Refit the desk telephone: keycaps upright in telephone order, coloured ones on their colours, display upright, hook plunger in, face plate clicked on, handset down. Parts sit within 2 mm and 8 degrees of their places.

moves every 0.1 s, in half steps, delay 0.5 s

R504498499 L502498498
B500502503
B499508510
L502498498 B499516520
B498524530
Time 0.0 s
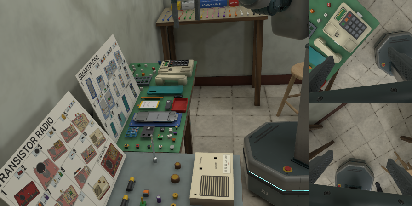C529 R556597767500600500578500563128e640544755 L527615640500600500578500563128e535538556

B497531540
B495539550
B494545558
B493551566
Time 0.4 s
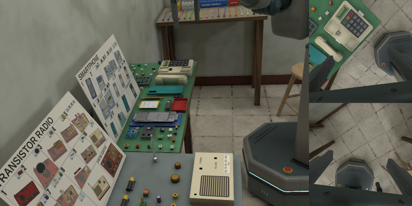C529 R551597762500600500576500565128e634544752 L526615635500600499576501565128e535538550

B492555572
B492560578
B491563581
B490565584
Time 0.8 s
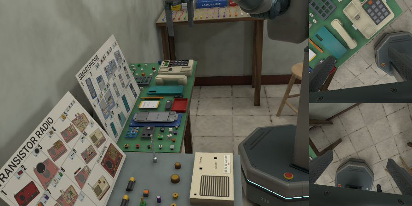C529 R524597734500600500567500575128e608544735 L516615604500600499567500575128e537538522

B490566586
B490566586
B490565585
B490562582
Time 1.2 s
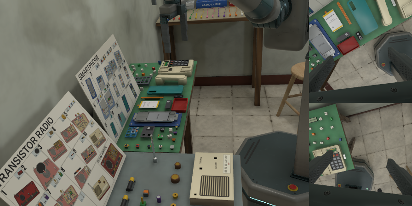C529 R490597682500600500549500587128e572544701 L510616553500600500549500587128e548538477

B491559578
B492556573
B493551566
B494545559
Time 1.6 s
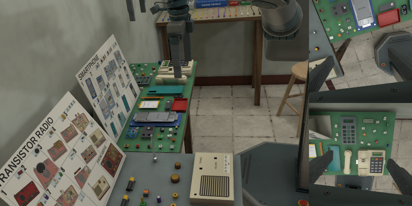C529 R466597616500600500527500596128e541544655 L516616496500600500527500596128e571538432

B496539551
B497532542
B498524531
B498516521
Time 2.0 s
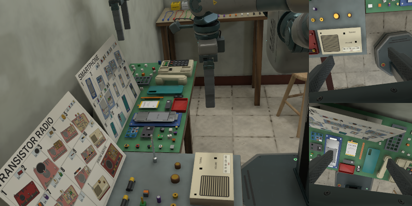C529 R459597550500600501504499600128e524544610 L535616445500600500504500600128e600538398

B499508511
hold
hold
hold
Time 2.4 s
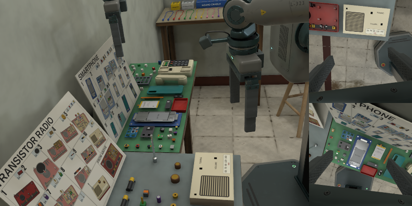C529 R460597518500600501493499600128e518544582 L548616422500600500493500600128e620537382

hold
hold
hold
hold
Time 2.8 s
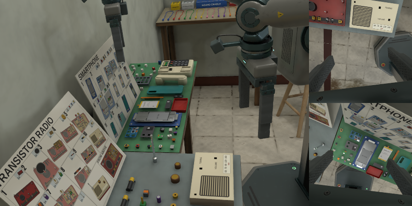C529 R461597516500600500492500600128e517544578 L550615421500600500491500600128e623537380

hold
R505488524500502500500
R508480549500506500500
R514480597500514500500
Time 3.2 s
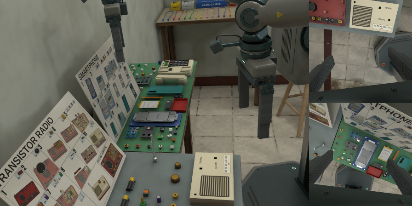C529 R461597515500600500491500600128e517544577 L550616420500600500491500600128e623538379

R519486641500520500475
R523494674498524500500e515480671
R526500689498526500460
R527506692498526500474
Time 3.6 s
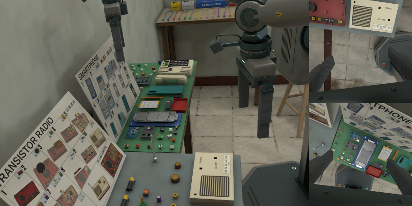C529 R461596517500600500493500600128e518543580 L549616420500600500491500600128e623538379

R528514690500526498473
R528526690500526498500e544516658
R526536689500526498474e550524651
R524550687500526498500e554534644
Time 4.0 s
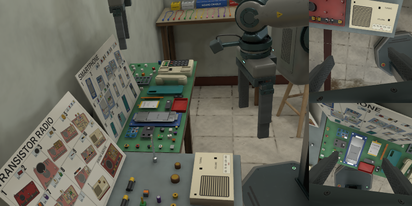C529 R464595545499600500506500600077e520540605 L549615421500600500491500600128e623538379

R525560683500524498500e555544636
R524574677500524498500e557554628
R523584670502522500500e558560621
R523598662502522500500e557566610
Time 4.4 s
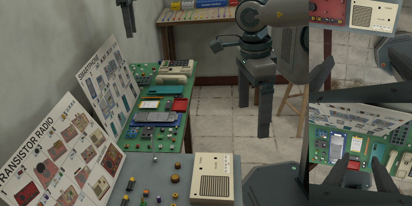C529 R468598571499600500519501598026e527541632 L549615420500600500491500600128e623538379

R523610654502522500500e555570599
R521624641500520498500e551574586
R518638628500518500500e546578575
R516652610500514500500e536580561
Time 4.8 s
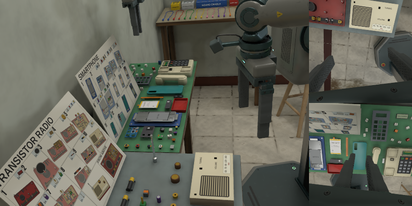C529 R472611602500600499533501594026e537549654 L549615420500600500491500600128e623538379

R512664588500512500500e525578546
R510674561e508576528
R508674539502506500500e495568513
R506654520
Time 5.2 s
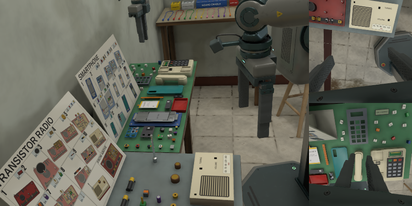C529 R474628622500600499542500591026e546560669 L550615421500600500491500600128e623538379

R505624507
R504578503500500502500
hold
hold
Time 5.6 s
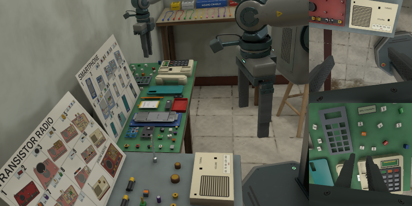C529 R476659635501600500547500588026e548572675 L549615421500600500491500600128e623538379

hold
hold
hold
hold
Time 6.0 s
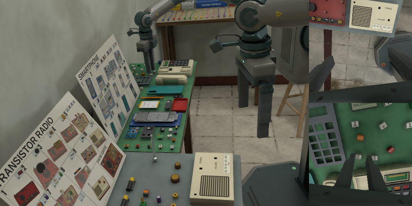C529 R476672635500600500547500588026e547579675 L549615421500600500491500600128e623538379

hold
R502496498
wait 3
R501500496
R499504494
R499508494500502500500
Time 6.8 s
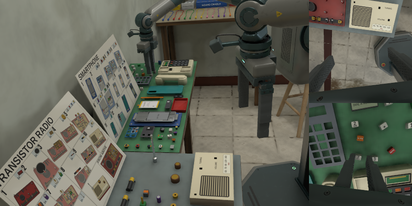C529 R476672635500600500547500588026e547579676 L549615421500600500491500600128e623538379

R499512494
R501512496
R500512498
hold
R502504500
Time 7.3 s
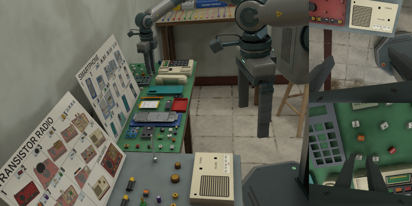C529 R476672634500600500547500588026e546579675 L549615421500600500491500600128e623538379

hold
R502500500500500500490
hold
hold
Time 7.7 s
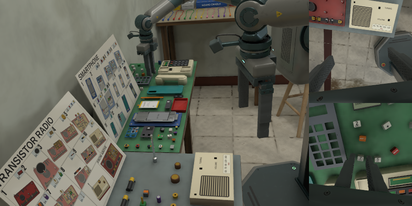C529 R476674634500600500548500588026e546580675 L549615421500600500491500600128e623538379

hold
R502498500500500500492
hold
hold
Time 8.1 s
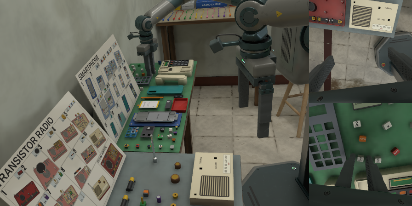C529 R476675634500600500548500588016e546580675 L549615421500600500491500600128e623538379

hold
R502470500
R508444502500498500500
R541422509500492502500
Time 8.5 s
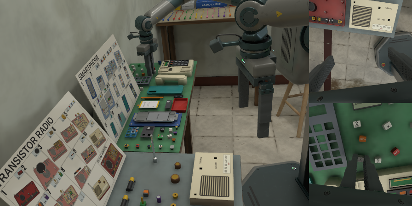C529 R476675634500600500548500588014e545580674 L549615421500600500491500600128e623538379

R582422517500482500500e572474548
R627442529500474500500
R654468534500466498500
R670490538500464498500
R666504535500464498500
R635516528500472498500
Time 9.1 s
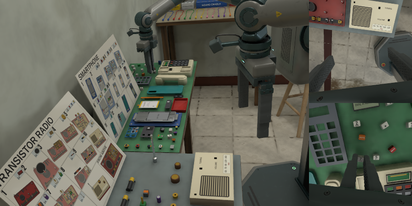C529 R478667635500600500546500589014e551577678 L549615420500600500491500600128e623538379

R598526519500480498500
R555524510500488498500
R528516504 L500500498
hold
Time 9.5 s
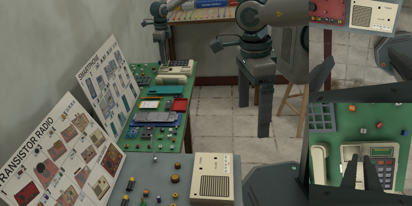C529 R504662640499600500528500596014e573581691 L550615421500600500491500600128e623538379

hold
hold
hold
R502504500
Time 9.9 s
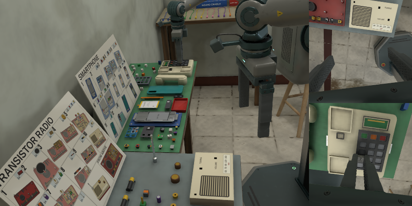C529 R516665643499600500519500598014e583586695 L550615421500600500491500600128e623538379

R502510500
R502510500
R502506500500502500510
R502502500500502500507
hold
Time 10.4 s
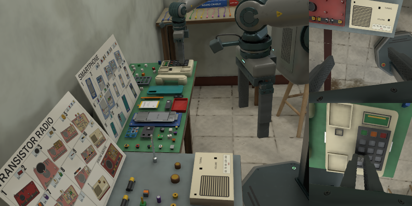C529 R517665643500600500519500598014e583587695 L549615421500600500491500600128e623538379

hold
hold
hold
R499480485
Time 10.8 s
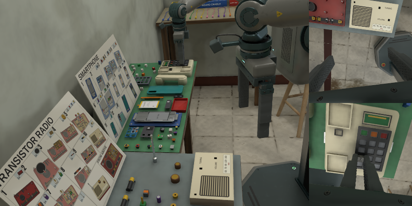C529 R517667643500600500519500598021e583587695 L549615420500600500491500600128e623538379

R495462464500500500521e471476490
R489456418500498500500e432456473
R482464374500498500536e391442453
R477480336e359436432
R473488319500498500500e341434409
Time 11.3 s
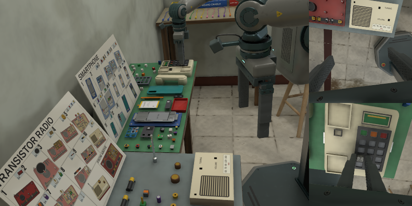C529 R517666642500600500520500598021e583587695 L550615421500600500491500600128e623538379

R474494313e337442392
R474496311498498500500e340448376
R474498311e347460364
R474500311498498500500e355466351
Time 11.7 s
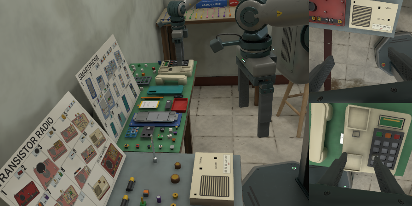C529 R514661626500600500519500598062e569579689 L550615421500600500491500600128e623538379

R472498310e367476343
R472500310498498500500e381482338
R472498310496498501500e395490329
R472500310e408498325
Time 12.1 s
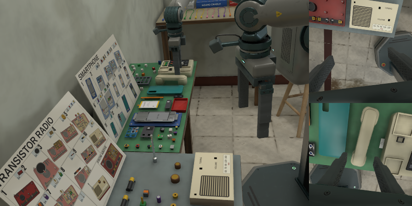C529 R509660593500600501518499598062e544570671 L549615420500600500491500600128e623538379

R472502310498498502500e420502324
R472504310498498502500e433510321
R472508312498498502500e446516319
R472514312498498502500e458524320
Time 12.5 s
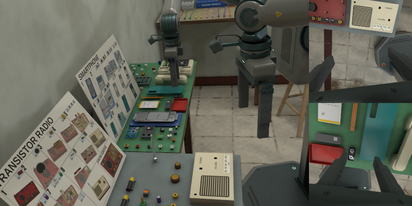C529 R505660567501600501517499599062e523566645 L549615420500600500491500600128e623538379

R473522319e469534324
R473532329498498502500e480542332
R479544367
R486550409498498502500
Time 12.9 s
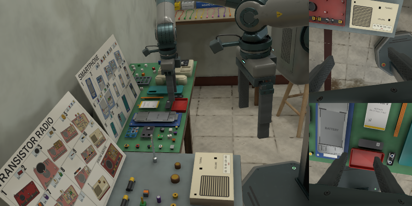C529 R500661538500600501516499599062e512566617 L549616420500600500491500600128e623538379

R493540456
R495522483
hold
hold
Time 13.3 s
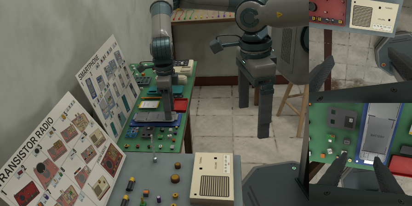C529 R495667508501600501515499599062e507572590 L549616420500600500491500600128e623538379

hold
hold
hold
R501498504
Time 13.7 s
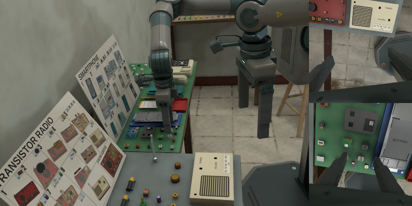C529 R495671504501600501515499599062e507576584 L549615420500600500491500600128e623538379

hold
R501498504
hold
hold
R502498502500500500461
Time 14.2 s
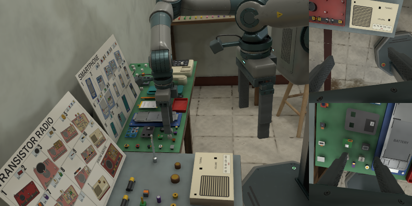C529 R494671504500600500515500599062e507576584 L549616420500600500491500600128e623538379

hold
hold
hold
R504504503500502500500
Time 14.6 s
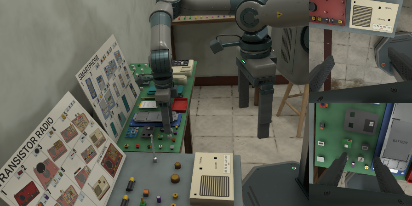C529 R494671504500600500515500599062e507576584 L549616420500600500491500600128e623538379

R505510505498504500500
R507518506498506500500
R505520505
R503516505
R502510502
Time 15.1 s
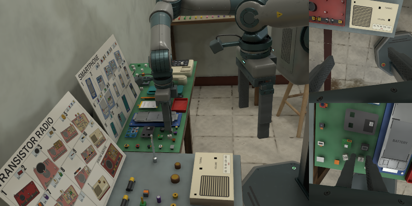C529 R494671504500600500515500599023e507576584 L549616420500600500491500600128e623538379

hold
hold
R502498500500500502493
hold
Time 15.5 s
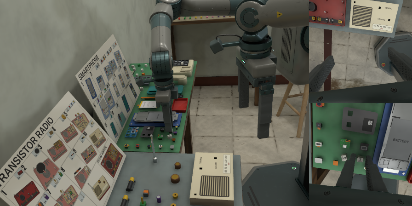C529 R495674505501600500517500599023e507578585 L549615420500600500491500600128e623538379

hold
R502498502
hold
R502498502500500500491
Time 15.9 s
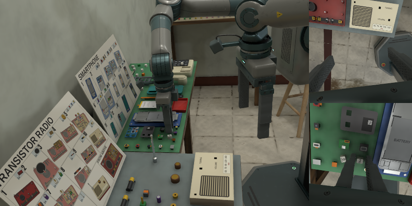C529 R495675505501600500517500598021e507578585 L549616420500600500491500600128e623538379

hold
hold
hold
hold
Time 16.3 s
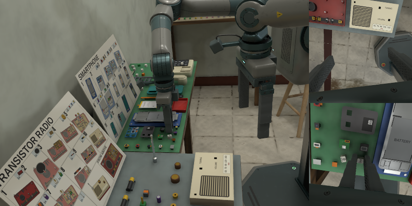C529 R495675505500600500517500598015e507578585 L549616420500600500491500600128e623538379

hold
R503472507
R504446519
R507430563
R513436613e510448610
R514452656e516456648
R516468677e525466665
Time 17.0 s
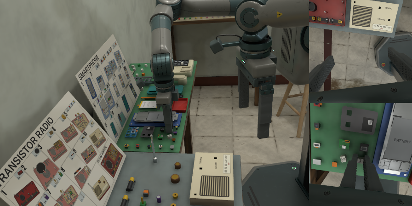C529 R495674505500600500517500598015e507578585 L549616420500600500491500600128e623538379

R518478686e534482671
R520486688e545486673
R520492688502502498500e556494671
R519494690e569498670
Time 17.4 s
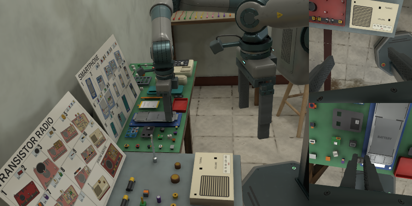C529 R496664518499600499517501598015e508570599 L550616420500600500491500600128e623538379

R519496690e580506666
R521498690e591512662
R519500690e602518656
R519502690e612522648
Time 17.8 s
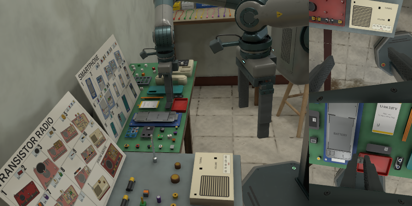C529 R499662547499600499518501598015e515567627 L549615420500600500491500600128e623538379

R520500688e622526640
R520500688e628532629
R520500688e636538621
R520500688e637542606
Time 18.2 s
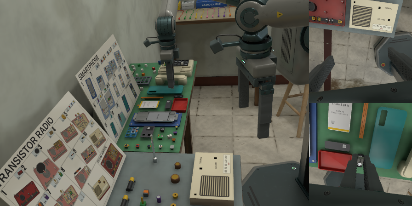C529 R501661577500600499518501598015e529568654 L549615420500600500491500600128e623538379

R518502688e636546592
R518502688e635548579
R518506686e624548563
R516508675
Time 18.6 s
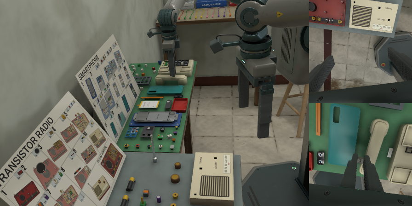C529 R505661610500600499518501598015e549573676 L550615420500600500491500600128e623538379

R515518644
R512524607
R507520563
hold
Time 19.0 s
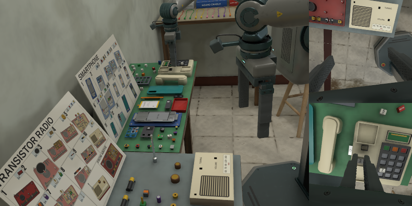C529 R507662639500600499518501598015e572580690 L550615421500600500491500600128e623538379

hold
hold
hold
hold
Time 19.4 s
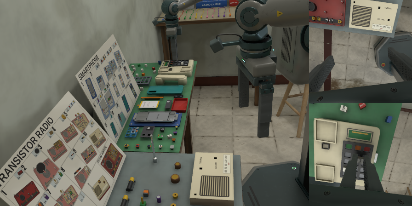C529 R509666656500600499518501598015e584586695 L550615421500600500491500600128e623538379

hold
R500498498
R501498496
hold
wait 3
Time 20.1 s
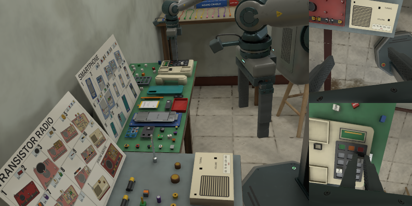C529 R509666656500600500518500598015e584587695 L549615421500600500491500600128e623538379

R502500498500504500500
R500502498500508500500
R500504498
R500506500
R502504500
R502502500500500500510
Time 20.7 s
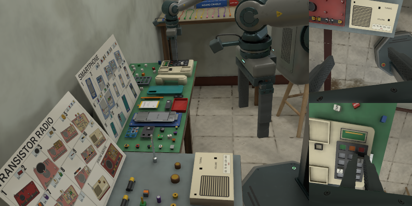C529 R509666656500600500518500598015e584586695 L549615421500600500491500600128e623538379

R502500498500500500507
hold
hold
R502498500
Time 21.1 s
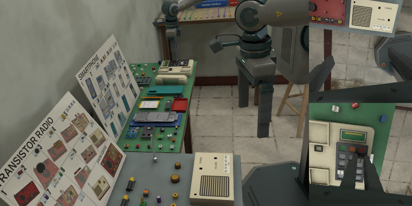C529 R509667656500600500522500598015e583587695 L549615421500600500491500600128e623538379

hold
hold
hold
R487482503
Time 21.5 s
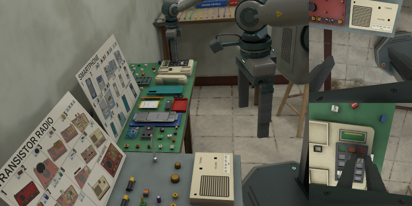C529 R509667656500600500522500598022e583587695 L549615421500600500491500600128e623538379

R468468508502502502503
R423466517501502504500
R382476526503504507500
R348488533502506509500e391458453
R333496536504506511500
R328498540503506513500
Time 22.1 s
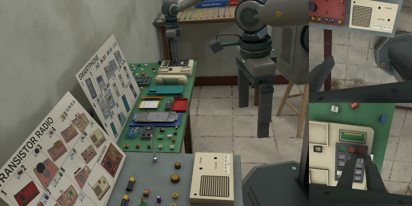C529 R507665656500600500522500598025e582586694 L550615421500600500491500600128e623538379

R328500540503506513500
R331510538503506513500
R343524537504506511500e379516413
R380542528504504509500e401522424
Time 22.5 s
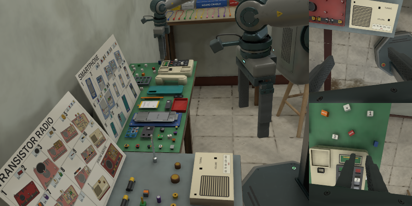C529 R486663661497600500524500597025e568580688 L549615421500600500491500600128e623538379

R421548518
R461538510503502507500
R485522505
hold
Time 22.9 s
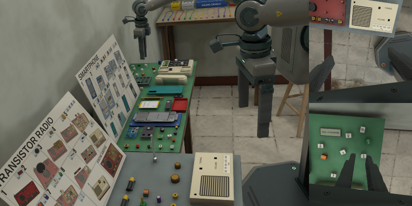C529 R460664667492600502527501596025e548580677 L549615421500600500491500600128e623538379

hold
hold
hold
R502504498500504500500
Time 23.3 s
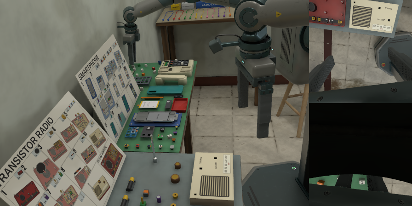C529 R449671669489599503529500596025e540583670 L549615421500600500491500600128e623538379

R502512498500506500500
R502518498
R502518498
R502512498
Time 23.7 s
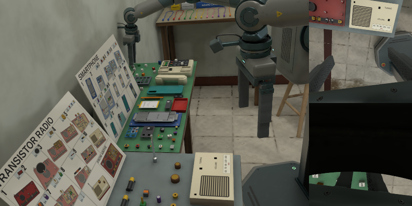C529 R449671670488599503529500596025e540583670 L549615420500600500491500600128e623538379

hold
hold
R502498500500500500489
hold
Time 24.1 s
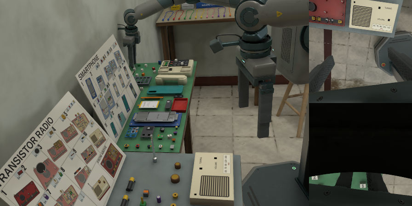C529 R449674669488599503531500595025e539584670 L549615420500600500491500600128e623538379

hold
hold
R502498500500500500493
hold
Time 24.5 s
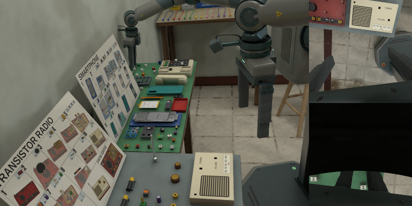C529 R449675669488599503531500595016e539585670 L549615421500600500491500600128e623538379

hold
hold
R513474497502506500500
R528450494502516500500
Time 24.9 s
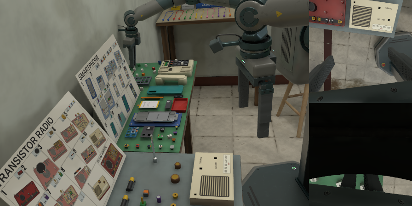C529 R449675669489599503531500595012e539585670 L549615421500600500491500600128e623538379

R568432486500538500500
R611430476500560500500
R649446470498580500500
R669460464498590500500e617500578
R678478462498596498500e612514569
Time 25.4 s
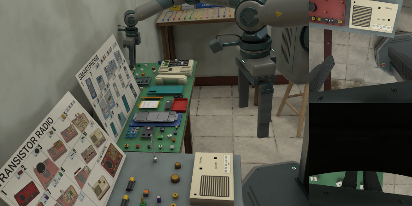C529 R451671669488599505536500593012e541583671 L549615421500600500491500600128e623538379

R680488462498598498500e606524559
R680494462498600498500e600526550
R680498462498600498500e601532546
R678502462498598498500e596536539
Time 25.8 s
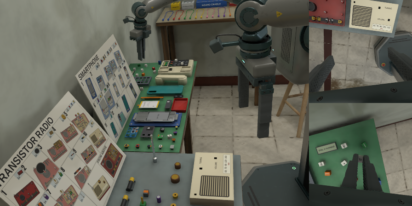C529 R473662664490599509570501571012e557578682 L550615421500600500491500600128e623538379

R669506464498592498500
R637518471498574498500
R601526478498554498500
R558524488499532496500
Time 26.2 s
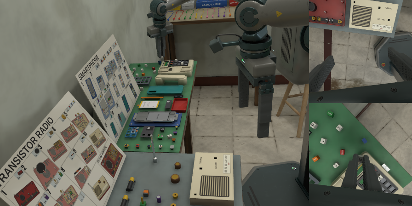C529 R501661658496599512597501525012e575582692 L549615420500600500491500600128e623538379

hold
R511504498500506498500
hold
hold
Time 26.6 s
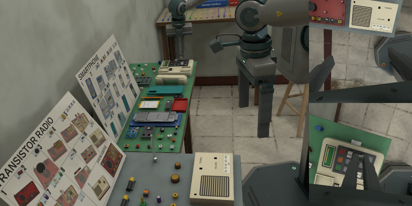C529 R520664654500599512599501488012e588588696 L550615421500600500491500600128e623538379

hold
R502500498500504500500
R502502498500508500500
R502506498500508500500
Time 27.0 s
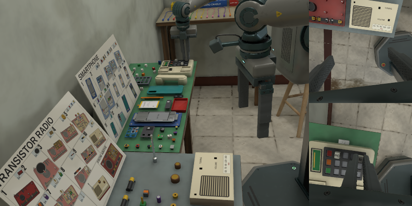C529 R524666653503599512598500481012e589589696 L549615420500600500491500600128e623538379

R502506500
hold
R502502500500502502510
R502500498500500502507
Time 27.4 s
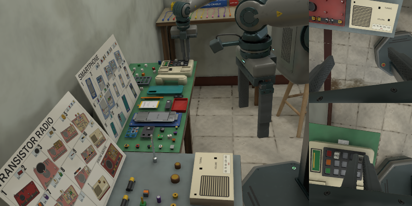C529 R524666653503599512598500480012e589589696 L549615421500600500491500600128e623538379

hold
R502498498500500500500
hold
R502498500
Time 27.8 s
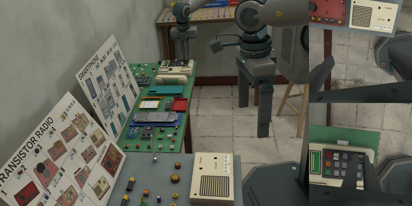C529 R524667653503599512597500477017e589589696 L549615421500600500491500600128e623538379

hold
hold
hold
R490482500500498500500
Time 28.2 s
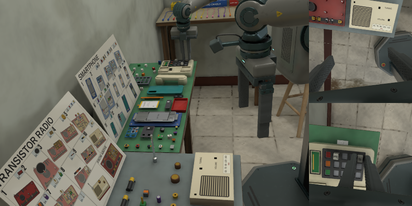C529 R524667653503599512597500477019e589589696 L549615421500600500491500600128e623538379

R471468500498494500505
R426466501496484501500
R384476500494474501500e416458472
R347490501491466502500e386452458
R328496501489464502500e374452447
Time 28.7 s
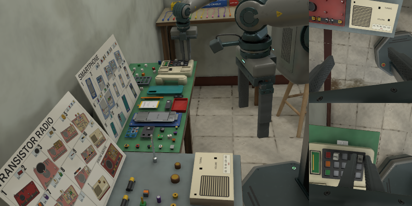C529 R524667653503599512597500477019e589589696 L549615421500600500491500600128e623538379

R320498501489462502500e370462438
R320504501489462502500e370474430
R326514500491462502500e369488421
R336526500491464502500e374506416
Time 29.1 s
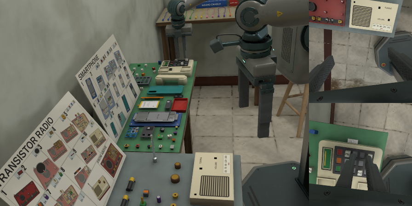C529 R512663653502600510599499486024e578584693 L550615421500600500491500600128e623538379

R373540500493472503500e399516428
R416550501495482503500
R459540502
hold
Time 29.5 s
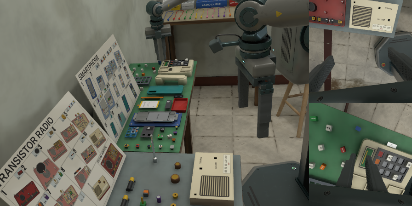C529 R480663654501600503600498509024e557579683 L549615421500600500491500600128e623538379

hold
hold
hold
hold
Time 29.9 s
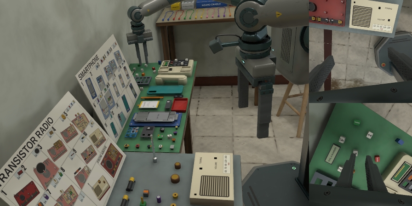C529 R463670654501600500598499521024e543581673 L549615420500600500491500600128e623538379

R502506498500498500500
R502514498
R502518498500496500500
R500516500
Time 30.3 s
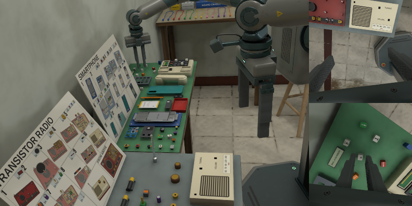C529 R463671654500600500598500522024e543582673 L549615420500600500491500600128e623538379

R502510500
hold
hold
R502500498500500500490
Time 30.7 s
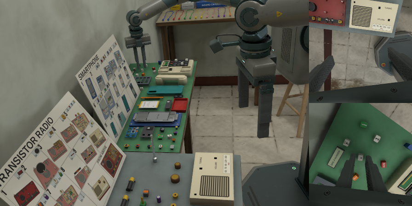C529 R463673654500600500597500522024e543583673 L550615420500600500491500600128e623538379

hold
hold
hold
R502498500500500500493
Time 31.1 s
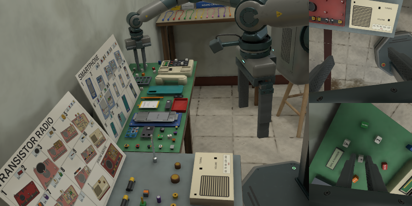C529 R463674654500600500597500523024e543583673 L549615420500600500491500600128e623538379

hold
hold
hold
R509474498500514502500
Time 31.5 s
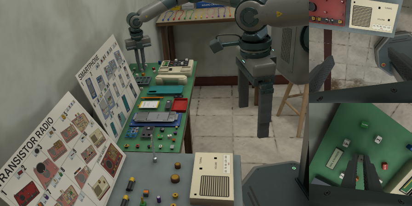C529 R463675654500600500597500523014e543583672 L549615420500600500491500600128e623538379

R519454496500532502500
R540440492500566500500
R559442490500596500500
R570454486500618498500e552476535
R574464487500626500500e554478536
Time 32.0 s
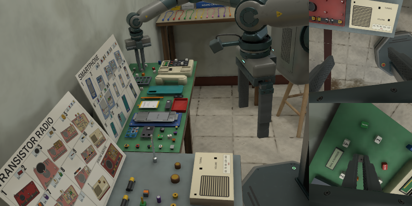C529 R463674654500600500597500522011e543583673 L549615420500600500491500600128e623538379

R577474483498632500500e552484533
R579480484498634500500e551488531
R581486484498636498500
R581488484498636498500
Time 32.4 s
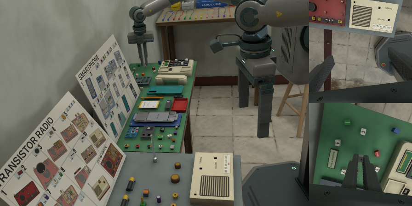C529 R472665652499600500596501470011e550579678 L550615420500600500491500600128e623538379

R581492484498638498500
R581494484500638500500
R579496484500638500500e552512527
R579498484500638500500e550512525
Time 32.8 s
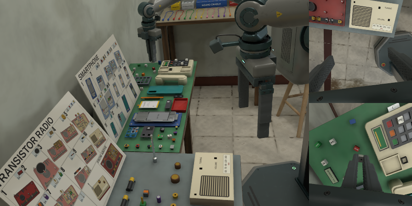C529 R482662650499600500559501419011e559577683 L549615420500600500491500600128e623538379

R579498484498638500500e552522525
R579498484498638500500
R581498484498636498500
R581500484498636498500
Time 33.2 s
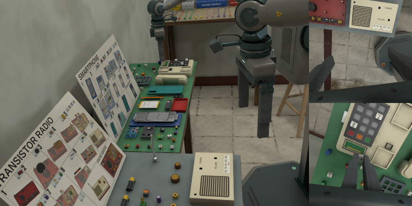C529 R495661647499600500488500401011e568579688 L549615421500600500491500600128e623538379

R579500484500634498500
R575504485500630498500
R560514488500604500500
R544526493498574500500
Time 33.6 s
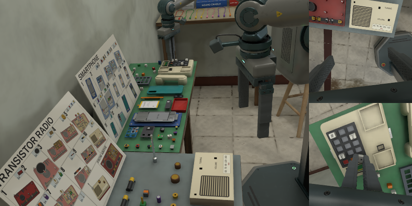C529 R507661645499600500424499436011e577583693 L549615421500600500491500600128e623538379

R526524495500542500500
hold
hold
hold
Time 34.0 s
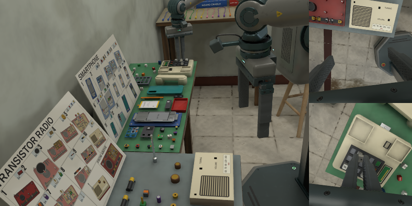C529 R519663642499600500400499506011e585587695 L550615420500600500491500600128e623538379

hold
R502502500
R502504502
hold
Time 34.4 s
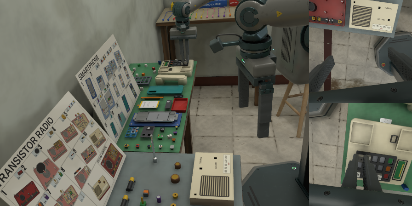C529 R521665642500600500402500519011e586588696 L549615420500600500491500600128e623538379

R502502502500502500510
R502500500500502500507
hold
hold
hold
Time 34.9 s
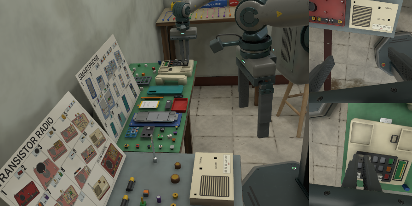C529 R521666642500600500402500519011e586588696 L549615421500600500491500600128e623538379

hold
R480484488496502501500
R454472476494506501508e454470484
R410468452489514502500
R375474435487520503500
R349484419485524505500
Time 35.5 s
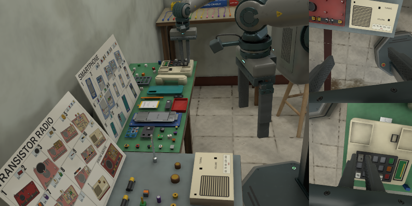C529 R521666642500600500402500519018e586588696 L549615421500600500491500600128e623538379

R336492413482526507500
R331496409480528508500e367470423
R329498409480528510500
R329500409481528510500
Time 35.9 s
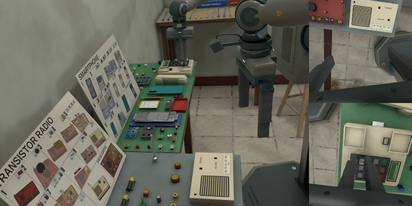C529 R510662636499600496403500525018e576583692 L550615421500600500491500600128e623538379

R331502409481528512500
R333512410483528513500
R344524416483526513500e399522405
R379540436488520510500
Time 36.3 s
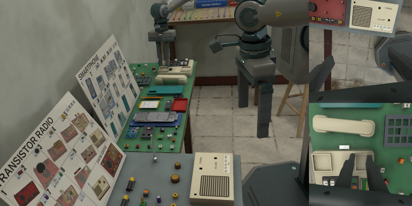C529 R487662625496599488407501537026e555577681 L549615420500600500491500600128e623538379

R419550456492514509500
R457542479
hold
hold
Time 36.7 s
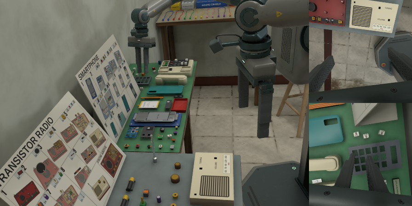C529 R460663610489597479414501550026e537579666 L549615420500600500491500600128e623538379

hold
hold
hold
hold
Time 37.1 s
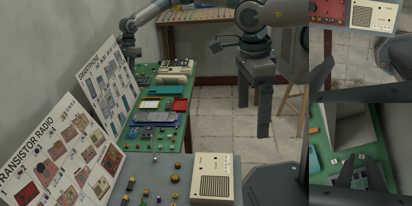C529 R447670603484596476418500557026e530582659 L549615420500600500491500600128e623538379

hold
R504498503
hold
hold
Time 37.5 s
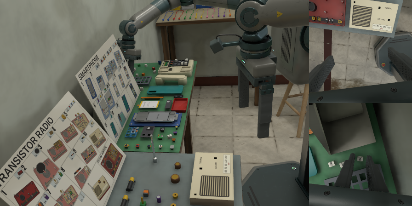C529 R447670603483596476418500557026e530583659 L549615420500600500491500600128e623538379

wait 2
R502506500500502500500
R500514498498504500500
R502520498
R500522500
R502514500500502500500
hold
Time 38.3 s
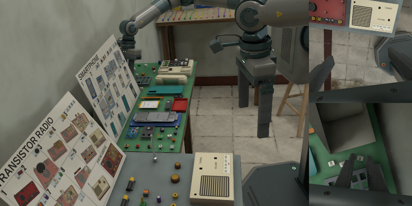C529 R447671603483596476418500557026e530583659 L549615420500600500491500600128e623538379

hold
R502500500500500500490
hold
hold
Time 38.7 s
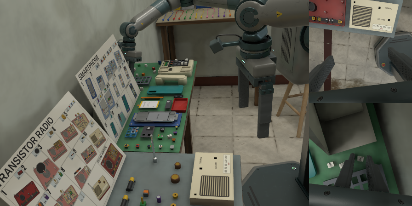C529 R447674603483596476419500558026e530585659 L549615420500600500491500600128e623538379

hold
R502498500500500500491
hold
hold
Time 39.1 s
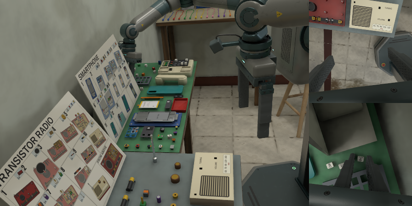C529 R447674603483596476419500559016e529585659 L549615420500600500491500600128e623538379

hold
R509474506500494502500
R523450515500484502500
R555430538500458502500
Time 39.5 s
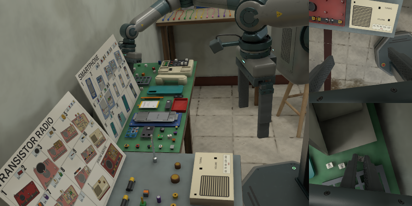C529 R447675603483596476419501559015e529585659 L549615420500600500491500600128e623538379

R591426562500430500500
R621438585500406498500
R637452596500392498500
R646468602500384498500
R650480603498382498500e581508564
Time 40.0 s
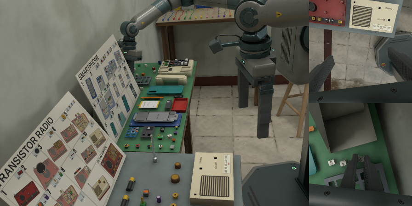C529 R449669605484596475415500552015e532583662 L549615420500600500491500600128e623538379

R652488605500380498500e578508557
R652494603500380498500e573506550
R652496605500380498500
R652500605501380496500
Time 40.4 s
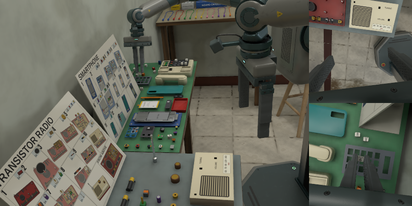C529 R469661619499596471400499501015e546582675 L550615421500600500491500600128e623538379

R648506605501384496500
R639514597501390496500
R611526576500412498500
R579536553500438498500
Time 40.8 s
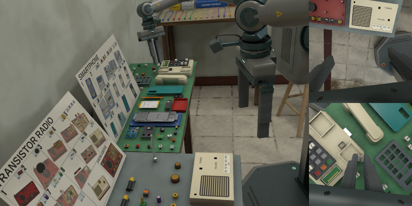C529 R492659635516596476419499441015e559583684 L549615420500600500491500600128e623538379

R543530529500466498500
R520520512
R507506504
hold
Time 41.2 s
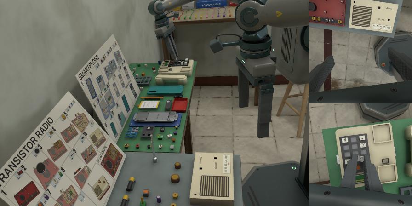C529 R514661651527596490467499406015e573587691 L550615421500600500491500600128e623538379

hold
hold
hold
hold
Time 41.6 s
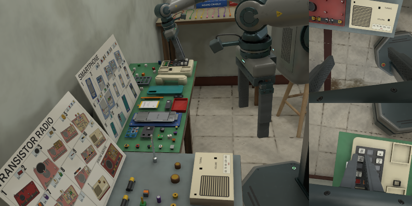C529 R519665654529596494481500402015e576588693 L549615421500600500491500600128e623538379

R500498498
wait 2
R498500498500494500500
R498502498500490500500
R498506498
R500506500
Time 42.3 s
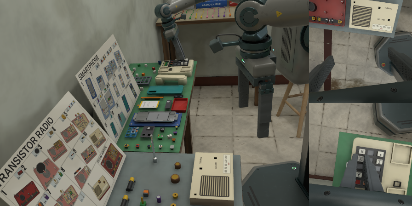C529 R519665654529596494481500402015e576588693 L549615421500600500491500600128e623538379

hold
R502502500500500500510
R502502500500500502507
hold
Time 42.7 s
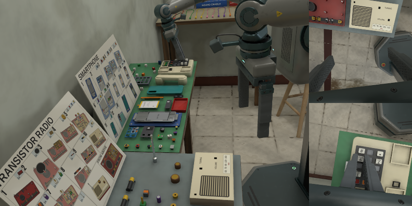C529 R518666654529596496485500401015e575588692 L549615421500600500491500600128e623538379

hold
R500500500
hold
hold
hold
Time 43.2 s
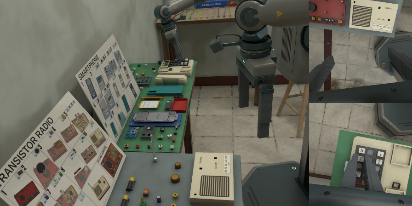C529 R519666654529596495485500401015e575588692 L550615420500600500491500600128e623538379

hold
R488482499502500502500
R467466503502498509505
R417466505504496521500e466480485
R371478510505494534500e455480480
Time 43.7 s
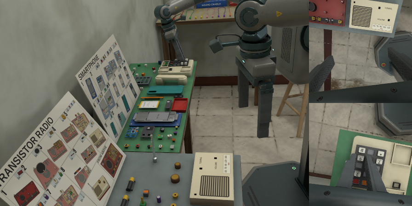C529 R518667654529596495485500401022e575588692 L549615421500600500491500600128e623538379

R334490512505494542500e442482474
R317496515506494548500e439486471
R309500515506494550500e434490466
R309502515505492552500
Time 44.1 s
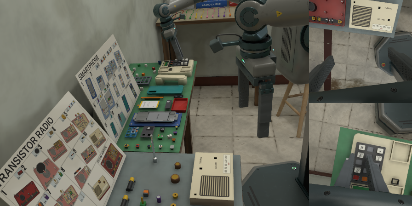C529 R511663654523597497487500401027e574587692 L550615421500600500491500600128e623538379

R311510515506492550500
R323520514504492548500
R361536512504494540500
R404546509502496529500
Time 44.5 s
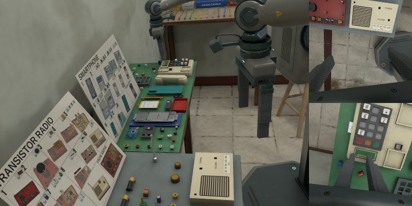C529 R483663657499600500490500401027e564585687 L549615421500600500491500600128e623538379

R450538506
hold
hold
hold
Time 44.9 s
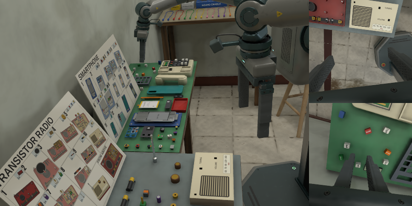C529 R458665659478598501494500400027e554586681 L549615420500600500491500600128e623538379

hold
R502508498
R502514498500502500500
R502522498
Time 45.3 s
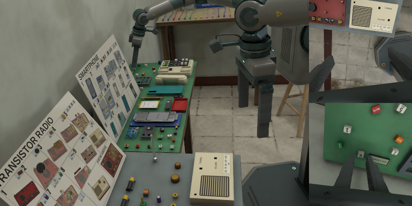C529 R452670659471596501495500400027e552589680 L549615421500600500491500600128e623538379

R502522498
R502516500
hold
hold
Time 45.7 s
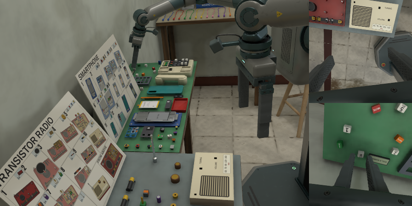C529 R452671659471596502494500400027e552589680 L549615420500600500491500600128e623538379

R502498498500500500490
R502498498
hold
hold
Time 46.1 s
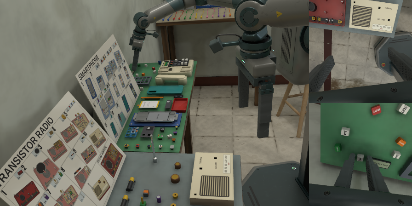C529 R452674659471596502494500400027e552590680 L549615421500600500491500600128e623538379

R502498500500500502491
hold
hold
hold
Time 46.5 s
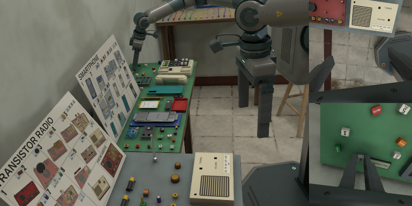C529 R452675659471596502494500400017e552590680 L549615421500600500491500600128e623538379

R511474496500486500500
R526452493500466500500
R550440488500432500500e543478527
R571444482500402500500
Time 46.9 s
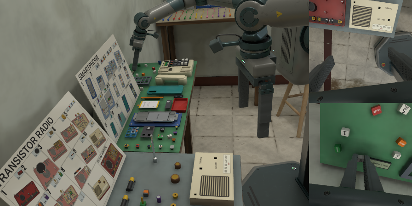C529 R452675659470596502494500400015e552591680 L549615421500600500491500600128e623538379

R586460479500382498500
R591470476500372498500
R591480474498368500500
R593488475498366500500
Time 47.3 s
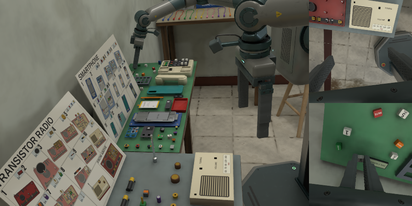C529 R455669658470595498508500400015e556589682 L549615420500600500491500600128e623538379

R598492473498362500500
R599496474500360498500e504498501
R602498472500358498500
R602498472500356498500
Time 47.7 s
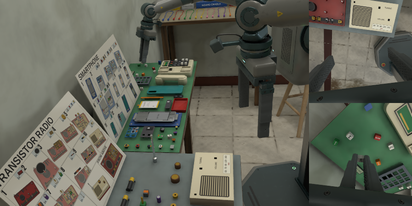C529 R470664654480596479574501433015e565589688 L550615421500600500491500600128e623538379

R602498472500356498500
R602498472500354498500
R601500474500356498500
R599500476501360496500e487496493
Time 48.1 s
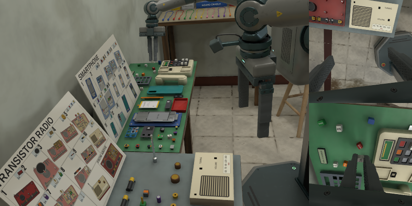C529 R485663650500596471600501503015e568589689 L549615421500600500491500600128e623538379

R588506480501376496500e491498496
R571510482501402496500e493498496
R548512488500434498500e495500497
hold
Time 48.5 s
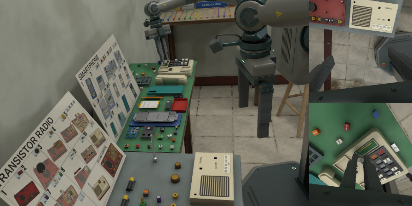C529 R501663646520596480568501573015e567590689 L549615421500600500491500600128e623538379

hold
hold
hold
hold
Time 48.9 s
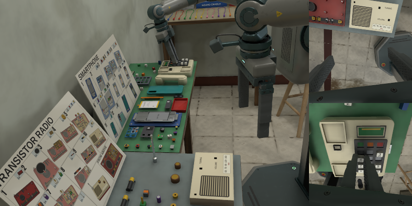C529 R511665644528596493525500597015e566589688 L549615420500600500491500600128e623538379

R502500500500504500500
R502502500500506500500
R502506500
R502508500500504500500
hold
R502504500500502500510
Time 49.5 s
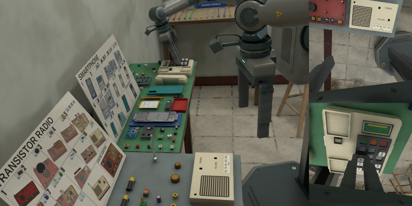C529 R512665643529596495519500598015e566589688 L549615420500600500491500600128e623538379

R502500500500500500507
hold
hold
hold
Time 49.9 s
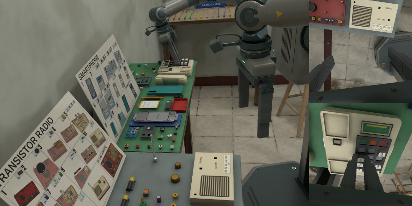C529 R512667643529596494522500597015e566590688 L549615421500600500491500600128e623538379

hold
R484484509499500504500
R461470522500498508505
R417468546503496517500
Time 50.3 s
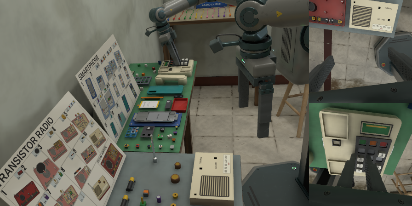C529 R512667644529596494522500598022e566590688 L549615420500600500491500600128e623538379

R382476565505494524500
R355488580506492528500
R341496585506492530500e445494468
R341510587506492530500e438496463
R350522583506492530500
R386542564507494526500
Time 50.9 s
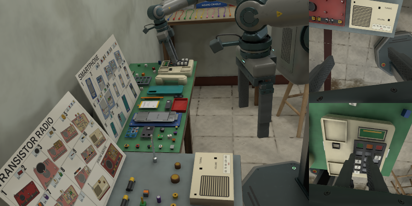C529 R502663649522597495521501598027e564589687 L550615420500600500491500600128e623538379

R428552542
R465544521504498511500
R486526509
hold
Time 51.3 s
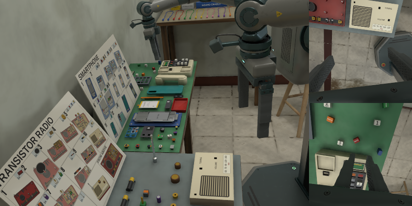C529 R480663661510599497517501599027e555588682 L549615421500600500491500600128e623538379

hold
hold
R502506498500498500500
R502512498
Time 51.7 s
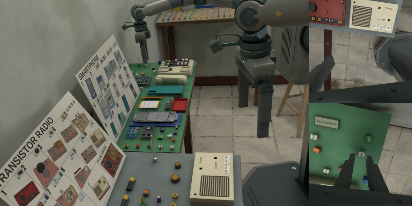C529 R468671668501600499515500599027e551591679 L549615421500600500491500600128e623538379

R502516498
R502516500
hold
hold
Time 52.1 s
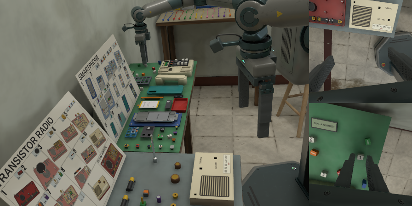C529 R467672668500600500514500599027e551591679 L549615421500600500491500600128e623538379

hold
R500498498502498500490
hold
hold
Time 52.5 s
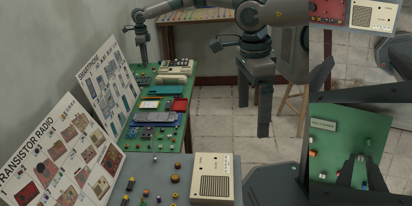C529 R468674668500600500514500599027e551592679 L549615421500600500491500600128e623538379

hold
R502498498500500502491
hold
hold
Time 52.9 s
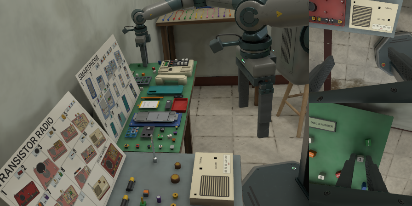C529 R467675668500600500513500599017e551592679 L549615421500600500491500600128e623538379

R502498500
hold
hold
R509474496
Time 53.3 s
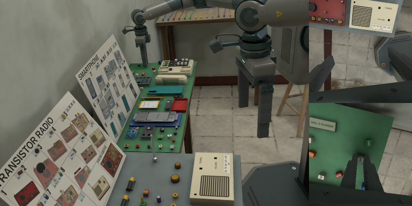C529 R467675668500600500513500599014e551592679 L549615421500600500491500600128e623538379

R523450488500502500500
R556434469
R593436446498504498500
R625452428498504498500
R644472418498506498500
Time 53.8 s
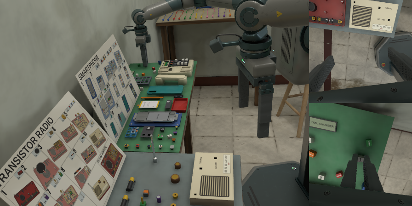C529 R468674668500600500513500599014e551592679 L549615421500600500491500600128e623538379

R651488415498506498500e589498543
R646498418498506498500e577500534
R621506429
R591514448498504498500
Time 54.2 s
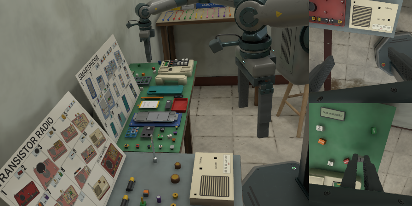C529 R479665661499600501515500599014e561589685 L550615421500600500491500600128e623538379

R554514468
R528510483
hold
hold
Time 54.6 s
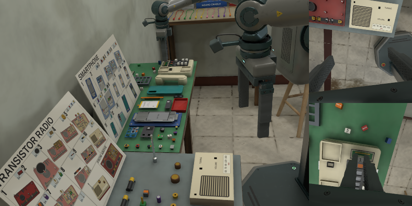C529 R503664647499600501518499598014e574589692 L550615421500600500491500600128e623538379

hold
hold
R502500500
R502502502500502500500
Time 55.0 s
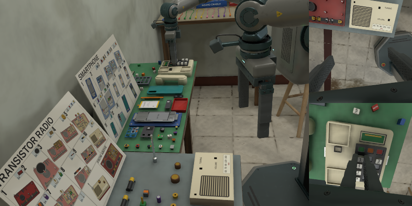C529 R507665644500600500519500598014e577590693 L549615421500600500491500600128e623538379

R502504502
R502502500500502500510
R502500500500500500507
hold
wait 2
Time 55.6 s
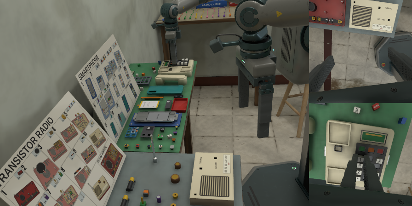C529 R507666644500600500519500598014e577590693 L549615421500600500491500600128e623538379

hold
R489488485500500502500
R472480468
R442480435501498506500
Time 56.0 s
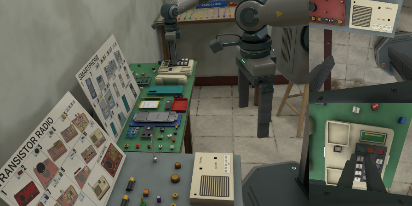C529 R507666645500600500519500598021e577590693 L549615421500600500491500600128e623538379

R415486407501494506497
R394494384502494509500e366486429
R384496371502492511500e358484415
R381498367502492511500
R381500367501492513500
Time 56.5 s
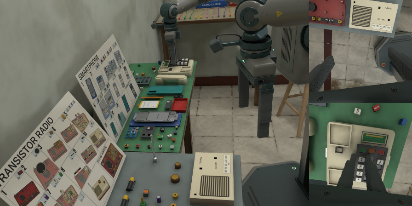C529 R504664641499600500519500598021e572589691 L550615421500600500491500600128e623538379

R384510369499494512500
R391520377499494512500
R414534404
R442540435501496506500
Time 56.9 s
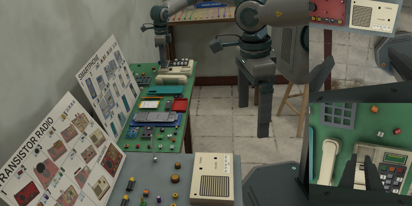C529 R488664624496600501516500599018e551587679 L549615420500600500491500600128e623538379

R470534467
hold
hold
hold
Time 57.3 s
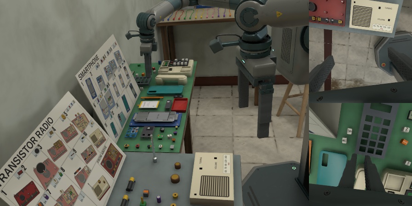C529 R468666602490599501512500599018e533588663 L549615420500600500491500600128e623538379

hold
hold
hold
hold
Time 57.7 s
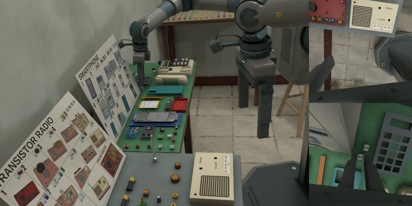C529 R464671598488599502511499599018e529590659 L550615420500600500491500600128e623538379

R502498502
hold
hold
R502506502
R502514502
R502520502
R502522502
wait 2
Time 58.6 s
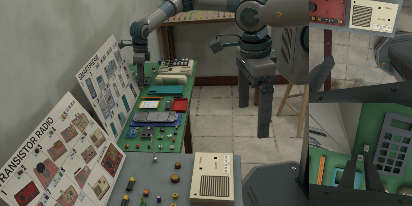C529 R464671598488599502511500599018e529590659 L549615420500600500491500600128e623538379

hold
R502500500500502502495
hold
hold
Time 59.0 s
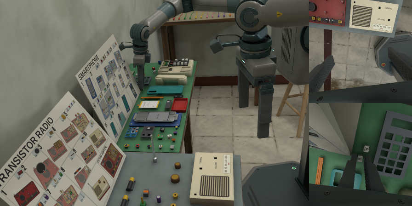C529 R464674598488599502511500599018e529592659 L549615420500600500491500600128e623538379

hold
hold
R502498500500500500493
hold
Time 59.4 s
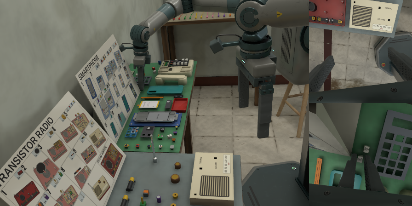C529 R464675598488599502512500599013e529592659 L549615420500600500491500600128e623538379

hold
hold
hold
hold
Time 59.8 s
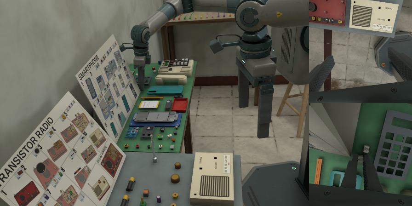C529 R464675598488599502512500599012e529592659 L549615420500600500491500600128e623538379

R509474508498506500500e505482505 Le496498499
R521450519498516500500
R551430548500542500500
R582426575500568500500
R609438603500592498500
R623452616498606498500
R631470624498614498500
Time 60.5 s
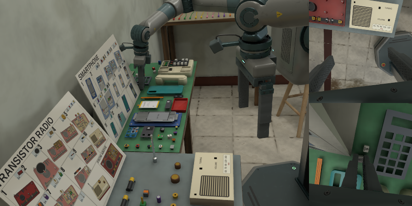C529 R465671600488599502517501599012e530590660 L549615420500600500491500600128e623538379

R633482624500618498500
R635490626500618498500e620504578
R635494624500618498500e631508577
R633502624500616498500e637512570
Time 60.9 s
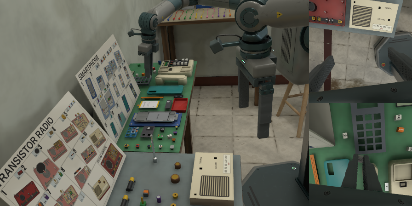C529 R479662612489599506554501584012e542586672 L550615420500600500491500600128e623538379

R627510615500608498500
R598526588501584496500
R564538556500554498500
R531534527
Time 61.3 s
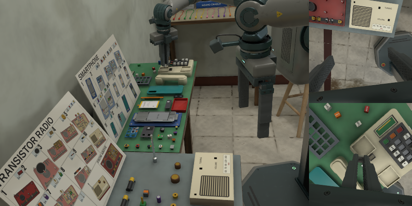C529 R500660632495599511594501535012e562587686 L549615420500600500491500600128e623538379

R512522511
hold
hold
R504498499500500500500
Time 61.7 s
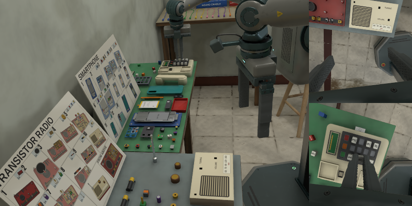C529 R517664648502599512599500484012e580590694 L550615421500600500491500600128e623538379

R502498498
R502500498500502500500
R500502498500504500500
R500504498
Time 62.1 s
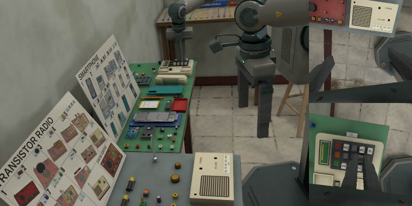C529 R518666649502599512598500482012e582591694 L549615420500600500491500600128e623538379

R500506498500504500500
R502506500
R502504500
R502500500500500500510
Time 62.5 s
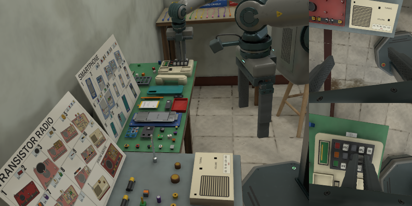C529 R518666648502599512598500480012e582591694 L549615421500600500491500600128e623538379

R502498500500500500507
hold
hold
hold
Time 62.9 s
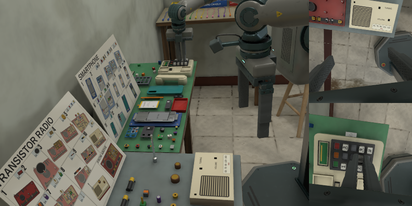C529 R518667648503599512598500479017e581591694 L549615421500600500491500600128e623538379

hold
R494474499
R480454496498500500503
R433452488496500501500
R384468480494498501500
R342486475491498502500e380478448
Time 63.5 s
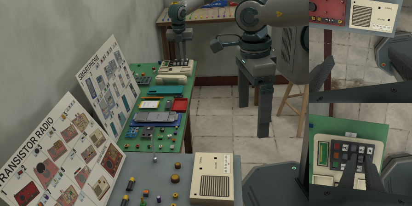C529 R518667648503599512598500479019e581591694 L549615421500600500491500600128e623538379

R322496471491498502500
R316502472491498504500
R316506472491498504500
R322520471491498506500
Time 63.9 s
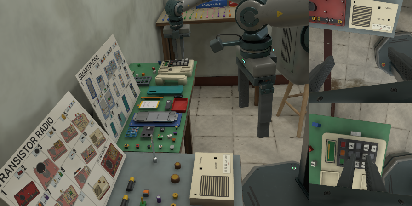C529 R507661647503600509598499479022e575589692 L550615421500600500491500600128e623538379

R334536473491498504500
R373552480493498505500
R417558487
R460546494
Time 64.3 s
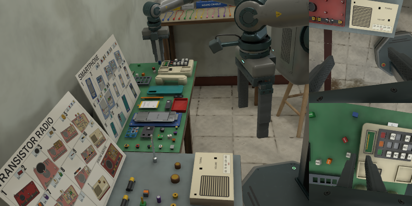C529 R478661642502600504598499480022e554587681 L549615420500600500491500600128e623538379

hold
hold
R500502502
hold
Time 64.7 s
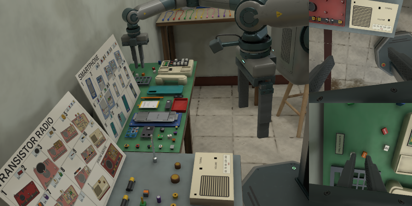C529 R459668639502600500598498481022e538590668 L549616420500600500491500600128e623538379

hold
R502506500
R502512500
R502518500e495502495
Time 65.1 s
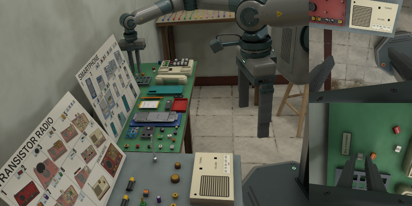C529 R457671639500600500598500481022e536592667 L550615420500600500491500600128e623538379

R500518500
R500512500
hold
hold
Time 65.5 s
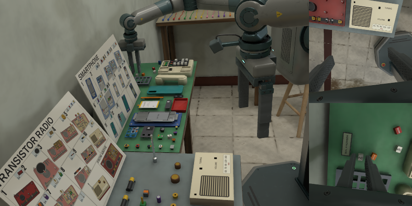C529 R457672639500600500598500481022e536593667 L549615420500600500491500600128e623538379

R502500500500500502491
hold
hold
hold
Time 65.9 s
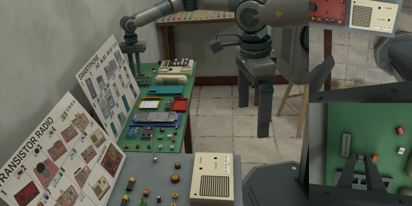C529 R456675639500600500598500482022e536593666 L549615420500600500491500600128e623538379

hold
R502498500500500500494
hold
hold
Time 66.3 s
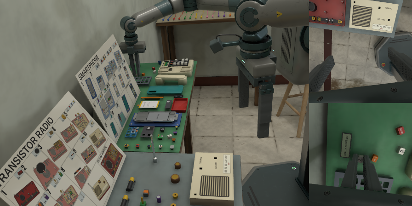C529 R456675639500600500598500481013e536593667 L550615420500600500491500600128e623538379

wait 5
R502498498
hold
hold
R510476500
R523454505
R559434512
R596432522
R631442529
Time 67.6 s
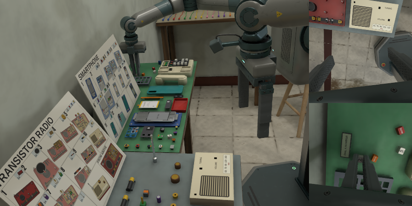C529 R456675639500600500598500481012e536593667 L549615420500600500491500600128e623538379

R650456534
R662474534
R664486535
R662496534
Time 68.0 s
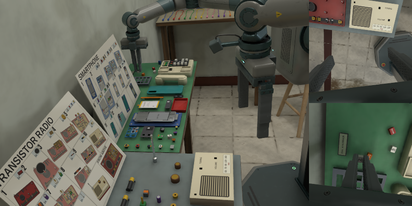C529 R463667640499600500598501481012e542589673 L549615420500600500491500600128e623538379

R651500532
R616514522
R575528514
R538528506
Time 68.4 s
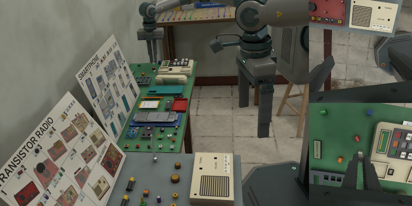C529 R487662646498600500598502482012e562589686 L550615421500600500491500600128e623538379

hold
hold
hold
hold
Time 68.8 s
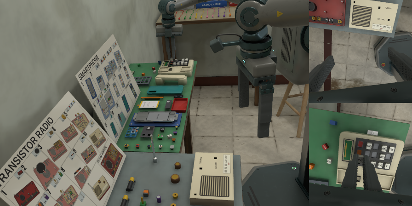C529 R507663650499600500598501482012e580591694 L550615421500600500491500600128e623538379

hold
R502504500
R502510500
hold
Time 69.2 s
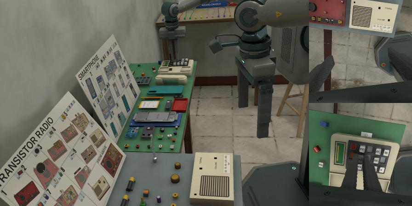C529 R508666650500600500598500482012e581591694 L549615420500600500491500600128e623538379

R502506500500500500510
R502500500500500500507
hold
hold
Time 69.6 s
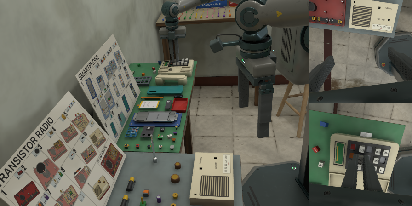C529 R509666650500600500598500481012e581591694 L549615421500600500491500600128e623538379

hold
hold
R495482493e491490494
R483466482498500500508e477486491
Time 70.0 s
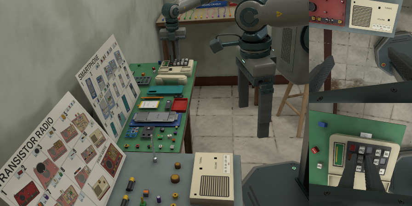C529 R509667650500600500598500481019e581592694 L549615421500600500491500600128e623538379

R453466451496498501500e441482477
R422478422491498502500e409484465
R397490397489498502500
R385496386489498502500
R382496381489498502500
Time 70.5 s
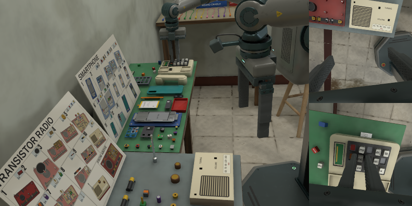C529 R508665649500600500598500481027e580591694 L549615421500600500491500600128e623538379

R380498379489498504500
R380500379487498503500
R380504379487498503500e383504406
R383514384487498503500e391510404
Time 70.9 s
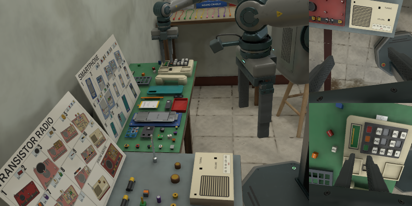C529 R491663634500600494598499483027e564588687 L549615420500600500491500600128e623538379

R394526392489498504500e404514404
R417538417491498504500
R446544446
R475534474
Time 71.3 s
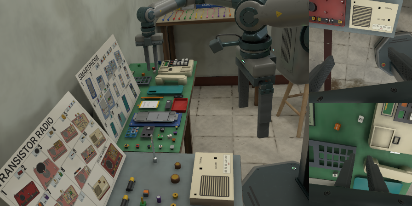C529 R474663617499599488599499484027e544589674 L549615420500600500491500600128e623538379

hold
R498506500
hold
hold
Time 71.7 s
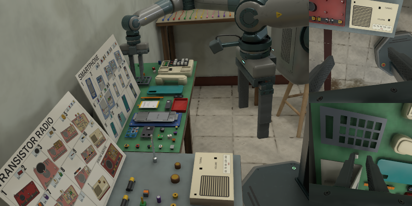C529 R459669602499599483599499485027e531591661 L549616420500600500491500600128e623538379

hold
R502506500500502502500
R502514500
R502520500
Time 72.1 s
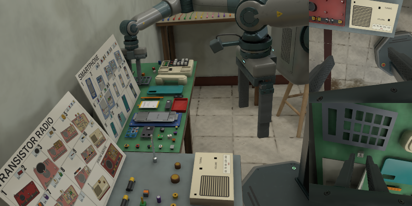C529 R458670601498599483599500485027e530592660 L550615420500600500491500600128e623538379

R502520500500502500500
R500514500
hold
R502502500
R502500500500500500490
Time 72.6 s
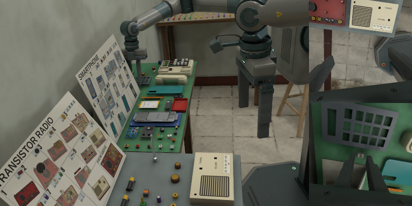C529 R458673601497598483599500484027e530593660 L550615420500600500491500600128e623538379

hold
hold
hold
R502498500500500500491
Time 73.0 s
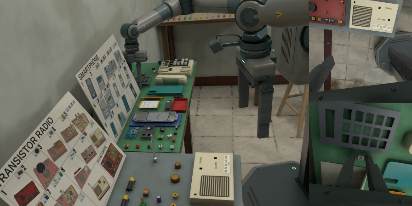C529 R458674601497599483599500483027e530594660 L549615420500600500491500600128e623538379

hold
hold
hold
R509470506500494500500
R521442519500486500500
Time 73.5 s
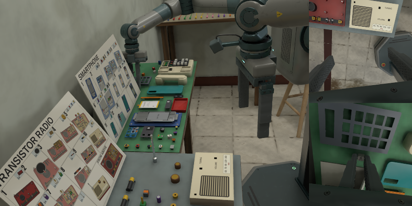C529 R458674601497599483599500483015e530594659 L549615420500600500491500600128e623538379

R551418548500462500500
R584414579500436500500
R614428608500414500500
R629444623498400500500e600482590
R638464629498394498500e608488588
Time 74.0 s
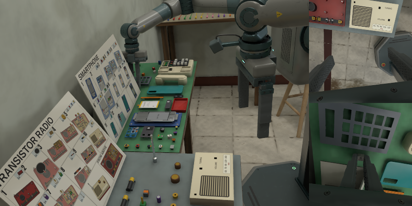C529 R459670602498599483599500488014e530593660 L549615420500600500491500600128e623538379

R642476632500390498500
R644488632501390496500
R643498634503390496500
R640510632503392496500
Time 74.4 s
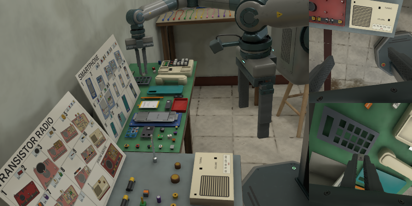C529 R473660616503599483597501525014e543589673 L550615420500600500491500600128e623538379

R633524624502398498500
R605540596500420498500
R572550564500446498500
R538542534500470498500
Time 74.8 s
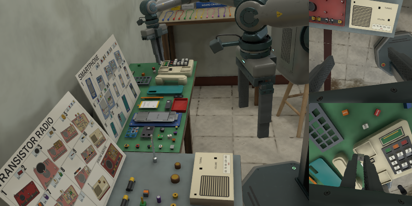C529 R498657639513599489560501580014e562589686 L550615420500600500491500600128e623538379

hold
hold
hold
hold
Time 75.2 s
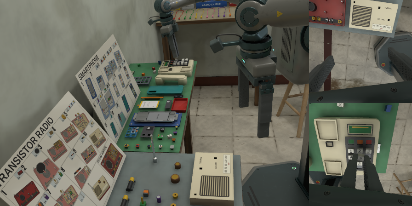C529 R513662653516599495524501597014e578591693 L550615421500600500491500600128e623538379

hold
R502500498500504500500
R502502498500506500500
R502506498500506500500
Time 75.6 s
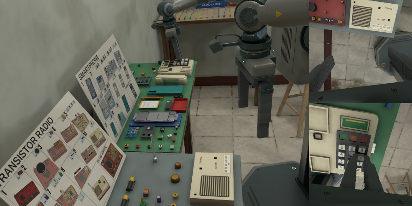C529 R515665655517598497518500598014e580592694 L549615420500600500491500600128e623538379

R502508498
hold
R502502498500500500510
R502500498500500500507
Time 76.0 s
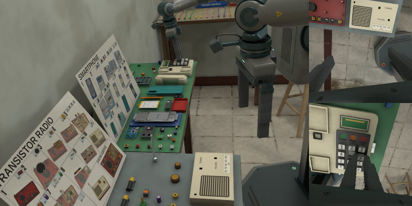C529 R515666655517598496520500598014e580592694 L549615421500600500491500600128e623538379

hold
hold
hold
hold
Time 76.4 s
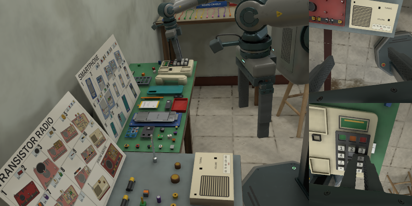C529 R515667655517598496521500598024e580592694 L549615421500600500491500600128e623538379

hold
hold
hold
hold
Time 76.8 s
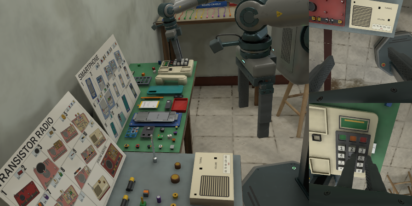C529 R515667654517598496521500598021e580592694 L549615421500600500491500600128e623538379

hold
hold
R494482499
R481466494502502502505
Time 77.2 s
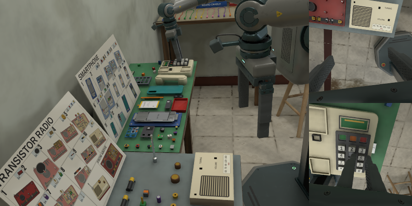C529 R515667654517598496521500598021e580592694 L549615421500600500491500600128e623538379

R444464482502504509500
R405476468503508515500e430486473 Le496498501
R372490457504510519500
R357500452506510520500
R358514454506510520500
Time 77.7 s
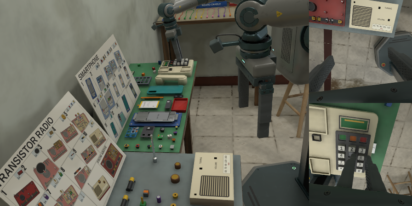C529 R515666654517598496521500598021e579592694 L549615421500600500491500600128e623538379

R374528459506510520500
R412544471
R452552484
R483542494
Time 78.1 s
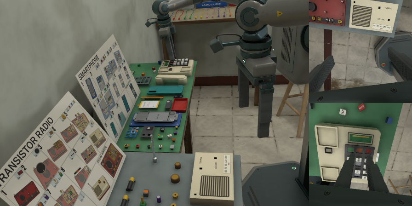C529 R500662650510599497525500597026e567590689 L549615421500600500491500600128e623538379

hold
hold
hold
hold
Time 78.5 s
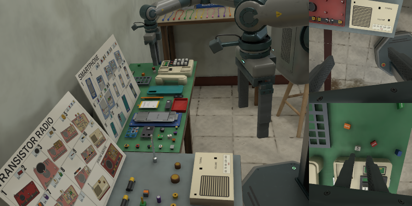C529 R480668644501600500530500595026e555592682 L549615420500600500491500600128e623538379

R502506500500502502500
R502514500500506502500
R502518500
R502516500
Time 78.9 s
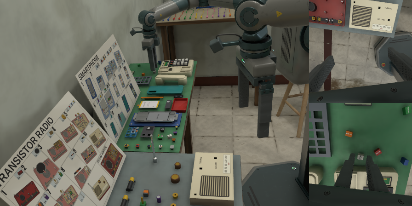C529 R480671643500600500530500595026e555593682 L550615421500600500491500600128e623538379

hold
hold
hold
R502498500500500500490
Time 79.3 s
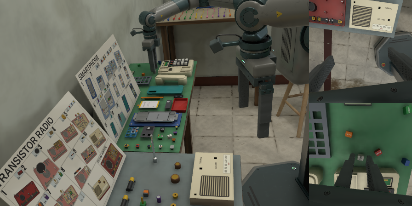C529 R480674643500600500532500595026e555594682 L549615420500600500491500600128e623538379

hold
R502500500
Re495494497
R502498498500500500491
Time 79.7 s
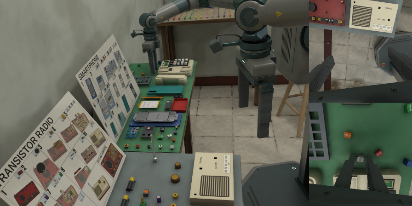C529 R480674643500600500533500595026e555594682 L549615420500600500491500600128e623538379

hold
R502498500
hold
hold
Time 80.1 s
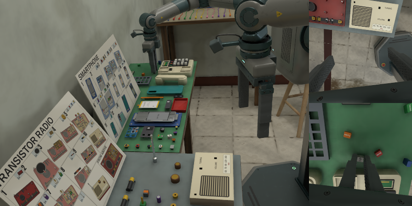C529 R480675643500600500533500595016e555594682 L549615420500600500491500600128e623538379

hold
R502474500
R506450499
R530422504500496500500
R563412509500492500500
R605426518500488500500
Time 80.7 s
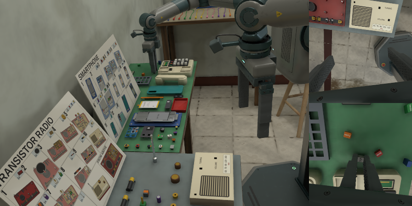C529 R480675644500600500533500595014e555593682 L549615420500600500491500600128e623538379

R634452524500484500500
R648484527500482498500
R642506526500482498500
R610526519498486498500
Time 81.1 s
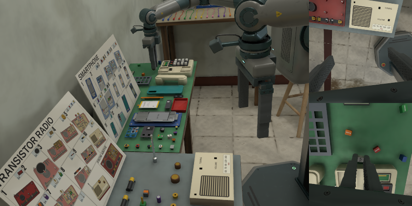C529 R485664644499600500530500595014e558591684 L549615420500600500491500600128e623538379

R573538511
R538532504498496498500
R516520501
hold
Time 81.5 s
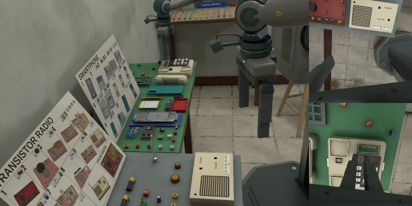C529 R507661648499600500522500598014e577590693 L550615421500600500491500600128e623538379

hold
hold
hold
R502500498
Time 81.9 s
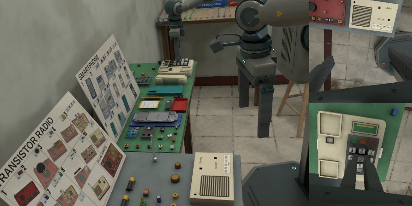C529 R513665649500600500519500598014e584592695 L549615421500600500491500600128e623538379

R502502498
hold
R502502500500500500510
R500500500500500500507
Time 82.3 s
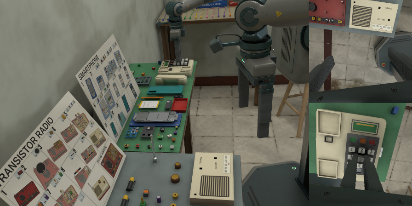C529 R513666649500600500519500598014e585592695 L549615421500600500491500600128e623538379

hold
hold
hold
hold
hold
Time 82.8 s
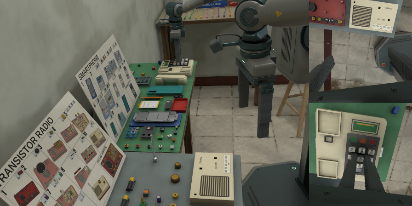C529 R513666649500600500519500598024e585592695 L549615421500600500491500600128e623538379

hold
R499486475500506500500
R497476446500512500500
R490472400500524500500e427490477 Le497498504
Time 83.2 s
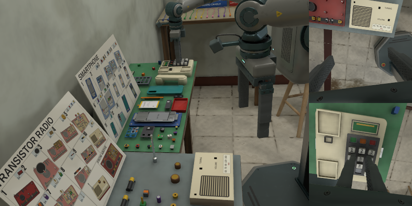C529 R513666649500600500519500598021e584592695 L549615421500600500491500600128e623538379

R486476362502532500500e398484462
R482484333500538500500
R481488320500542500500
R481494316500542500500
R482496314500544500500
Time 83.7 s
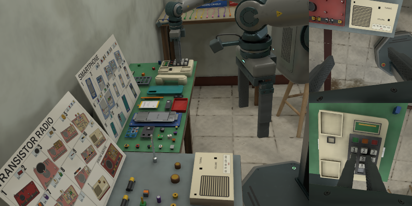C529 R512664643500600500524500597021e580591694 L550615421500600500491500600128e623538379

R482498312498544500500e349494384
R482498312498544502500e356492376
R480498312498544502500e365492365
R482498314498542502500e372496349
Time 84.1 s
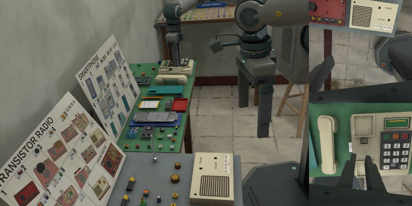C529 R509662619500600501542500591021e558589684 L549615420500600500491500600128e623538379

R480500314498542500500e384498343
R482498314498542500500
R482498314498544502500
R482498314498544502500
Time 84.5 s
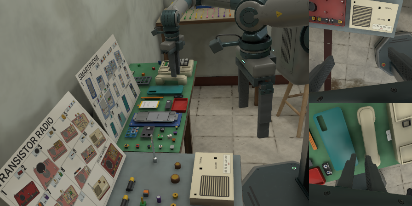C529 R506662590500600501562499578021e535588665 L549615420500600500491500600128e623538379

R482500314498544502500
R480502314498544502500
R479506316498544502500
R479512316498542502500e475508319
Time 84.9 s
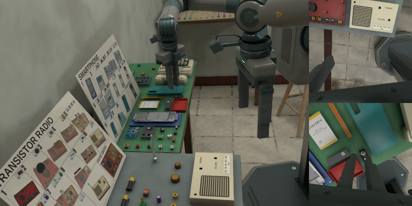C529 R502662560500600501579499562021e517588639 L549616420500600500491500600128e623538380

R480520322498542502500
R480530332499538504500
R484540370499530504500
R490546412497520504500
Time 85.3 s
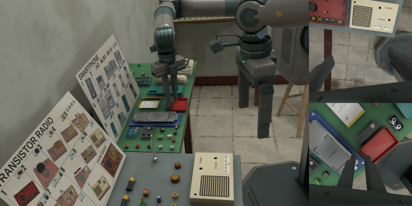C529 R499662531501600501591499541021e507589611 L549616420500600500491500600128e623538380

R495538456497512504500
hold
hold
R500500502
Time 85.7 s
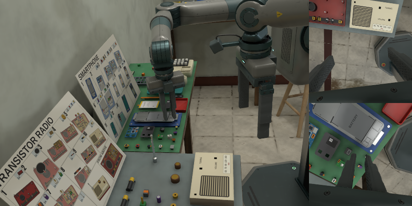C529 R495667500501600501598499517021e506591583 L549616420500600500491500600128e623538380

hold
hold
hold
hold
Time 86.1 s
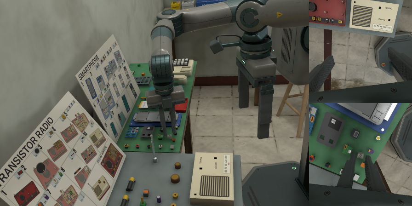C529 R495671494500600501599500512021e507594578 L549615420500600500491500600128e623537380

R501498504
hold
hold
hold
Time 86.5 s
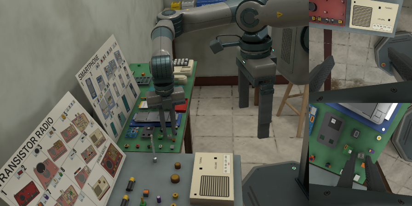C529 R494672494499600500599501512021e507594578 L549616420500600500491500600128e623538379

R502506502
R504514503
R504516503
R504514503
R502508500
R502504500
hold
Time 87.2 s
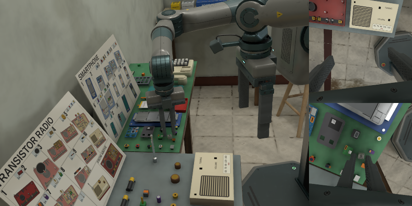C529 R494672494499600500599501512021e506595578 L550616420500600500491500600128e623538380

hold
hold
R502498502500500498486
hold
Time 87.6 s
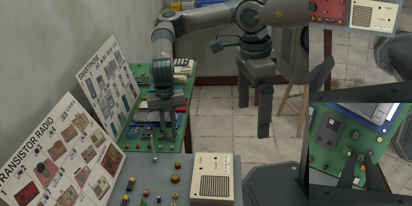C529 R494675494499600500599501512021e507596578 L549616420500600500491500600128e623538380

hold
hold
hold
hold
R505472513500498502500
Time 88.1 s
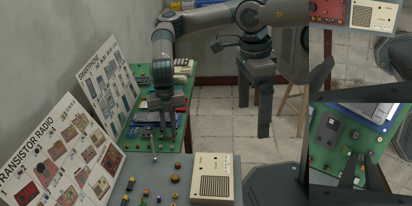C529 R494675494500600500599500512014e507596578 L550615420500600500491500600128e623538380

R508446532500492502500
R515424577498482500500
R524422621500472500500
R530432660500464498500
R534444679500460498500
R536456687500458498500
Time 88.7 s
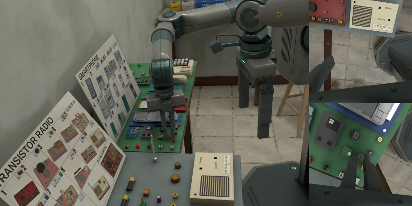C529 R495672495499600500599500513014e506595579 L549616420500600500491500600128e623538380

R538466690502456498500
R537472692502454498500
R537478692502454498500e565484679
R539482694502454498500
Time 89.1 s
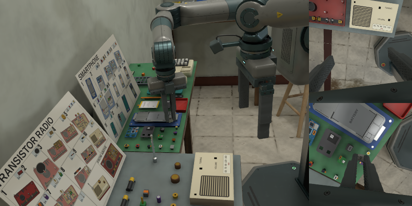C529 R498662513499600499596501527014e506588602 L549615420500600500491500600128e623538379

R539486694502456498500
R539490694502456498500
R537494694502456498500
R537498696502454498500e637510655
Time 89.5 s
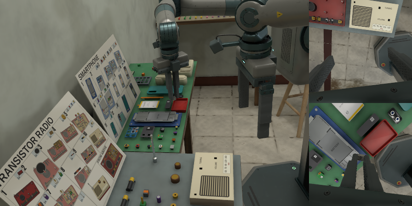C529 R503656542499600499587502550014e513585631 L549615420500600500491500600128e623538379

R539500696502454498500e653508649
R539502694502454498500
R539506694502456498500
R539510692502456498500
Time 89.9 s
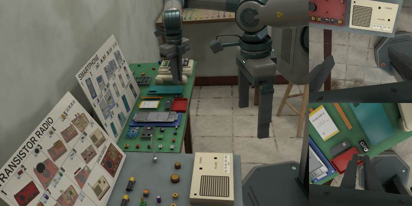C529 R509654572499600499572501569014e530585659 L550615420500600500491500600128e624538379

R537516692502456500500
R536526687502456500500
R535536675502458500500
R529548637502468500500
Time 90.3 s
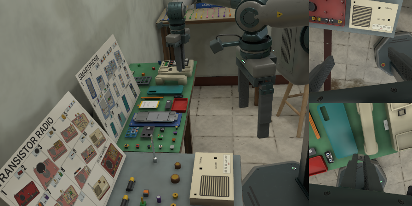C529 R515654602499600499553501585014e555587682 L550615420500600500491500600128e623538379

R520554592502478500500
R510542549
R504524521
hold
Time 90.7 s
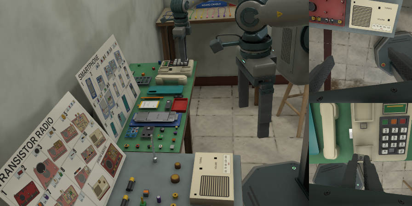C529 R520657632500600499531501595014e583591695 L550615421500600500491500600128e623538379

hold
hold
hold
hold
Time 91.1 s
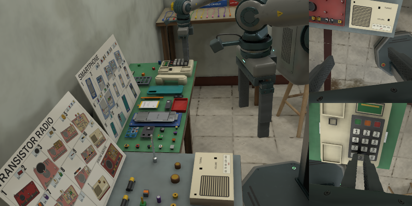C529 R523665647500600499519501598014e592593697 L550615421500600500491500600128e623538380

R501498496
hold
hold
hold
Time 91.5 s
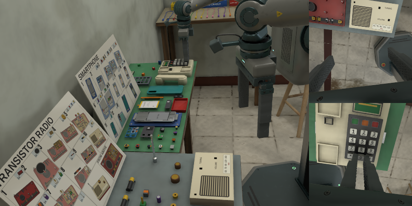C529 R523666648500600500519500598014e592593697 L549615421500600500491500600128e623538380

hold
R502502498
R502504498500502500500
hold
R502502498500502500510
R502500500500500500507
hold
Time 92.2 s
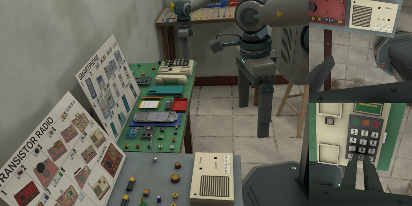C529 R523666647500600500519500598014e592593697 L549615421500600500491500600128e623538380

hold
hold
hold
hold
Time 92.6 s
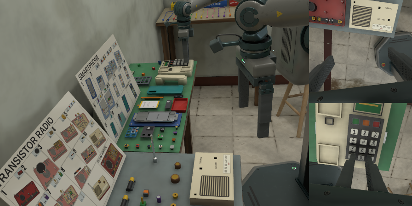C529 R523666647500600500520500598021e592593697 L549615421500600500491500600128e623538380

hold
hold
hold
hold
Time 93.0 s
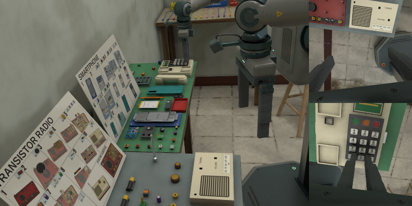C529 R523666647500600500519500598021e592593697 L549615420500600500491500600128e623538380

hold
hold
hold
hold
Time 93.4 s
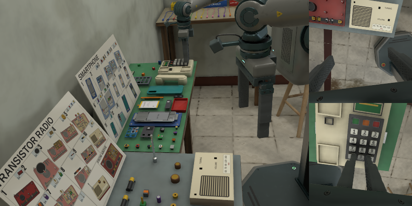C529 R523666647500600500519500598021e592593697 L549615420500600500491500600128e623538380

R480484508502512502500
R451472518503528505505
R403468535504552509500e445490488
R365476551505574513500e422488482
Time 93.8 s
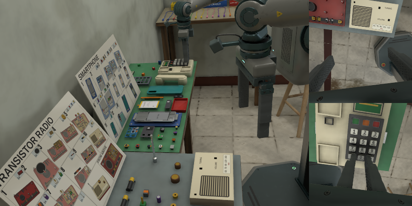C529 R523666647500600500519500598021e592593697 L549615420500600500491500600128e623538380

R336486562507588516500e398490470
R322494567511596515500e382494459
R318496570513598515500e368494446
R318500570516600513500e357496431
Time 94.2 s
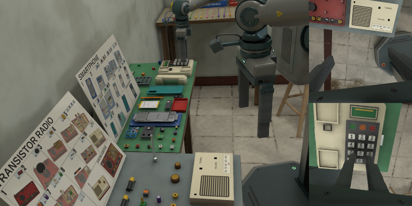C529 R517663649498600501531500595026e589592696 L550615421500600500491500600128e623538380

R322508567518598512500e351500420
R333522563518592510500e350508407
R369538550517572508500e375516413
R411552534513548507500e410520432
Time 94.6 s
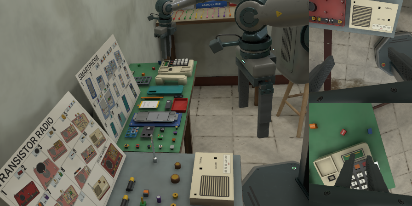C529 R487662661494599509577499564026e571591691 L549615421500600500491500600128e623537379

R453544519507526506500e453518462
hold
hold
hold
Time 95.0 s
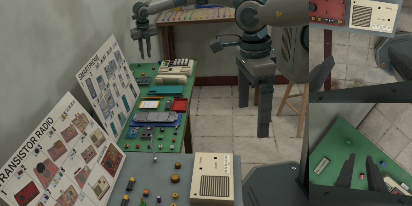C529 R464665670497598519597499525026e548591678 L549616421500600500491500600128e623538379

R502500500502500500500
R502500500
R502504500
R502508500
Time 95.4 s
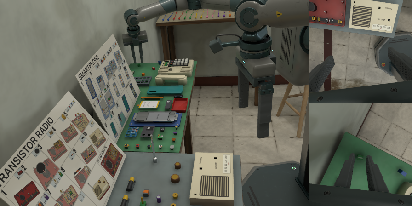C529 R458671672497598522599500514026e543593673 L550615421500600500491500600128e624539380

R502516502500502500500
R502522500
R502520500
R502512500
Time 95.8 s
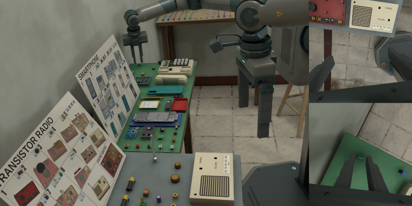C529 R457671672497597522599500514026e543594673 L549615420500600500491500600128e624539380

R502504500
hold
R502500500500500500490
hold
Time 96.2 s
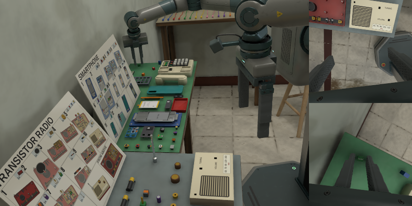C529 R458674672497597522599500513026e542595672 L549615420500600500491500600128e624539380

hold
R502498498
R502498498500500500492
hold
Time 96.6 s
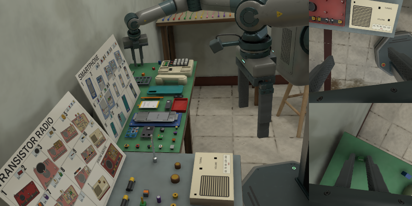C529 R458675672497597522599500513016e542595673 L549615420500600500491500600128e624539380

hold
hold
hold
hold
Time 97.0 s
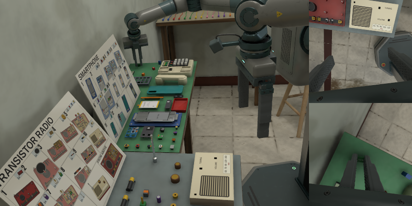C529 R458675672497597522599500513015e542595672 L549615421500600500491500600128e624539380

R509474496500508502500
R520452490500522502500
R544436475500552502500
R570438459500582500500
R591454448500606498500
R601468439500620498500
R605484438498626498500
R607492437498628498500e528498522 Le496498501
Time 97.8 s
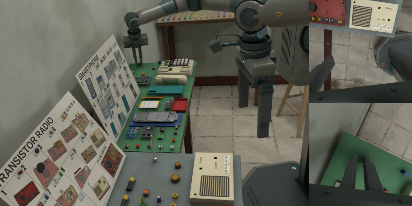C529 R459671672498597522600501507015e544593674 L549615421500600500491500600128e624539380

R607498437498628498500
R607498437498626498500
R605500438498624498500
R600502443498618498500
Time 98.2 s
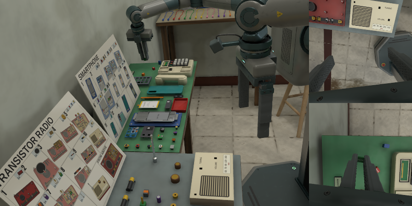C529 R474664662511597519584501446015e547592677 L549615420500600500491500600128e624539380

R584508452498598498500
R561512464498572500500
R537510477498544500500
R519506488
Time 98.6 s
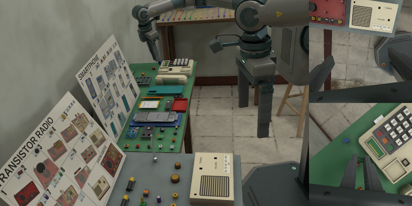C529 R488664654520598509538501408015e554592682 L549615420500600500491500600128e624538380

hold
hold
hold
hold
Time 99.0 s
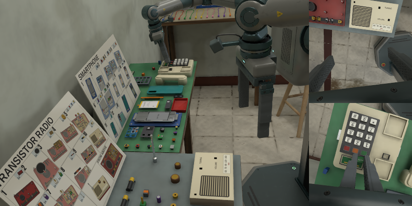C529 R501665646522598498487501401015e562593686 L550615421500600500491500600128e623538380

R502500500500502500500
R504504501
R504506501
R502508500500502500500
R502506500
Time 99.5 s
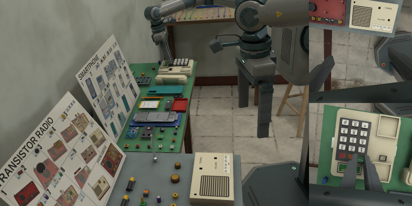C529 R502666645522597496481500402015e563594687 L549615420500600500491500600128e623538380

R502504498500500500510
R502500498500500500507
hold
hold
R502498500
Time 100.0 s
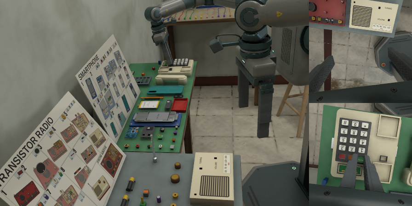C529 R502667646522597496480500402015e563594687 L549615421500600500491500600128e623538380

hold
hold
hold
R489482504501490504500
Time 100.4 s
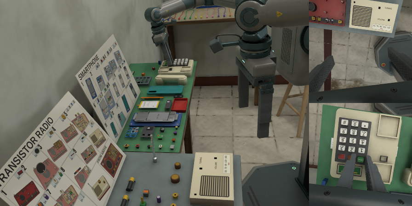C529 R502667645522597496480500402022e563594687 L549615420500600500491500600128e623538380

R471468510500478508505
R436466523500450518500e478486489
R407478536501428527500e473488484
R387502544497412532500e473494484
R387524544495412532500
R415542533495434523500
R450550522497460516500
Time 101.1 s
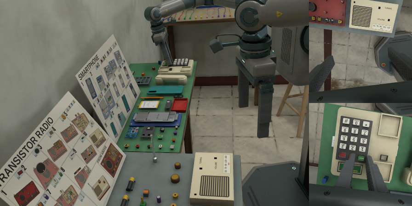C529 R498664647519598498490500401027e562593686 L549615421500600500491500600128e623538380

R480540510
hold
hold
hold
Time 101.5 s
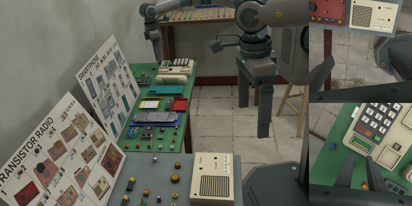C529 R483665653505600501531499405027e558593684 L549615420500600500491500600128e623539380

hold
R500506500
R500514500500498500500
R500518500
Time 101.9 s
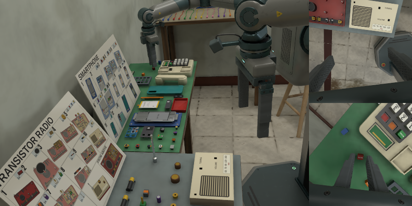C529 R478671655500600500542500409027e558595684 L549615421500600500491500600128e624538380

R502518498
hold
hold
R502500500
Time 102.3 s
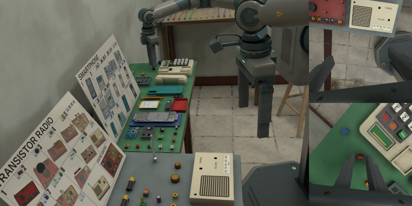C529 R478672655500600500542500409027e558595684 L549615421500600500491500600128e624538380

R502500500500500500489
hold
hold
hold
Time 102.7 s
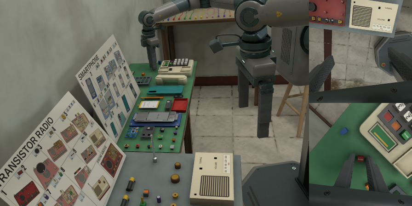C529 R478675654500600500543500410027e558596684 L549615421500600500491500600128e624538380

R502498500500500500492
hold
hold
hold
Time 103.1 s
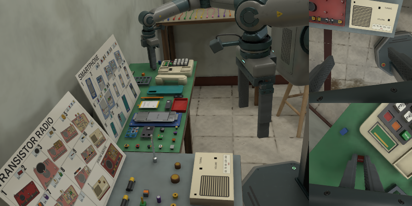C529 R478675655500600500543500410016e558596684 L549615421500600500491500600128e624538380

R502474500
R508452500502506500500
R540434502500528500500
R578434506500554500500
R616450510500578500500
R631472511500588500500
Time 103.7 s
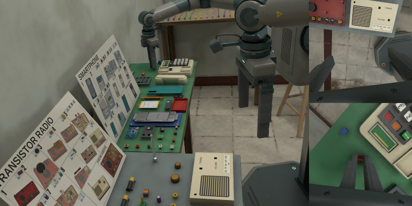C529 R478675655500600500543500410015e558596684 L549615421500600500491500600128e624538380

R616496510500578500500
R589512506498560498500
R553512503498536498500
R527508499
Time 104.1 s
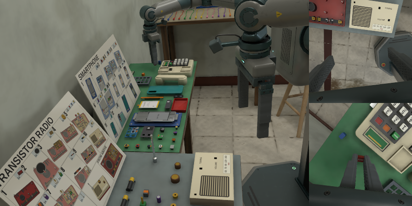C529 R485666655500600500527500404015e566593688 L549615420500600500491500600128e624539380

hold
hold
hold
R502498500
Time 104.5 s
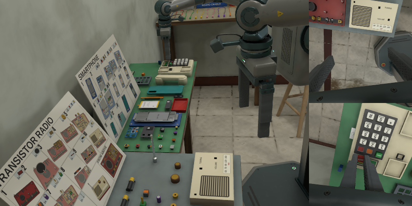C529 R502665657499600501487500401015e579593694 L550615421500600500491500600128e623538380

hold
hold
R502504500
R502508500
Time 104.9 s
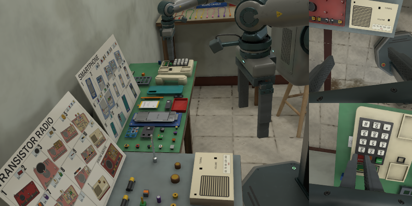C529 R504666657500600500482500402015e580594694 L549615421500600500491500600128e623538380

R502508500
R500504500500502500510
R500500500500502500507
hold
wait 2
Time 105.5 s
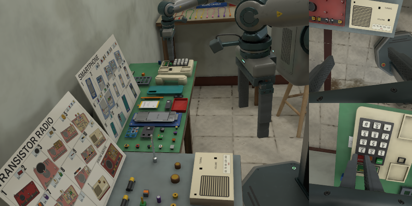C529 R504667657500600500482500402015e580594694 L549615421500600500491500600128e623538380

hold
R491482494
R474468486500504502505
R435466470500512502500e432488473 Le496498501
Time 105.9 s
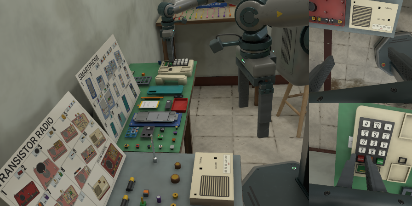C529 R504667657500600500481500402022e580594694 L549615421500600500491500600128e623538380

R398476452500520500500e393488455
R368490440500524500500e362492436
R353498432502526500500e353498422
R353512432502526500500e357504413
R366524437502524502500e371508412
R402542453502518502500
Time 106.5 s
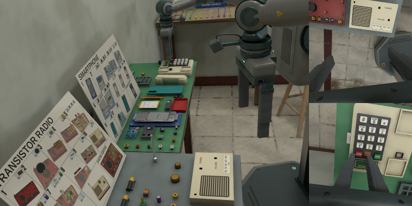C529 R498663654500600500478500402027e572593691 L550615421500600500491500600128e623538380

R439550471502512502500
R472542486
hold
hold
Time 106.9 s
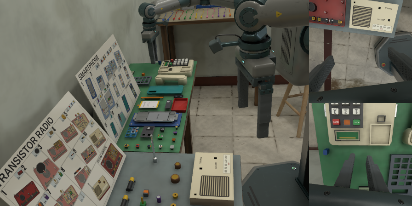C529 R473664643501600500463500407027e550593678 L549615420500600500491500600128e623538380

R500502500500500502500
hold
hold
R502506500
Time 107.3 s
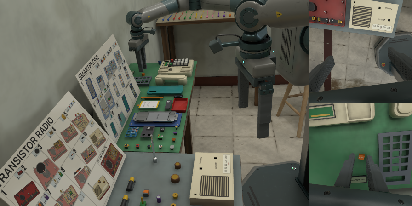C529 R465671639501600501458501409027e542595673 L549615420500600500491500600128e624538380

R502512500
R502516500
R500514500
R500510500
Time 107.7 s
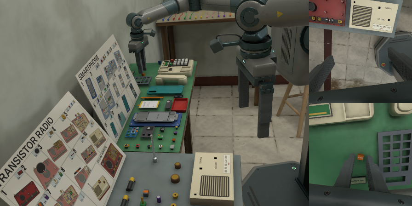C529 R465671639500600500458500409027e542595673 L550615420500600500491500600128e624538380

hold
hold
R502498500500500502489
hold
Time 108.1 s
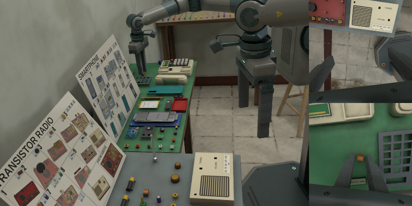C529 R465674639500600500458500409027e542596672 L549615420500600500491500600128e624538380

hold
hold
hold
R502500500500500500492
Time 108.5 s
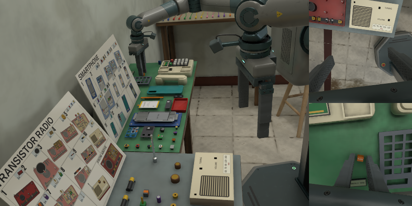C529 R464675639500600500458500409018e542597672 L549615420500600500491500600128e624538380

hold
hold
hold
hold
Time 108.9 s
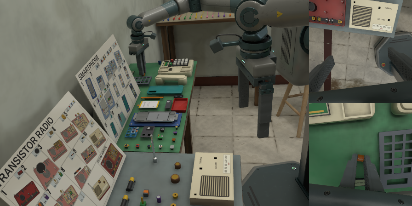C529 R464674639499600500458500409014e543597673 L549615420500600500491500600128e624538380

hold
R508472502500486500500
R515446505500468500500
R529428508500432500500
R542430513500400498500
R552444515500374498500
R557458518500362498500
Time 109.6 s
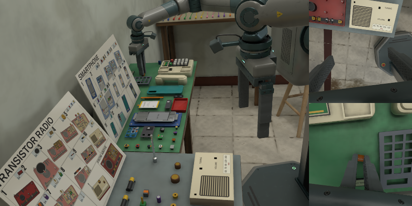C529 R465673639500600500461500408014e543597673 L549615420500600500491500600128e624538380

R558470516500358498500e544488532
R559480519498356498500e547490530
R558486516498356498500e547494530
R560490517498356498500e543498527
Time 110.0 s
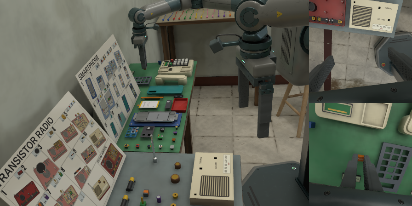C529 R471663641499600501513501401014e547593677 L550615420500600500491500600128e624538380

R558492516500356500500e547500528
R559496519500356500500e546500526
R559498519500356500500e550500527
R557500518500356498500
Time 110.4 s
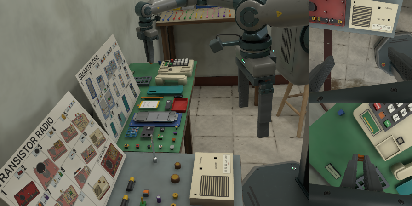C529 R479660644500600500573500432014e555591682 L550615421500600500491500600128e623538380

R557500518500356498500
R558502516500356498500
R558506516500358500500
R556514516500364500500
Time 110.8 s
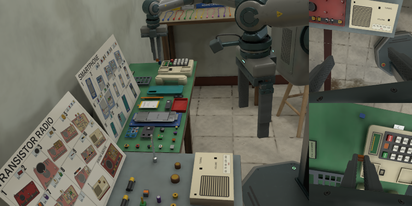C529 R489659647499600500599501514014e563591687 L549615420500600500491500600128e624539380

R546524514500390500500
R533534509500420500500
R519530506500454498500
hold
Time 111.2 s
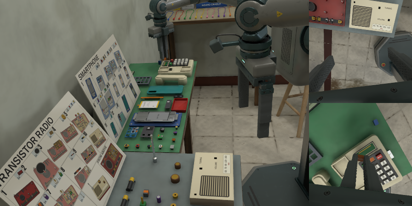C529 R498660649500600500560500580014e571592691 L549615420500600500491500600128e623538380

hold
hold
R502498498500498502500
hold
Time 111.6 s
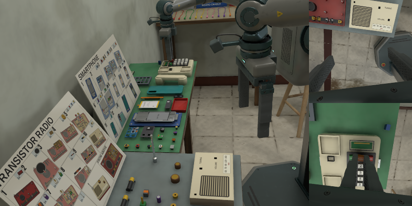C529 R503665651500600500523500597014e577594693 L550615421500600500491500600128e623538380

hold
R502498500
R504500501
R504502501500502500500
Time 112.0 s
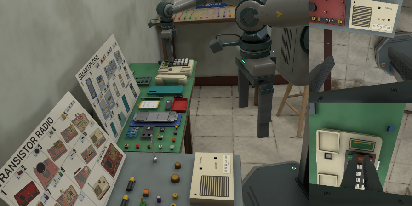C529 R503665651500600500519500598014e577594693 L549615421500600500491500600128e623538380

R504504499
R504502499
R502500498500502500510
R502498500500500500508
R502498500
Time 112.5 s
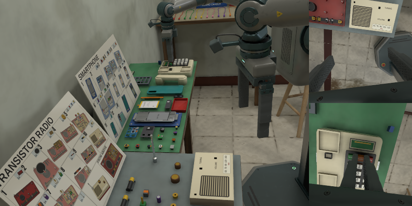C529 R503666651500600500519500598014e577594693 L549615421500600500491500600128e623538380

hold
hold
hold
R484484497
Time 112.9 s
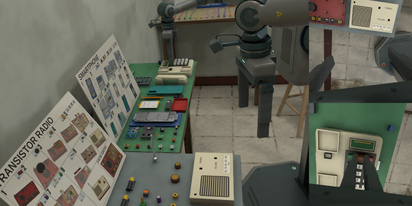C529 R503666651500600500520500598024e577594693 L549615421500600500491500600128e623538380

R462472496502500502523e466488487 Le496498501
R422468494
R385476492501500504535
R357486490501500504500
R341492487503500507500
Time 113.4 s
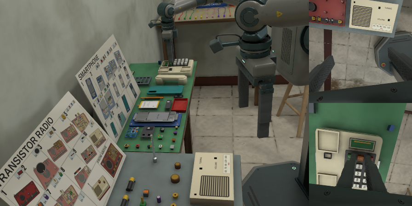C529 R503666651500600500519500598022e577594693 L549615421500600500491500600128e623538380

R335498486503498507500e375500425
R335506486502498509500e376502417
R343522488502498509500e384504410
R359540491
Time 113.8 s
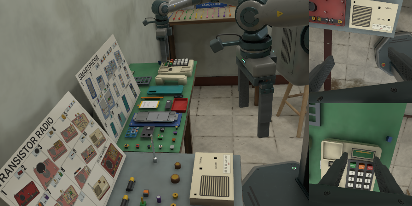C529 R488662650499600500519500598069e565592688 L549615420500600500491500600128e623538380

R399556493503500507500
R439560497
R476546499
hold
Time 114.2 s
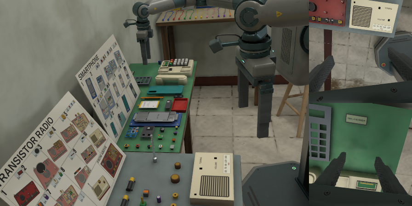C529 R462663648496600500518501598069e545592675 L549615420500600500491500600128e623538380

R500508502
hold
hold
R500506500
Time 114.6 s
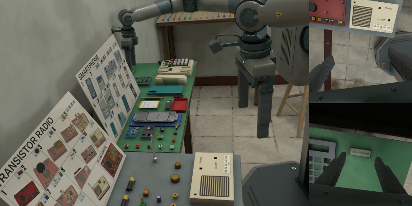C529 R449672647494600501518500598069e536596666 L549615420500600500491500600128e624539380

R500512498
R502518498
R502518498
R502514500
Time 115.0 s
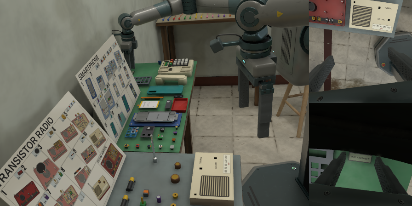C529 R448673647493600501518500598069e536597666 L549615420500600500491500600128e624539380

hold
hold
hold
R502498500500500500479
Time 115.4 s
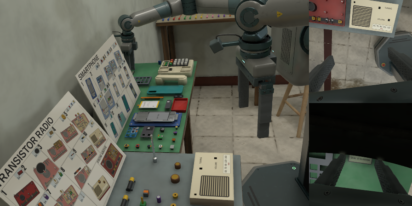C529 R448676647493600501518500598069e535598666 L549615420500600500491500600128e624539380

hold
R502498500
hold
hold
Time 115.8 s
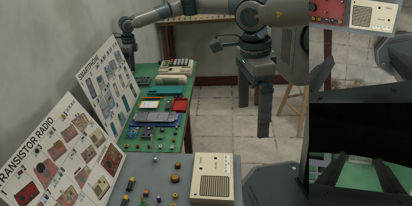C529 R448676647493600501518500598069e535598666 L549615420500600500491500600128e624539380

hold
R510474500
R526450501
R568432508
R612436513
R649454519
R669474521
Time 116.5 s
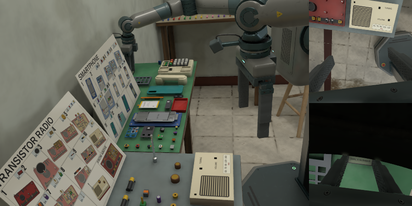C529 R448676647493600501518500598057e535598666 L549615420500600500491500600128e624539380

R676490520
R670498519
R642508515
R606514510
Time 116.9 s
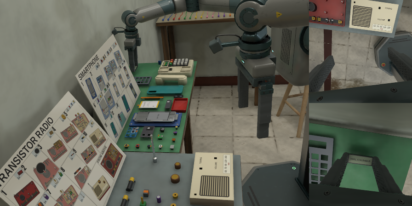C529 R458667648492600502519499598057e547594677 L549615420500600500491500600128e624539380

R564514505
hold
hold
hold
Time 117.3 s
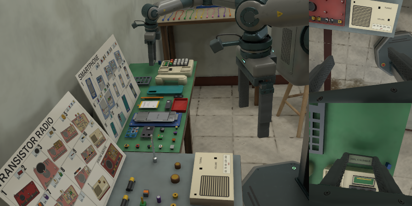C529 R485665652492600502518500598057e569594689 L550615421500600500491500600128e624539380

hold
hold
hold
R500500500
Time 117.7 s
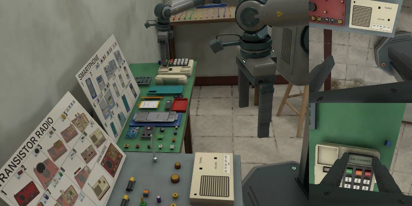C529 R495667652493600501518500598057e575594692 L549615421500600500491500600128e623538380

R500504500
hold
R502502500500500500510
R502500500500500502507
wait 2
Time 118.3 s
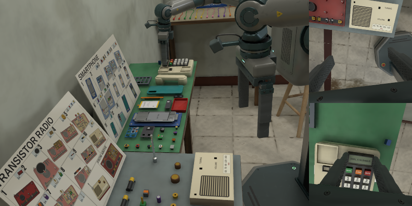C529 R495668653493600501518500598057e575594692 L549615421500600500491500600128e623538380

hold
hold
R495480513500504498500
R485466534499506496500
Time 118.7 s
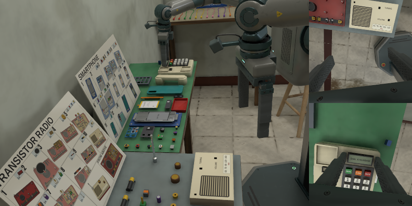C529 R495668653493600501518500598064e575595692 L549615421500600500491500600128e623538380

R466466573498514491500e479488494
R454484601498518489460e470492490
R457512597498516489460e466496487
R469534571500512492478
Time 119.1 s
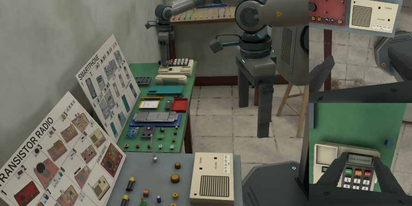C529 R495668653493600501519500598064e575594692 L549615421500600500491500600128e623538380

R484532538
R495520515
hold
hold
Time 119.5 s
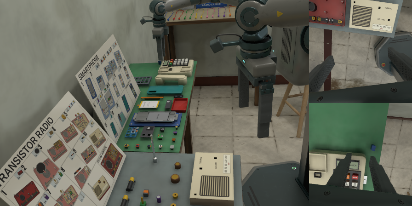C529 R488666667499600500527501596024e572593691 L549615421500600500491500600128e623538380

R502500500
hold
hold
hold
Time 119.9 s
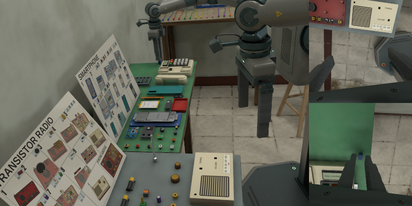C529 R487669671500600500529500596021e569594690 L549615421500600500491500600128e623538380

hold
R500504498500502502500
R498514500500504502500
R498526500
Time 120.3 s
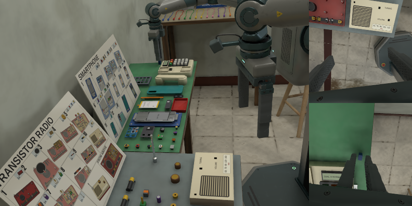C529 R487669671500600500529500596021e569594690 L549615421500600500491500600128e623538380

R500532500500502500500
R500526498
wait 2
R502498500500500500490
R502498500
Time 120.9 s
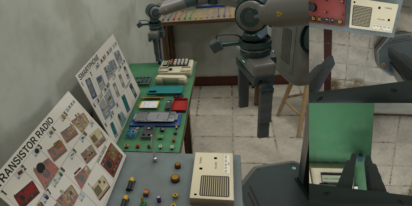C529 R486673671500600500531500595021e569595690 L549615421500600500491500600128e623538380

hold
hold
R502498498500500500489
hold
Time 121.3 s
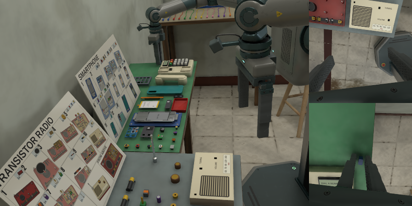C529 R486675671500600500531500595021e569595690 L549615421500600500491500600128e623538380

hold
R502498500
hold
hold
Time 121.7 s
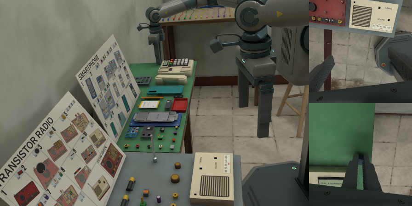C529 R486675671500600500531500595008e569595690 L549615421500600500491500600128e623538380

hold
R503474495500504500500
R507448485500514500500
R517422459500542500500
R529416430500574500500
R538428406500598500500
R543450394500610500500
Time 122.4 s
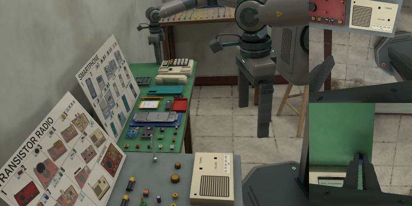C529 R486674670500600500532500595009e569595690 L549615421500600500491500600128e623538380

R543470391498614500500e489490496 Le498498502
R544486389498614500500e483492492
R544498389496616499500e478494489
R544506389498616500500
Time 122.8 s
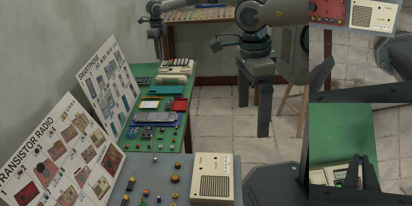C529 R490663662499600501559500581009e570593690 L550615421500600500491500600128e623538380

R538520406498600500500
R529534430498574500500
R519536459498544500500
R510526480498522500500
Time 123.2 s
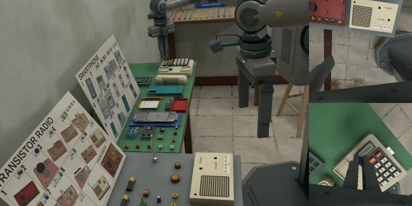C529 R496659645499600501595501531009e569592689 L549615421500600500491500600128e623538380

hold
hold
hold
R502500500
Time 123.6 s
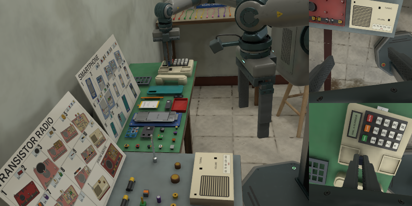C529 R501664632500600501599500484009e565593688 L549615420500600500491500600128e623538380

R502506500
R502512500
hold
R502506500500500500511
hold
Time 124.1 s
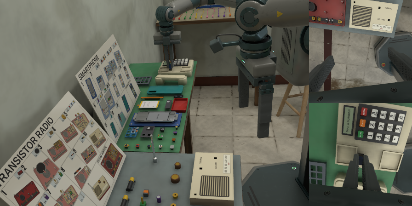C529 R501665631500600500598500481009e565593688 L549615420500600500491500600128e624538380

hold
hold
hold
hold
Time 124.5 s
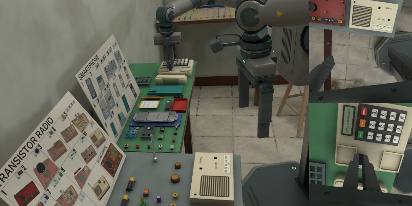C529 R501666631500600500598500481009e565594688 L550615420500600500491500600128e623538380

hold
hold
hold
hold
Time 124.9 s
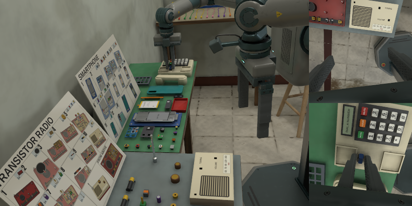C529 R501667631500600500598500481020e565594688 L549615420500600500491500600128e624538380

hold
R502496500491500502500
R502496500483500505500
R502494500470500506500
R502494500460500508500
R502494502453500509500
R502494502449500510500
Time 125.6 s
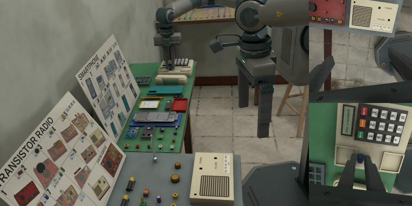C529 R501667631500600498598500481020e565594688 L549615420500600500491500600128e624538380

R500492502449500510500
R502492500449500510500
R500492502455502509500
R500492502463502509500
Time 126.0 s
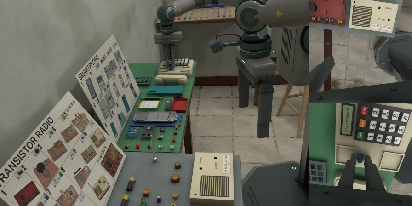C529 R502666631496597478598500482020e574595692 L550615421500600500491500600128e624538380

hold
R500496500489500504500
hold
hold
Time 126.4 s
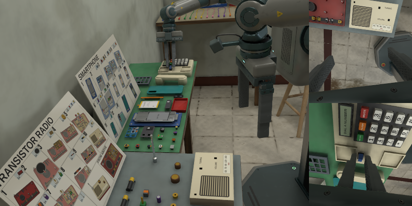C529 R501666631491588453598500482020e584595695 L550615421500600500491500600128e624538380

hold
hold
hold
R504502501
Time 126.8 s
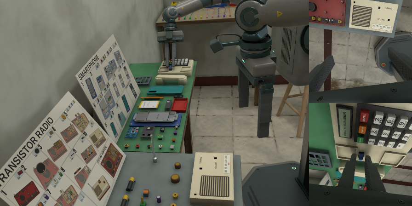C529 R501665632490584447598500481020e587596696 L549615421500600500491500600128e623538380

R504504501500500500491
hold
hold
R502500498
R502500498500500500489
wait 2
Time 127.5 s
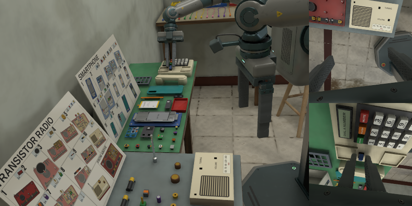C529 R501666632490584447598500481011e588596696 L549615421500600500491500600128e623538380

hold
R502492500
R502488500
R502482500506500499500
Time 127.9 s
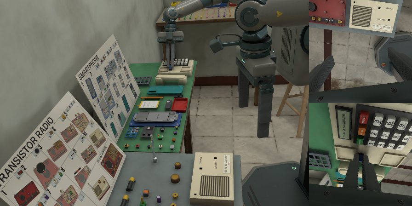C529 R501666632489584447598500481009e588596696 L549615421500600500491500600128e623538380

R502482498515500497500
R502486498527500496500
R501490496539500492500
R500494498547500491500
R500496498551500490500e427490477
R500498498553500491500
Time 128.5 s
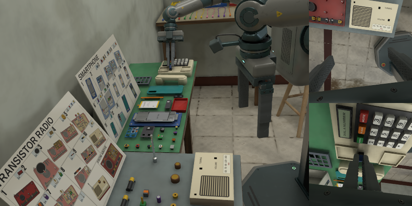C529 R502664632490585449598500481009e587595696 L549615421500600500491500600128e623538380

R500496500553500491500
R500498498553500491500
R500498500553500491500e407490456 Le498500502
R500498498553500491500
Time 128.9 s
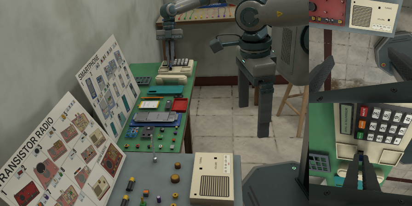C529 R502663631495596472598500481009e580595694 L549615421500600500491500600128e623538380

R500498498553500491500
R500500498553500491500
R502502498551500490500
R502502498547500491500e415494437 Le497500504
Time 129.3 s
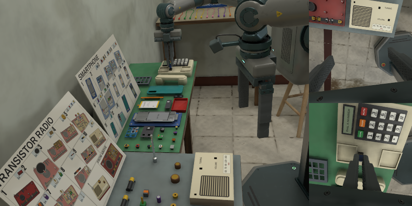C529 R501663631500600497598500481009e566593688 L549615421500600500491500600128e623538380

R502502498540500494500e426486442
R500500500527500496500 Le498504500
R502498500517500497500e467480471
hold
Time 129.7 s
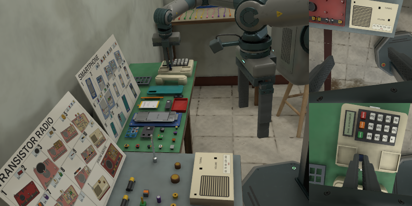C529 R501664631505597525598500481009e551592680 L549615420500600500491500600128e623538380

hold
hold
R502500500
hold
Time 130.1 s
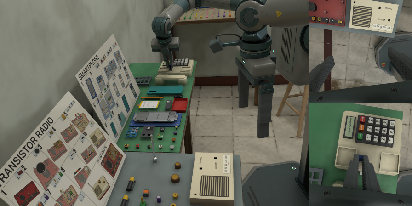C529 R501664631508590542598500481009e542591672 L549616420500600500491500600128e624538380

hold
hold
hold
hold
hold
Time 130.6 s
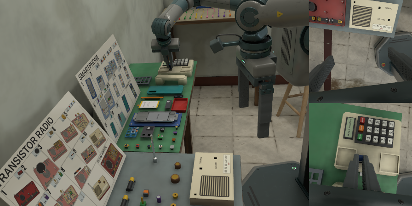C529 R501664631508590544598500481009e541589672 L549615420500600500491500600128e624539380

R502502500
R502504500
R502508500
R502510500
R502508500
hold
R502502500
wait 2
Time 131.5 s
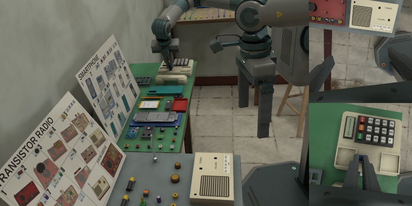C529 R501665631508590544598500481009e541590672 L549615420500600500491500600128e624539380

R502498500500500500511
hold
hold
hold
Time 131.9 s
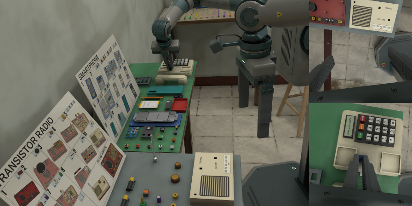C529 R501666631508590544598500481009e541590672 L549615420500600500491500600128e624539380

hold
hold
R494472499498494500500e497480495
R483448494496480501527e504454501
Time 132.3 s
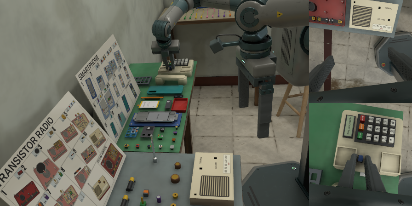C529 R501666631508590544598500481020e541590672 L549615420500600500491500600128e624539380

R448440485485448501500e511450506
R417452476474414499540e521462515
R394472472469390493527e521484517
R384486469467382491531e516498513
R386496470468382487500e500502500
R388504470471386484500
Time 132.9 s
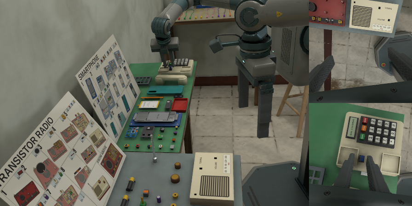C529 R499661630504591542600500491047e542585672 L549615420500600500491500600128e624539380

R392512471475390481500
R394526472480392477500
R398540470483394476500
R419558477488414479500
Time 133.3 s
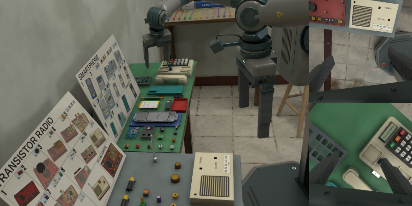C529 R479658625489597520583498556099e544583674 L549615420500600500491500600128e624538380

R444568482493442486500
R473558492497470493500
R490536498
hold
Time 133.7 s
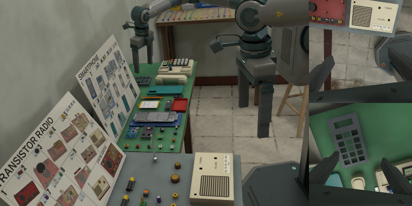C529 R464661621494600504544499590099e537585667 L550615420500600500491500600128e624539380

hold
hold
hold
R502506498
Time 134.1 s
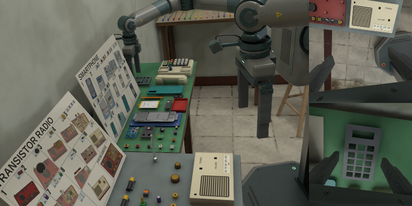C529 R457670619500600500519500598099e530590660 L549615420500600500491500600128e624539380

R502514498
R502520498
R502522500
R502516500
R502510500
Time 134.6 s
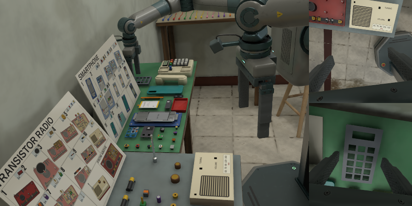C529 R457671619500600500519500598099e530591660 L549615420500600500491500600128e624539380

hold
hold
R502498500500498500471
hold
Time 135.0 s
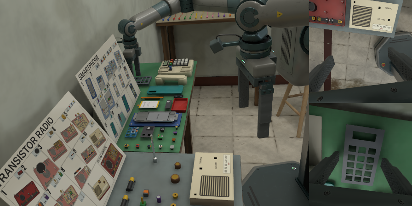C529 R457674618500600500519500598099e530592660 L549615420500600500491500600128e624539380

hold
hold
hold
hold
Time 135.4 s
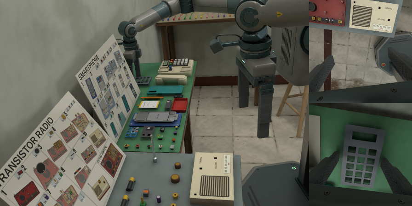C529 R457675618500600500519500598099e530593660 L549615420500600500491500600128e624539380

R502468502
R511438506
R545412528e536456540
R587410553e572454574
R627426578
R650452593
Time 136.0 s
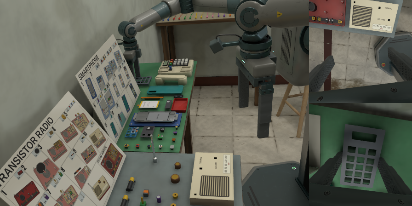C529 R457674618500600500518500598083e530592660 L549615420500600500491500600128e624539380

R663476600498502498500
R667492600
R665508600
R656524594
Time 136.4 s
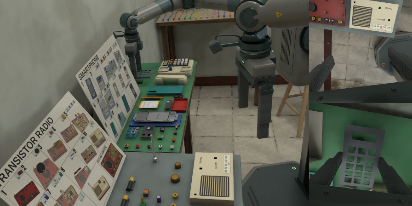C529 R464662623499600501518499598083e539586670 L549616420500600500491500600128e624539380

R624540573
R584552548
R544542524
hold
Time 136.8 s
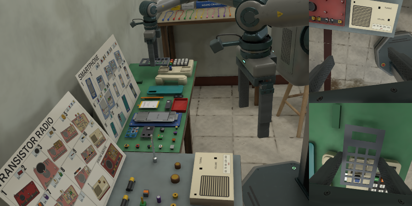C529 R489658638499600500519500598083e564587687 L550615421500600500491500600128e624539380

R507508504
hold
hold
hold
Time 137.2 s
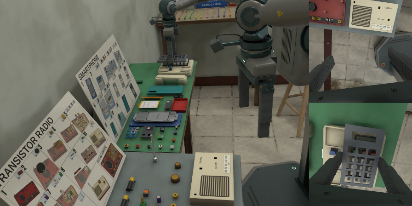C529 R507664649499600500519500598083e580591694 L550615421500600500491500600128e623538380

R502500498
R502504498
R502508498
R502512500
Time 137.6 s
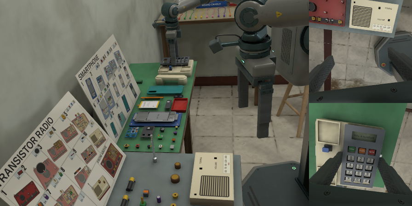C529 R508666650500600500519500598083e581592694 L549615420500600500491500600128e623538380

hold
hold
hold
hold
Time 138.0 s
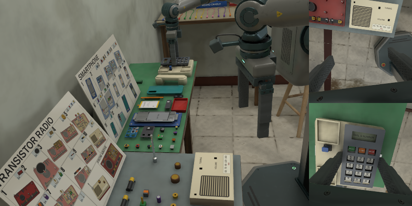C529 R509667650500600500519500598083e581592694 L549615421500600500491500600128e623538380

R504504501
R504508499
R502512498
R502516498
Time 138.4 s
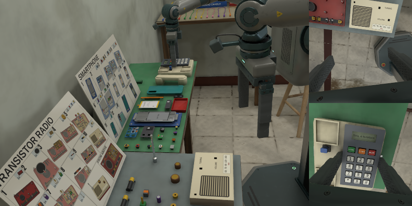C529 R509669650500600500519500598083e581592694 L549615420500600500491500600128e623538380

R502518500
R502520500
hold
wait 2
R502508500
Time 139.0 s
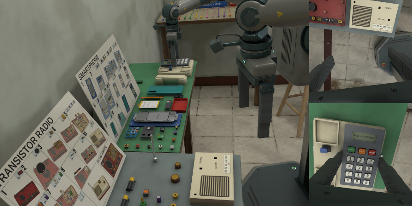C529 R509669650500600501519499598083e581592694 L550615420500600500491500600128e623538380

R502500500
R502496500
R502494500
hold
hold
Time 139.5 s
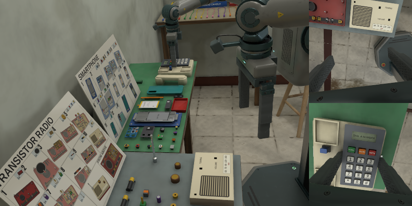C529 R509669650500600501519499598083e580592694 L550616420500600500491500600128e623538380

hold
R502496500498498500510
R502498500498498500507
hold
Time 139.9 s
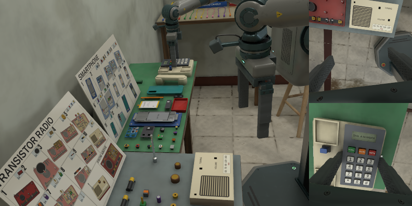C529 R509669650500600501519499598083e581592694 L549615420500600500491500600128e623538380

R502500498500500500500
hold
hold
hold
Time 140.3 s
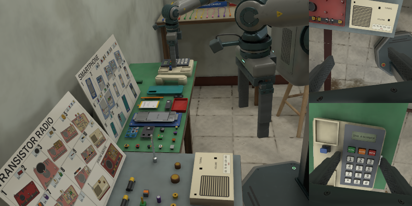C529 R509669650500600501518499598090e581592694 L550615420500600500491500600128e623538380

hold
hold
R502472500
R500450492e496484497
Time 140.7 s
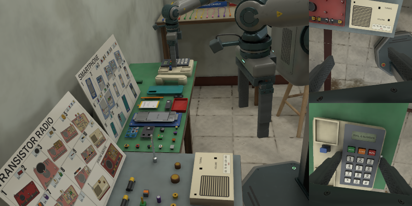C529 R509669650500600501518499598090e581592694 L549615421500600500491500600128e623538380

R492442451500504500500e470478490
R483452405500506500479e434474476
R476472360500510500500e396476458
R472486339500510500460e377478444
R472496333498512500500e373478434
R474504341498510500500
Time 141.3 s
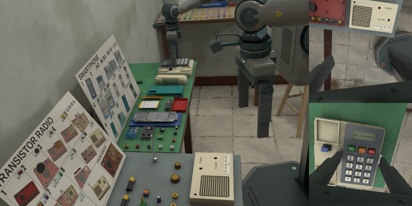C529 R508663649500600500519500598090e580591694 L549615421500600500491500600128e623538380

R480516373498508500500
R488524410
R494522450498504502500
R499514477
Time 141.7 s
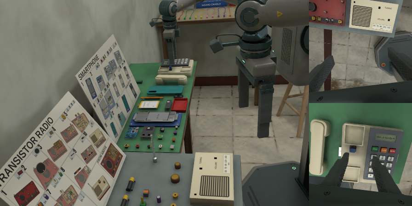C529 R504660629500600501523499597049e563587686 L549615420500600500491500600128e623538380

hold
hold
hold
hold
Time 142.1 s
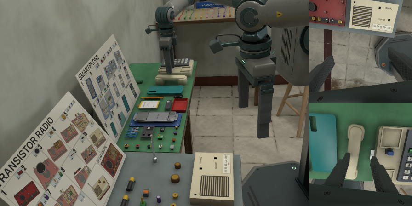C529 R501663608500600501528499596049e549586678 L549615420500600500491500600128e624539380

R500502500
R500504498
R500510498
R500514498
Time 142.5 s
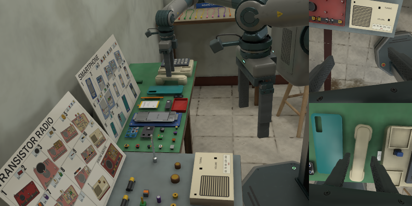C529 R501664607500600500528500596049e548587677 L549615420500600500491500600128e624539380

R502530500
R502542500
R502538500
R502524500
hold
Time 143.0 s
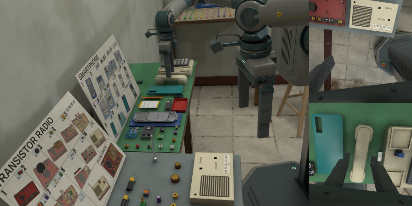C529 R500665607500600500528500596049e548587677 L549615420500600500491500600128e624539380

R502502500
hold
R500498500500500500469
hold
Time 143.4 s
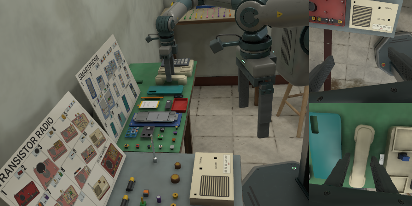C529 R500671607500600500528500596049e548590677 L549615420500600500491500600128e624539380

R502498500
hold
hold
R502498500
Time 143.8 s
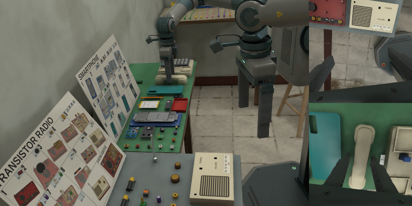C529 R500672607500600500528500596031e548590677 L549615420500600500491500600128e624539380

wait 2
R504474503e500484500 Le495490497
R504450511500498500500e509472506
R511424537500494500500
R520416570500490500500
R529434604500488500500
R534464620500486500500
R529500604500488500500
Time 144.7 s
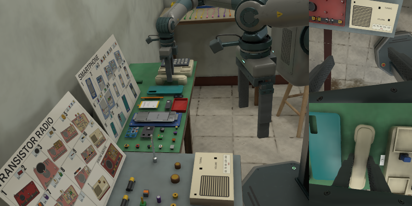C529 R500669608500600500528500596031e548588677 L549615420500600500491500600128e623538380

R521522574
R512524539502496498500
hold
hold
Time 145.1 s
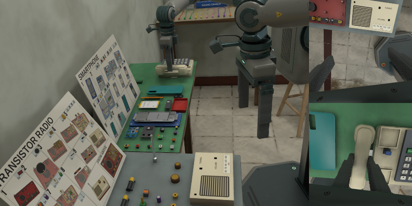C529 R503659618499600500523501597031e560586685 L550616420500600500491500600128e623538379

hold
hold
hold
R502500500
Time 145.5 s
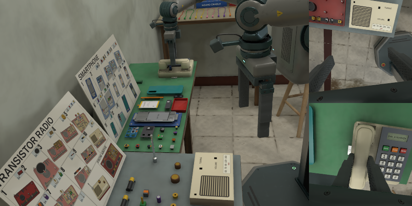C529 R506662630500600500519500598031e567588689 L549615421500600500491500600128e623538379

R502502500
R502508500
R502512500
R502510500
R502506500500500502511
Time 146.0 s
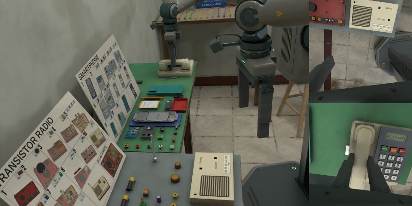C529 R507662630500600500519500598031e567588689 L549615421500600500491500600128e623538379

hold
hold
hold
hold
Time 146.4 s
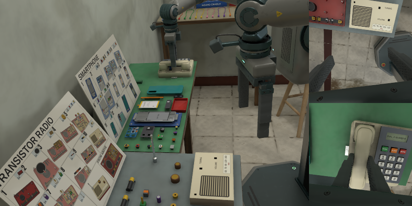C529 R507664630500600500519500598031e567588689 L549615421500600500491500600128e623538379

hold
R502472500500500500512
R502440502500500500524
R500400520
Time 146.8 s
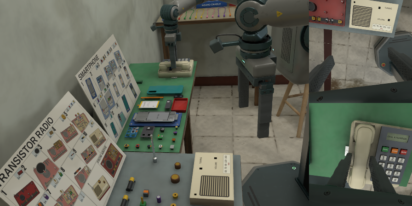C529 R507664630500600500519500598042e568589689 L549615420500600500491500600128e623538379

R499378543500500500504e525470509
R495378581e538472514
R492396607
R493426611
R494452595
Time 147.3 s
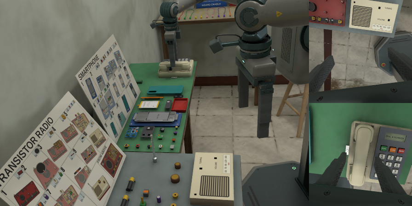C529 R506655632499600500519500598070e569587689 L549615420500600500491500600128e623538379

R497474561
R498486530
hold
R502496502
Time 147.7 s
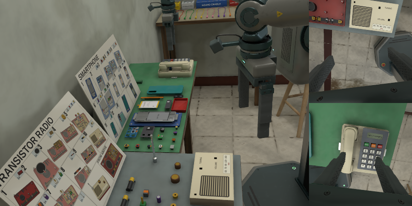C529 R505640645499600500519501598070e576584692 L550615420500600500491500600128e623538379

hold
hold
hold
hold
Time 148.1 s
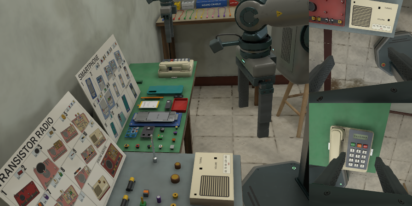C529 R505637653500600500519500598070e578584693 L549615420500600500491500600128e623538379

hold
hold
hold
hold
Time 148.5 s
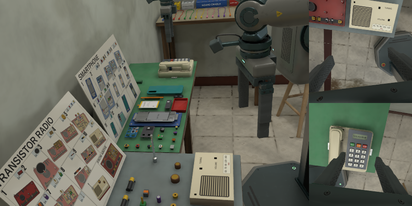C529 R505637653500600500519500598070e578584693 L549615421500600500491500600128e623538379

hold
hold
hold
hold
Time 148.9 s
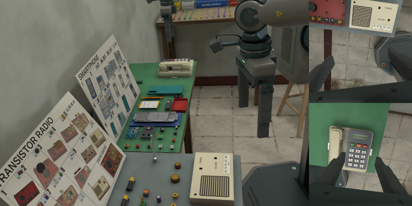C529 R505637653500600500519500598070e578584693 L549615421500600500491500600128e623538379

done
